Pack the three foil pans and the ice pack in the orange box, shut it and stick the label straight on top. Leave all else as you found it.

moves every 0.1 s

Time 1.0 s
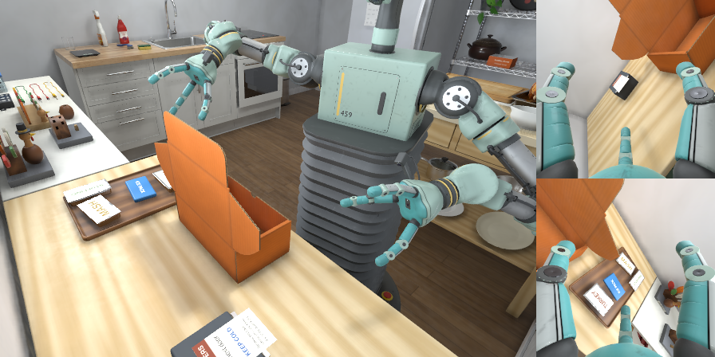C532 R443571453451555432413474542142t500418647i571541647m429541647e459547561 L550598370405516472477526594142t500582647i571459647m429459647e672612388

R501499501 L501499501
hold
R501500502500501499500
R500500503499502498500
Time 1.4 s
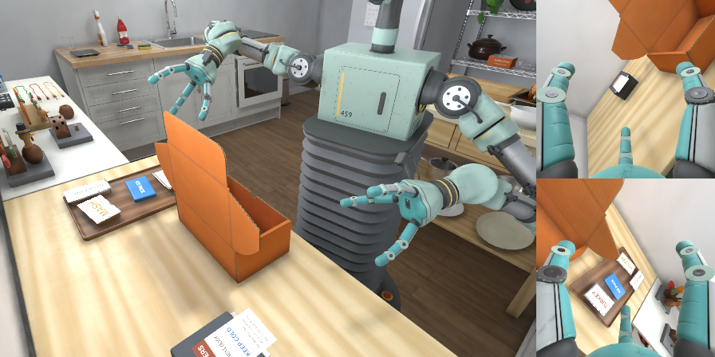C532 R443571453451556433413475543142t500418647i571541647m429541647e459547561 L550598370405516472477526594142t500582647i571459647m429459647e672612388

R500502504498503496500
R499504505498505494500
R499506506498506491500e500504501
R499508507498508489500
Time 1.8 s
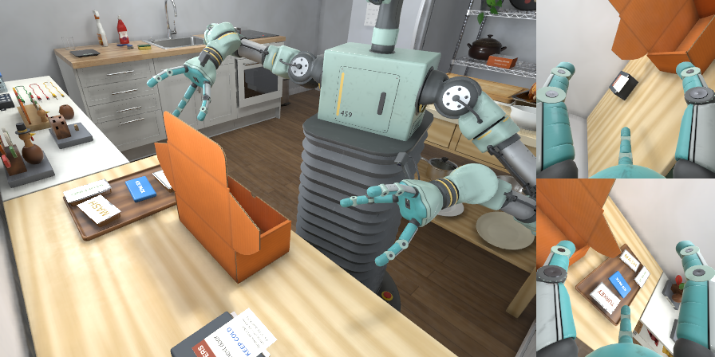C532 R442573454452558434414484549142t500418647i571541647m429541647e459549561 L550598370405516472477526594142t500582647i571459647m429459647e672612388

R499509508497509488500
R500511508496510486500
R500513508496511485500e499510502
R501514508496513483500e497513500
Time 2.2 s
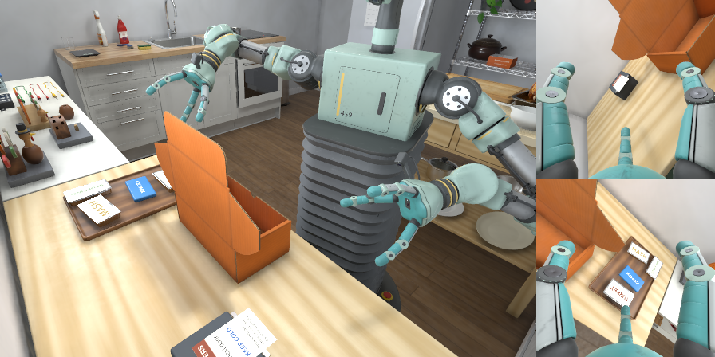C532 R442578457454563437420501560142t500418647i571541647m429541647e459550562 L550598370405516472477526594142t500582647i571459647m429459647e672612388

R502515507496514481500e495516496
R504516507496514480500e496515497
R506517506496515480500e496513496
R508518505497515479500e494514495
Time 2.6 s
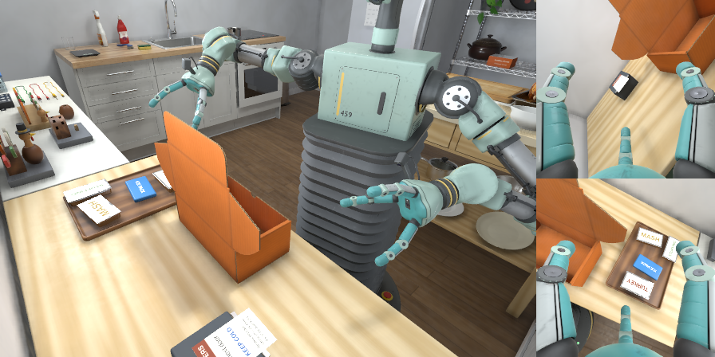C532 R443584459459570441433521571142t500418647i571541647m429541647e458555562 L550598370405516472477526594142t500582647i571459647m429459647e672612388

R509518503497516478500e493513492
R510517502498516478500e493513491
R512517502499517478500
R513516502500517478500
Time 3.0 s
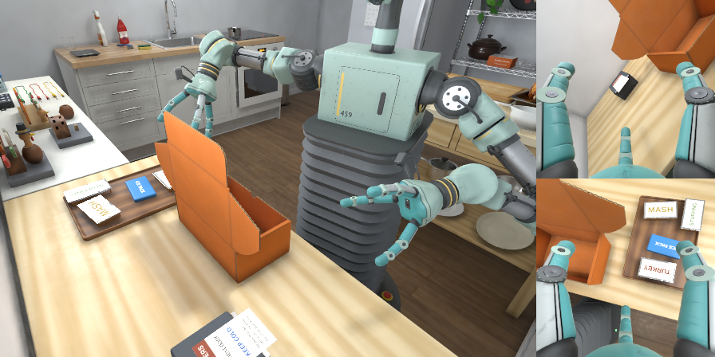C532 R447592459470579447461540583142t500418647i571541647m429541647e456559559 L550598370405516472477526594142t500582647i571459647m429459647e672612388

R514515501501518478500e492510487
R515513501502518479500e492506486 Le500498501
R516512501503518480500e492502485 Le500498500
R516511501504518481500e492500485 Le500500498
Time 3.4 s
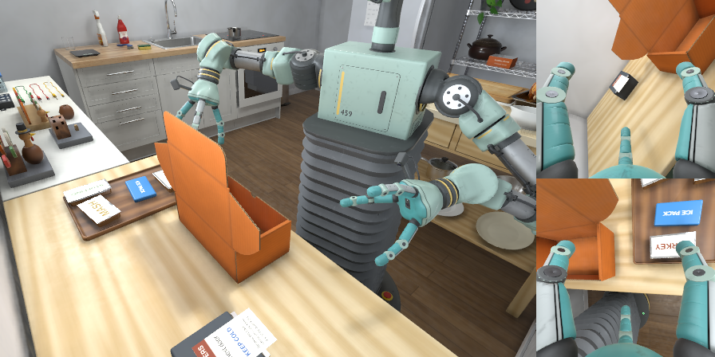C532 R452597460480586454490545589142t500418647i571541647m429541647e454561555 L550598370405516472477526594142t500582647i571459647m429459647e672612389

R517510502505519481500e492500483
R516508503507520482500e492496483 Le499501498
R515505505508520484500e493494484
R513503506508519486500e495491485
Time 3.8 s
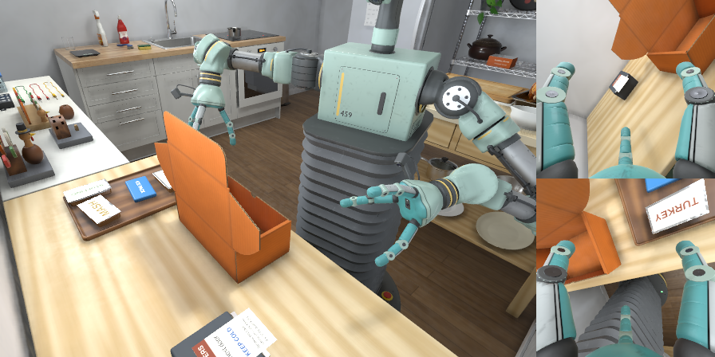C532 R458600461490593465522537590142t500418647i571541647m429541647e451560550 L550598370405516472477526594142t500582647i571459647m429459647e672612388

R512502507508519488500e495490486
R510501508509518490500e496487487
R509499509509518491500e496488487
R508498510509518492500e497488491
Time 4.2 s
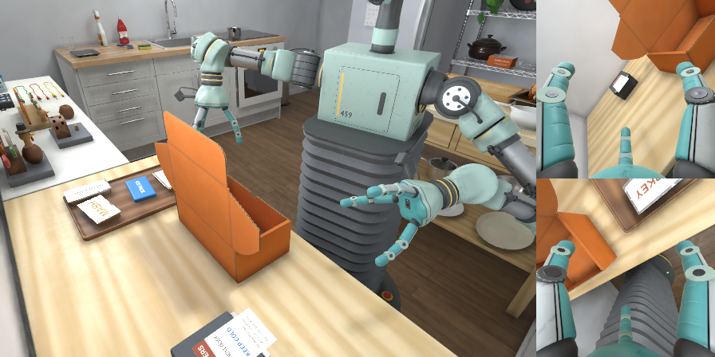C532 R461601464496597477547522585142t500418647i571541647m429541647e449556546 L550598370405516472477526594142t500582647i571459647m429459647e672612388

R507497511509518493500e498487490
R506496511509517495500e498486492
R505495511508516496500e500484493
R504495511508515497500e500485494
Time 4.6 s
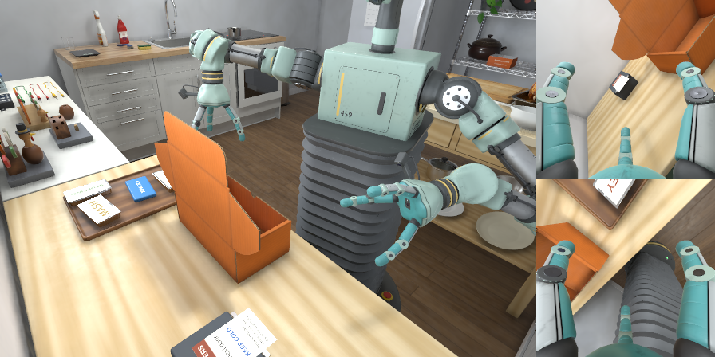C532 R463600468498599487564511576142t500418647i571541647m429541647e449552543 L550598370405516472477526594142t500582647i571459647m429459647e672612388

R503495511507514498500e501486495
R503495510507513498500e500488496
R502495509506512499500e500489498
R502495508505510499500e500492497
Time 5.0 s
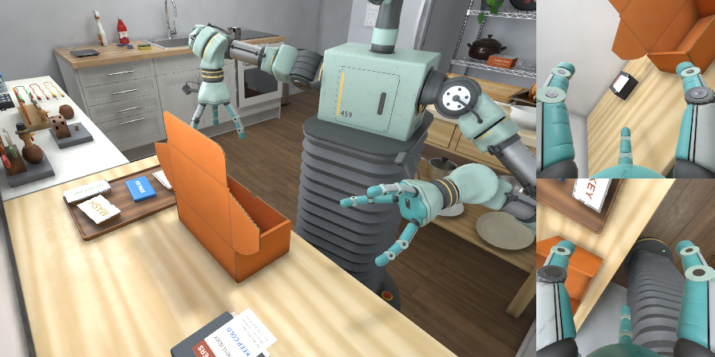C532 R464599472500600496577503563142t500418647i571541647m429541647e449547542 L550598370405516472477526594142t500582647i571459647m429459647e672612388

R501496507504508500500e500494498
R501497506503506500500e501493498
R501497504502504500500
hold
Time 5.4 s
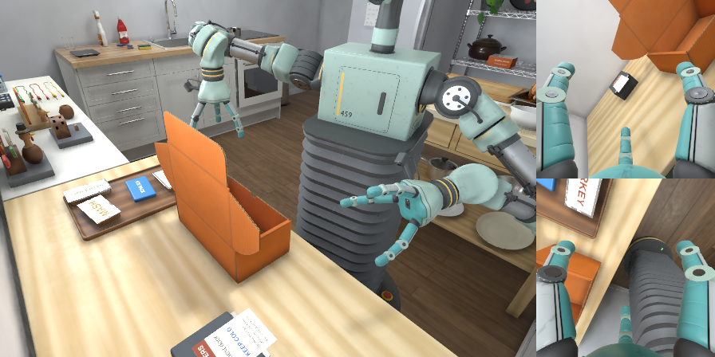C532 R464598474500600500582500558142t500418647i571541647m429541647e450545542 L550598370405516472477526594142t500582647i571459647m429459647e672612388

R501498501500501500500
R501499501500501500500
hold
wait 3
R502498501
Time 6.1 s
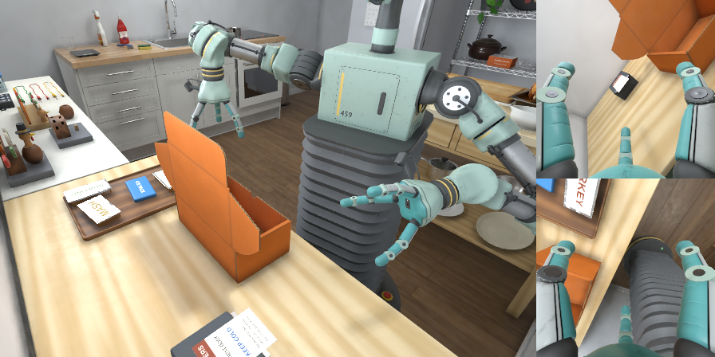C532 R464598474500600500582500557142t500418647i571541647m429541647e450545542 L550598370405516472477526594142t500582647i571459647m429459647e672612388

hold
hold
R501498501
hold
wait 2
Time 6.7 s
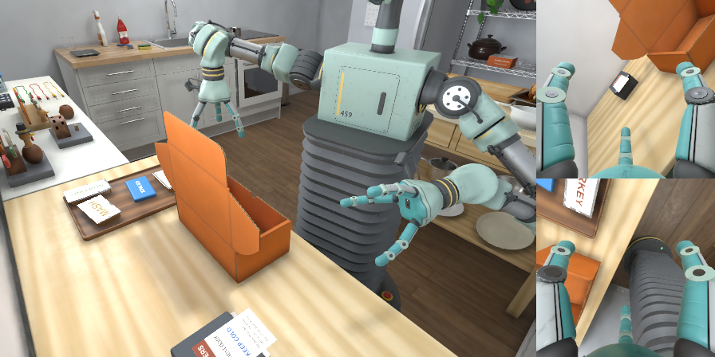C532 R464598474500600500582500557142t500418647i571541647m429541647e450545542 L550598370405516472477526594142t500582647i571459647m429459647e672612388

B501495502
B503482507
B506467513
B509455518
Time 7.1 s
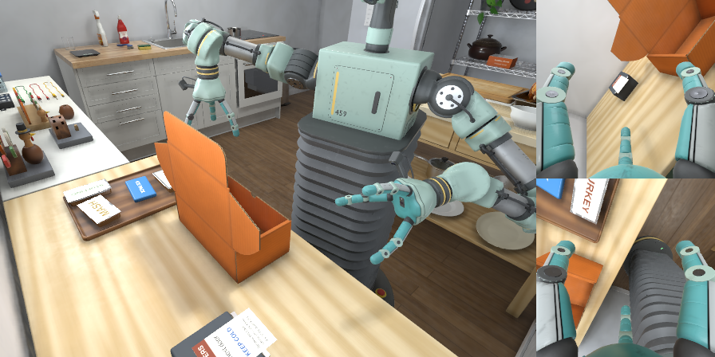C532 R458597474499600500581500559142t500418647i571541647m429541647e442545543 L546598372406516470474526593142t500582647i571459647m429459647e667612393

B511448520
B511447520
B510452519
B507463515
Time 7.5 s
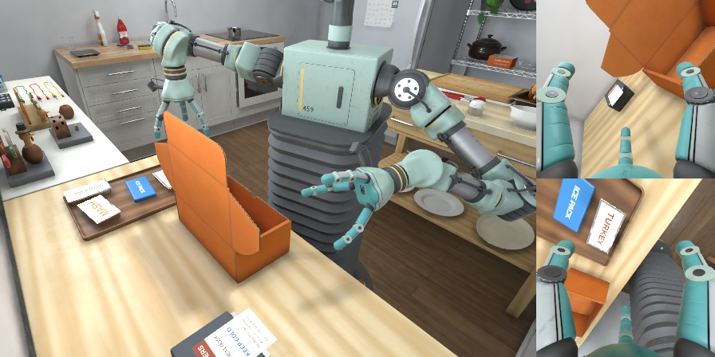C532 R436598477501600500577500563142t500418647i571541647m429541647e419545543 L530598380408517464469527591142t500582647i571459647m429459647e653612406

B504478509
hold
hold
hold
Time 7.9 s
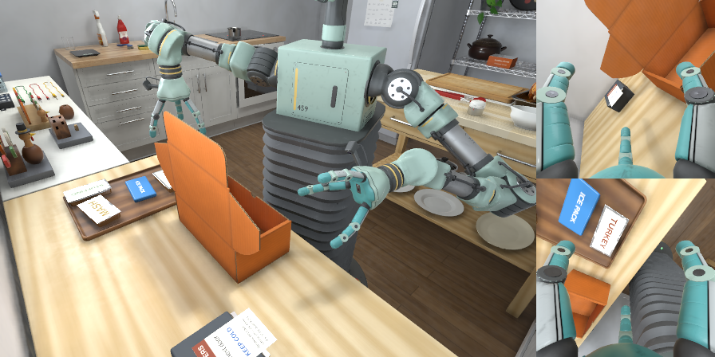C532 R435597476500600500576500564142t500418647i571541647m429541647e413544542 L530598380408516463468526591142t500582647i571459647m429459647e650611410

hold
hold
hold
hold
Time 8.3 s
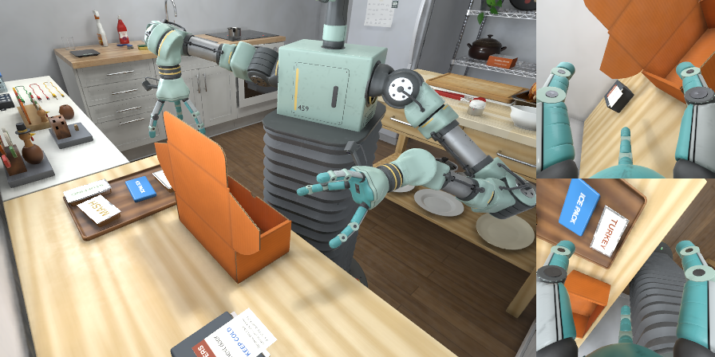C532 R434598476500600500577500564142t500418647i571541647m429541647e413545543 L529598381408516463468526591142t500582647i571459647m429459647e649612410

hold
hold
R499509498t500507500i494497500m506497500
R494521494t500512500i490494500m510494500
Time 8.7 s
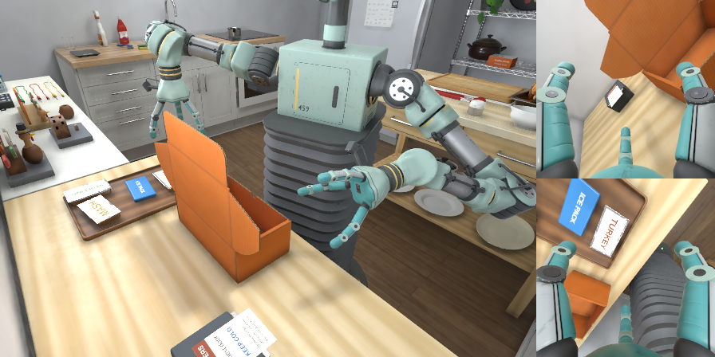C532 R434600476500600500577500564139t500422647i567539647m433539647e413545543 L529598381408516463468526591142t500582647i571459647m429459647e649612410

R489537490501501499500t500511500i490494500m510494500
R486547487t500509499i491495499m509495499
R486553487t500506500i492496500m508496500
R488552488t500505500i497498500m504498500
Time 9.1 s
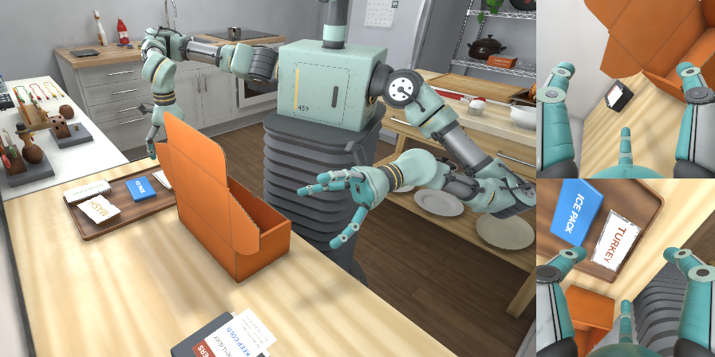C532 R429617471501600502577498564113t500434647i555532647m445532647e412549539 L529598381408516463468526591142t500582647i571459647m429459647e649612410

R493543493t500501501i496498501m504498501
R498531497t500508502i482489500m518489500
R500516500t500502500i499499500m501499500
R501506501t500504500i496498500m503498500
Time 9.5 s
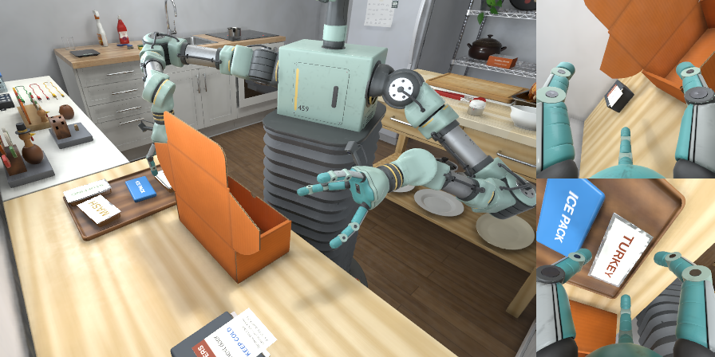C532 R428628470501600501577498564094t500440648i545526647m455526647e410553536 L529598381408516463468526591142t500582647i571459647m429459647e649612410

Rt500498498i508505499m492505499
Rt500499499m495503499
hold
R501500501
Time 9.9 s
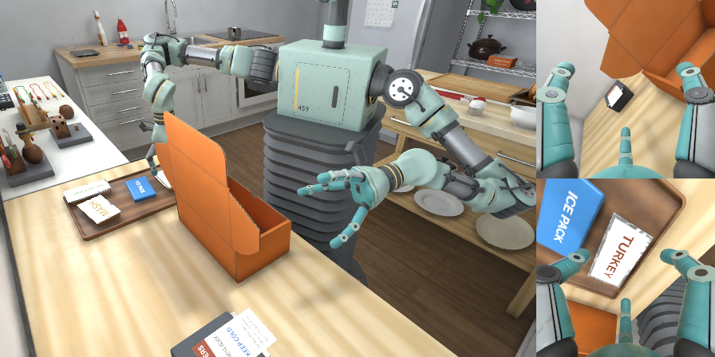C532 R428628470501600501577499564107t500438647i553531647m447531647e410554536 L529598381408516463468526591142t500582647i571459647m429459647e649612410

R501506501
R501514501500499500500
R500518501
R500519501500499500500
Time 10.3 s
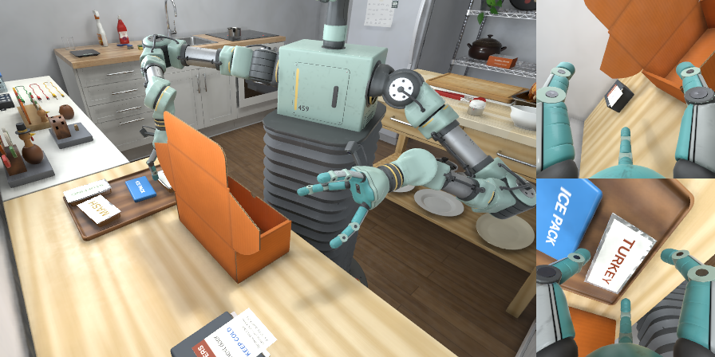C532 R428632470501600501577499564107t500438647i553531647m447531647e410555535 L529598381408516463468526591142t500582647i571459647m429459647e649612410

R500516501500499500500
R501513501t500507500i496498500m504498500
R501507501t500514500i489494500m511494500
hold
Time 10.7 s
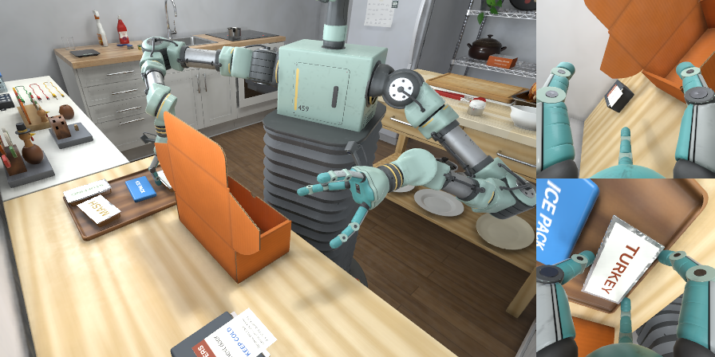C532 R428638470501600501576498565094t500447647i548528646m451529646e410557534 L529598381408516463468526591142t500582647i571459647m429459647e649612410

R500501501t500499500i498499500m503498500
Rt500502500i494496500m507495500
R500501501500500500500t500508499i487492499m514491499
Rt500514498i482489498m519489498
Rt500516498i482489498m518489498
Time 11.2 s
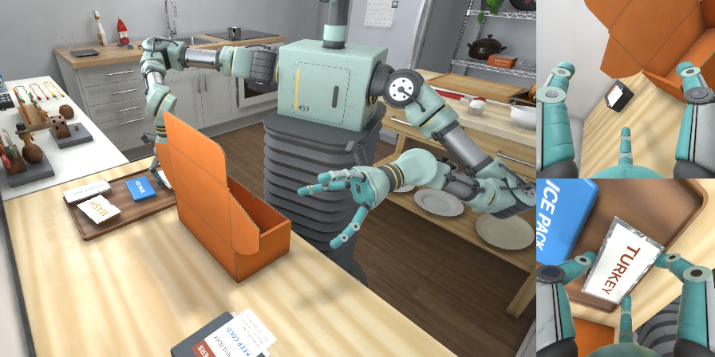C532 R428638470501600501576498565086t500448647i543526646m457526646e410557534 L529598381408516463468526591142t500582647i571459647m429459647e649612410

Rt500518498i484488497m516489497
Rt500516498i489490498m510491498
R500498501t500511499i497494500m503494500
R500489501t500508500i500496501m499496501
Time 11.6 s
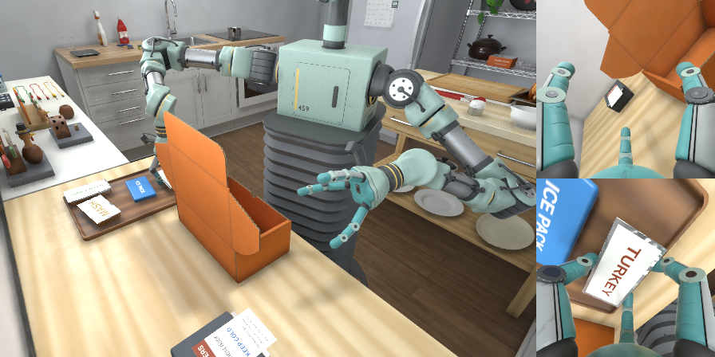C532 R427638470501600502576498565073t500450646i534524645m466524645e410557534 L529598381408516463468526591142t500582647i571459647m429459647e649612410

R501477501t500507500i502497501m498497501
R505466498t500506500i503497501m497497501
R511461494t500505500i503498500m497498500
R524460484i503498500m496498500
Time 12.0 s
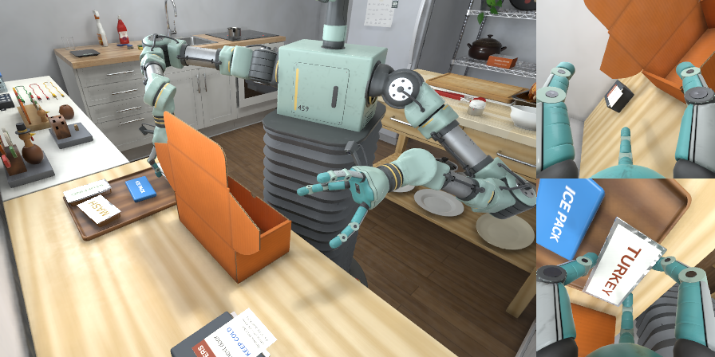C532 R429628469501600501576498565077t500449647i537525647m464525647e410554535 L529598381408516463468526591142t500582647i571459647m429459647e649612410

R537461475t500504500i503498500
R548461466i503498500
R554462461500501500500i503498500m497498500e505469436
R556467456t500506500i501497500m499497500e510470429
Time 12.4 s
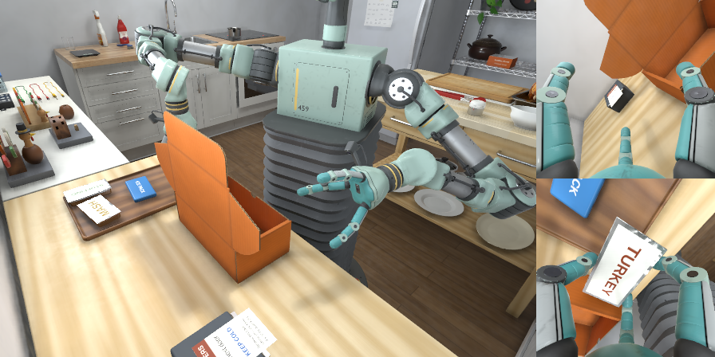C532 R441616459501600501576499565079t500449647i538526647m462525646e410545518 L529598381408516463468526591142t500582647i571459647m429459647e649612410

R556473452t500508499i497495499m502495499e516474424
R554483447t500510499i495494499m505494499e521484421
R553492444t500509499e527490421
R551499442t500507499i499496500m502496500
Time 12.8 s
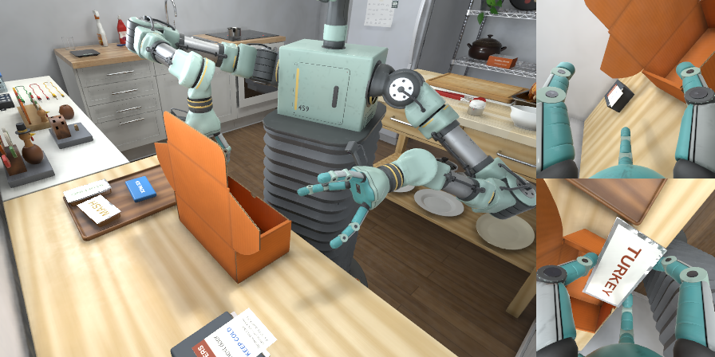C532 R463608438501600502577498564077t500450647i537525646m463525646e417537490 L529598381408516463468526591142t500582647i571459647m429459647e649612410

R549503441t500506499i500497500m500497500
R543504445t500505499i501498500m498498500
R535505452t500505500i502498500
R525504463t500504500m498498500
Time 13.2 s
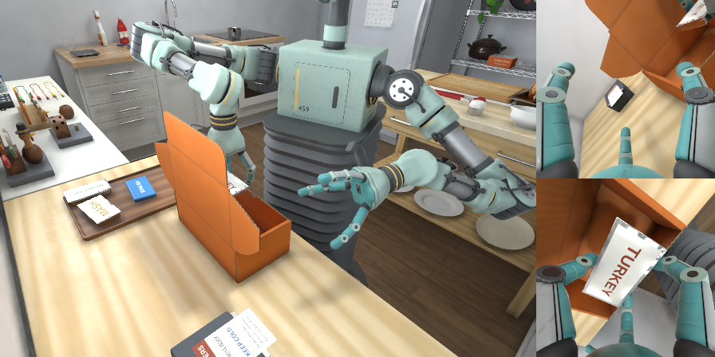C532 R478609419501600502577498564078t500449646i537525646m462525646e430538466 L529598380408516463468526591142t500582647i571459647m429459647e649612410

R516503474i502498500
R508501486t500505500
Rt500507500i499496500m501496500
Rt500508500i497495500m503496500
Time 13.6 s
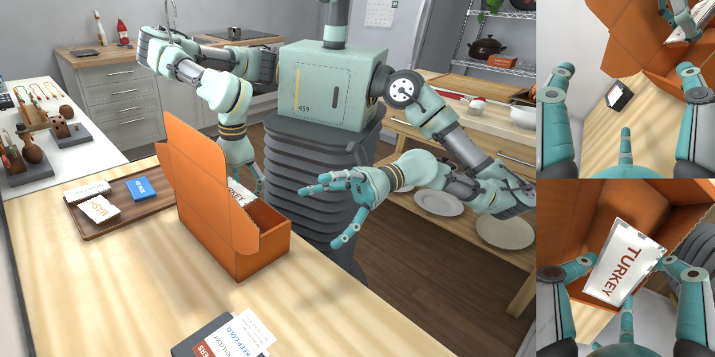C532 R484611410501600502577498564079t500449647i538526646m462525646e435539459 L529598380408516463468526591142t500582647i571459647m429459647e649612410

Rt500508499
Ri498496500m502496500
Rt500506499i500496500m500496500
Rt500505500i501497500m499497500
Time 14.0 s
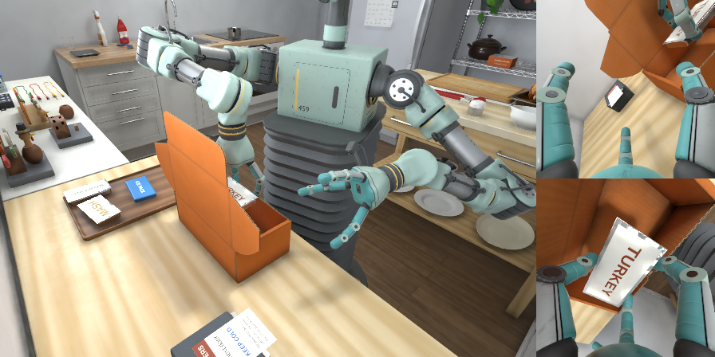C532 R484611410501600501577498564078t500450647i537525646m463525646e435539459 L529598380408516463468526591142t500582647i571459647m429459647e649612410

R499498502i502497500m498497500
R498498502t500504500i502498500m498498500
Ri502498500m498498500
Rt500506500i500497500m499497500
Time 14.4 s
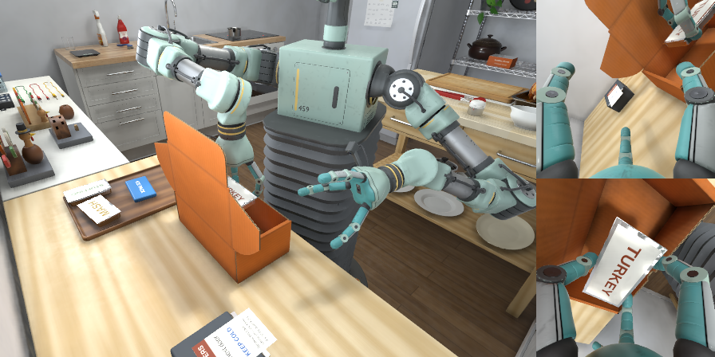C532 R483611410501600501577498564079t500449647i538525646m462525646e434539459 L529598380408516463468526591142t500582647i571459647m429459647e649612410

Rt500508500i498496500m502496500
Rt500509499i497495499m503495499
Rt500508499m502495500
R499503500t500506499i500496500m500496500
R497511498i501497500m499497500
R496523497t500505499i502498500m498498500
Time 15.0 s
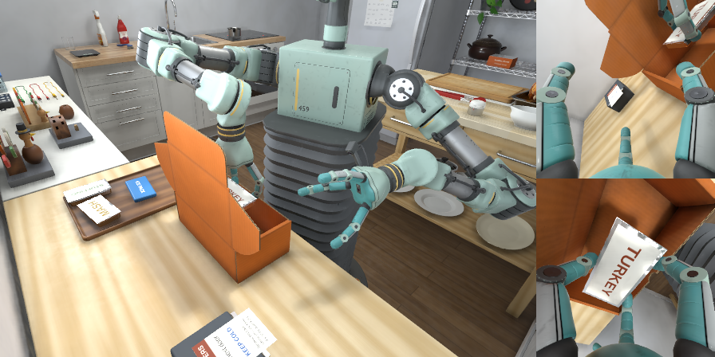C532 R483612409501600501577499564078t500449647i538525646m463525646e434540459 L529598380408516463468526591142t500582647i571459647m429459647e649612410

R496534498t500505500i502498500
R498542500t500504500i502498500m498498500
R499545501
R499542502t500507500i499496500m501496500
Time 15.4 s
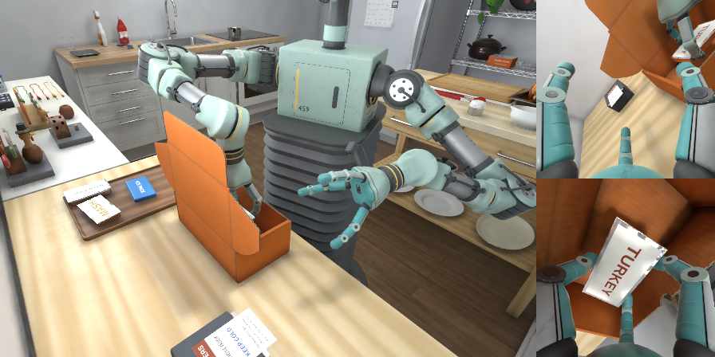C532 R482627408501600501577498564079t500449647i538526646m462525646e434549457 L529598380408516463468526591142t500582647i571459647m429459647e649612410

R499534502t500509500i496495500m504495500
R500525502t500509499i496494499
R500519501t500508499i498495500m503496500
R500512501500501500500t500507499i500496500m500496500
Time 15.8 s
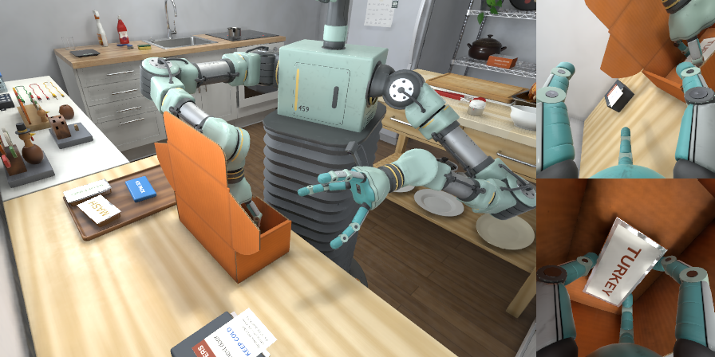C532 R482638409501600501577498564077t500450647i537525646m463525646e434557456 L529598380408516463468526591142t500582647i571459647m429459647e649612410

R500506501t500506500i501497500m499497500
Rt500504500i502498500m498498500
R500500502t500497500i508501500m492501500
R500499502t500491500i514504500m486504500
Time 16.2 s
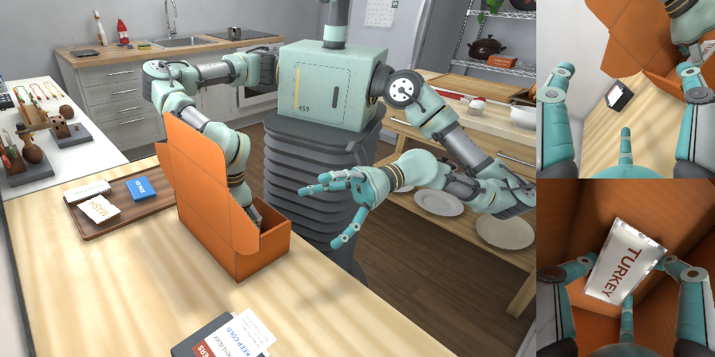C532 R482640409501600501577498564080t500449647i539526646m461526647e434558455 L529598380408516463468526591142t500582647i571459647m429459647e649612410

Rt500489500i515505500m485505500
R500498502t500491500i511505500m489505500
Ri505503500m495503500
Rt500499500i501501500
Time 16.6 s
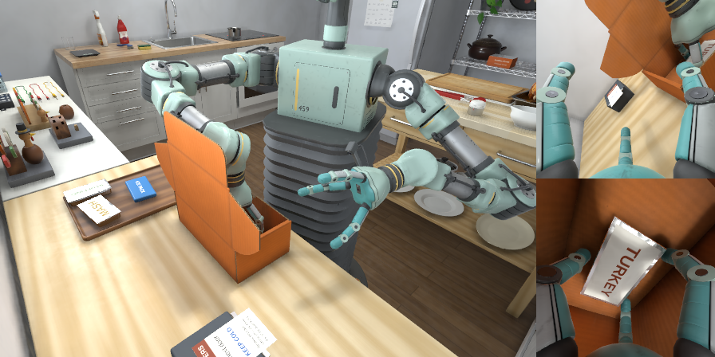C532 R482640409501600501577498564108t500438647i554531647m446531647e434558455 L529598380408516463468526591142t500582647i571459647m429459647e649612410

hold
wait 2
R500489501
R501478501
R502466502
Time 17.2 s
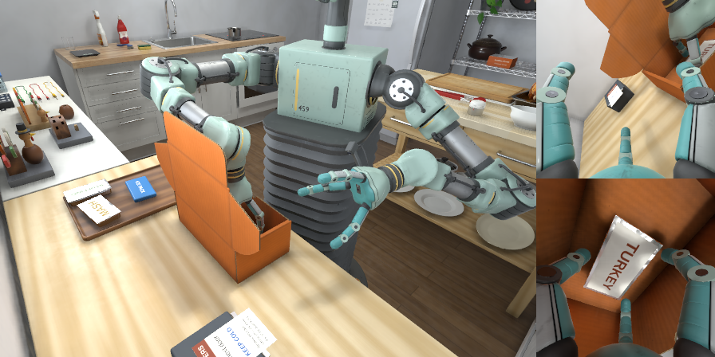C532 R482635409501600501577498564108t500438647i554531647m446531647e434556456 L529598380408516463468526591142t500582647i571459647m429459647e649612410

R502458504
R501446506
R498440512
R485451530
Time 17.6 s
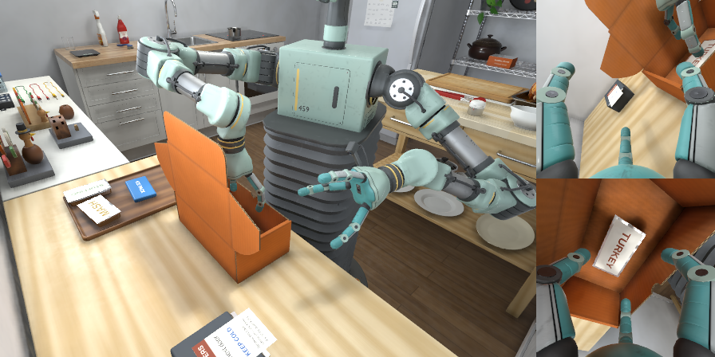C532 R482616411501600501577498564108t500438647i554531647m446531647e433545459 L529598380408516463468526591142t500582647i571459647m429459647e649612410

R471470549e471477545
R458486561
R454492564500499500500
R453496562500498500500
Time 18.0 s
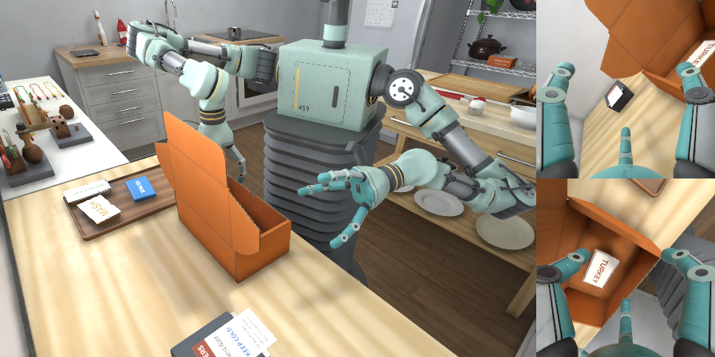C532 R468610432501600500577499564108t500438647i554531647m446531647e421538479 L529598381408516463468526591142t500582647i571459647m429459647e649612410

R452499560501497501500
R448504556501496501500
R444509550500496501500
R437512534500495501500
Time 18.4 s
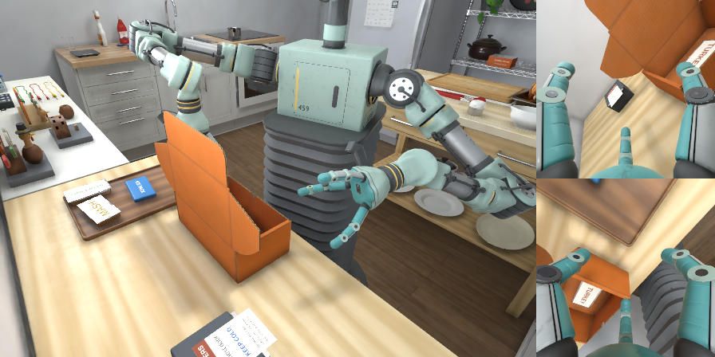C532 R451612450501600500574499567108t500438647i554531647m446531647e412541507 L529598381408516463468526591142t500582647i571459647m429459647e649612410

R432515518500495501500
R429515498500495501500e497510524
R429515484500496501500e499505503
R431513471500496501500
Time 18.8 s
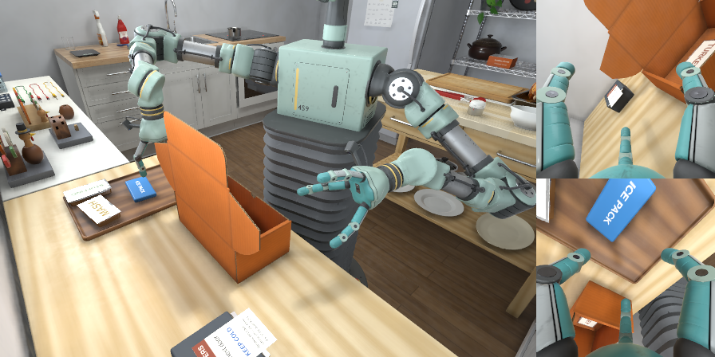C532 R423618451501600500570499572108t500438647i554531647m446531647e410546520 L529598381408516463468526591142t500582647i571459647m429459647e649612410

R434512465500496502500
R437511460499496502500
R440510458499496502500
R447508459498496501500
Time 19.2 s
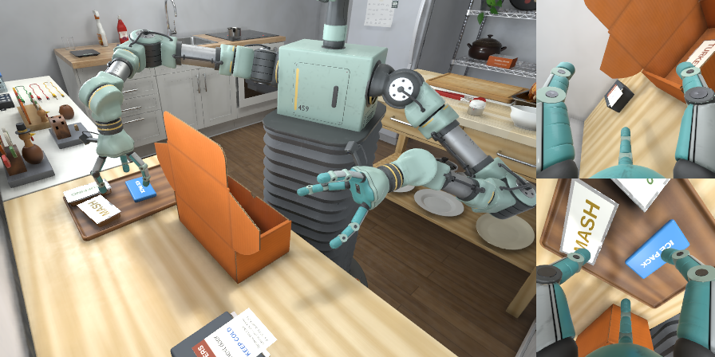C532 R399623438500600501566500575108t500438647i554531647m446531647e410548508 L529598381408516463468526591142t500582647i571459647m429459647e649612410

R456508464499496501500
R470511474
R484514484
R495511493
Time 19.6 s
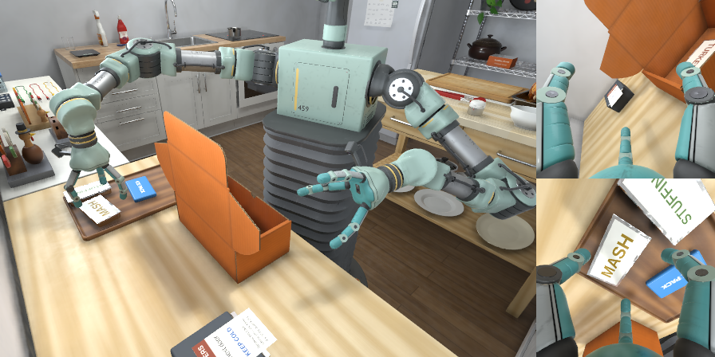C532 R388628429500600500564500577108t500438647i554531647m446531647e412552495 L529598380408516463468526591142t500582647i571459647m429459647e649612410

hold
R501499500499500501500
R501498500
hold
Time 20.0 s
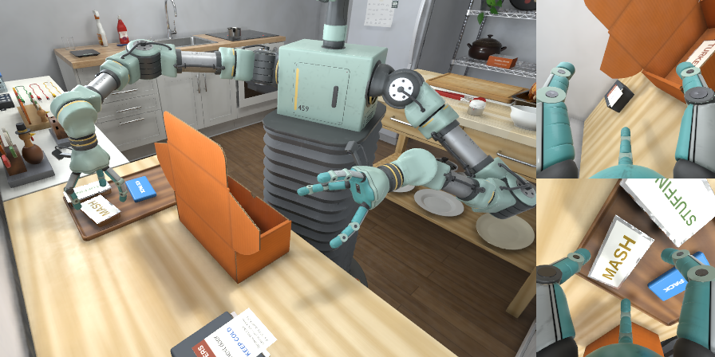C532 R388628429499600499564501577108t500438647i554531647m446531647e412553494 L529598381408516463468526591142t500582647i571459647m429459647e649612410

hold
hold
R502499500
hold
R502498500
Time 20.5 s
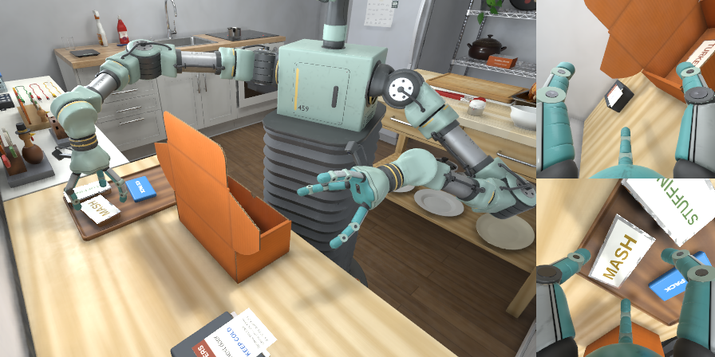C532 R388629429499600499564501577108t500438647i554531647m446531647e412553494 L529598381408516463468526591142t500582647i571459647m429459647e649612410

hold
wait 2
R501506500
R500514500
R500519501
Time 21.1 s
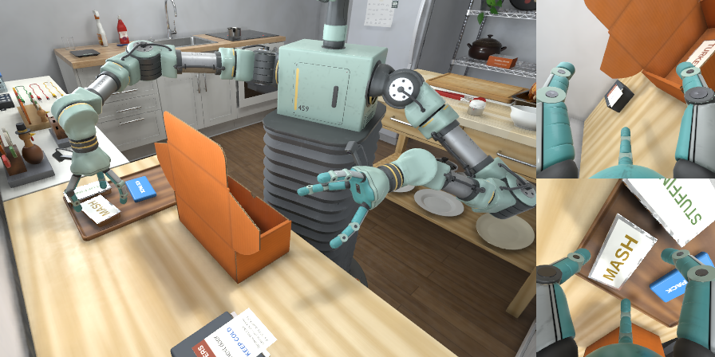C532 R389630428499600499564501577108t500438647i554531647m446531647e412554493 L529598381408516463468526591142t500582647i571459647m429459647e649612410

R499519501
R499516501
R500514501t500505500i497498500m503498500
Rt500513500i490494500m510494500
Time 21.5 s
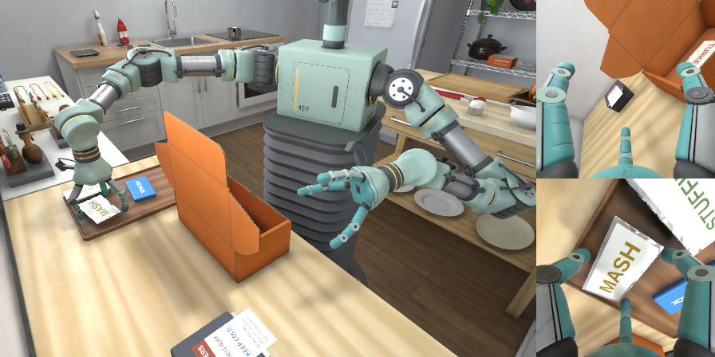C532 R388637428499600500564501577108t500438647i554531647m446531647e412558492 L529598381408516463468526591142t500582647i571459647m429459647e649612410

R501503501i490494500
Ri491495500m509495500
Rt500492500i496497500m504497500
Rt500493500i500499500m500499500
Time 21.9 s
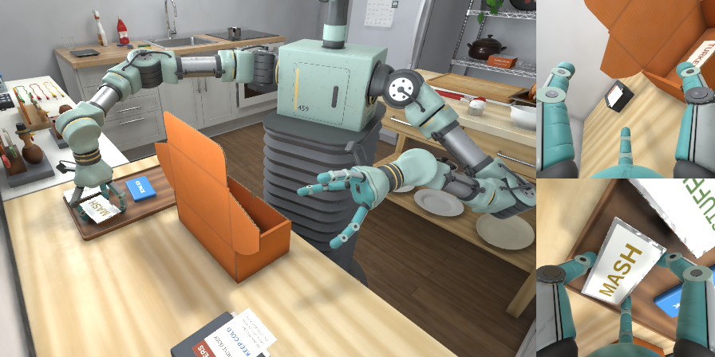C532 R388639428499600499564501577088t500447647i544526647m456526647e412559492 L529598381408516463468526591142t500582647i571459647m429459647e649612410

Rt500500499i494496500m506496500
Rt500512499i485491498m515491498
Rt500517499i481489496m519489496
Ri484490496
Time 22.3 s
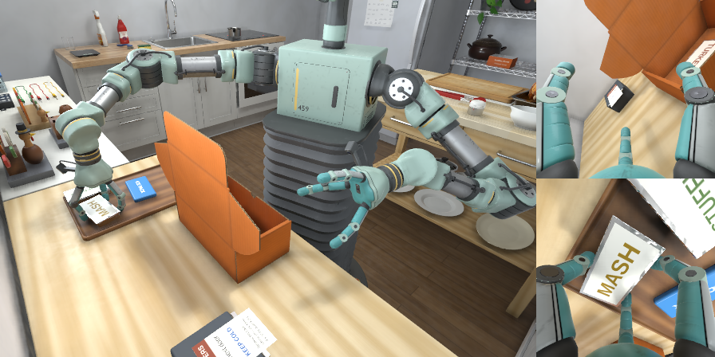C532 R388639428499600499564501577077t500446646i536522646m464522646e412559492 L529598381408516463468526591142t500582647i571459647m429459647e649612410

R501496501t500514499i491492498m509492498
R502487501t500510499i497494500m502495500
R502477502t500508500i501496501m499497501
R506468504499501500500t500506500i502496501m498497501
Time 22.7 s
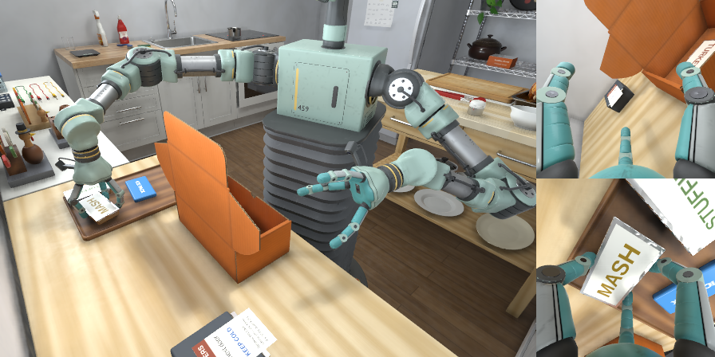C532 R388636428499600499564501577070t500448647i531522646m469521646e412557493 L529598381408516463468526591142t500582647i571459647m429459647e649612410

R512466510t500505500i502497500m497497500
R526471520500502500500t500505500i503497500m496498500
R540478530500502500500t500504500i503497500
R552482538500503500500i504498500m496499500e495484541
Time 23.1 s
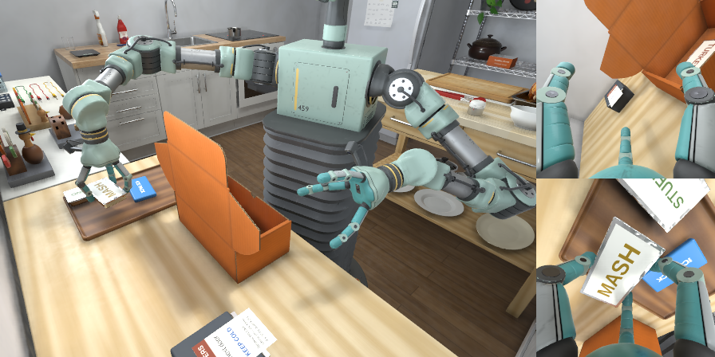C532 R396625434499600499565502576073t500447647i533523646m467522646e411550503 L529598381408516463468526591142t500582647i571459647m429459647e649612410

R559482541500504500500e497486541
R564481540500504499500t500503500i503499500e498491537
R566480537501504499500e499494530
R567479532501504499500e501492517
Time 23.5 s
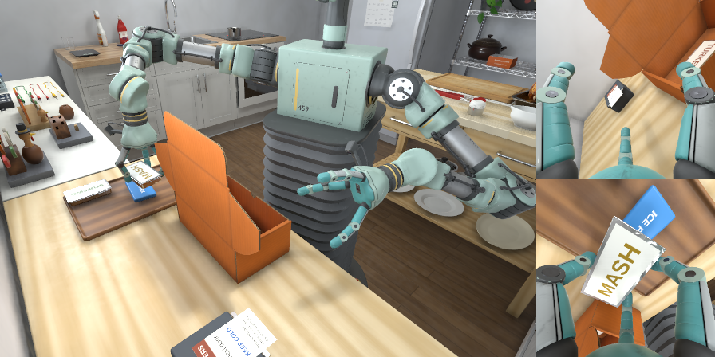C532 R418619448499600498569502573076t500447647i535523646m465523646e410546518 L529598381408516463468526591142t500582647i571459647m429459647e649612410

R569479526501504500500
R571479513501504499500
R572479499500504499500
R568482479500504499500
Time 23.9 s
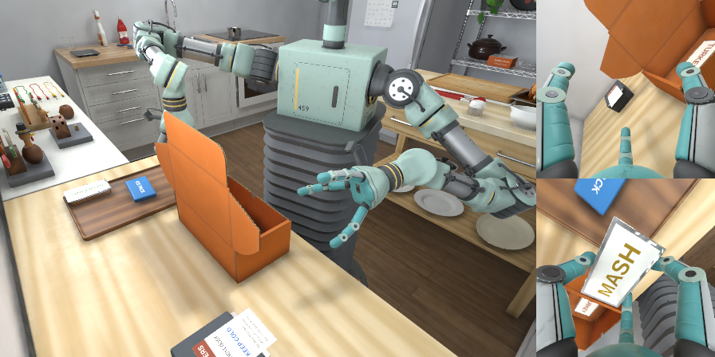C532 R443612454498600498572502569076t500447647i536523646m465523646e411542515 L529598381408516463468526591142t500582647i571459647m429459647e649612410

R563486463501504499500
R557492449501504499500i501498500
R553496443500504499500e529491420
R549499441
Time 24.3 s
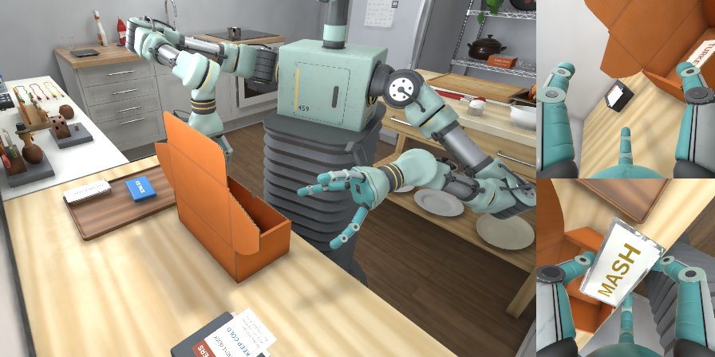C532 R462608440498600500576502566076t500447647i536523646m465523646e418537488 L529598380408516463468526591142t500582647i571459647m429459647e649612410

R545501442t500504500
R539503447
R533503454
R524502465499501500500
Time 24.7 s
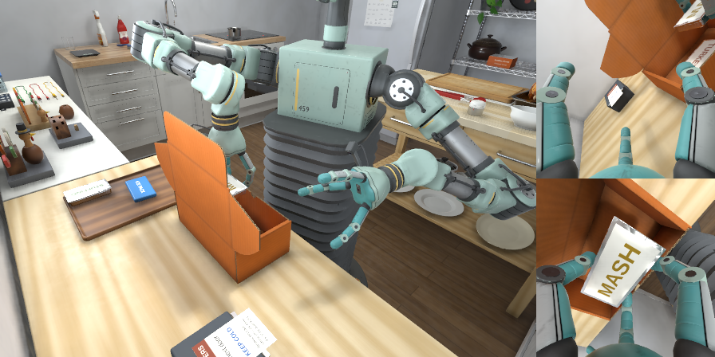C532 R479610417499600500577501564076t500447647i536523646m465523646e430537465 L529598380408516463468526591142t500582647i571459647m429459647e649612410

R517501476
R509501488
hold
R500499500
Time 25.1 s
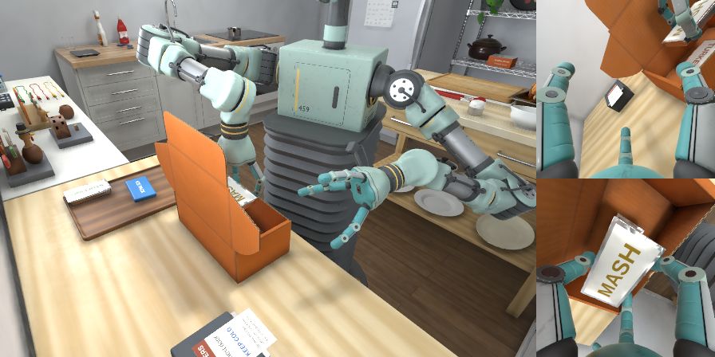C532 R484611410498600499577502564076t500447647i536523646m465523646e435538459 L529598380408516463468526591142t500582647i571459647m429459647e649612410

R499498501
hold
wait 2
R499498502
R498498503
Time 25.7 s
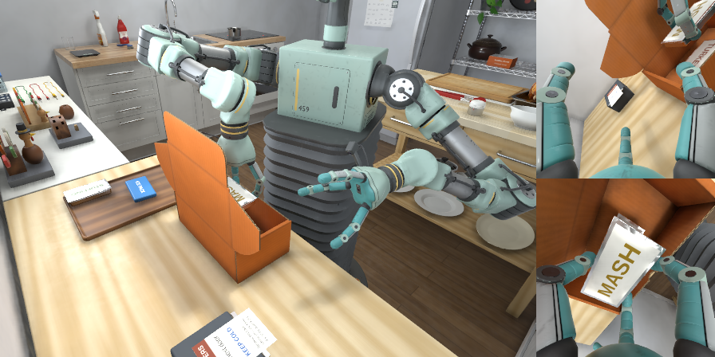C532 R483611410498600499577502564076t500447647i536523646m465523646e435538459 L529598380408516463468526591142t500582647i571459647m429459647e649612410

hold
hold
hold
hold
R498509499
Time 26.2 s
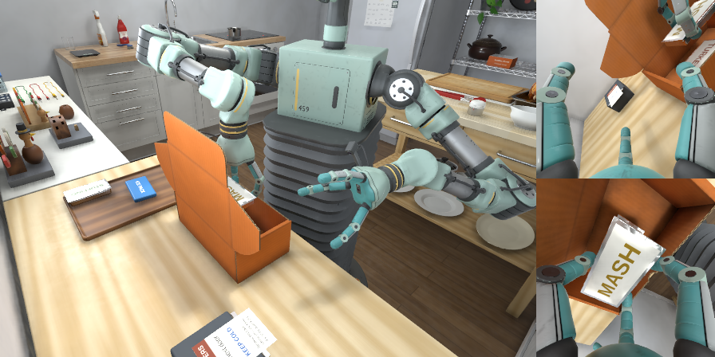C532 R483610410498600499577502564076t500447647i536523646m465523646e435538459 L529598380408516463468526591142t500582647i571459647m429459647e649612410

R497520498
R497535498t500503500
R498543500
R499543501
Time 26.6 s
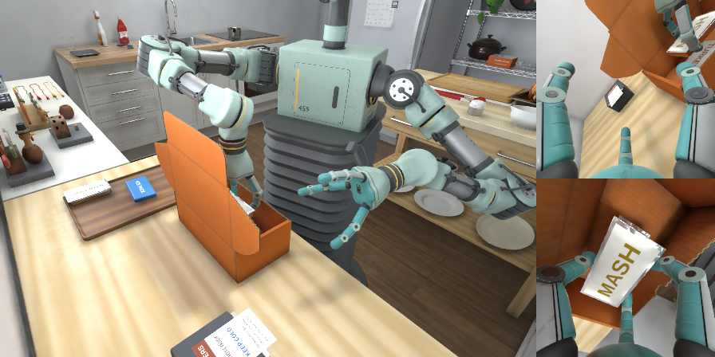C532 R482619409498600499577502564076t500447647i536523646m465523646e434545457 L529598380408516463468526591142t500582647i571459647m429459647e649612410

R500537502t500504500
R500527502i500497500m499498500
R500519502
R500511501
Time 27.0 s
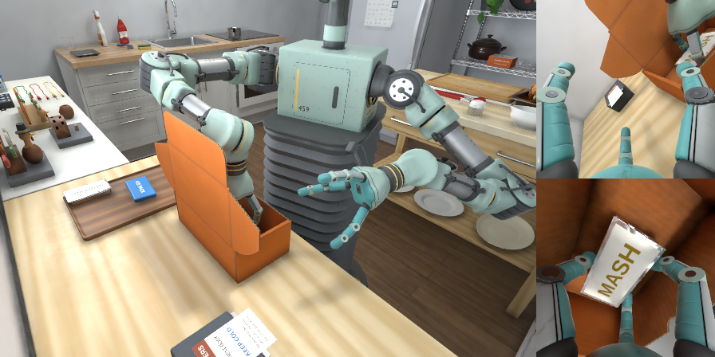C532 R482633409498600499577502564076t500447647i535523646m465523646e434553456 L529598380408516463468526591142t500582647i571459647m429459647e649612410

R500504501i501498500
Rt500501500i505500501m495500501
R500499502t500495500i513504501m487505501
Rt500492500i517507500m483507500
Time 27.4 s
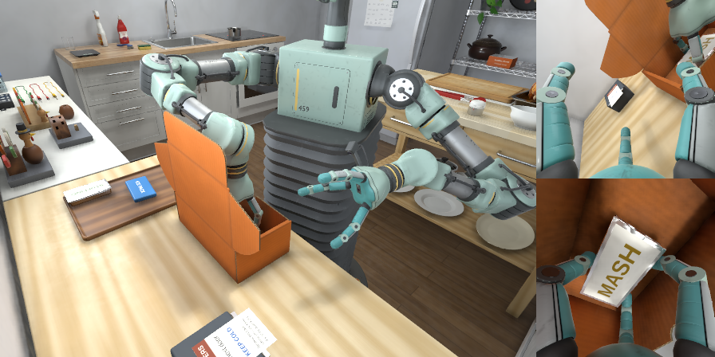C532 R482635409498600499577502564083t500446647i540524647m460524647e434554456 L529598380408516463468526591142t500582647i571459647m429459647e649612410

R501498503t500492500i514507500m486507500
Ri508505499
hold
hold
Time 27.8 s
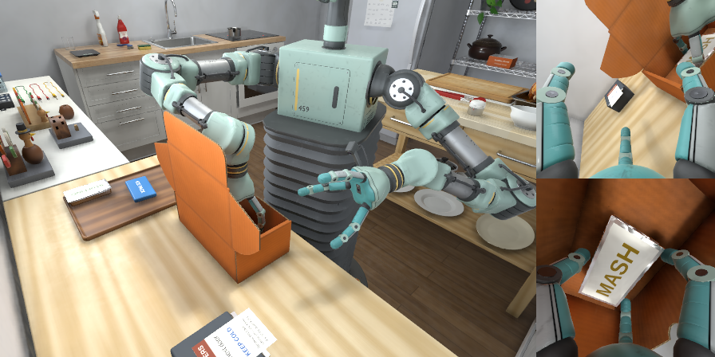C532 R483634409498600499577502564108t500438647i554531647m446531647e434554456 L529598380408516463468526591142t500582647i571459647m429459647e649612410

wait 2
R500489501
R501477501
R502463502
R502455506
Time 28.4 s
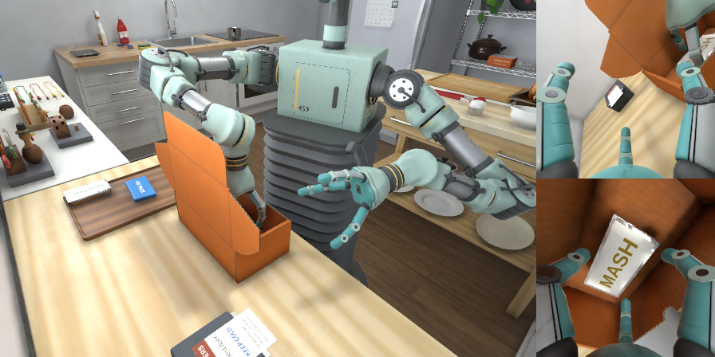C532 R483628409498600499577502564108t500438647i554531647m446531647e434550456 L529598380408516463468526591142t500582647i571459647m429459647e649612410

R494452517
R483455530
R469467546500501500500e471475546
R458480557500503500500
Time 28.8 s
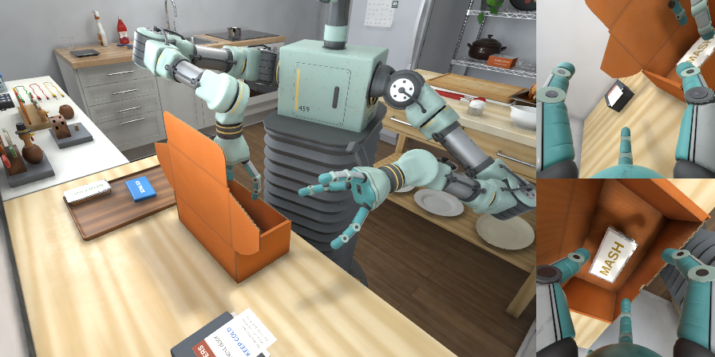C532 R478612418498600498577502564108t500438647i554531647m446531647e429539467 L530598380408516463468526591142t500582647i571459647m429459647e649612410

R451491564501510500500
R449496564501519500500
R447499562501527500500
R445501559500531500500
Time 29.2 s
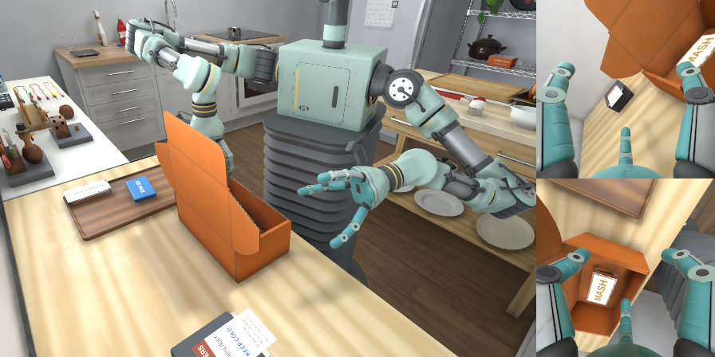C532 R462610438498600499586502551108t500438647i554531647m446531647e415539494 L529598381408516463468526591142t500582647i571459647m429459647e649612410

R440505552500533501500
R435508543500534501500
R428511528501535501500e494518558
R424512514501534501500e498514539
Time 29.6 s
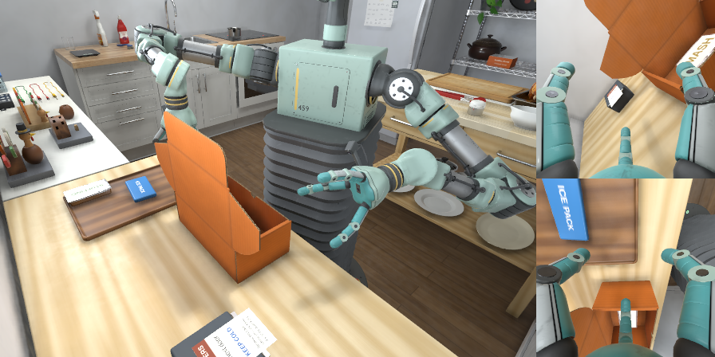C532 R437613458498600499600502506108t500438647i554531647m446531647e410546522 L529598381408516463468526591142t500582647i571459647m429459647e649612410

R421512500501533501500e499511518
R422512491501532501500e499507499
R422512484500531501500
R422512480500530501500
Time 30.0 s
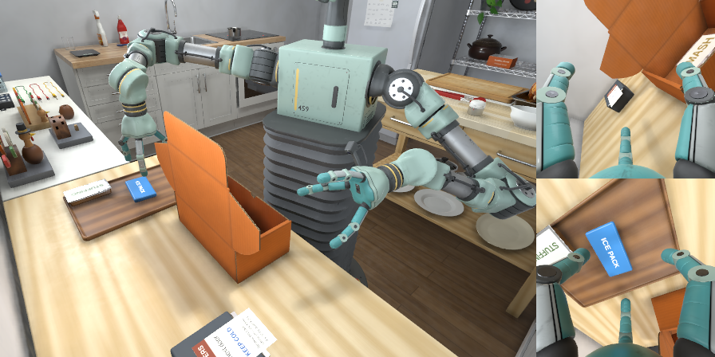C532 R412617457498600501596502470108t500438647i554531647m446531647e410550526 L529598381408516463468526591142t500582647i571459647m429459647e649612410

R423512478500529502500
R425511477500528502500
R432510478500526502500
R442510481500522502500
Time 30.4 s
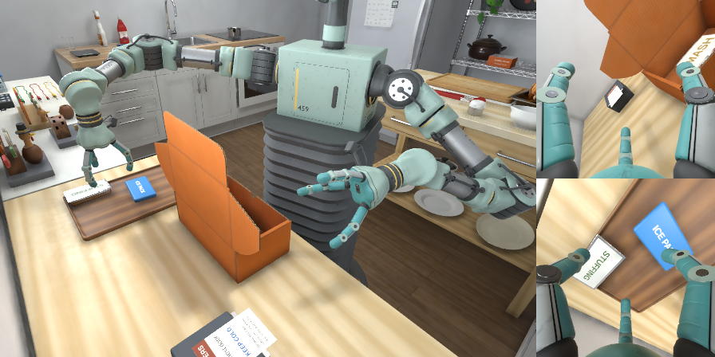C532 R384622450499600502579502438108t500438647i554531647m446531647e409552512 L529598381408516463468526591142t500582647i571459647m429459647e649612410

R460513486500516502500
R477515491499509502500
R491511495499504501500
hold
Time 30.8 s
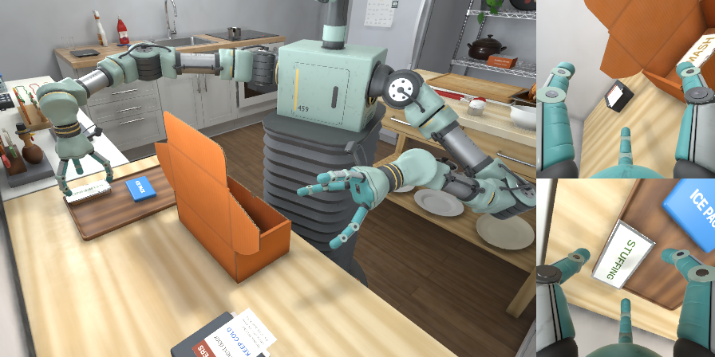C532 R370628446498600502565503424108t500438647i554531647m446531647e410556502 L529598381408516463468526591142t500582647i571459647m429459647e649612410

R500500499
R501499500
hold
hold
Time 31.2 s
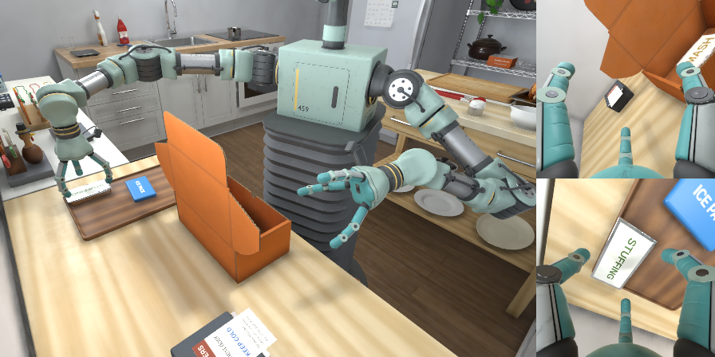C532 R369628445498600502565503424108t500438647i554531647m446531647e410557502 L529598381408516463468526591142t500582647i571459647m429459647e649612410

hold
R502498500
hold
hold
R502498500
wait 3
R502506501
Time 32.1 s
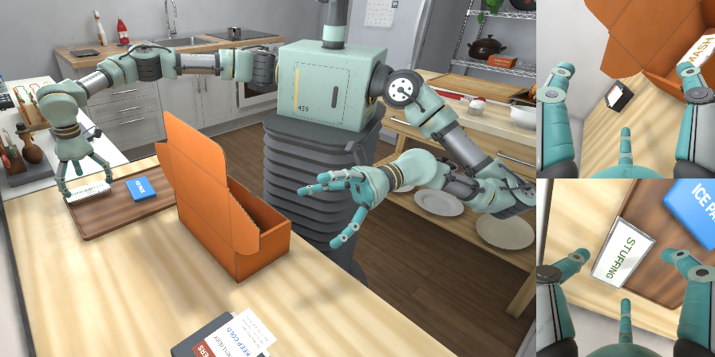C532 R370628445498600502565503424108t500438647i554531647m446531647e410557502 L529598381408516463468526591142t500582647i571459647m429459647e649612410

R502513500
R502519500
R501519500500501500500
R501517501
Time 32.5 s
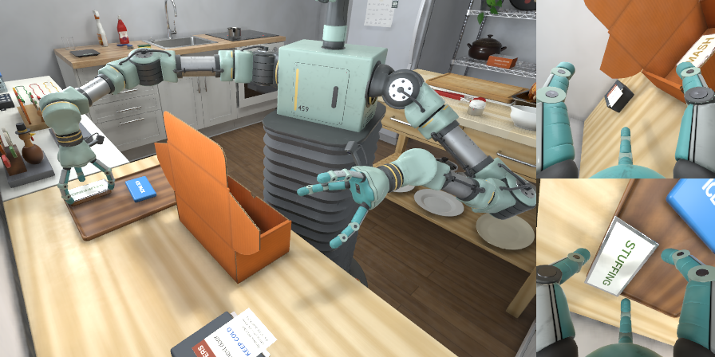C532 R370633445498600502565503424108t500438647i554531647m446531647e410560501 L529598381408516463468526591142t500582647i571459647m429459647e649612410

R501513501t500507500i496498500m502498500
R501507501500500501500t500514500i490494500m509494500
Ri489494500
Rt500499500i496497500m509495500
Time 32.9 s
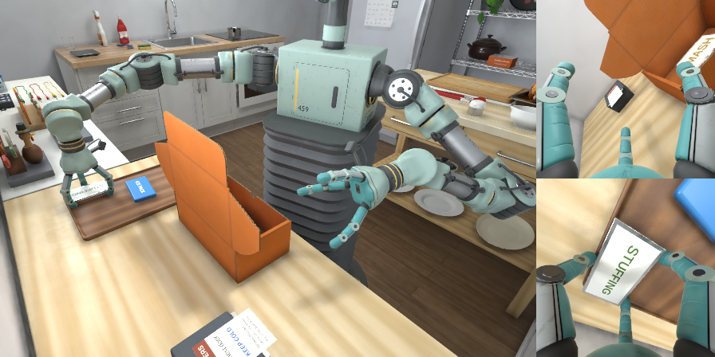C532 R370638445498600502565503424091t500448647i546527646m452527647e410562500 L529598381408516463468526591142t500582647i571459647m429459647e649612410

R501499501501500501500t500492500i496497500m504498500
Ri496497500m504498499
Rt500501500m503498500
Rt500510499i490494499m510494499
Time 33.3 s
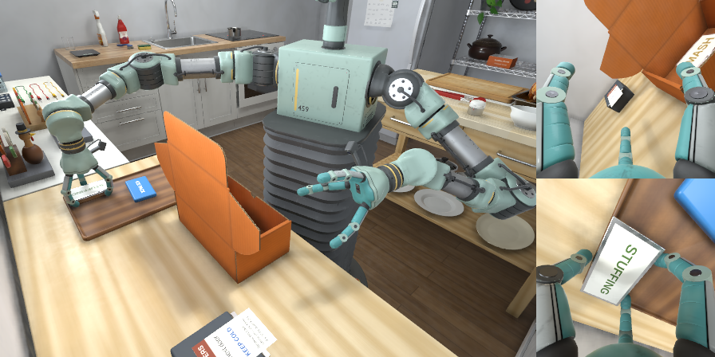C532 R370638445497600503565505424089t500441647i543525647m457525647e410562500 L529598381408516463468526591142t500582647i571459647m429459647e649612410

Rt500517498i484490497m516490497
Rt500516498i483489496m517490496
R502496501t500518498i484489496m516489496
R502486501t500514499i492493499m508492499
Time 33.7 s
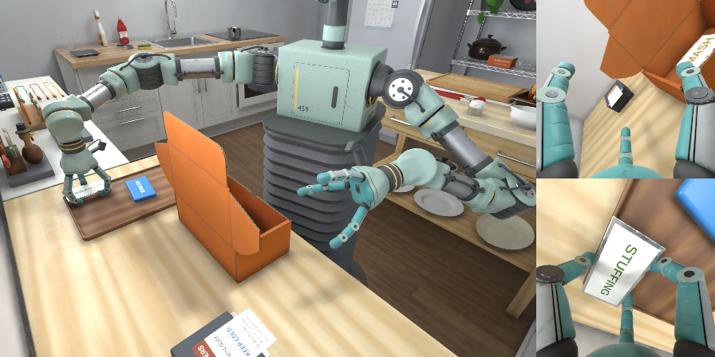C532 R370638445497600503565505424069t500448646i531521645m469522645e410562500 L529598381408516463468526591142t500582647i571459647m429459647e649612410

R503474501t500510499i499495500m501495500
R510466503500497500500t500508500i501496501m499497501
R521465507500493500500t500506500i503497500m497497500
R537471513500486500500t500505500i504498500m496498500
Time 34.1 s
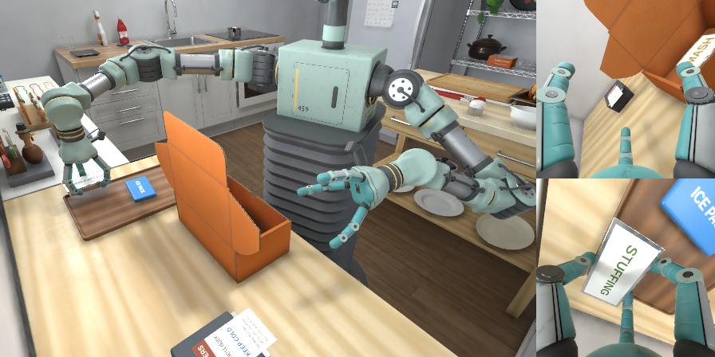C532 R373629446497600503567505426070t500447646i531522646m469522646e410556504 L529598381408516463468526591142t500582647i571459647m429459647e649612410

R552478517500480500500t500504500i505498500m495498500
R565483521500475499500t500503500m496499500
R573484523500472499500i504499500m496499500e500489537
R577483523500471499500i504499501m496498501
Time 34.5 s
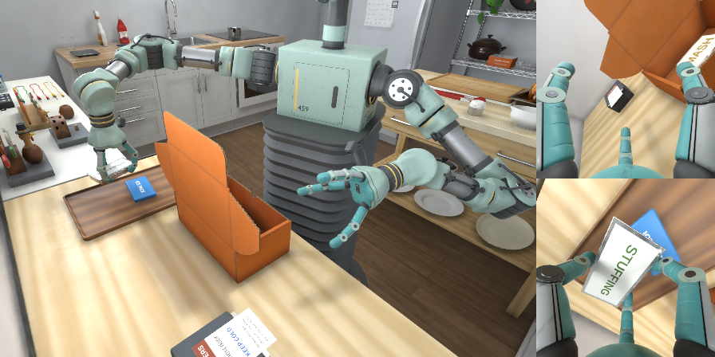C532 R394622452496600502585504448075t500447646i534523646m466524646e409552520 L529598381408516463468526591142t500582647i571459647m429459647e649612410

R579482521501470500500
R580482517501469500500m497498500
R581482512501468499500t500503500
R581482503501467499500m499499500
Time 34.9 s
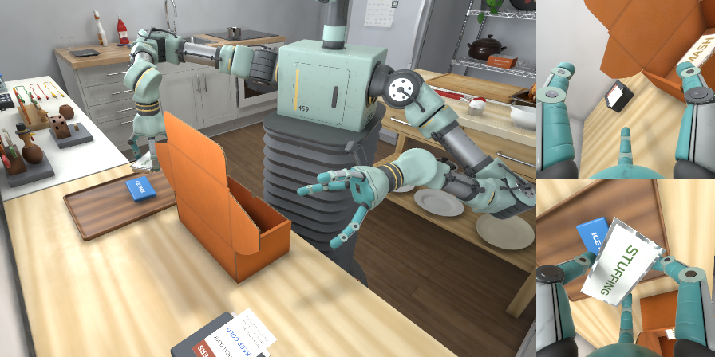C532 R422616458495600500599505484078t500447646i536524647m464524646e410548526 L529598381408516463468526591142t500582647i571459647m429459647e649612410

R579481492501466499500t500504500i500497500m500498500e503479461
R575482476501465499500t500505500i498496499m502497500e507475440
R570483462500465499500t500506500i497496499m503497500e513474427
R565488450500465499500t500505500i498497500m502498500e520479418
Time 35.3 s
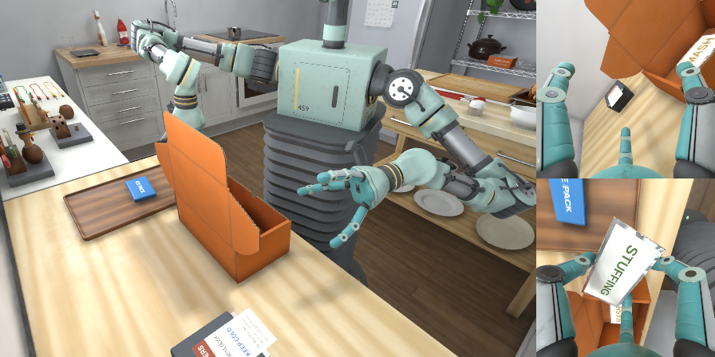C532 R449610451495600499596505527076t500447647i536523646m464523646e412540508 L529598381408516463468526591142t500582647i571459647m429459647e649612410

R561492443500466499500i500498500m500498500
R557497439500471499500t500504500i501498500m499497500
R553500437500478499500m498498500
R547502440500487499500t500503500i501498500
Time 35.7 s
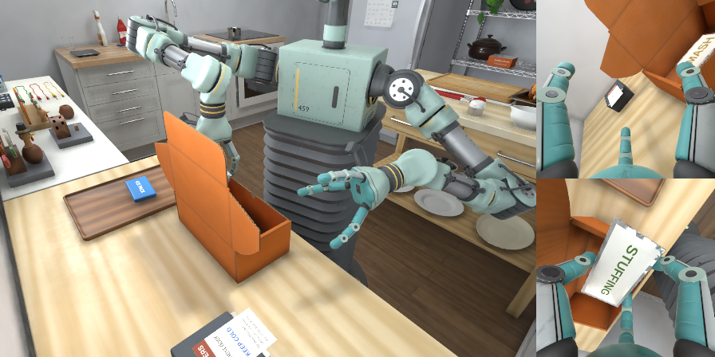C532 R470608429496600498580505560077t500447647i536524646m464524647e422536478 L529598380408516463468526591142t500582647i571459647m429459647e649612410

R541503446
R531503457
R522503469t500504500i500497500m500497500
R512501483t500505500i499497500m501497500
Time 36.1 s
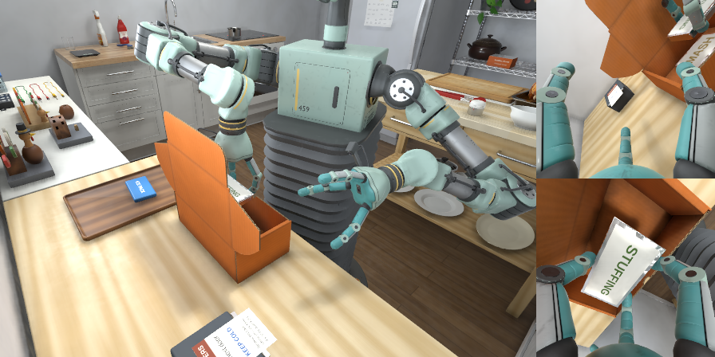C532 R482610412496600498577504564077t500447647i536524646m464524647e434537461 L529598380408516463468526591142t500582647i571459647m429459647e649612410

R505500494
R501499500i500497500
Rt500504500m499498500
Ri501498500
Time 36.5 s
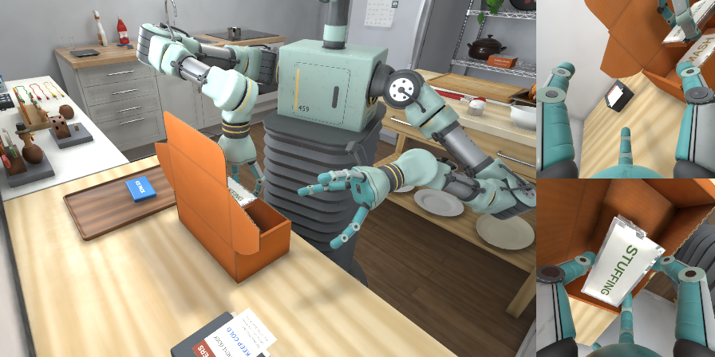C532 R484610410497600498577504564077t500447647i536524647m464524647e435538459 L529598380408516463468526591142t500582647i571459647m429459647e649612410

Rt500503500
Rm499498500
hold
R498499502t500505500i500497500m500497500
Ri499497500
Rm501497500
Ri500497500m500497500
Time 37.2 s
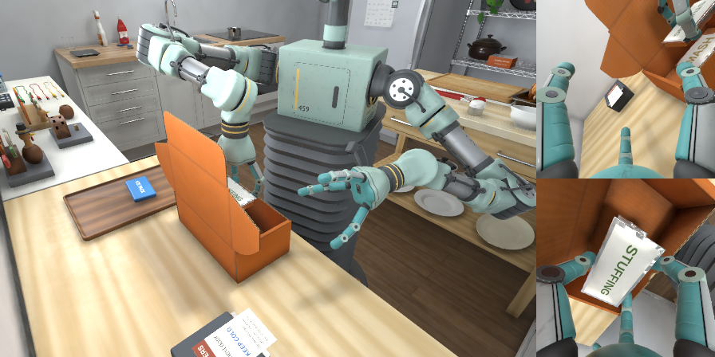C532 R483611410497600498577504564077t500447647i536523647m464523647e435538459 L529598380408516463468526591142t500582647i571459647m429459647e649612410

Rt500504500m500498500
Ri501498500m499498500
R499502501t500503500
R498509500
R497519499t500504500
R497528499i500497500m500497500
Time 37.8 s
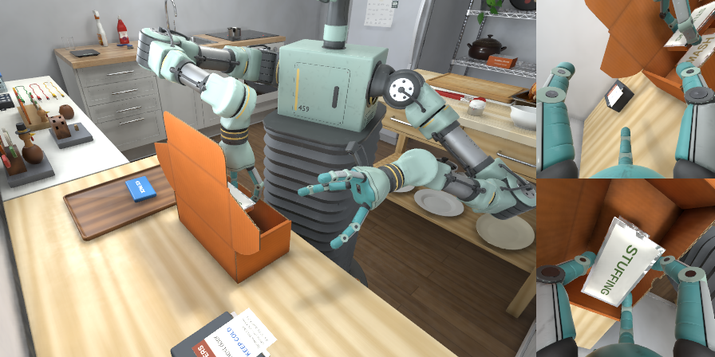C532 R482615409496600498577504564077t500447647i536524647m464524647e435540459 L529598380408516463468526591142t500582647i571459647m429459647e649612410

R498533500t500505500
R499530501
R499525501
R500518501t500504500
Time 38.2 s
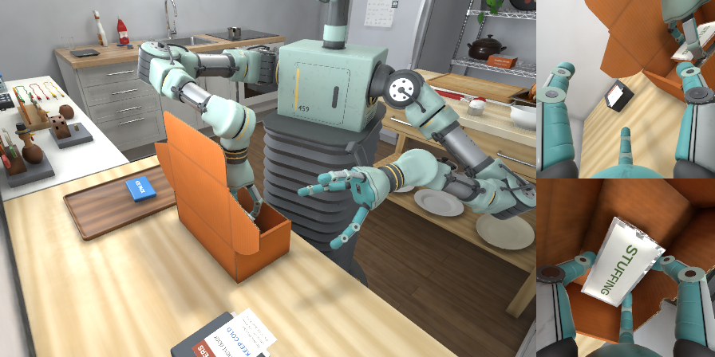C532 R482625409497600498577504564077t500447647i536524647m464523647e434548457 L529598380408516463468526591142t500582647i571459647m429459647e649612410

R500513501m499498500
R500507502i501498500
Rt500502500i500499500m500499500
Rt500501500i500499500m500499500
R500499502t500499500i501501500m499501500
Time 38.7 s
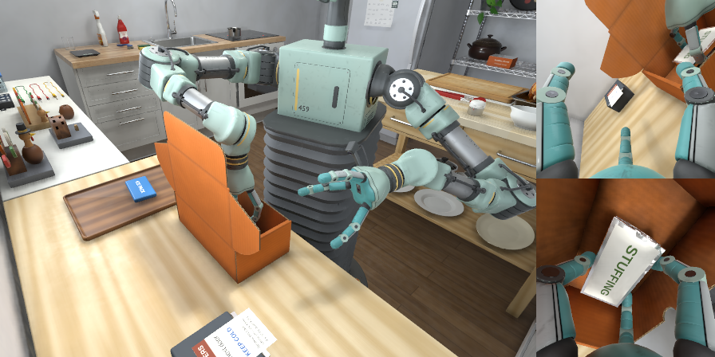C532 R482629409496600497577504564078t500446647i536524647m464524647e434550456 L529598380408516463468526591142t500582647i571459647m429459647e649612410

R501499502t500497500i503501500m497501500
Rt500496500i504502500m496502500
Rt500494500i508504500m492504500
R500498502t500490500i515507500m485507500
Rt500493500
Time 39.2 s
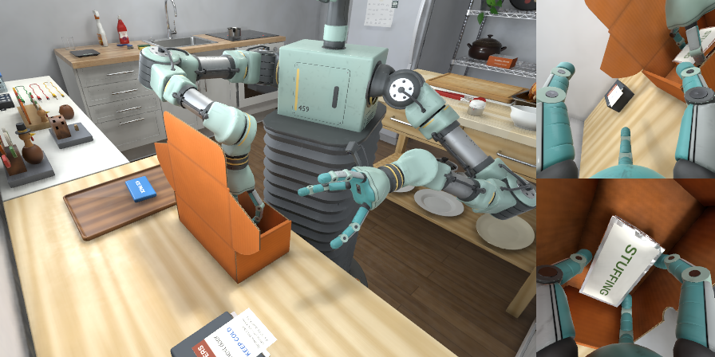C532 R482629409497600498577504564095t500439647i544528647m455528647e434550456 L529598380408516463468526591142t500582647i571459647m429459647e649612410

Rt500499500
hold
R500495501i502500500
R500486501m499500500
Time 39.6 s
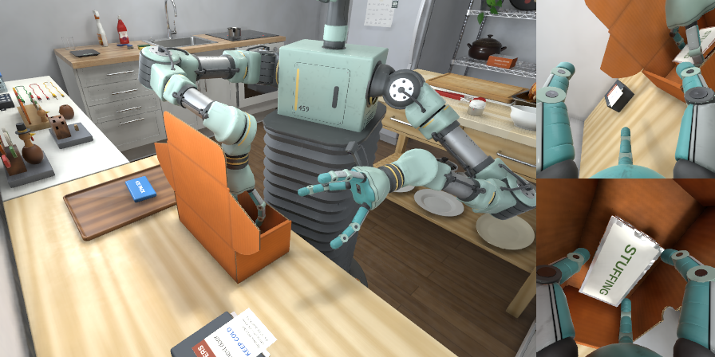C532 R482629409497600498577504564108t500437647i553531647m447531647e434550456 L529598380408516463468526591142t500582647i571459647m429459647e649612410

R501474502e503480502
R503462504e503471505
R498457513e498470512
R484463531e482477529
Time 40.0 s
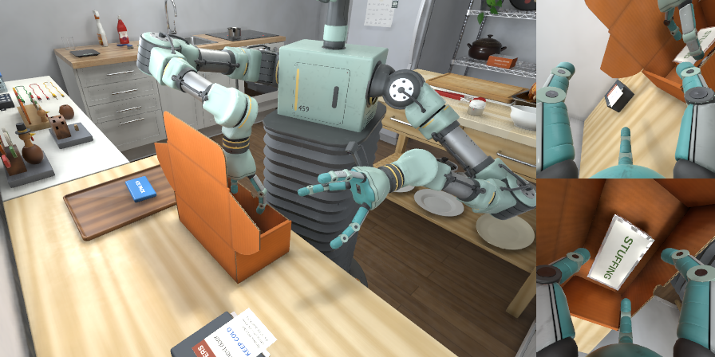C532 R483619410496600497577504564108t500438647i554531647m447531647e435541458 L529598380408516463468526591142t500582647i571459647m429459647e649612410

R467473549
R456484561
R451491565501501500500
R450496565501502500500
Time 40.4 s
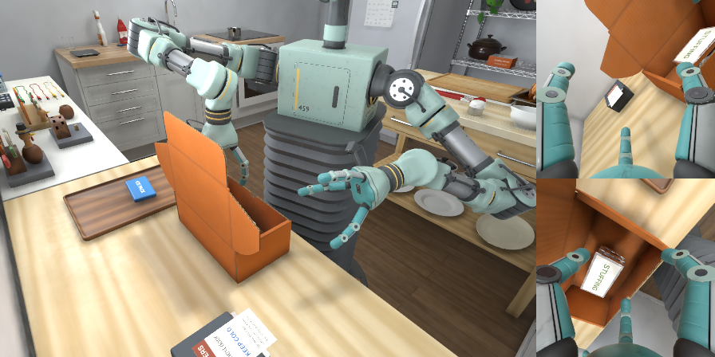C532 R469610430497600497577505564108t500438647i554531647m447531647e422537479 L529598381408516463468526591142t500582647i571459647m429459647e649612410

R448499561501503499500
R444505557501503499500
R439511548501503499500
R433518535502503500500e488519565
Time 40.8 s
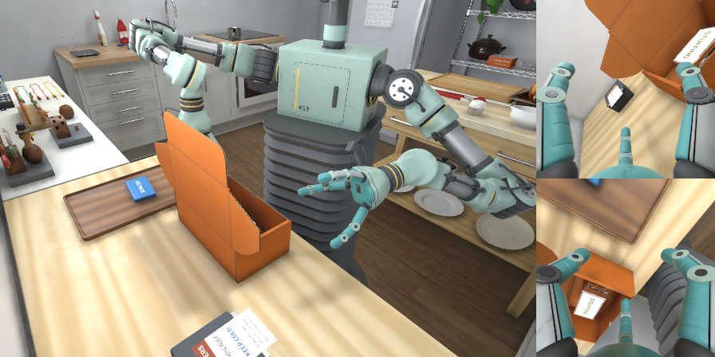C532 R449612451498600498579503561108t500438647i554531647m447531647e411541510 L529598381408516463468526591142t500582647i571459647m429459647e649612410

R428522522502504500500e494518549
R426524512501504500500
R428524506501503500500
R434523502501503500500
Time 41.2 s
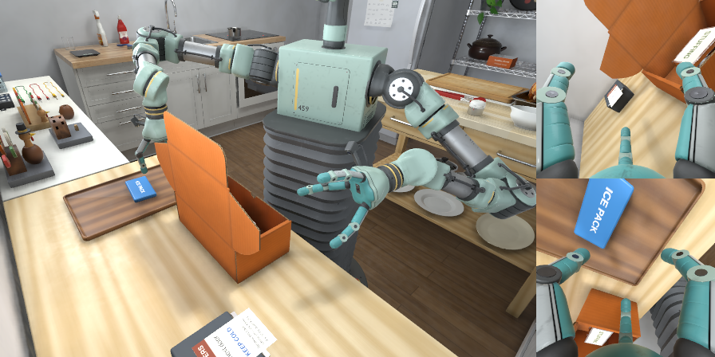C532 R423620457500600499582501557108t500438647i554531647m447531647e410548526 L529598381408516463468526591142t500582647i571459647m429459647e649612410

R447521501
R465520500500502501500
R482518500
R494511500
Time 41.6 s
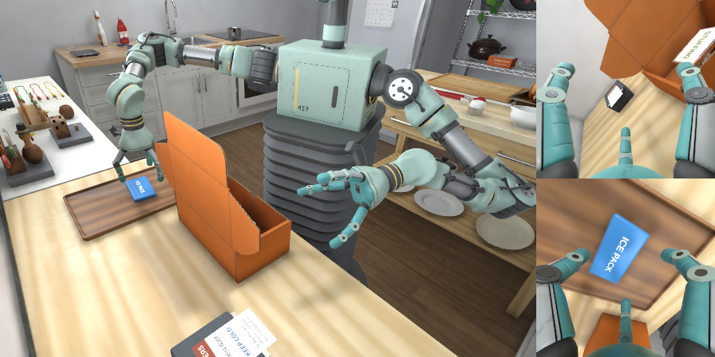C532 R408628458500600500583500555108t500438647i554531647m447531647e409552526 L529598381408516463468526591142t500582647i571459647m429459647e649612410

hold
hold
hold
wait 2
R502498499
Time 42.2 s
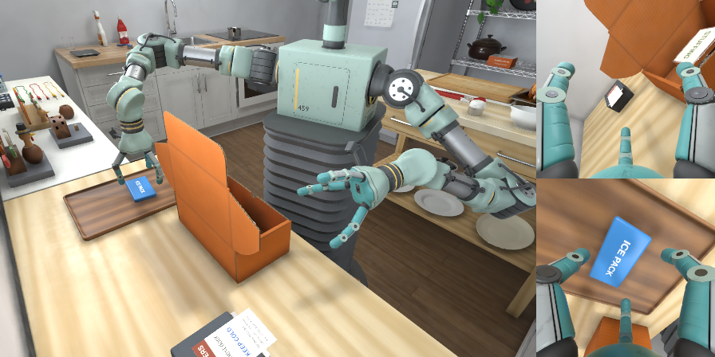C532 R407630458499600500583501555108t500438647i554531647m447531647e409553526 L529598381408516463468526591142t500582647i571459647m429459647e649612410

hold
hold
hold
R501506500
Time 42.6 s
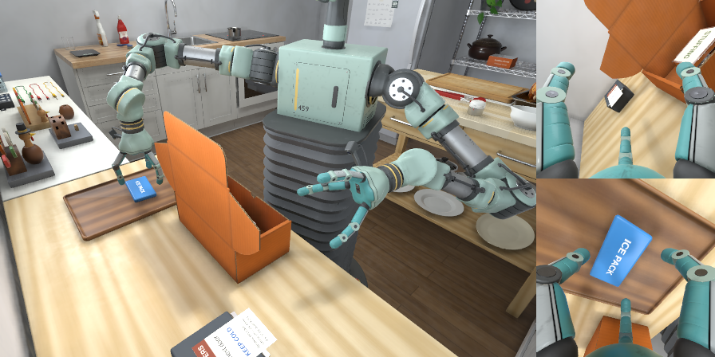C532 R408630457499600500583501555108t500438647i554531647m447531647e409553526 L529598381408516463468526591142t500582647i571459647m429459647e649612410

R501514500
R500519500
R499519501
R500517501
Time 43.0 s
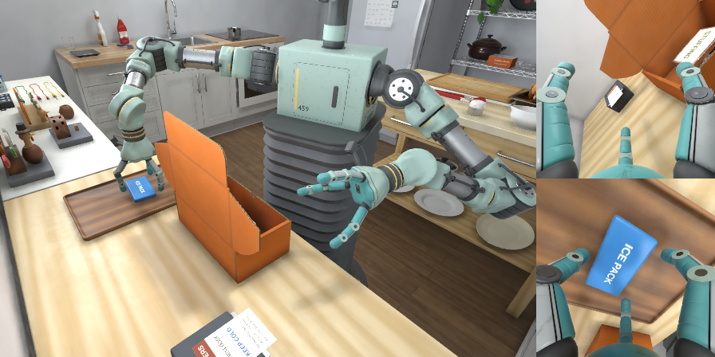C532 R407637457499600500583501555108t500438647i554531647m447531647e409555524 L529598381408516463468526591142t500582647i571459647m429459647e649612410

R501513501
R501507501
hold
hold
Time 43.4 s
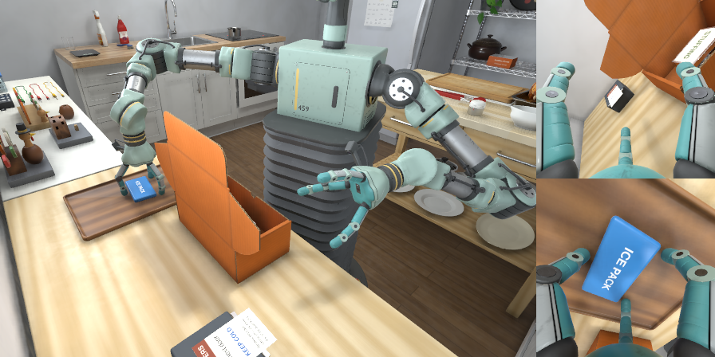C532 R407639457499600500583501555108t500438647i554531647m447531647e409557524 L529598381408516463468526591142t500582647i571459647m429459647e649612410

R501500501500499500500
Rt500509500i494496500m507496500
Rt500512500i490494500m510494500
R500500501t500511500m510494500
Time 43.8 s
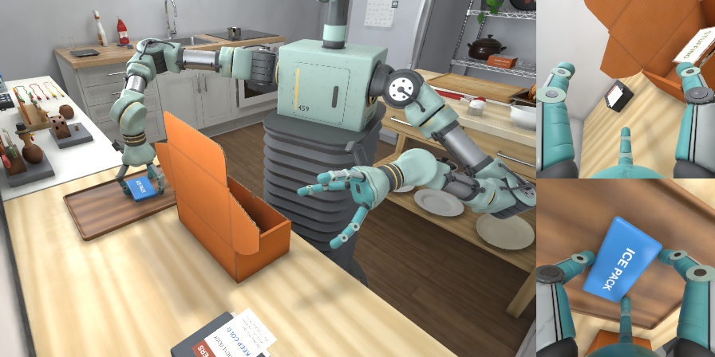C532 R407639457500600500583500556095t500447647i549528647m452528647e409557524 L529598381408516463468526591142t500582647i571459647m429459647e649612410

Rt500494500i490494500m510494500
Rt500495500i497498500m503498500
Rt500503500i491495500m509495500
Rt500516499i483490498m517490498
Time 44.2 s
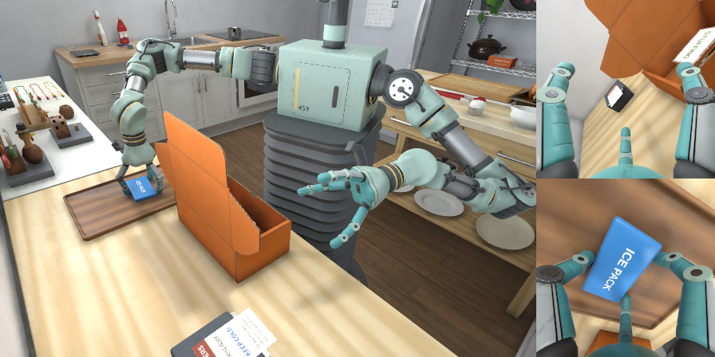C532 R407639457500600500583500556087t500445647i543525647m457525647e409557524 L529598381408516463468526591142t500582647i571459647m429459647e649612410

Rt500517498i481489497m519489497
Rt500517498i484489497m516489497
Rt500519497i489489497m512488497
R501500501t500518498i493488498m507488498
Rm507487498
Ri494487498m506486498
hold
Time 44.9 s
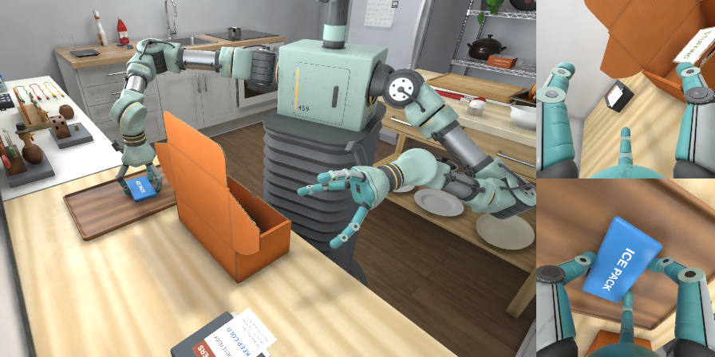C532 R407640457500600500583500556074t500447647i534523646m467523646e409557524 L529598381408516463468526591142t500582647i571459647m429459647e649612410

Ri495486498
Rm505485498
hold
Ri496486498m504485498
R500494501e500496498
R500483501e501489500
R503471500i497486498m503486498e501487503
R509464501e502486504
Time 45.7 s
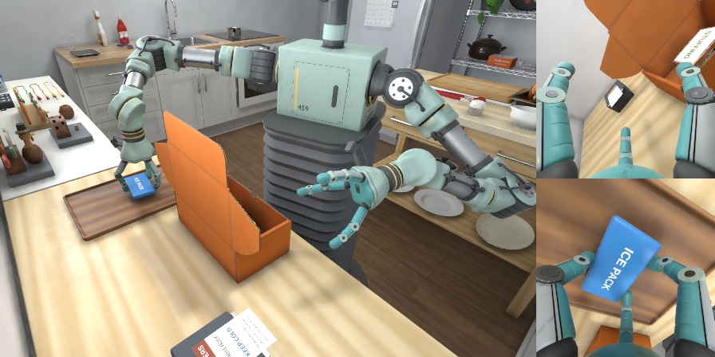C532 R407635457500600500583500556074t500445647i534522646m466522646e409554525 L529598381408516463468526591142t500582647i571459647m429459647e649612410

R523462501
R540466502500499500500
R556467501500498500500
R566467500500497500500
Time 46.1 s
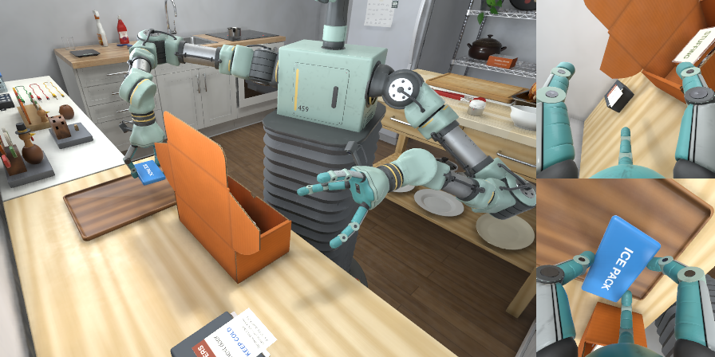C532 R419623457499600499582501557074t500445647i534521646m466522646e410549526 L529598381408516463468526591142t500582647i571459647m429459647e649612410

R571467496500496500500
R572468491
R570471481501497499500e508474447
R566477468501497499500e513474433
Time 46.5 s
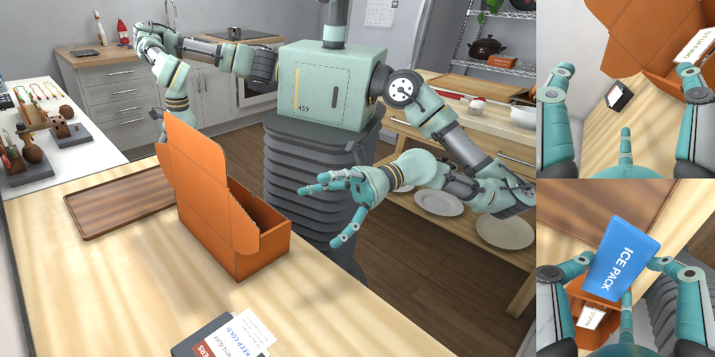C532 R445612454499600499580502560074t500445647i534521646m466522646e411542514 L529598381408516463468526591142t500582647i571459647m429459647e649612410

R561484455500496499500e519479423
R557492447500497499500e525487419
R553497442500498499500
R551501440500498499500
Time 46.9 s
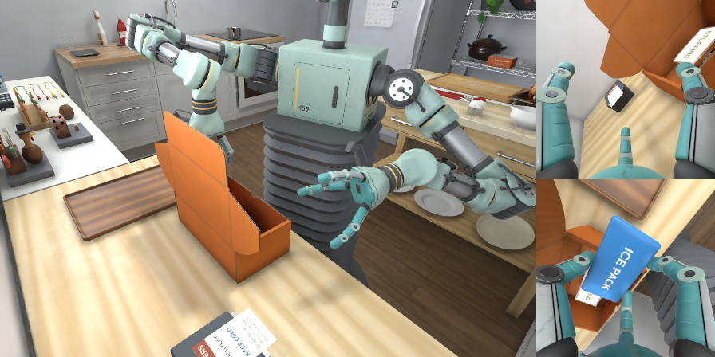C532 R465608436499600500578501563074t500445647i534521646m466522646e419535486 L529598380408516463468526591142t500582647i571459647m429459647e649612410

R546503443
R540505448
R531505458
R522503468
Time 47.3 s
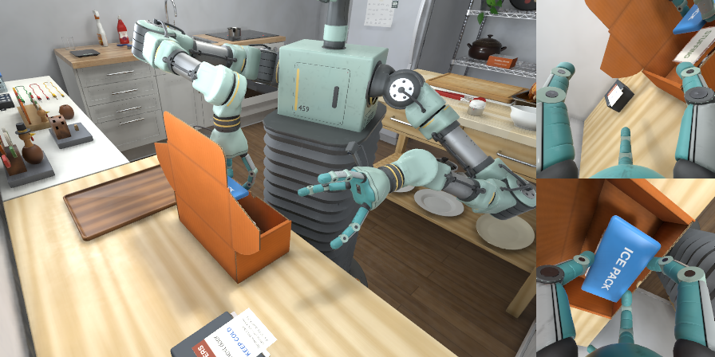C532 R480610415499600501577500564074t500445647i534521646m466522646e432537464 L529598380408516463468526591142t500582647i571459647m429459647e649612410

R513501480
hold
hold
R499499502499500500500
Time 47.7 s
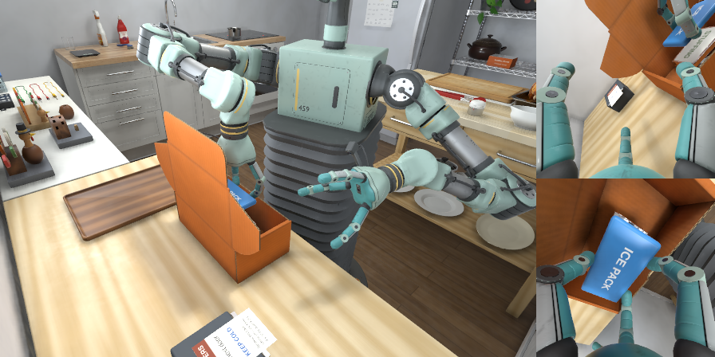C532 R484610410499600500577500564074t500445647i534521646m466522646e435538459 L529598380408516463468526591142t500582647i571459647m429459647e649612410

hold
hold
R499509499
R499519498500501500500
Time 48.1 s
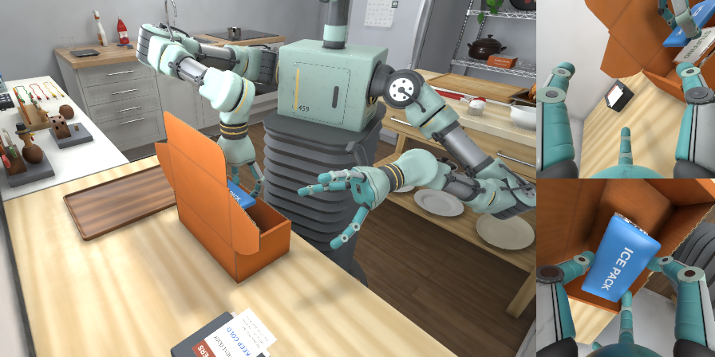C532 R484611410499600500577501564074t500445647i534521646m466522646e435538459 L529598380408516463468526591142t500582647i571459647m429459647e649612410

R499528498
R499529500
R499526501
R499520502
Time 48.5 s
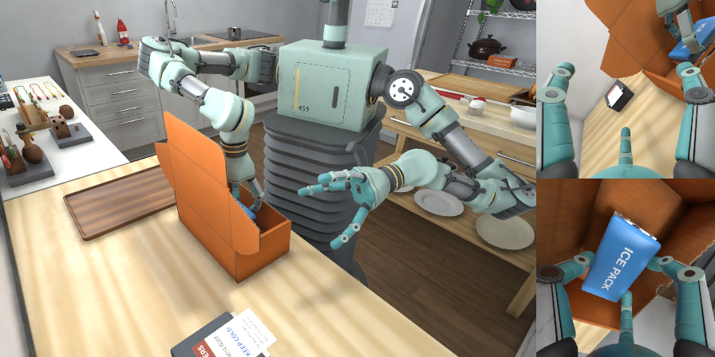C532 R483622409499600500577500563074t500445647i534521646m466522646e435545457 L529598380408516463468526591142t500582647i571459647m429459647e649612410

R500510501
R500504501t500515499i496494499m504494499
R500500502t500505500i499497500m501496500
Rt500499500i501500500m499500500
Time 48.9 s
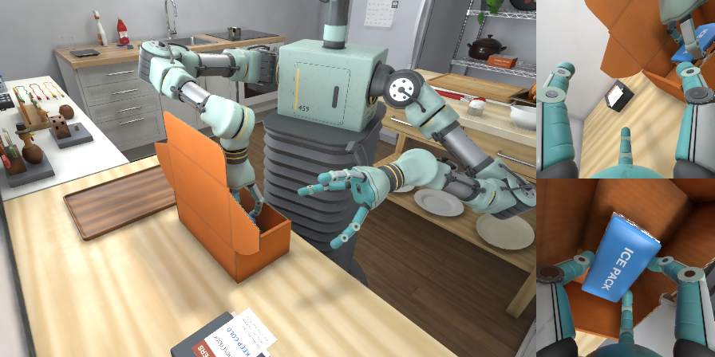C532 R483625409499600500577501563074t500445647i534522646m467522646e435547456 L529598381408516463468526591142t500582647i571459647m429459647e649612410

R501499503t500498500i502500500m498500500
Rt500497500i504501500m496501500
Rt500497500i505502500m495502500
Rt500489500i517508501m483509501
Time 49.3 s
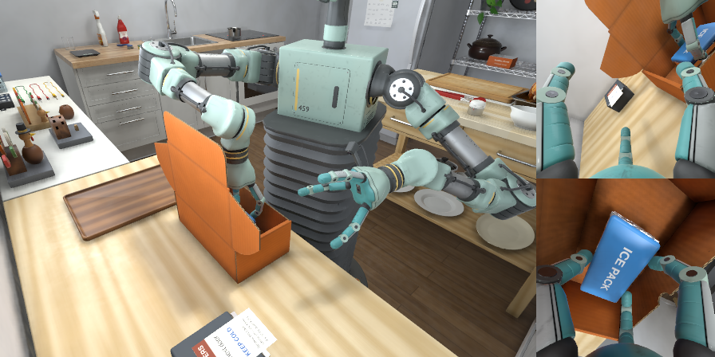C532 R484625409499600500577501563080t500441647i536523646m464523646e435547456 L529598380408516463468526591142t500582647i571459647m429459647e649612410

Ri516508501m483508501
Rt500495500m487506500
Rt500503500
Rt500506500
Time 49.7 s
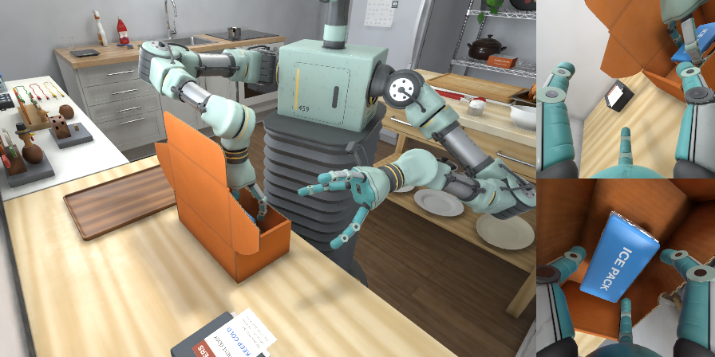C532 R484625409499600500577501563109t500434647i552531647m447531647e435547456 L529598380408516463468526591142t500582647i571459647m429459647e649612410

Ri501500500m499500500
R499499502
R498499502
hold
hold
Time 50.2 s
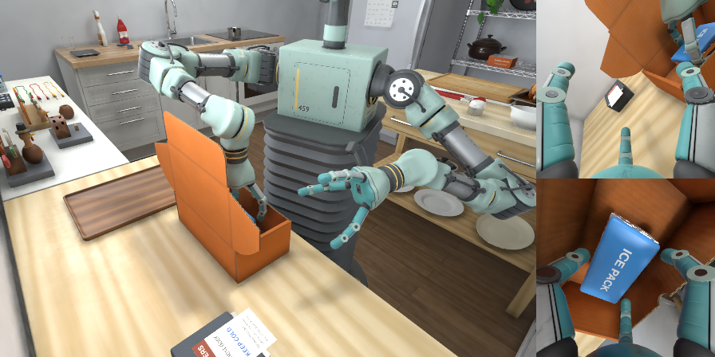C532 R483625409499600500577501563108t500438647i553531647m446531647e435547457 L529598380408516463468526591142t500582647i571459647m429459647e649612410

hold
R500491502 L499497498495502497500t500496500i496502500m504502500
R501483503t500504500i497498500m503498500 L499496494489504493500t500488500i489506500m511506500
R502473504499500499500t500512500i491494500m510494500 L499494489481506487500t500488500i490506500m510506500
R503469506498499499500i490494500m510494500 L499493486474509483500t500490500i491506500m509506500
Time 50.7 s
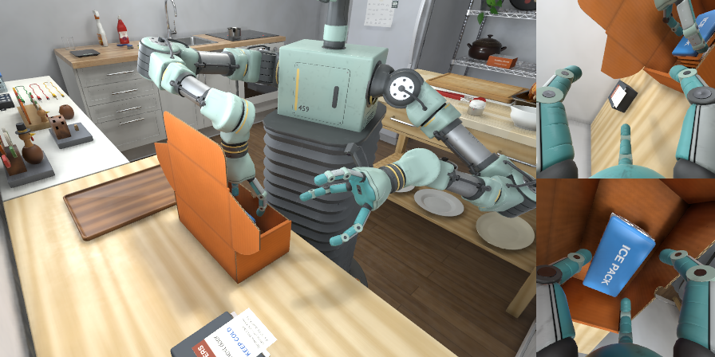C532 R484620410500600500577501563100t500442647i550529647m450529647e435544457 L529597378408519465474539588127t500572647i562464647m438464647e650606406

R504463508497498497500t500508500i490494500m510494500 L499491483468512479500t500494500i491506500m509506500
R504458510495497495500t500504500i490494500m510494500 L499490480465514477500t500495500i490506500m510505500
R502452513490494490500t500504500i490494500m510494500 L500489479464515477500t500495500i490505500m510505500
R499449516485490486500t500505500i489494500m510494500 L500488479463517477500t500494500i490505500m510505500
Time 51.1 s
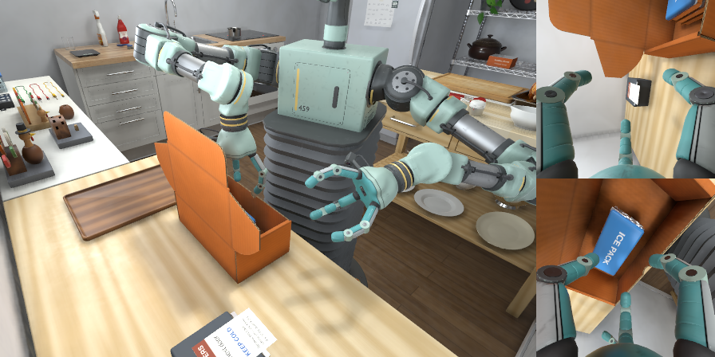C532 R485606412506600493575500566074t500451647i538521647m462522647e431537464 L529595371409529470503576565105t500564647i551471647m449471647e651590398

R496447518481488484500t500511500i489494500m510494500e466497553 L501488479463519478500t500492500i490505500m510506500
R494447517479487483500t500512500i489494500m511494500e467503556 L501488480463520478500t500492500i490506500m510506500
R491447516478488483500t500512500i495497500m506497500 L502488479463521479500t500491500i490506500m510506500
R488449514477488483500t500512500i495497500m505497500 L502488479463523479500t500492500i490506500m510506500
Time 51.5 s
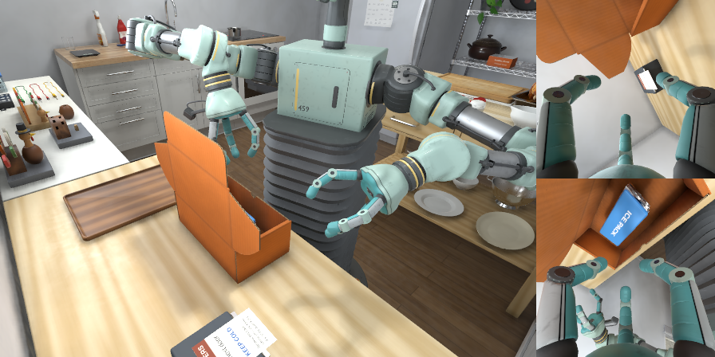C532 R484586418528591471564505577048t500464647i526515647m474515647e419537485 L529591363412541475536591521080t500554647i539477647m461477647e649579393

R482452512475488484500t500502500i495497499m504498499 L502488479464525480500t500492500i489506500m511506500
R476456509474488484500t500505498i490494496m510494497 L503488480464526480500t500490500i489506500m511506500
R473462508475489486500t500502499i498499499m502499499 L504487481465526481500t500488500i490506500m510506500
R472467507477491487500t500508498i494497498m506497498 L504487482466527483500t500488500i495503500m505503500
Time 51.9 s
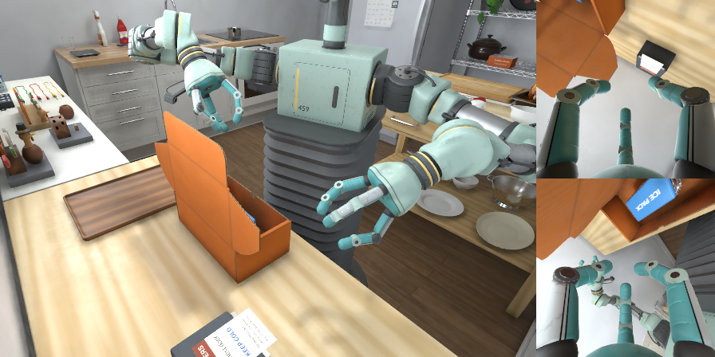C532 R477570420550571450554519582033t500471646i519511645m480511645e411547506 L530588355417552481555576466053t500542647i527484647m473484647e644574389

R475473507480493489500t500501501i505503502m496502502 L504488483470525485500t500487500i497502500m503502500
R478478506483495491500t500501500i500500501m501499500 L504489485474523487500t500497499i495503498m505503498
R482483506486496493500t500499502i505503502m496502502 L504492488480518490500t500488496i483510493m517510493
R485487505489497495500t500500501 L503493492486513493500t500497499i497502499m503502499
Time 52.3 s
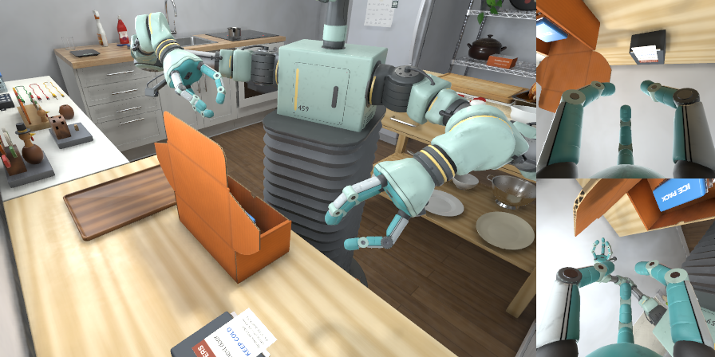C532 R470561422560554441551530580033t500473646i520512646m479512646e409555519 L532584350421559486551552431039t500532646i522487646m478487646e639572385

R491492503493498497500 L502496496492507496500t500487497i489506495m511506495
Lt500500502i509495503m491495503
hold
hold
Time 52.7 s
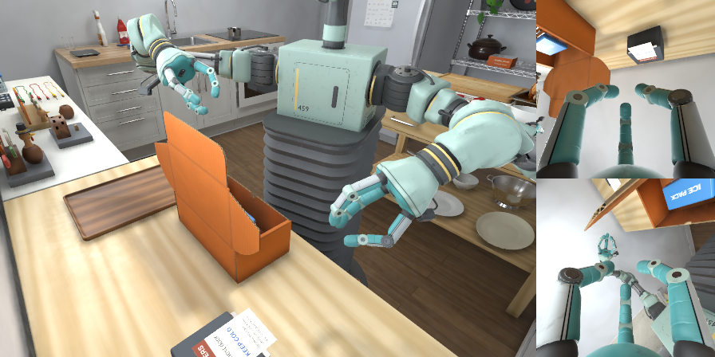C532 R467559423563547438551535579037t500473647i523514647m477513647e409557521 L532584348422562487547542422030t500525646i519489645m481489645e637572384

hold
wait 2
L501498502
R502499501
L501498502
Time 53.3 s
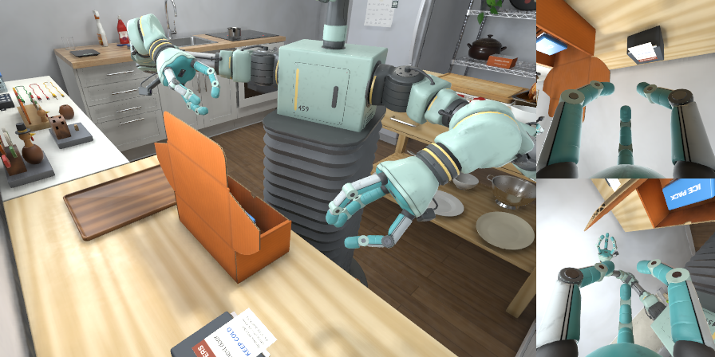C532 R467559423563547438551535579037t500473647i523514647m477513647e409557521 L532584348422562487547543423037t500527647i523487646m477487646e638572384

hold
hold
B500500499
B496506491
B489515475
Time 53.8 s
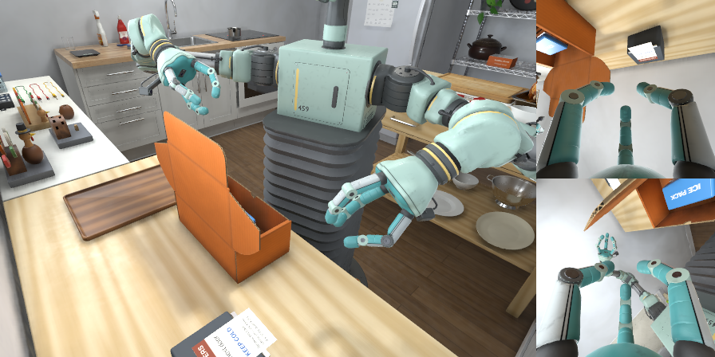C532 R466559423563547438551535578037t500473647i523514647m477513647e410557522 L531584348422562487546542422037t500527647i523487646m477487646e638572384

B481526457
B475535444
B471542436
B470544432
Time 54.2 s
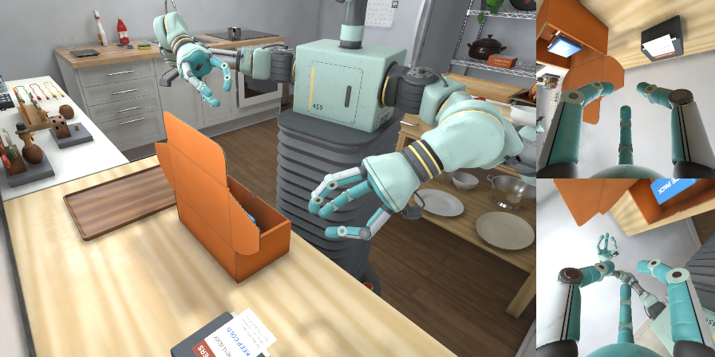C532 R473559439553547429563535570037t500473647i523514647m477513647e431557545 L526583355421562499534542416037t500527647i523487646m477487646e636572373

B472542434
B476536442
R496501499 B481528455
B488517472
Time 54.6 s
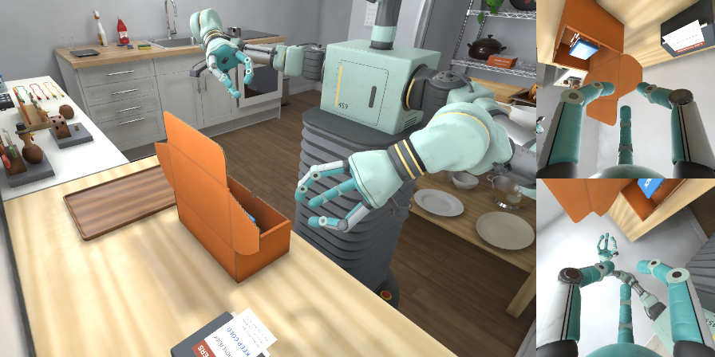C532 R483559452540547421573535558037t500473647i523514647m477513647e459557565 L521584361422561513519543412037t500527647i523487646m477487646e631572361

hold
hold
hold
hold
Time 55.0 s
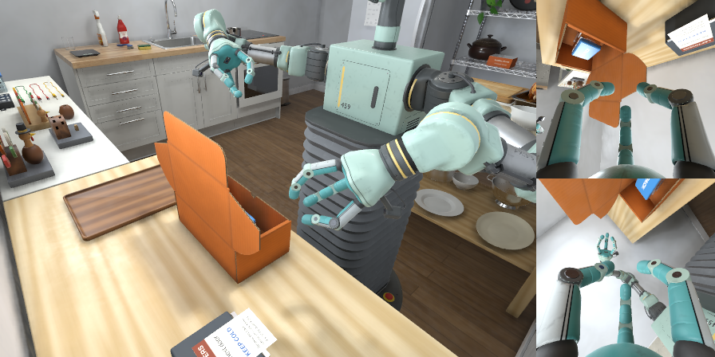C532 R482559454539547420575535557037t500473647i523514647m477513647e462557567 L518584362423562514518543411037t500527647i523487646m477487646e630572360

hold
hold
hold
hold
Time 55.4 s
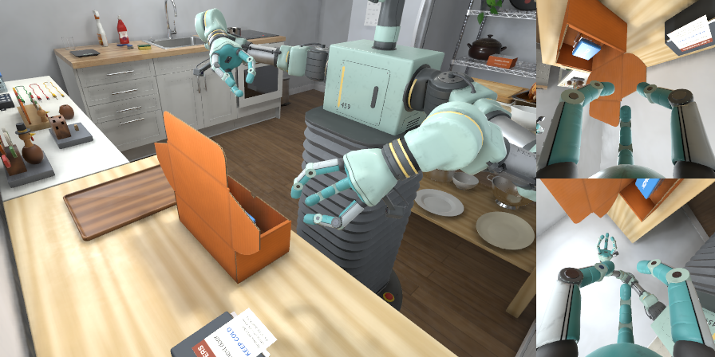C532 R484559454538547420574535557037t500473647i523514647m477513647e462557567 L520583362422561514518543411037t500527647i523487646m477487646e631572360

hold
hold
hold
hold
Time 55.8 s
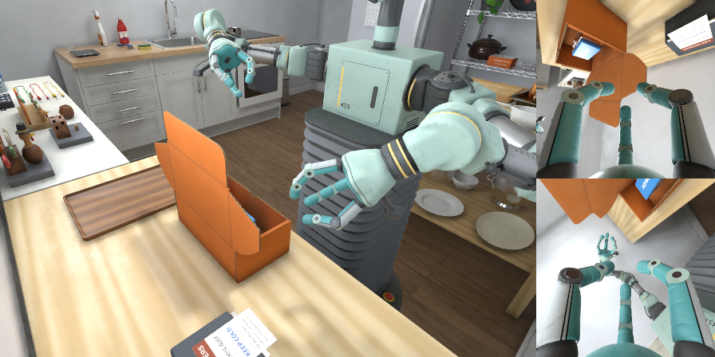C532 R483559454539547421575535557037t500473647i523514647m477513647e462557567 L519584362423562514518543411037t500527647i523487646m477487646e631572360

R495499495
R486499488
R475499479
R467499472
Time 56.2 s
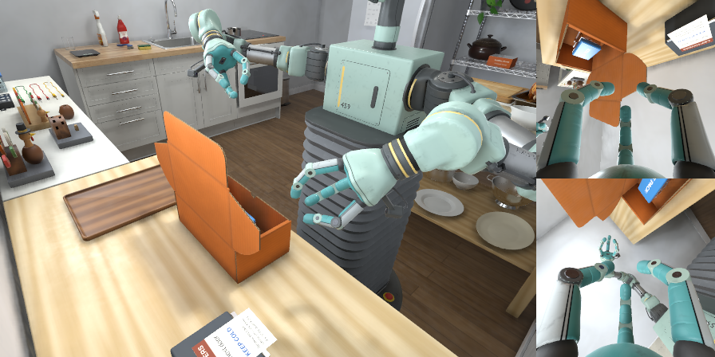C532 R479559451539547421574535557037t500473647i523514647m477513647e461557563 L519583362422562514518543411037t500527647i523487646m477487646e631572360

R459499466
R454499461
R451498459
R452498459
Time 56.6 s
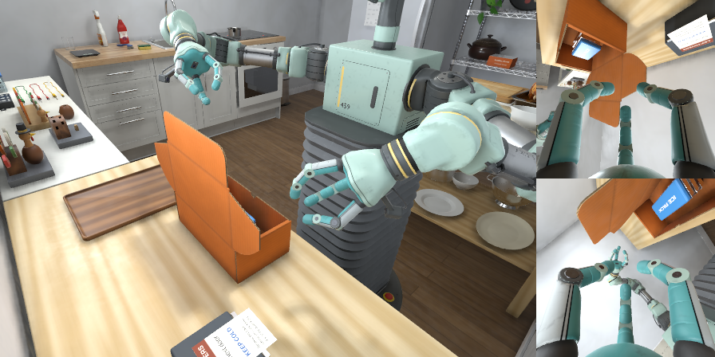C532 R465559439539547421574535557037t500473647i523514647m477513647e457557547 L519584362423562514518543411037t500527647i523487646m477487646e631572360

R457498463
R463499469
R472499477
R480498485
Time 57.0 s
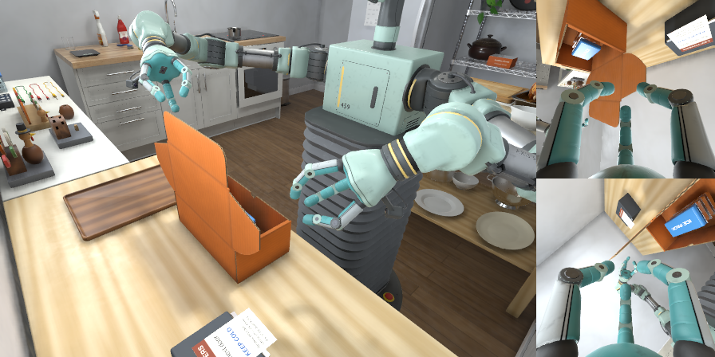C532 R447559425539547421574535557037t500473647i523514647m477513647e456555531 L519584362422562514518543411037t500527647i523487646m477487646e631572360

R490498492
hold
hold
hold
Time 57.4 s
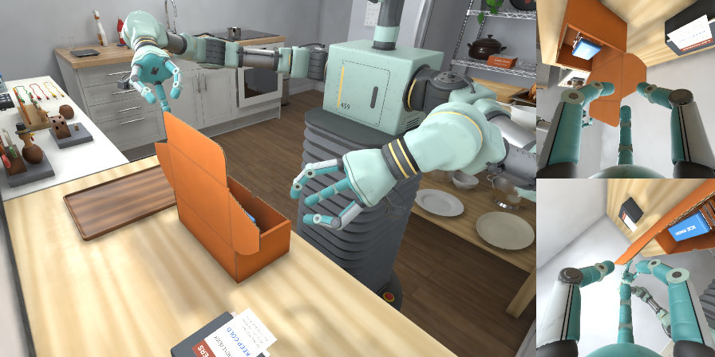C532 R445559423539547421574535557037t500473647i523514647m477513647e456554527 L519583362422562514518543411037t500527647i523487646m477487646e631572360

R506503495
R512508488
R518514481
R520515478
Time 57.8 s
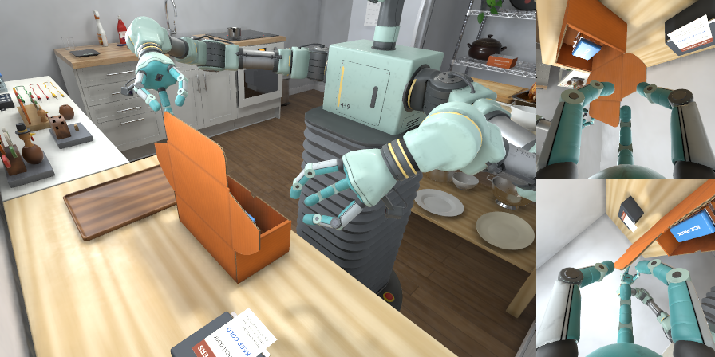C532 R449562418539547421574535557037t500473647i523514647m477513647e456556525 L519583362422562514518543411037t500527647i523487646m477487646e631572360

R519514480
R515511485498498503500
R512511496490489519500
R509512506481480536500
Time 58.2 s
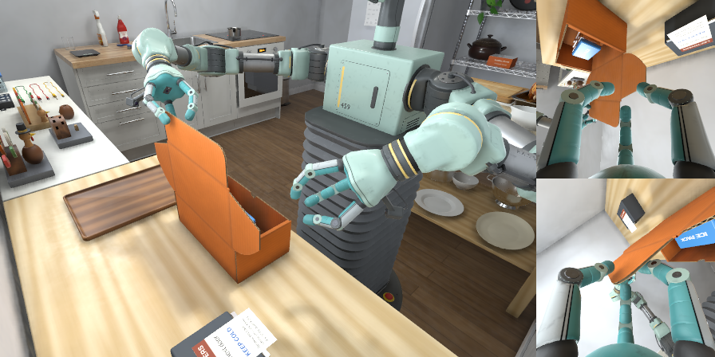C532 R454567412539547421564548560037t500473647i523514647m477513647e456559522 L519584362422562514518543411037t500527647i523487646m477487646e631572360

R510510514480481537500
R512508516485488527500
R514508516489494518500
R515509516489495516500e499512523
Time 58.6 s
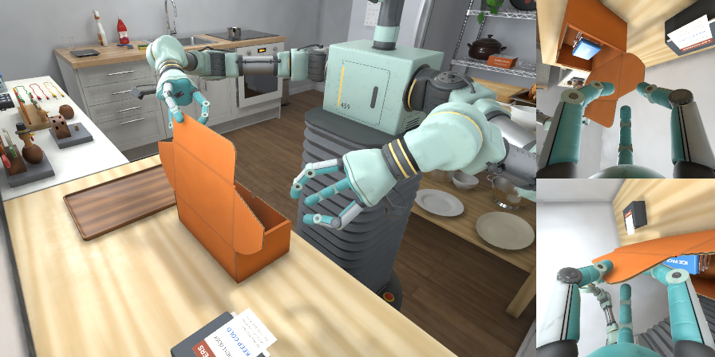C532 R458571417535544417533576555038t500471647i522514647m477513647e456565530 L519583362422562514518543411037t500527647i523487646m477487646e631572360

R515511515489495517500t500502499i502499500
R514512514488495518500
R513513513488495519500t500504498i504498500
R511514512488495520500t500506498i505498500
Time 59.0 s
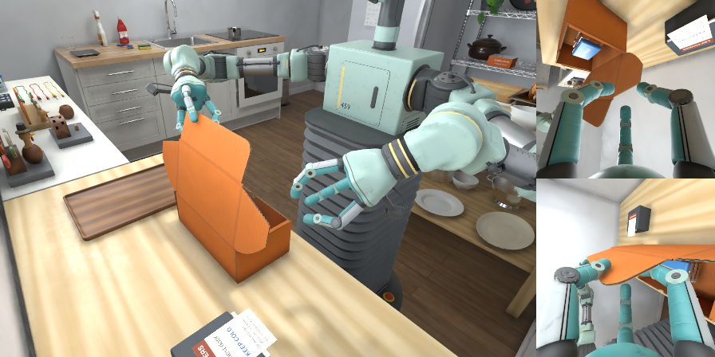C532 R463574422530539413511589544039t500468648i519514646m477513647e456569539 L519583362422562514518543411037t500527647i523487646m477487646e631572360

R510515510488495521500t500508498i506498501
R508516509487495522500t500510497i508499501
R507517508487495523500t500507498i501497500m505497498
R505518506488496523500t500510497i495494498m510494496
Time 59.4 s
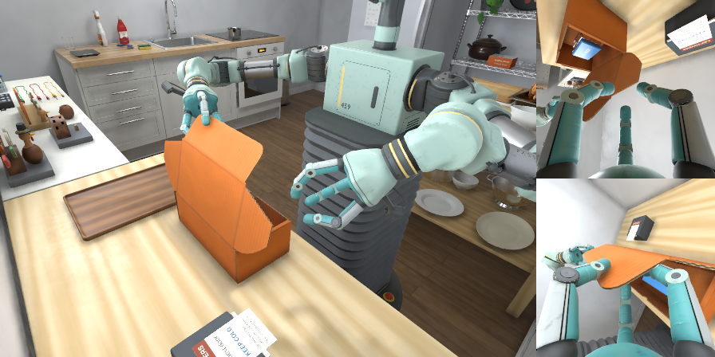C532 R466579425525532409483594529037t500467647i518513645m479512646e457575547 L520583362422561514518543411037t500527647i523487646m477487646e631572360

R503518505488496523500t500514495i489492495m514492494
R502517503488496523500
R502517502488496523500t500512497i498496499m503498499
R501518501488496523500t500508498i505499502m497502502
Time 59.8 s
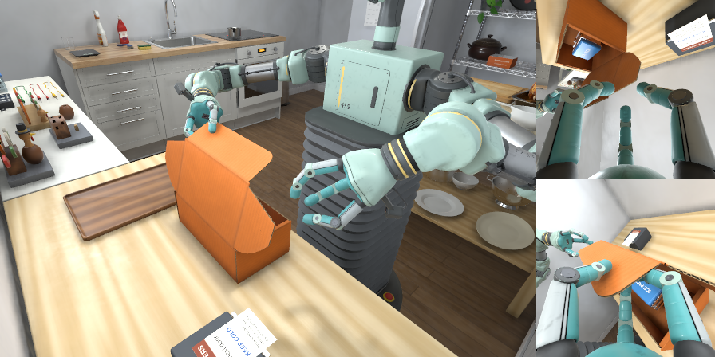C532 R466584426520524405455589513020t500470647i509508642m490506642e459581551 L519583362422562514518543411037t500527647i523487646m477487646e631572360

R499519500488497524500t500505498i508501503m494504503
R497518498489498522500t500504499i508502503m493504503
R496518497493499513500t500503499i507502503m494503502
R496517496498500501500i505502502
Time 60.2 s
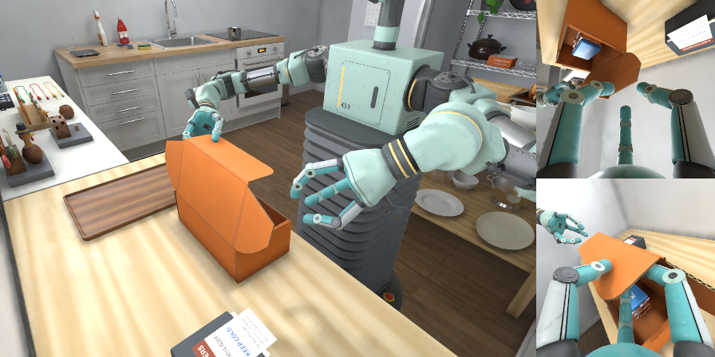C532 R465590426518517403436577501032t500469647i517510645m483510645e461589552 L519583362422562514518543411037t500527647i523487646m477487646e631572360

R496516495501501494500t500504500i507504502m493504502
R495514494502502492500t500505500
R495513494503502492500t500506500i504502501
R495512495503501493500t500507499
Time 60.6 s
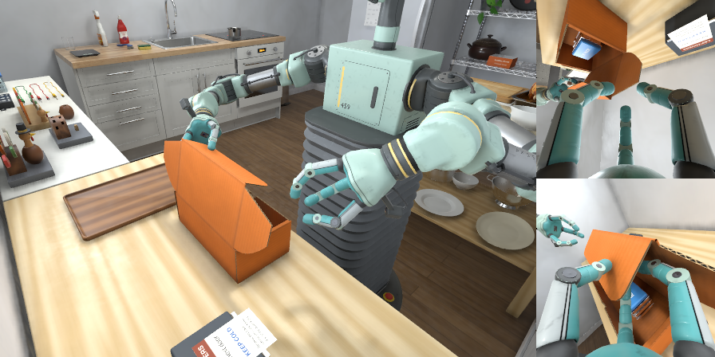C532 R464594424518516403442582503039t500469647i523513646m477513647e462592551 L519583362422562514518543411037t500527647i523487646m477487646e631572360

R496511495502501493500t500507499
R496509495502501494500t500507498
R496507496502501495500t500507498
R497504497502501496500t500507498
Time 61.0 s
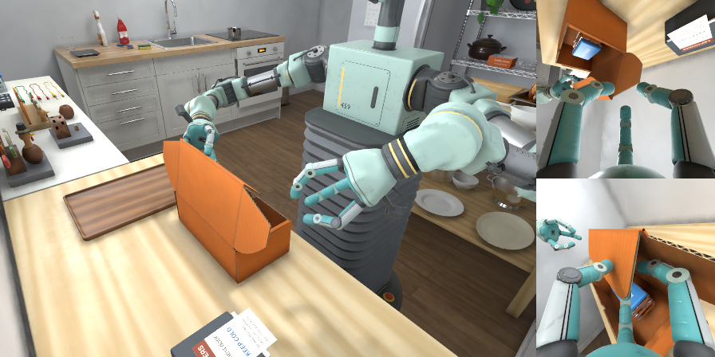C532 R462597422519517403448586505039t500471647i523513647m476513647e462594549 L519583362422562514518543411037t500527647i523487646m477487646e631572360

R500497500503501494500t500507498
R504489503505502490500
R506480506506502486500t500507498
R507474507507503482500
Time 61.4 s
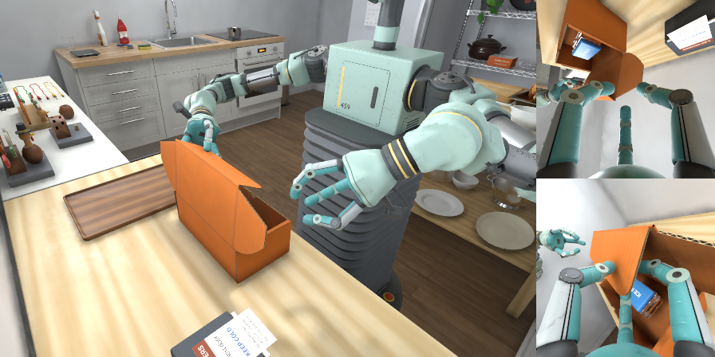C532 R463593423519519404460591511036t500475647i523513647m476513647e461590549 L519584362422562514518543411037t500527647i523487646m477487646e631572360

R505473508506504480500t500504498
R504472508505504479500e495477504
R501474508505504479500t500501499e496480503
R498474511505504479500
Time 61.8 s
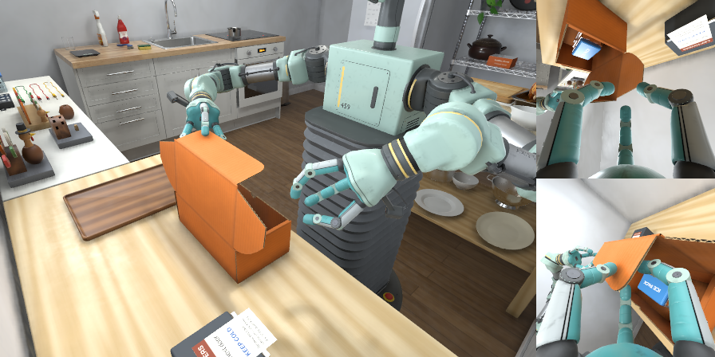C532 R464583426519521404486597518035t500477645i523513647m476513647e459582552 L519583362422562514518543411037t500527647i523487646m477487646e631572360

R494477520504504482500t500499501
R491478530503503486500t500497501
R491482533502502491500t500496501
R494487529501501494500
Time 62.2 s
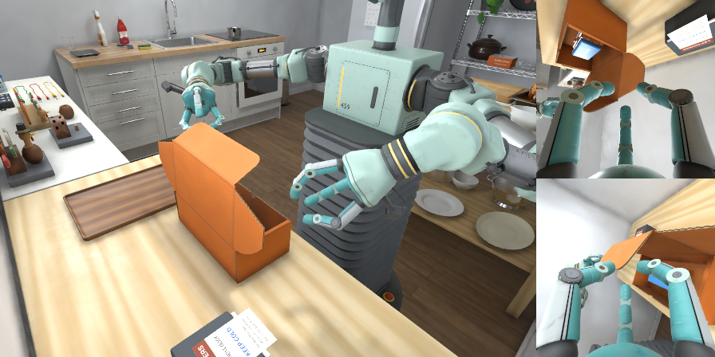C532 R461576435519521404504597522037t500474646i523513647m476513647e460578559 L519583362422562514518543411037t500527647i523487646m477487646e631572360

R497492518
hold
hold
hold
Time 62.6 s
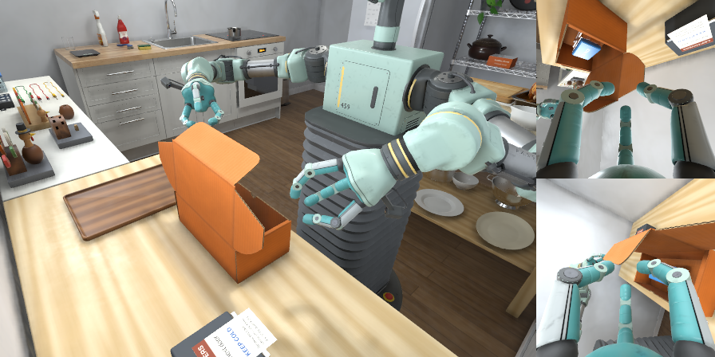C532 R460575438519521404506597522038t500473646i523513647m476513647e462577563 L519583362422562514518543411037t500527647i523487646m477487646e631572360

R501499500
R500498501500500501500
R497496501500499507500 L498499499
R494493500500498514500 L495500496
R489489499500496524500 L493500494499500500500
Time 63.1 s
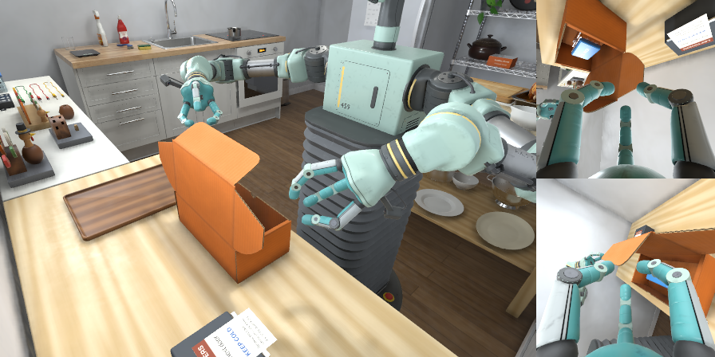C532 R459574438519522404498597522038t500473646i523513647m476513647e461576562 L518584361422562514518543411037t500527647i523487646m477487646e630572360

R484487499501494531500 L493500494
R480485500501492539500 L493500495499501500500
R478486500502490543500 L493500494
R477489501502488545500 L491500493499501500500
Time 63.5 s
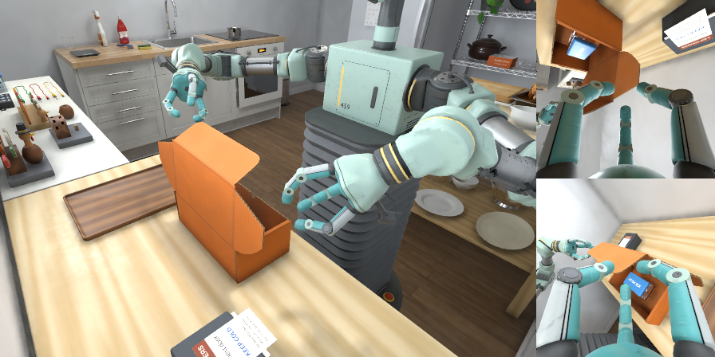C532 R452570438515532406454586522038t500473646i523513647m476514647e460572559 L515584359423562514517542411037t500527647i523487646m477487646e627573360

R477493501503487546500 L490500491
R476499502503486546500 L488501491498500500500
R476504502504484545500 L488501490
R476510503505483545500 L488501490498501501500
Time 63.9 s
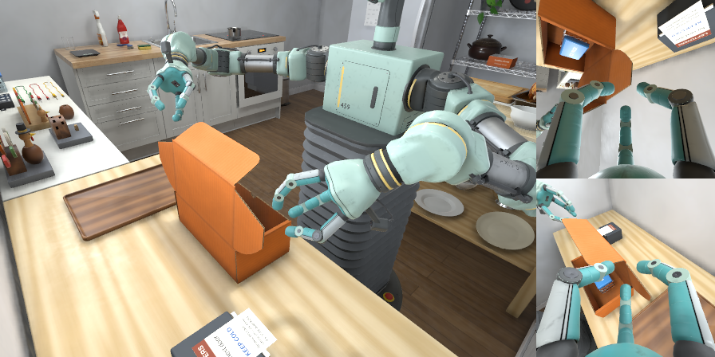C532 R443570439510543410412546512038t500473646i523513647m476514647e458567555 L511585355423562514517540410037t500527647i523487646m477487646e622573359

R476515504506481544500 L488500490
R476520505506480543500 L490500492
R476523505507479542500 L492500494499500500500
R479524505506480538500 L494500495
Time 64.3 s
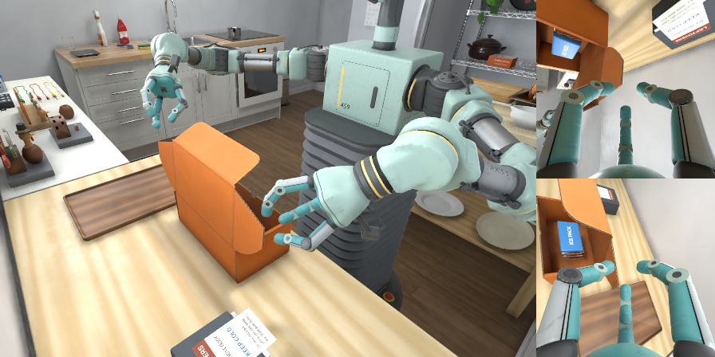C532 R434577440505555416401493490038t500473646i523513647m476514647e457566552 L507586352423562514515540409037t500527647i523487646m477487646e617574359

R482522504506482533500 L495499496
R486518504505486525500 L495499496499500500500
R490513503504490518500 L495499496
R495506503502495510500
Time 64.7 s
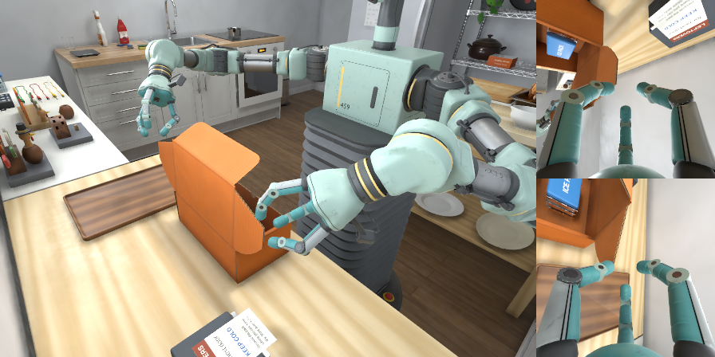C532 R427585441500561421413461470038t500473646i523513647m476514647e457566550 L505586350423562513515539409037t500527647i523487646m477487646e614574359

L499499499
R501499501
hold
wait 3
R501498500
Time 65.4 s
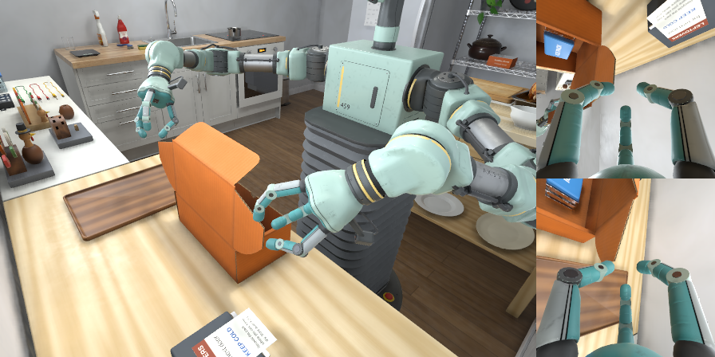C532 R427586441499562421415459468038t500473646i523513647m476514647e457566550 L504586350423562513515538409037t500527647i523487646m477487646e614574359

hold
hold
L501499501
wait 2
R505506496 L496505505
R509513491t500503500i496498500m504498500 L491512510t500496500i497502500m503502500
R512518487t500504500m505497500 L488518513t500495500
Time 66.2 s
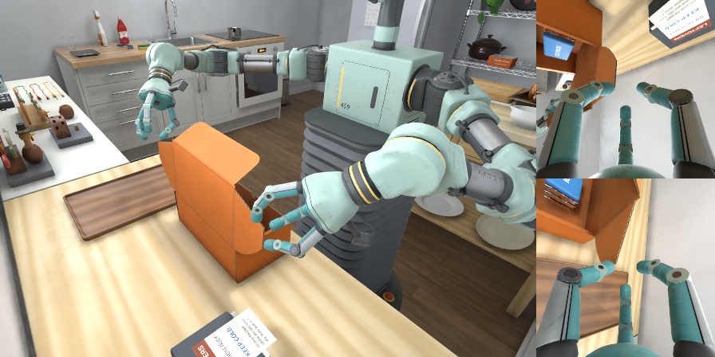C532 R427587441499562421415459468038t500473646i523513647m477514647e457567549 L503587350423562513515538409037t500526647i523487646m477487646e613575360

R511517486t500504500i496497500 L488518513t500495500i496502500m504502500
R511516487t500504500i496497500m505497500 L489516512t500495500i496502500m504502500
R509514490t500504500i496497500m505497500 L491513511t500495500
R508508495t500504500i495498500m505497500 L496508508t500495500i496502500m504502500
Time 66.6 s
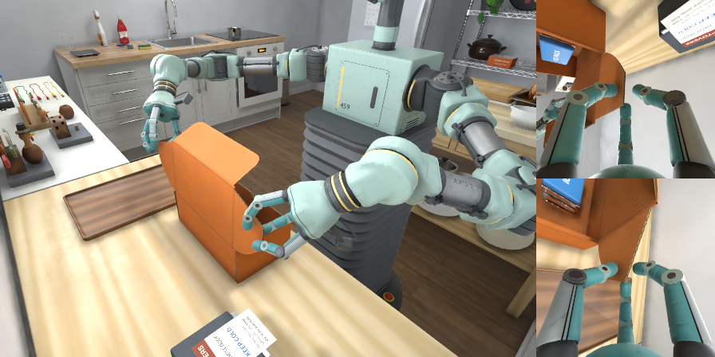C532 R431594435499562421415459468024t500479646i517510647m483510647e457570546 L498595355423562513515539409025t500519647i518489646m482489646e610579360

R506503499500501500500t500504501i495498500m505497500 L500504507500499500500t500495500i496502500m504502500
R505500502500502499500t500504501i495498500m505497500 L503500505501499500500t500495500i496502500m504502500
R505499503t500505500i495497500m505497500 L504499504501498500500t500495500i496502500m504502500
R505500503500502499500t500506500i495497500m505497500 L504499503501498500500t500495500i496502500m504502500
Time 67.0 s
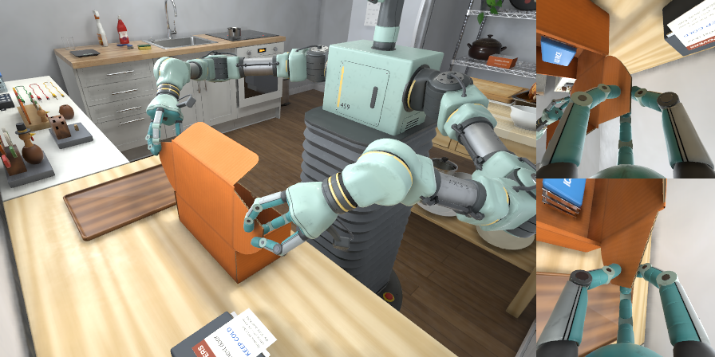C532 R433596435499562422414460470012t500484647i512507647m489506647e457571547 L498596357423562513516539409014t500513647i514492646m486492646e611580360

R505499503t500506500i495497500m505497500 L503499504t500495500i496502500m504502500
R504500503500502499500t500501500i495497500m506497500 L503500504501498500500t500500499i496503500m504503500
R505500503500502499500t500502499i498498499m503498499 L504500505501498500500t500501499i501500500m504503500
R509500504500505497500t500510495i489492492m511492492e500496503 L505500508503495500500m504503500
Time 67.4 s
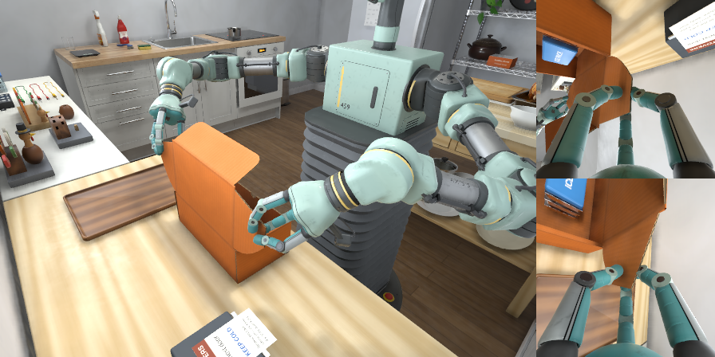C532 R434596436498562422413461472005t500487647i508506648m493505648e457571548 L499596358422562512519540410008t500512647i512493647m490495647e612580360

R513500506500509495500t500518490i481488485m519487484e501497507 L507500512505491500500m504502500
R517501506500513493500t500522487i476485480m524484479 L508501516507487499500m505502500
R520500506499516491500m524485479 L510501518509484499500t500497499i495503498m504502498
R522500506498519489500m524485480 L510501520511482499500t500491496i488507494m510505493
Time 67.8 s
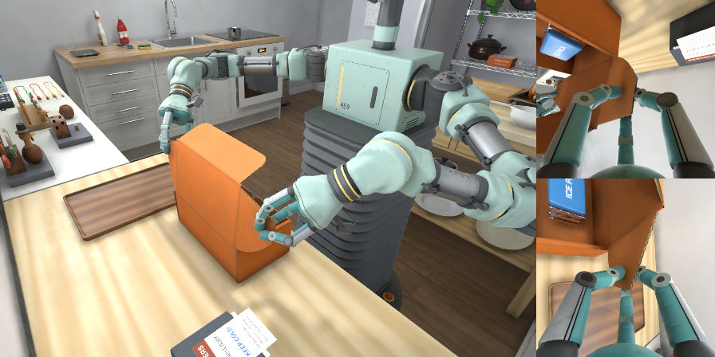C532 R438597437492562422408466482000t500490646i506504645m495505646e458570552 L501597362422562506529545416007t500512646i513493647m494497647e616579360

R524501506497521487500 L510501522513480500500t500490495i487507493m511506492
R525501504497521484500m523484480 L508501523516480501500t500489494i486507492m512506491
R526501501496520482500 L505501524518481501500t500488493i484508490m514507489
R525501498496519481500 L502501525519482501500t500486492i482509488m517508487
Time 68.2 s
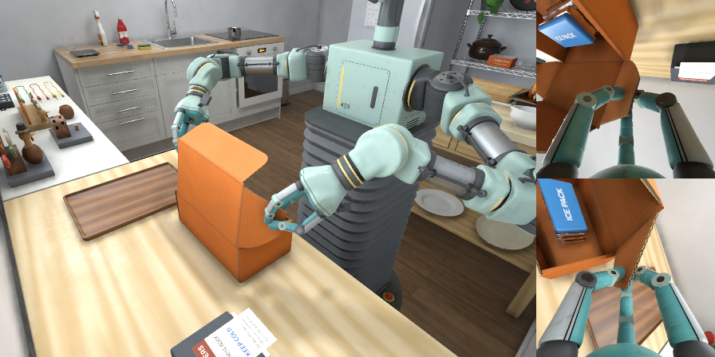C532 R446598439483562423402483507000t500491646i506504645m495504645e458572554 L505598369422562497548558434000t500509645i510496645m495499645e618579360

R525501496496519481500m523485481 L499501526520482501500t500485491i480510486m519509486
R524500494495519480500 L497500525520481501500t500483490i478511484m521510484
R524500491495519480500 L495500525520481502500t500482489i477512483m522511482
R522500489495519480500 L493500524520482502500
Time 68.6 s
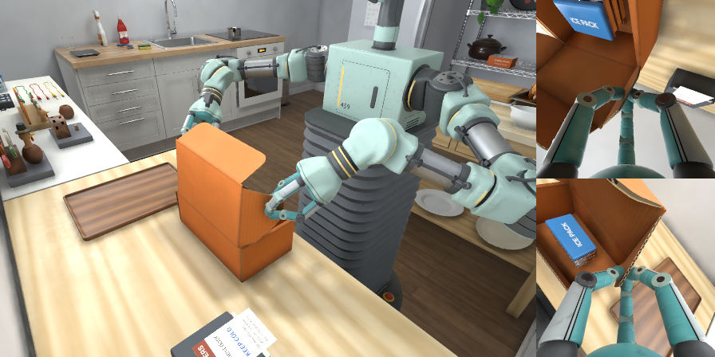C532 R455598437479562424407511534000t500490646i506504645m495504645e458575550 L504599377422562493561573468000t500509645i510496645m495500644e615581360

R521502489495518481500 L492502523519483502500
R519504491495516483500 L494504520518485501500
R518507493496513485500 L496507519515487501500
R516510497497510488500t500522486 L500510517513491501500m524510483
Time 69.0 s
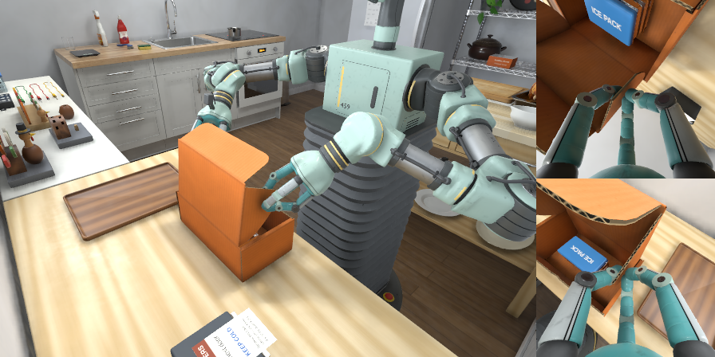C532 R461600434476562425421532552001t500488647i506505645m496505645e458579544 L502600384422562490563578497002t500508645i511496647m494500644e609583361

R515513500498507491500 L502514516510493500500i475513481
R513516503500503493500 L505517514507497499500
R512517504 L506518511504499499500
R510517504501499497500 L506519510
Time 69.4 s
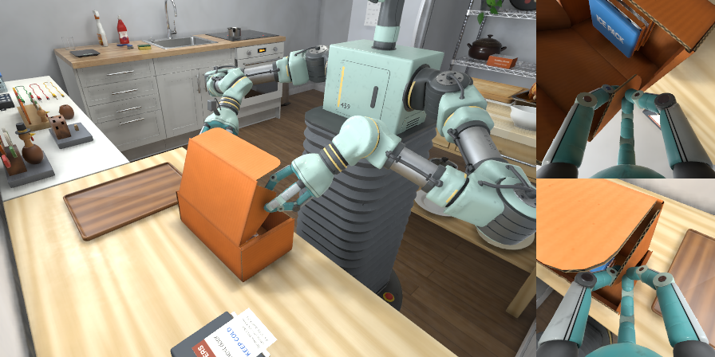C532 R465605435475563426428539558002t500488647i507505645m497505645e458583543 L504604388423563490562578509002t500508644i511495647m494500644e609586362

R508516503501499498500 L505518508502501498500
R506512502 L503514506
R504508501 L502511504
R502504500 L500507503501501499500
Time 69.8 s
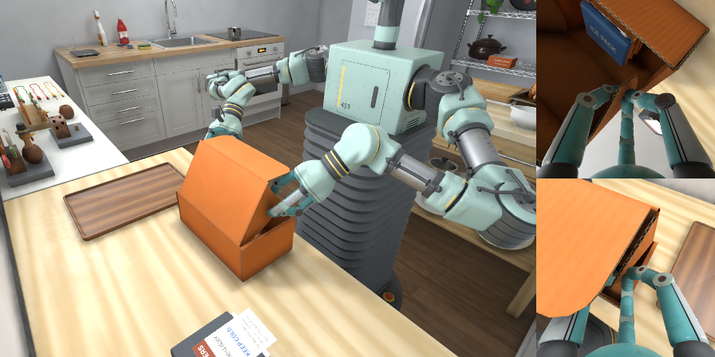C532 R467609436475564427429539558001t500488647i507505645m497505645e459586544 L505609389423564490563577510002t500508644i512495647m494500644e610589363

hold
R501501499500499499500
hold
R501500499
L500503502t500484490i475513481m523510483
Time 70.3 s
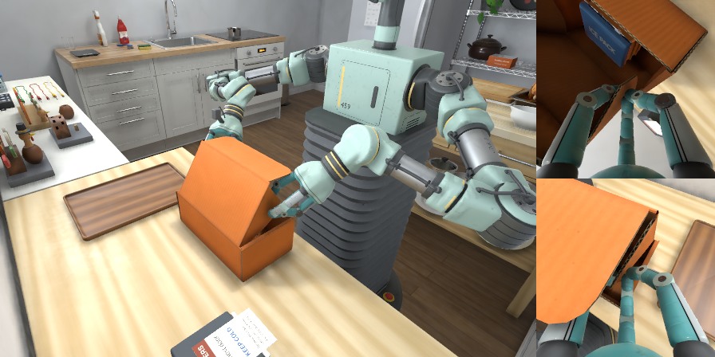C532 R467610436475564427429539558001t500488647i507505645m497505645e459586544 L505609389424564490563577510001t500508644i512495647m494500644e610589363

L502503501498503499500t500492494i483508487m515505490
L505503500496504499500t500507500i499499496m497495499
L508502499495505498500t500518502i510493499m484488502
L509501499494506498500t500518503i513492501m482486503
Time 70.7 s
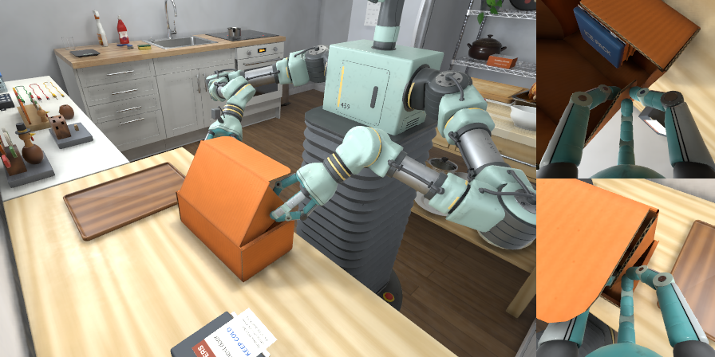C532 R467610436475564427429539558001t500488647i507505645m497505645e459586544 L507611389424564490564576504019t500519645i515491645m486494644e612589363

L509499498493505499500i513493502m482486504
L510498499494505499500t500504501i505497502m491493502
L511494502496503500500t500509500i508496500m492495500
L513488506498502500500t500516500i513493500m488494500
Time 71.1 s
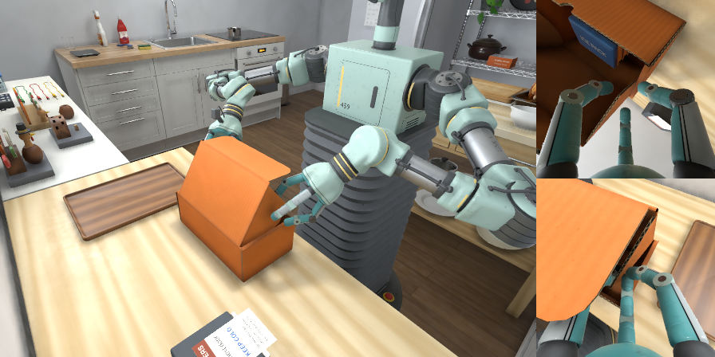C532 R467610436476564427429539558001t500488647i507505645m497505645e459586544 L511610389424564490565576495047t500531647i526485647m472483647e615588362

L515483507500501499500t500516500i514492500m489494500
L517481506502500498500
L519481503506500496500
L521481498509499495500
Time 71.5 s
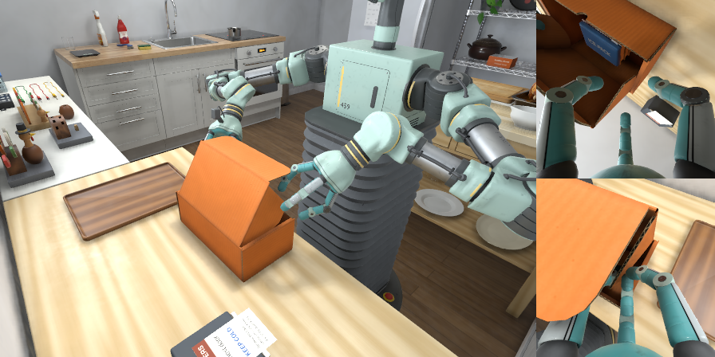C532 R467610436476564427429539558001t500488647i507505645m497505645e459586544 L517604391426567492567574498071t500544647i538478647m463478647e618582361

L523482489515498492500
L522485481521497489500
L510487474525497488500
L496488471526497487500
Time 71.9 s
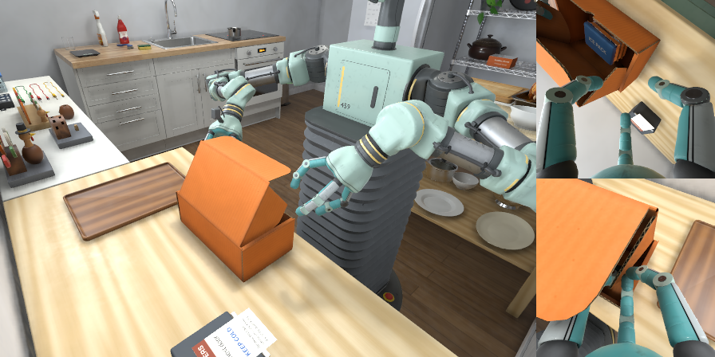C532 R467610436475564427429539558001t500488647i507505645m497505645e459586544 L523599384436576508576562519072t500544647i538478647m462478647e626574360

L481491470526497487500
L472493470526497487500
L465495472526496487500
L463495476524496488500
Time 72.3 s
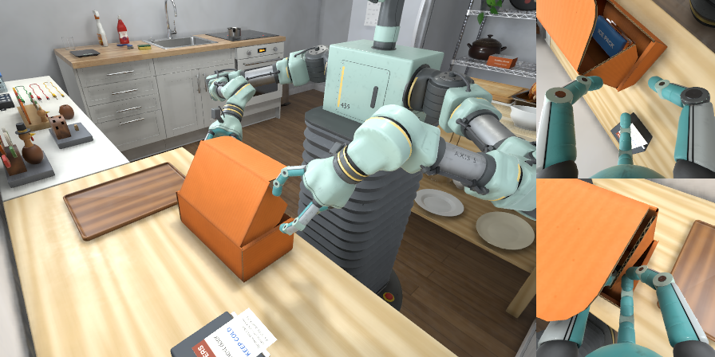C532 R467610436476564427429539558001t500488647i507505645m497505645e459586544 L512597374448579532584539539072t500544647i538478647m462478647e613570359

L466497489517497492500
L473499503510498495500
L482501513504499498500
R502500501i476486482m520485483 L490502516
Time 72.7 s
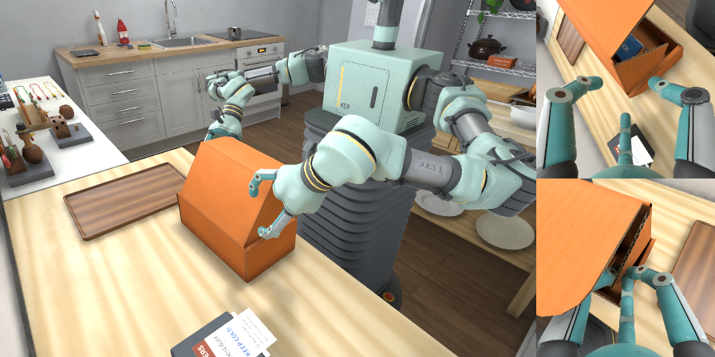C532 R467610436476564427429539558001t500489647i507504645m498505645e459586544 L503597374453578541585528545072t500544647i538478647m462478647e599569361

R500500503501496501500t500513491i484491489m511490489 L499504515
R499500505501493504500t500497497i502501498m493500499 L505506513500500500500
R497500507502491505500t500486499i514508501m481508502 L507505508
R497500507502491506500t500485500i516510502m480509503 L505503505
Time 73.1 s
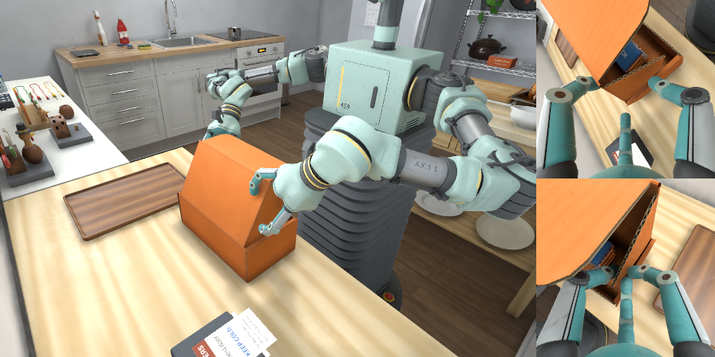C532 R466610437479564427423535553017t500480645i514508645m488508645e459585546 L504599378453578541585528545072t500544647i538476647m462478647e599570361

R496499507501492506500t500487501m482509503 L503501503
R497498507501493506500t500497501i505503501m491504501 Li500503500
R503491511501495505500t500497500i505503500m494503500
R510483514501496503500t500498500m498501500 L501500502500500500500i500504500
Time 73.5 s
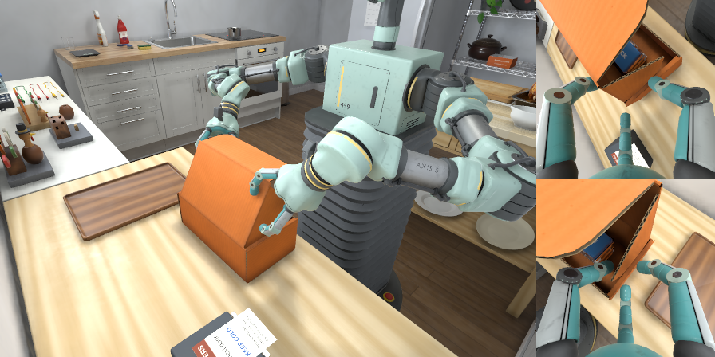C532 R466609440480564426417529547041t500472646i524514646m475515646e459583550 L504599379453578542585528545073t500544647i538475647m462478647e600571360

R517474518502496504500 Li500505500
R521467520505494507500
R524457522512488515500
R527451522519481522500 Li499505500
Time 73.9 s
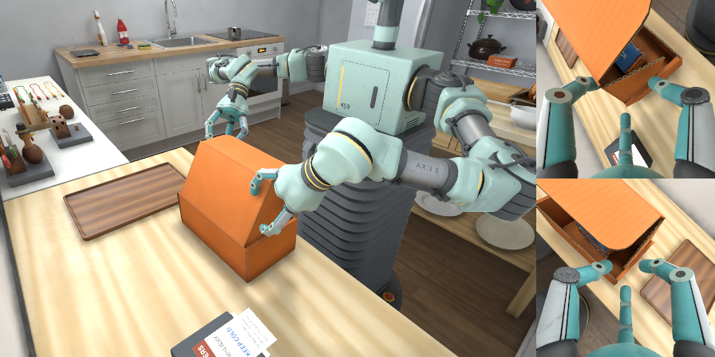C532 R473597447479568430409514540044t500470646i526515646m474515647e458574552 L504599379453578542585527545072t500544647i538477647m462478647e600571360

R529449518525476527500
R530453511527475530500 Li500505500
R530465496526475533500
R529478481523476536500
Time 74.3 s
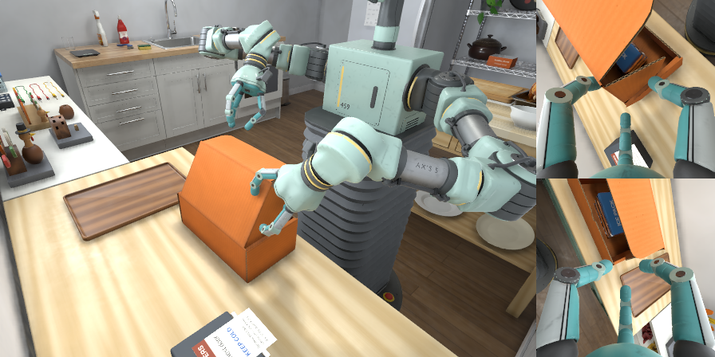C532 R483582450470579446405469508044t500470646i526515646m474515647e457548539 L504599379453578542585527545072t500544647i538478647m462478647e600571360

R527493466518476539500 Li500505500
R525502456514477541500 Li500505499
R522507454512478538500 Li499505499
R520507458511480534500
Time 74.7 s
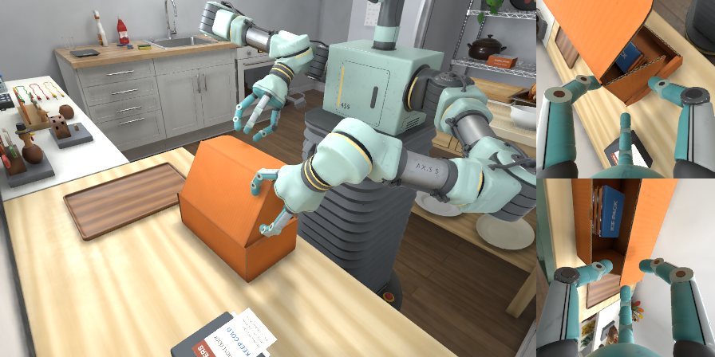C532 R491583434448569449433430474044t500470646i526515646m474515647e466529509 L504600379453578542585527545072t500544647i539478646m462478647e600571360

R515506467510484525500
R511504478508489518500e526482465
R506501489504494510500e516489482
Re507495493 Li497504500
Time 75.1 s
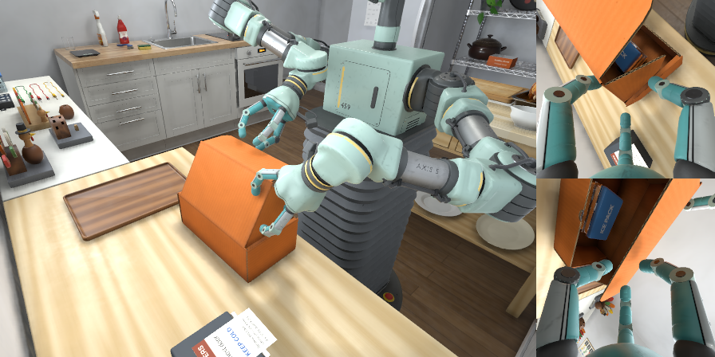C532 R494584426441561448454421459044t500470646i526515646m474515647e476520494 L504600379453578542585527545072t500544647i539479646m462478647e600571360

R501499501
hold
R500499501
R500500501 Li498503500
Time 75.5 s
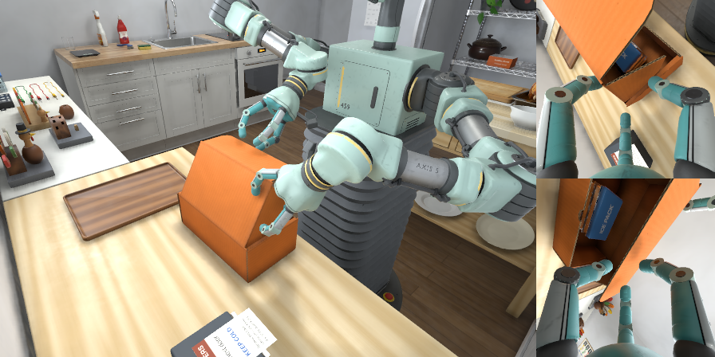C532 R494584426441561448454421459044t500470646i526515646m474515647e477520494 L504599379453578542585527545072t500544647i538479647m462478647e600571360

R500503500500499500500 L503498501
R500508499500498500500e499503498 L505498500500499500500
R500511498500498500500e500503497 L507497500500498500500
R500512497500498500500e500503496 L507497501500497500500
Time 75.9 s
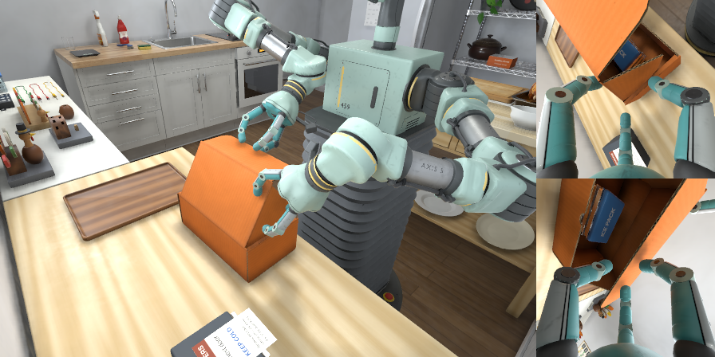C532 R494588425442561447455421458044t500470646i526515646m474515647e477521493 L506599378452578541584527547072t500544647i538478647m462478647e602571360

R502514500500498499500e499507495 L507499503i497503499
R503517503501499499500e497511494 L506502505
R504522504502499498500e496516492 L506505507
R503524504503500497500 L507506508
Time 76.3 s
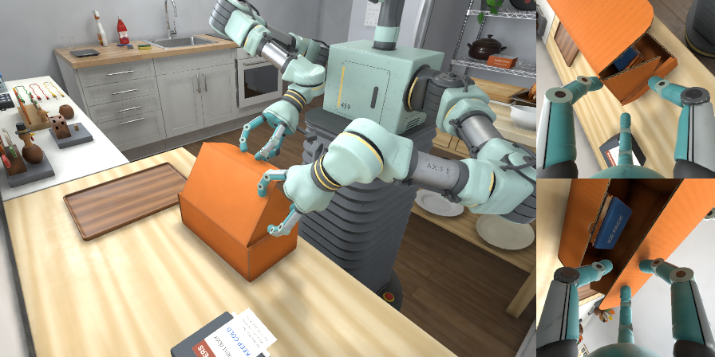C532 R495593425443563447455422457044t500470646i526515646m474515647e477523491 L507600379451577540583527548071t500544647i537478646m462478647e604571360

R501524502503500496500 L507506508i499503500
R499524501503500496500 L506506508
R498522500503500496500i500499501 L506506507
R497519499503500497500 L506507507
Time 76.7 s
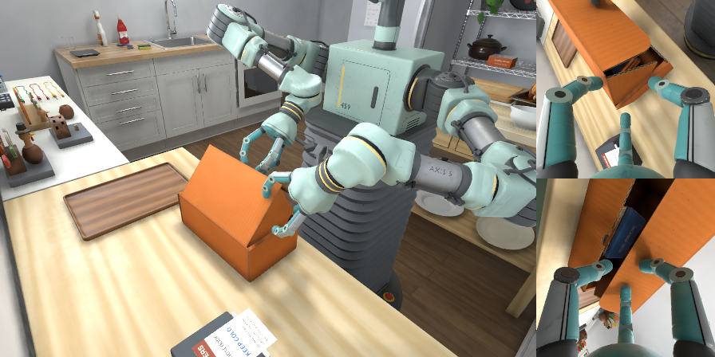C532 R495602425446567449451426454044t500470646i526515646m474515647e475530489 L510603381451577540583527548071t500544647i538478646m462478647e607573360

R497518499503500497500 L506507507
R496517499503500497500 L505507507
R496515499503500497500i501501501 L505507506
R497514499 L504507506
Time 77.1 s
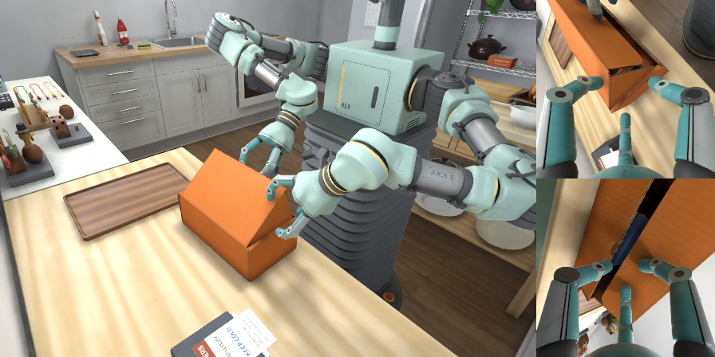C532 R494609424449571452448430451043t500470646i526514647m474515646e473535488 L512606384451577540583527548071t500544647i538479647m462478647e609575360

R498512499 L504507505i499502500
R499511500 L504507505
R501510501 L504508505
R502510503i501502500 L504509506
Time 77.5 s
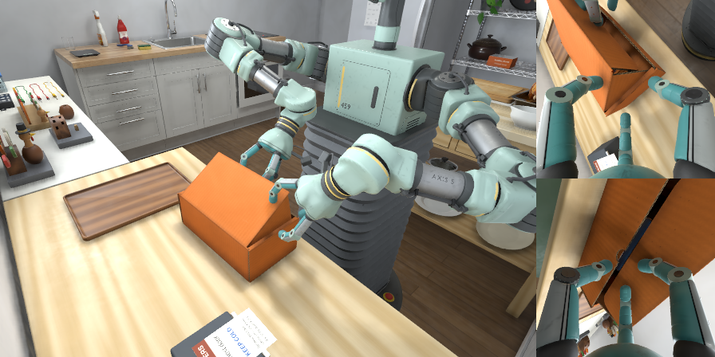C532 R494614424449572452448430450043t500470646i525513647m474514646e472538487 L513609385451577540583527548072t500544647i538479647m462478647e611576360

R503510504i501503500m499501500 L504509506i498501500
R503508504 L503508505
R502504503i501504501 L502505504
hold
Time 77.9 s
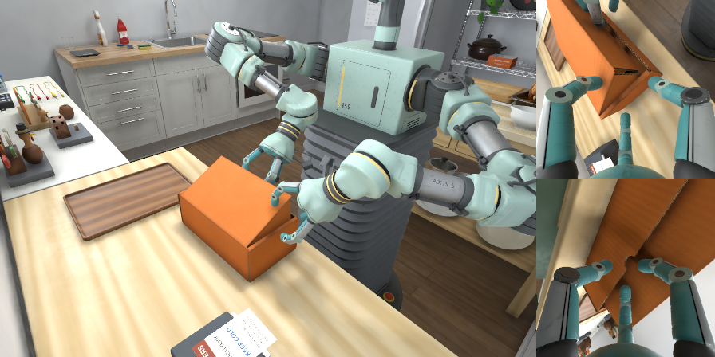C532 R495617425450572452448431450043t500470646i526514646m474514646e473540485 L515611386451577541583528548072t500544647i538478647m462478647e613578360

Rm499502501
Ri501504501
hold
R501498501i501504501 L500501502
R504497504i501505501e504494497 L502503503
R507496508499500500500t500503500i497500500m503498500e506489496 L504506504
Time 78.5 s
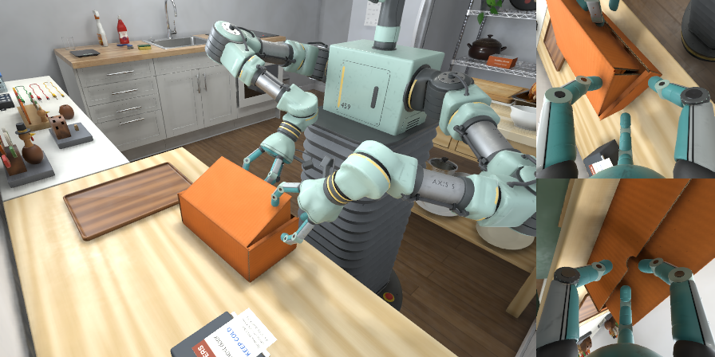C532 R496617426450572452448431450044t500470646i526515647m474515647e473539485 L515612386451577541583528548072t500544647i538477647m462478647e613578360

R506491513497501497500t500504500i495498500m504497500e500488506 L504508505
R502486516496503492500t500504500m505497500 L504510505i497503499
R496483520494505485500t500504500i496497500m505498500 L503512505
R491482521493507479500t500504500i496497500m505498500 L503514505i497504499
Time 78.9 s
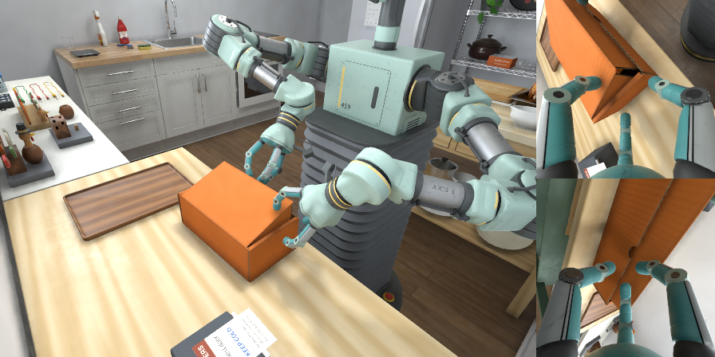C532 R496613432456575450438435456032t500476646i521512647m479512647e470536491 L516616387451577541583527548073t500544647i539477646m462478647e614580360

R487484521492508475500t500504500 L503515505
R485486519491509473500t500502499i496498498m504497498 L503515504499499500500
R483487518489509473500t500509497i488493494m512493494 L502514503i497504500
R483488518488509473500t500502499i496498498m504497498 L502514502i496505500
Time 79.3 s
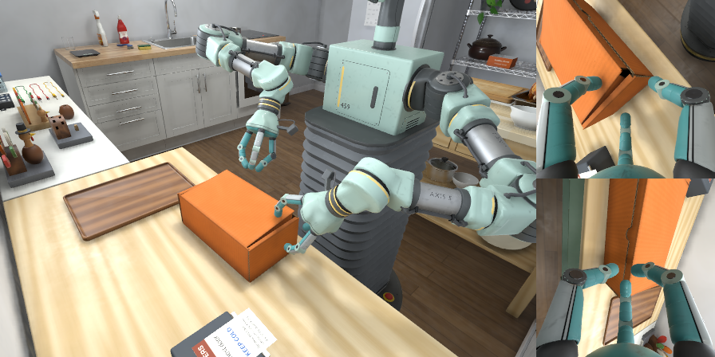C532 R491608438477580444415455472015t500482645i513507644m488507644e459544517 L517622388451577540583528549072t500544647i539477646m462478647e616583361

R482488518488509473500t500508498i490494496m510494496 L501512502
R483489518489509473500t500497502i506504503m494504503 L501510501
R483489517490509474500 L500507501
R485490515490508476500t500495502m492505504 L500506501
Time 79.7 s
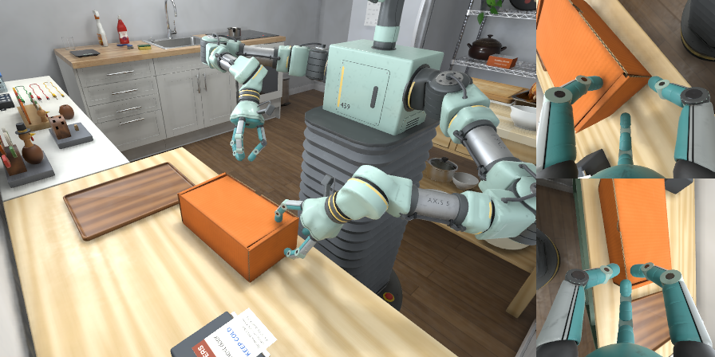C532 R486605444494577436403480485018t500482646i514508645m486508645e456555543 L517625388450577540583528549072t500544647i538478646m462478647e616585361

R488492512492507481500 L500505501
R491494509494505485500 L500505501
R494496505496503491500i501500501
R497498503
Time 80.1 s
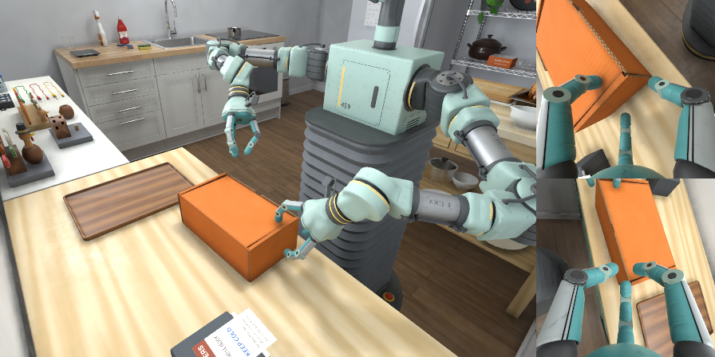C532 R483602447504571429400500493025t500480646i518511646m483510647e458560555 L517625388449577540582529549073t500544647i540478646m462478647e617586361

R500499501 Li494504501
hold
hold
Li493503501
hold
R500500501 Li492503500
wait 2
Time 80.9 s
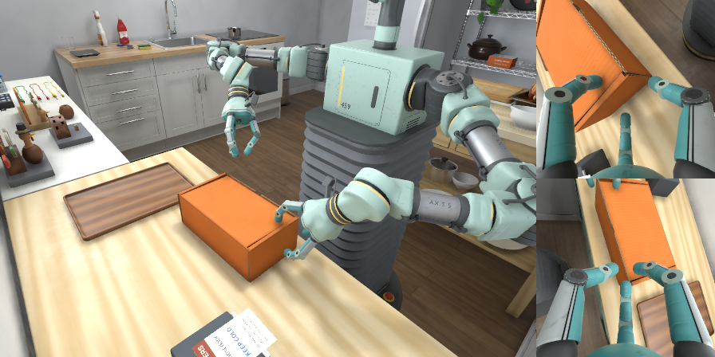C532 R483603447505571429400500493025t500480646i518510647m483510647e458561556 L517625388449576540582529549073t500544647i540478647m462478647e617586361

L502493499498501498500t500491500i497500500m507504500
L504484495496503499500t500487500i499499500m511506500
L502478488488510503500t500487500m511506500
L498478484479517509500t500487500m511507500
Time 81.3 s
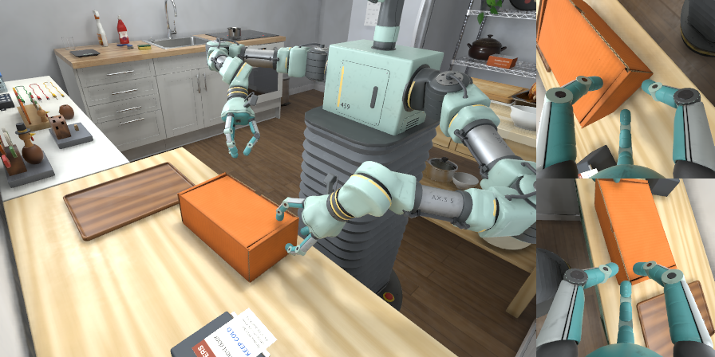C532 R482603447505571429400500493025t500480646i518510647m483510647e458561556 L517622387451578539584530546060t500534647i538478647m469482647e617583361

L494484480471524513500t500497499i494504499m504503499
L491488479466528514500t500491496i483510496m512507495
L490491477464530514500t500497500i494503500m503502500
L490492477463531512500i492504501
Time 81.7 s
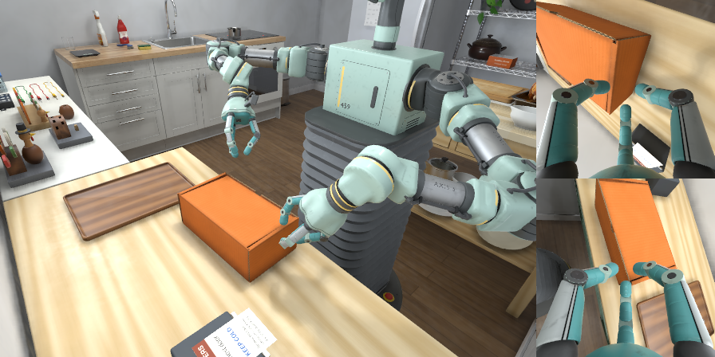C532 R482603447504571429400500493025t500480646i518510647m483510647e458561556 L514617378447582523583555497035t500523645i527484645m481489644e615582361

L491492477463531510500t500502501i499501501m499499501
L492493477462531508500t500491497i487508496m512507495
L493494476462530507500t500500501i498501500m500500501
L494495477462530505500t500502501i498501501m497498501
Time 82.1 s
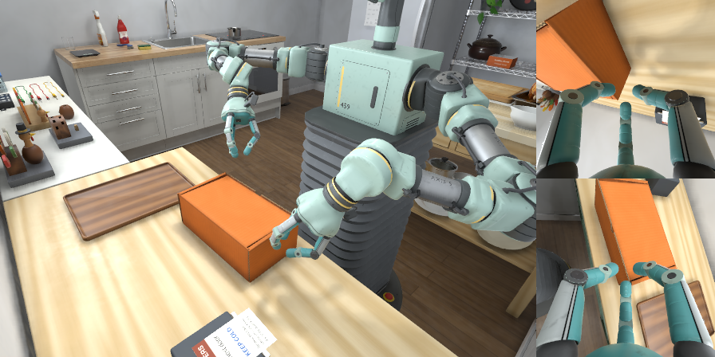C532 R482603447505571429400500493025t500480646i518510647m483510647e458561556 L511615368443582506565549442024t500519645i521488644m485492644e613583361

L495496477461530502500t500504501m495497502
L495497477461530500500t500502500i498501501m497498501
L496499476460530498500
L496500476461530496500
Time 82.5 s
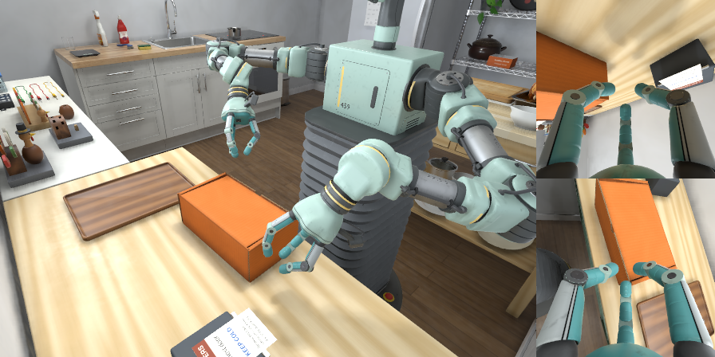C532 R482603447505571429400500493025t500480646i518510647m483510647e458561556 L509614360441580491538518409032t500524646i522487647m480488646e612584361

L497501477460529494500
L498503477460528492500
L499504478460528490500
L500504478461527488500
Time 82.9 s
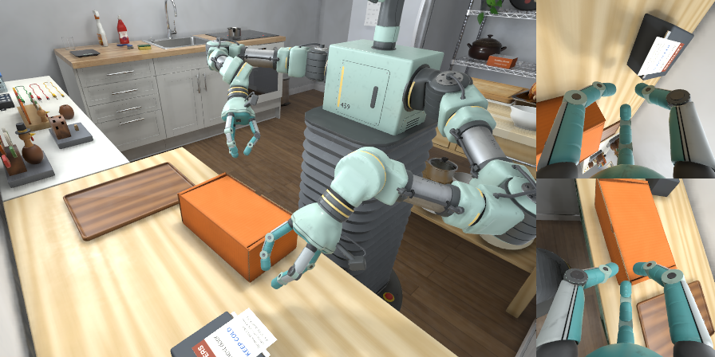C532 R482603447505571429400500493025t500480646i518510647m483510647e458561556 L507615350440575471497462407032t500524646i521488647m479488647e611585362

L500504479461526486500
L501505479462525485500
L501509482466522485500
L502514485471518487500
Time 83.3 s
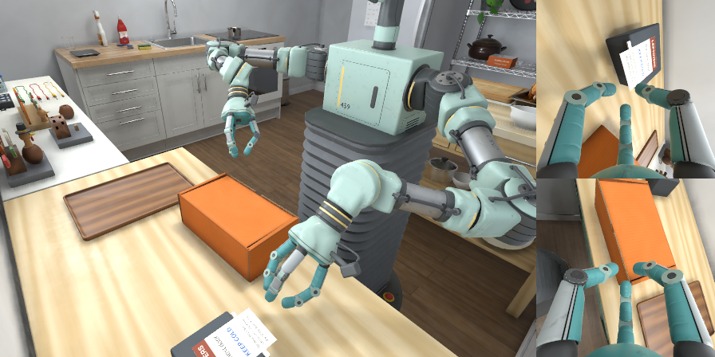C532 R482603447505571429400500493025t500480646i518510647m483510647e458561556 L507618341441568456462429441032t500524646i521488647m479488647e611586362

L502520490481512492500
L501522495490506496500
L501516499
hold
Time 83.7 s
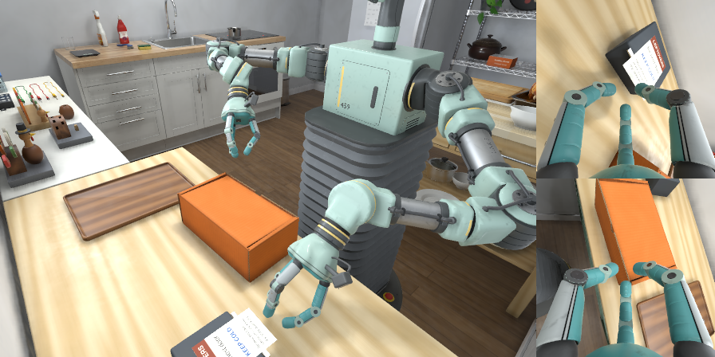C532 R482603447505571429400500493025t500480646i518510647m483510647e458561556 L507625338441564451451424458032t500524646i521488647m479488647e612589363

L501500501
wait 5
L501498500
hold
hold
L494498496
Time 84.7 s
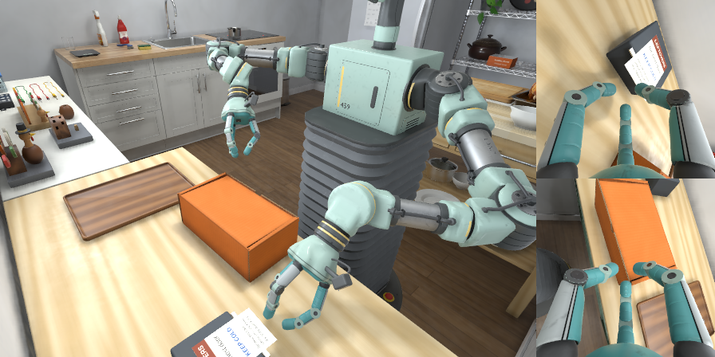C532 R482603447505571429400500493025t500480646i518510647m483510647e458561556 L507625338441564451451423458032t500524646i521488647m479488647e612590363

L488499491
L484499488500501500500
L484499487t500496500i497502500m504502500
L486498488t500495500i496503500m505503500
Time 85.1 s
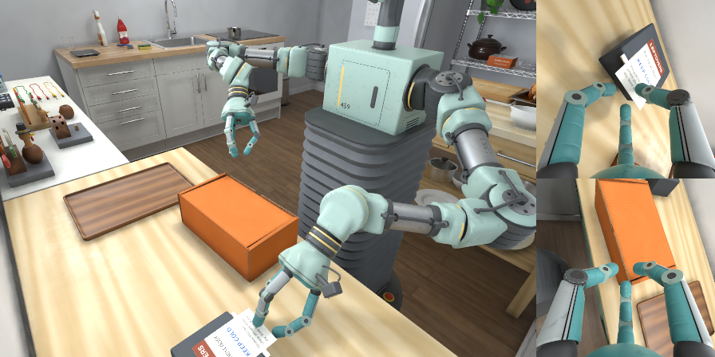C532 R482603447505571429400500493025t500480646i518510647m483510647e458561556 L502625334441565451451424459031t500523646i520488647m480488647e607589363

L488498490i496503500
L493498495t500495500i496503500m505503500
Lt500495500i496502500m505503500
L501498501t500495500i495502500m505503500
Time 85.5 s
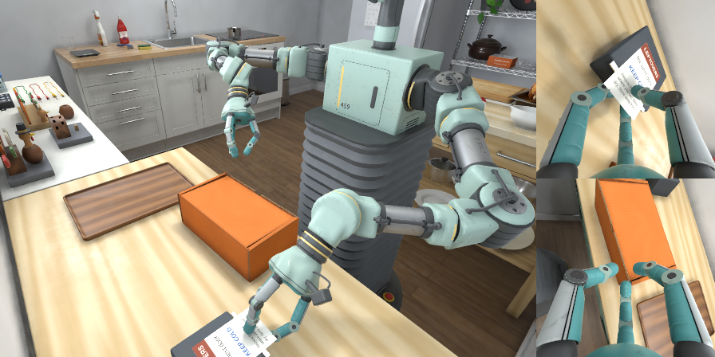C532 R482603447505571429400500493025t500480646i518510647m483510647e458561556 L498625331441565451451424459018t500517646i515491647m486492647e604589363

L503497501t500495500i495502500m505503500
Lt500495500i495503500m505503500
Lt500495500i495503500m505503500
L502498502t500501500i495503500m501501499
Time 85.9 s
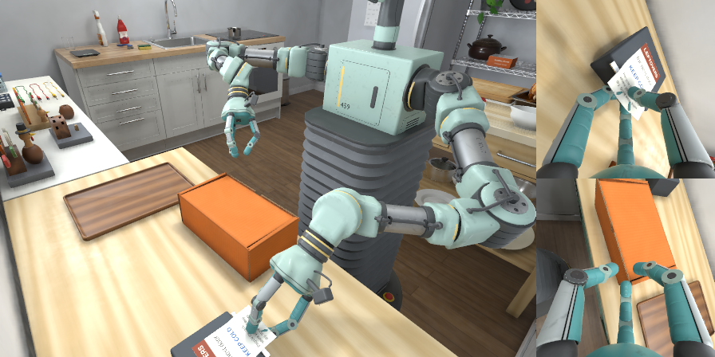C532 R482603447505571429400500493025t500480646i518510647m483510647e458561556 L499625332441564451451423459007t500512647i510494647m491494648e604589363

Li495503500
L502499502t500495498i496503498m506504497
L502499502t500489495i491506493m512507494
Lt500484493i486508489m517510490
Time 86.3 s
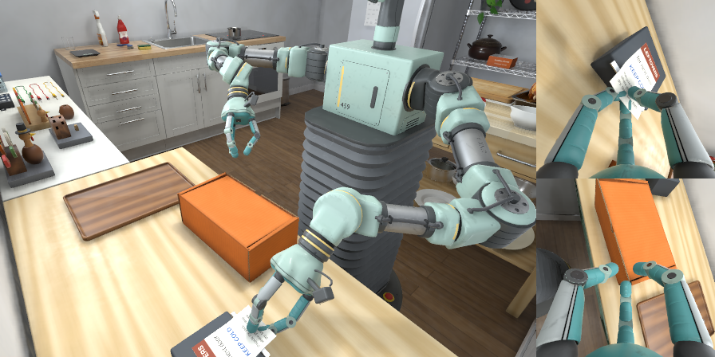C532 R482603447505571429400500493025t500480646i518510647m483510647e458561556 L499625332441564451451423459003t500513647i506496647m493496646e605589363

Lt500485492i486508489m516509489
Lt500487494i488506492m513507492
Lt500492496i494503496m507504496
Li494502496
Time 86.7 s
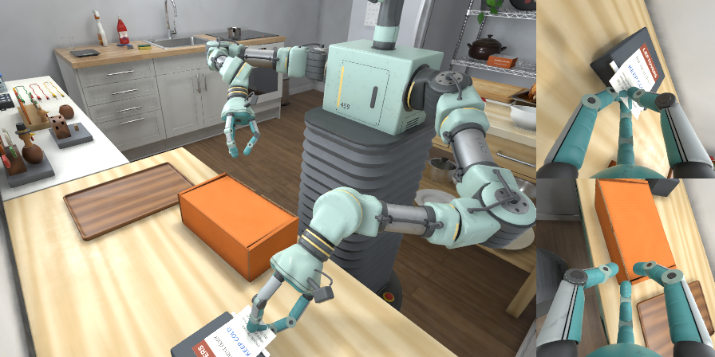C532 R482603447505571429400500493025t500480646i518510647m483510647e458561556 L499625332441564451451423459000t500511647i506498645m495497646e605589363

L502498501m506503496
L500491499t500493497i495502497m506503497
L497483497
L495477495
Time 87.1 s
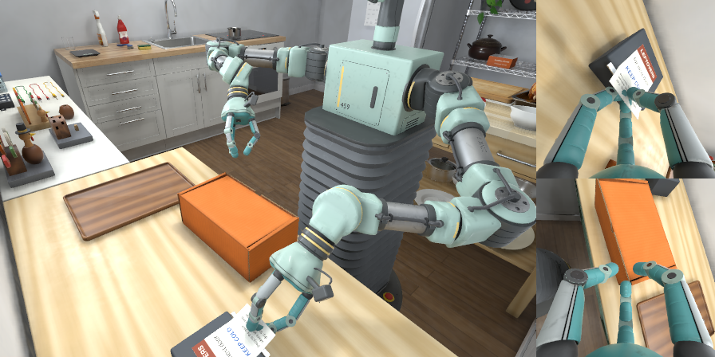C532 R482603447505571429400500493025t500480646i518510647m483510647e458561556 L499623332441564451451423459000t500511647i506497646m494497646e604588363

L493474494t500493497i494503496m507504496
L493474494i492504495m508505495
L493474494t500492496m509505494
L493474494t500491495i490505494m510506493
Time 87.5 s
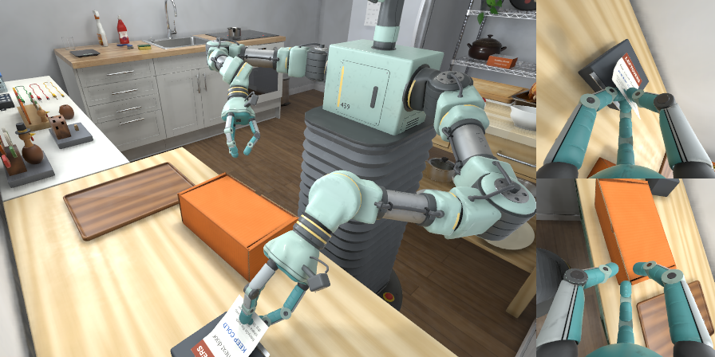C532 R482603447505571429400500493025t500480646i518510647m483510647e458561556 L496614329441564451451424459000t500510646i507497645m495497646e601583362

L493473494t500490495i489505494m511506493
L495470496i488506493m512507493
L497467499t500489494i487507492m513508492
L502464510t500488494i486507491m514508491
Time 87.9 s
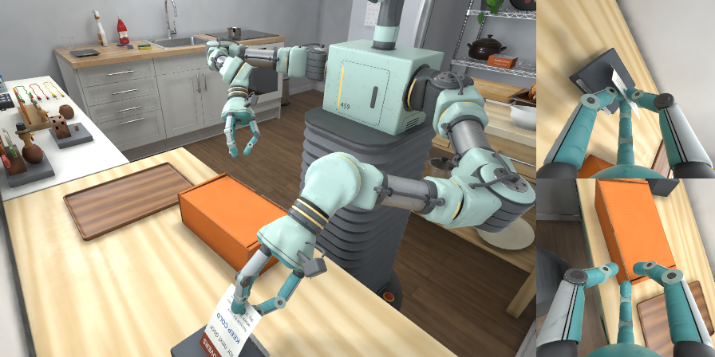C532 R482603447505571429400500493025t500480646i518510647m483510647e458561556 L493604327441564451451424459000t500509646i506497645m495497646e598578362

L507465525499499500500t500488493i485508490m515509490
L514473544
L519484560500498500500
L521492569500498500500
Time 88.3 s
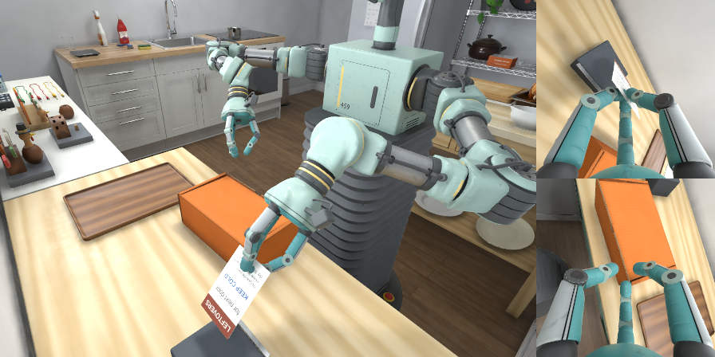C532 R482603447505571429400500493025t500480646i518510647m483510647e458561556 L496594337441564450451423459000t500509646i506497645m495497646e600573361

L520495573501498500500
L515496573500498500500
L508496575501498499500
L498497575500498499500
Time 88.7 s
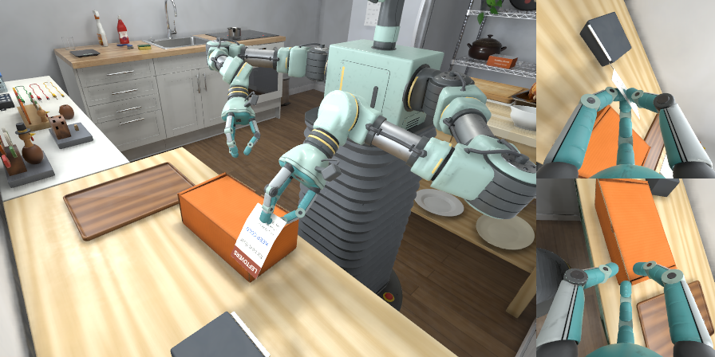C532 R482603447504571429400500493025t500480646i518510647m483510647e458561556 L503592366442564449453423457000t500509646i506497645m495497646e596570361

L488498574500498499500
L478500572500498500500
L471501569501498500500
L468501561
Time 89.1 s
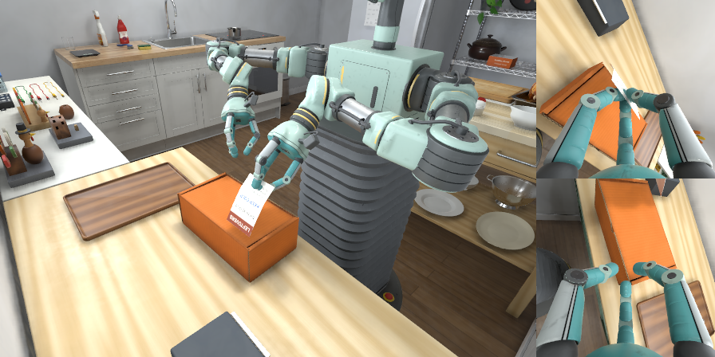C532 R482603447505571429400500493025t500480646i518510647m483510647e458561556 L497592392444564447454423456000t500509646i506497645m495497646e574561369

L469501552500499499500e444489536
L475500539500499500500
L482500528
L491499515
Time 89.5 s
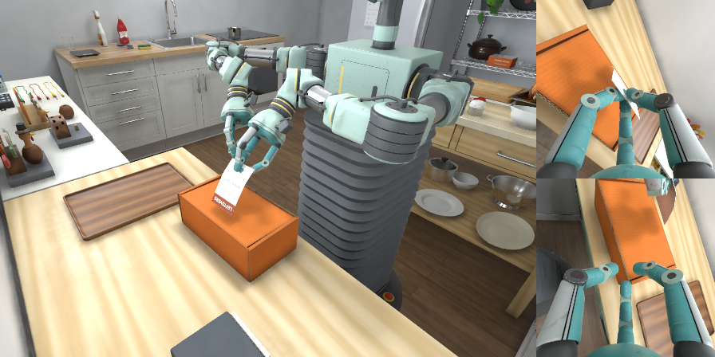C532 R482603447505570429400500493025t500480646i518510647m483510647e458561556 L487593408445564446454423456000t500509646i506497645m495497646e557557381

hold
hold
hold
L502499501
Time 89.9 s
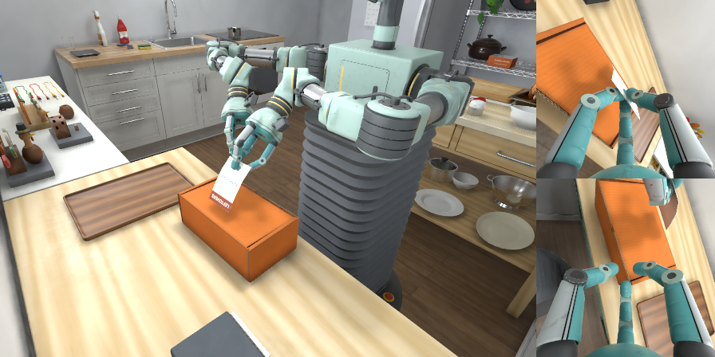C532 R482603447505571429400500493025t500480646i518510647m483510647e458561556 L486593410445564447454423455000t500509646i506497645m495497646e555556382

R500499499501501499500 L501500500
R496500492503503493500 L499508498
R490500483506506486500 L497516495501501500500
R482502472509511476500 L498520495
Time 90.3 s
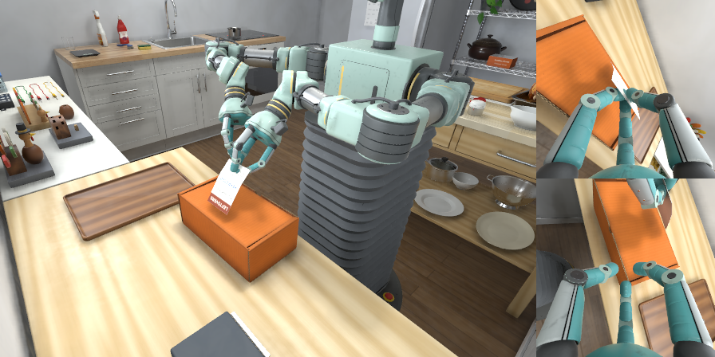C532 R480603445508572431400508497025t500480646i518510647m483510647e458560553 L485596410445564447454423455000t500509646i506497645m495497646e556560382

R476502463512514469500 L501519498501501501500
R472503458513517463500 L505516503
R472502455514518462500 L508515507
R480505454514517464500 L509515508
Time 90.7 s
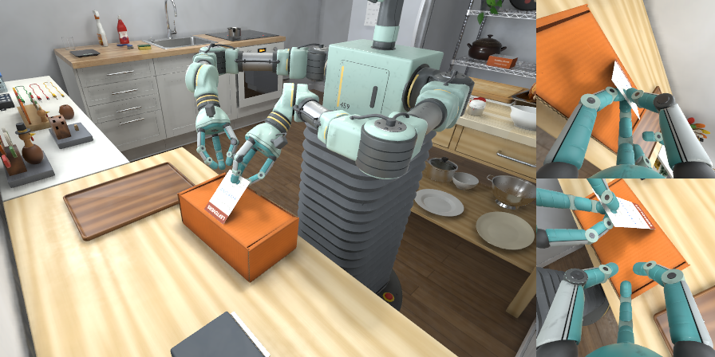C532 R471605431527575440414547520025t500480646i518510647m483510647e456563537 L485603410444564448454423455000t500509646i506497645m495497646e556565381

R490506452514515467500 L510517509
R504509453512513474500 L510519508e500518501
R514510455511510481500 L509520507
R522510460509507488500 L508520506
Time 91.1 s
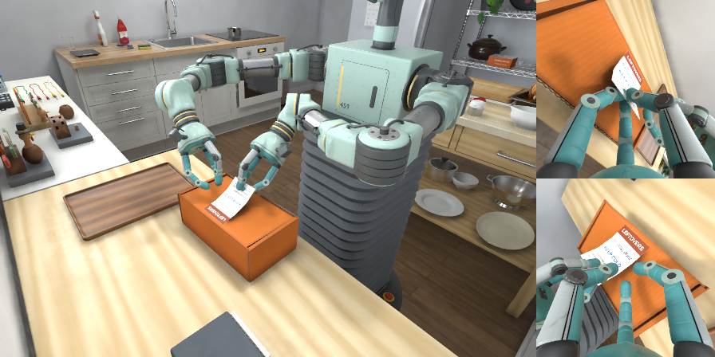C532 R470608414545571446441569542025t500480646i518510647m483510647e457567515 L488610412444564448454423455000t500509646i506497645m495497646e556570382

R524510465508506491500 L508518506
R520511474506504494500 L506512505
R514513482504503496500
R508514491
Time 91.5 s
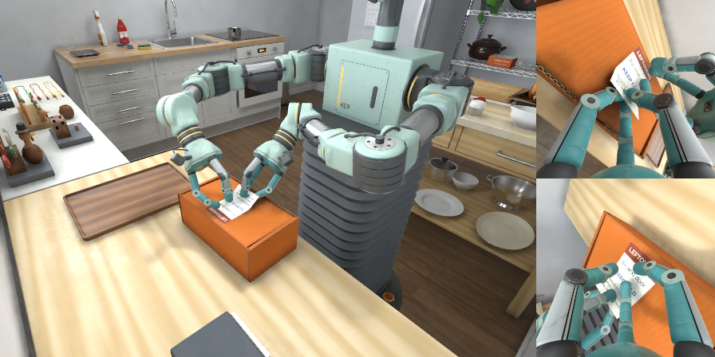C532 R477612403549571449450570551025t500480646i518510647m483510647e461569503 L489615413444564448454423455000t500509646i506497645m495497646e555574383

R506514495
R503510499
R503506500
Ri501504501
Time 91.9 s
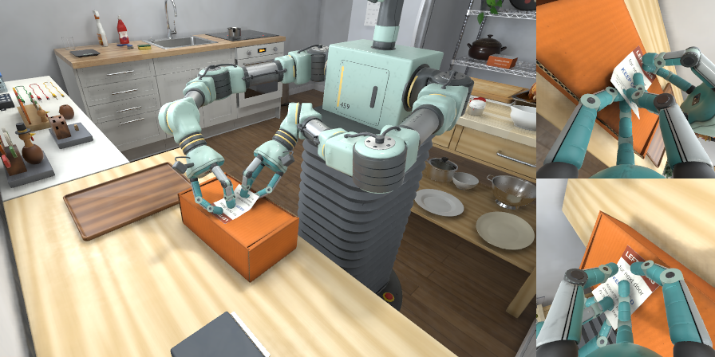C532 R478615402549571449451571551022t500480646i517507646m483507646e462571501 L490616414444564448454423455000t500509646i506497645m495497646e555574383

Rm499505501
Ri501506501m498506501
Ri502507502 Lt500491495i489506493m511507493
Ri502508502m498507502 Lt500497499i496502498m504502498
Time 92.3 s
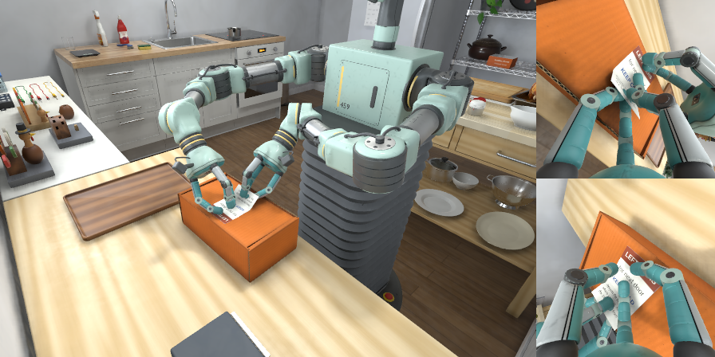C532 R478615402549571449451571551022t500480646i516507645m483507645e462571501 L489616414444564448454423455000t500509646i506497645m495497646e555574383

Ri503508503m499508502 L501497501t500501500i501500500m499500500
Ri503509503 L501497500t500502500i502499500m498499500
Rm498508502 L501497500t500503499i503498499m497499499
Ri504509503m498508502 Lt500504500i504498500m497498500
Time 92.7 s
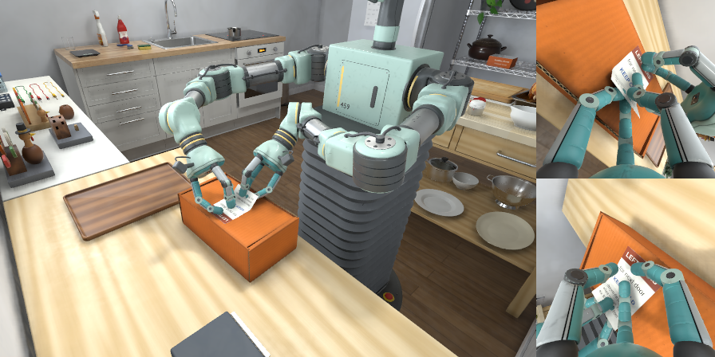C532 R478615401549571449451571551022t500480646i516508645m483508646e462571501 L489615414444564448454423455003t500511646i508496646m493495646e555574383

Ri504510503m498509502 L502497501t500505500i507496500m492496500
Rm498509503 L504497502i508496501m491496500
Ri505511504m498509503 L505498502i509496501m491496500
Rm498509503 L506498503i509497502m495498501
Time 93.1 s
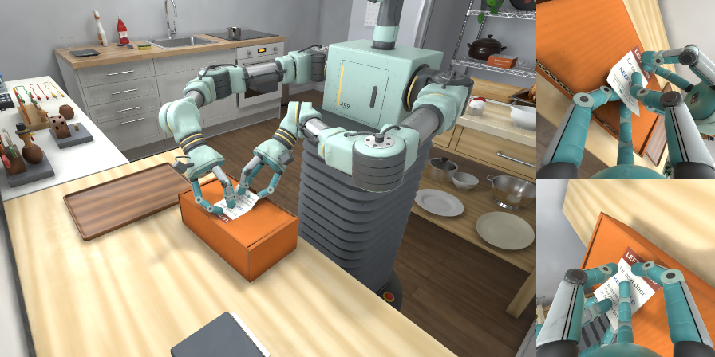C532 R478615401549570449451571551023t500480646i516508646m483509646e462571501 L489615414443564448454423455015t500516646i511492645m486492646e555574383

Rm498510502 L507497504t500501500i509498502m500500501
Ri505511503 L509497505i509499502
Rm497509502 L510497506
Ri507511503 L511498507i506500501m502501500
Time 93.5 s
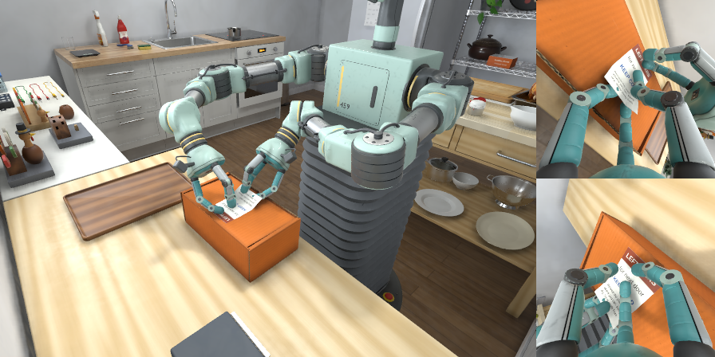C532 R478615402549570449451571551023t500480646i515509646m482510647e462571501 L491615416443564448454423455020t500517646i516490647m484491647e555572383

Rm498509502 L512498509i504501500
Ri508511503 L512497510i498501500
Ri509511503 L513497512i495501499
Ri509511504 L515493512i495501499
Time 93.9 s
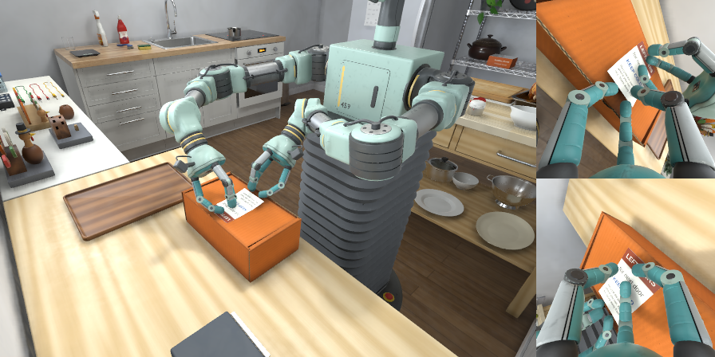C532 R478615402549570449451571551024t500480646i515510646m482510647e462571501 L496614419443564448454423455020t500517646i518491647m485492647e553568385

Ri510511504m499509502 L520490511i496501499e495480503
L527485501501502500500
L533482489504502499500
R502506502i511512504 L536480476506500493500
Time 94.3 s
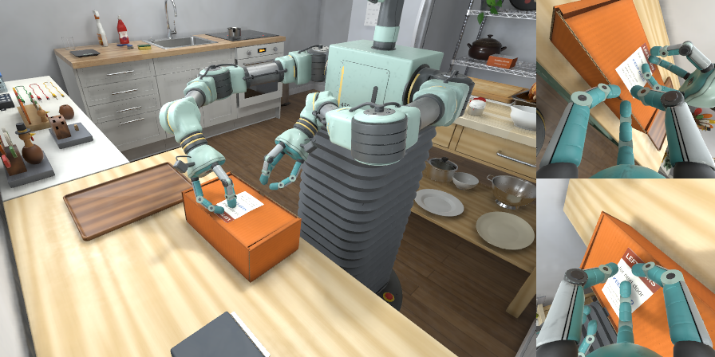C532 R478615402549570449451571551023t500480646i516510646m482510647e462571501 L503611421443564449454423455018t500517646i515491646m485492647e554560383

R504506504 L535481468509497486500t500505500i504498500m496497500e546486465
R507506507i511512504 L534481464511499484500t500513500i511493500m488493500e557499461
R509507511i510511504m497509502 L533481462514503487500t500520500i518490500m482490500e568515461
R513507513m495508502 L535481462515508492500
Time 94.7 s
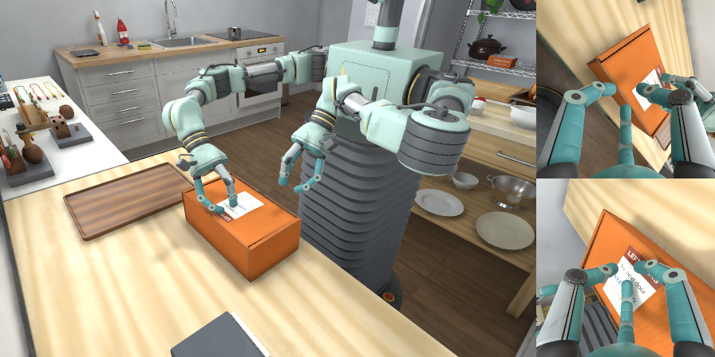C532 R480615403548570448451571550026t500480646i522510647m486511646e461571504 L517603408455580460442439446040t500529646i524486646m476486647e574558369

R516507515i505512503m494508503 L535482462516511496500i509495500m491495500
R518508517i501511502m492507503 L535483464514512501500
R518508517i498510502 L532484466511511505500
R516508516i495510501m491507503 L526487473507508506500
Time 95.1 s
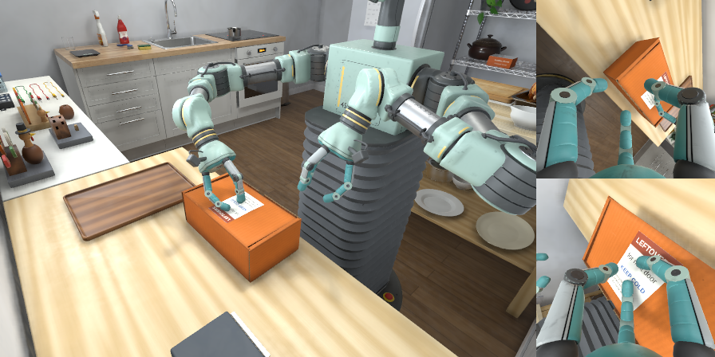C532 R484615407548571448450571550030t500480646i528509648m486512646e459571509 L529598395452586481433450444060t500538646i533481647m467481647e604568360

R514507514i494509501m491506503 L519490480504505505500
R510507511i493510501m491505503 L510493490501503503500
R507507509i492510500
Ri492511500
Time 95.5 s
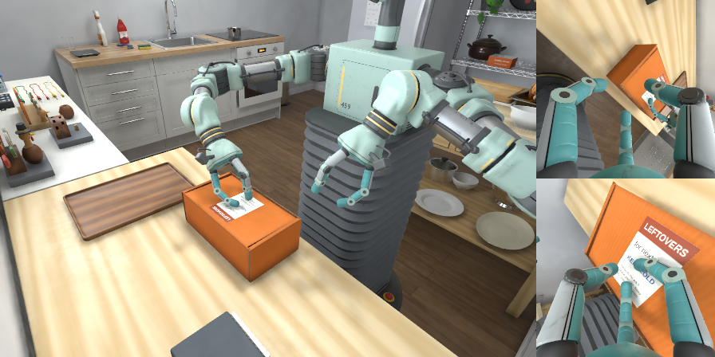C532 R488615411548571448450571550028t500480646i522508648m482511647e459572512 L534595390447584487433449446060t500538646i533481647m467481647e617572359

Ri493512500m493506503 L499499501
Ri494512500m493506503
R503505504i496512500
Ri497512501
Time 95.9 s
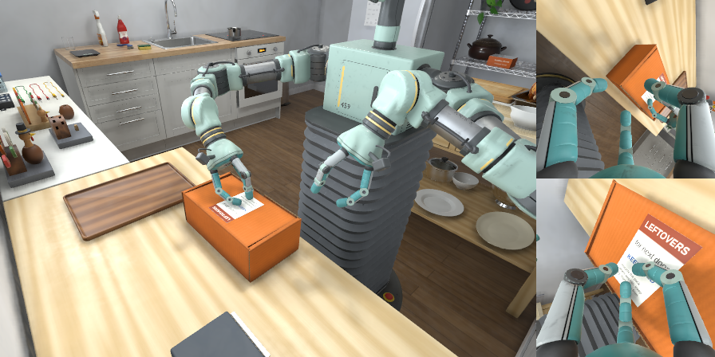C532 R488615411548571448451571550024t500480646i516510646m482510647e459572512 L534595390447584487433449446060t500538646i533481647m467481647e617572359

Rm494506503
Ri500511501
L500499502
L499499503
Ri501511502m495506502
Ri502511502
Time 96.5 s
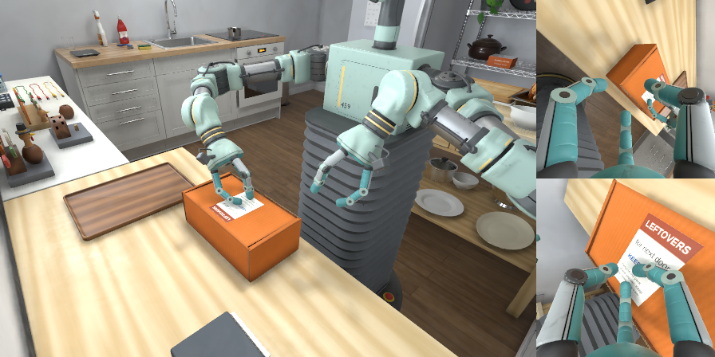C532 R488615411548571448451571550024t500480646i515511646m481511647e459572512 L533595390447584487433449446060t500538646i533481647m467481647e617572359

L500499501
hold
Ri503511502m496505502
R501500504i503510503
R500489506501501501500i504510503
R496479516500504505500e495481515
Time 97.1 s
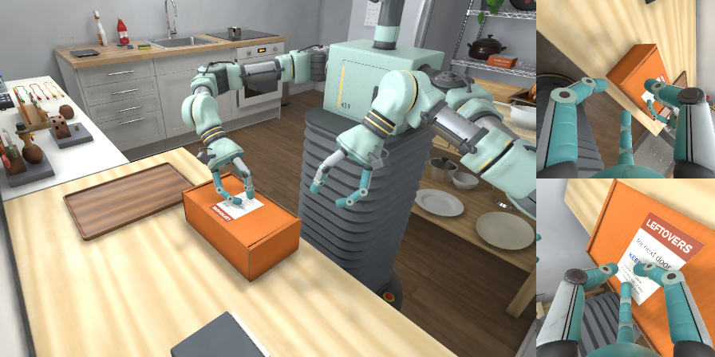C532 R489615411549571449451571551027t500480646i517512647m480512648e458571513 L533595390447584487433449446060t500538646i533481647m467481647e617572359

R488472532498509511500m500501500e491469537
R482471548497514517500t500491500i508500499m496501498e491465555
R478474559496518521500t500483500i514500498m489504498e495464564
R477477563496520524500i512500498e500470565
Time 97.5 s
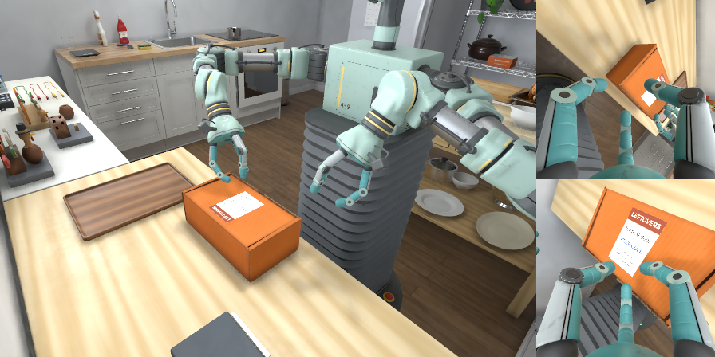C532 R483606423530576442447564556039t500475647i522519648m477515647e456559530 L533595390447584487433449446060t500538646i533481647m467481647e617572359

R475479563496520524500t500491500i508500499e504477565
R476481560496520523500e508483556
R477482556496519522500
R481485548498515518500
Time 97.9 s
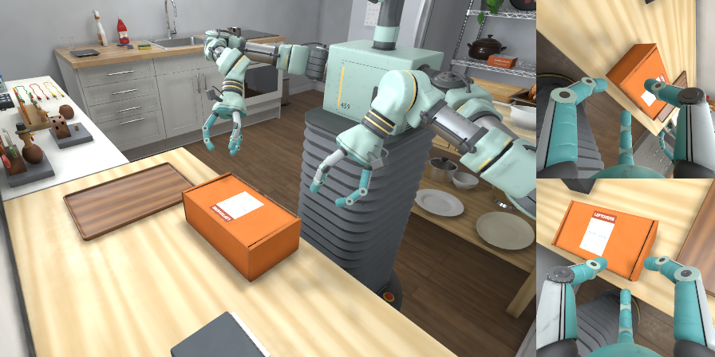C532 R472598448487575435446550568059t500462647i533519647m467519647e458552553 L533595390447584487433449446060t500538646i533481647m467481647e617572359

R485488537501510512500
R490492524
R495495511502502502500
R499498504
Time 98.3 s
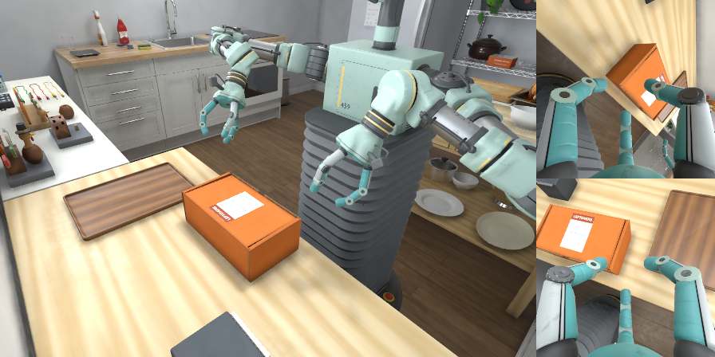C532 R468595458474573437447544573060t500462647i533519647m467519647e461550562 L533595390447584487433449446060t500538646i533481647m467481647e616572359

hold
hold
hold
hold
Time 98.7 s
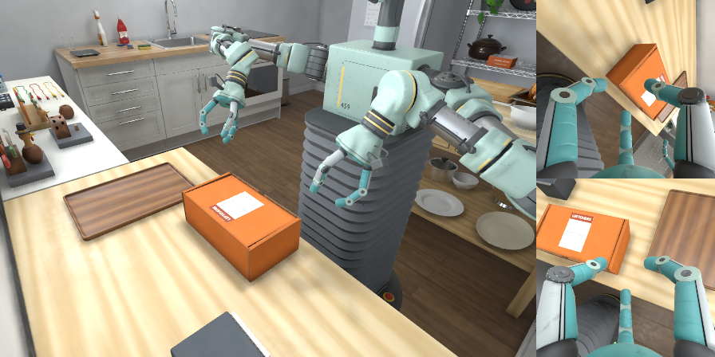C532 R468595458474574438447543573060t500462647i533519647m467519647e461550562 L533595390447584487433449446060t500538646i533481647m467481647e616572359

hold
R501498500
hold
hold
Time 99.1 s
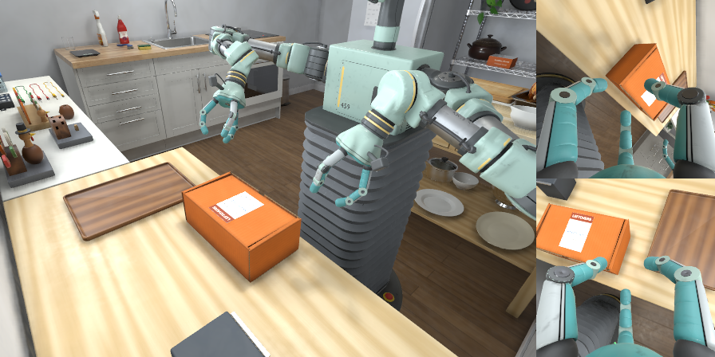C532 R468595458474574438447543573060t500462647i533519647m467519647e461550562 L533595390447584487433449446060t500538646i533481647m467481647e616572359

done
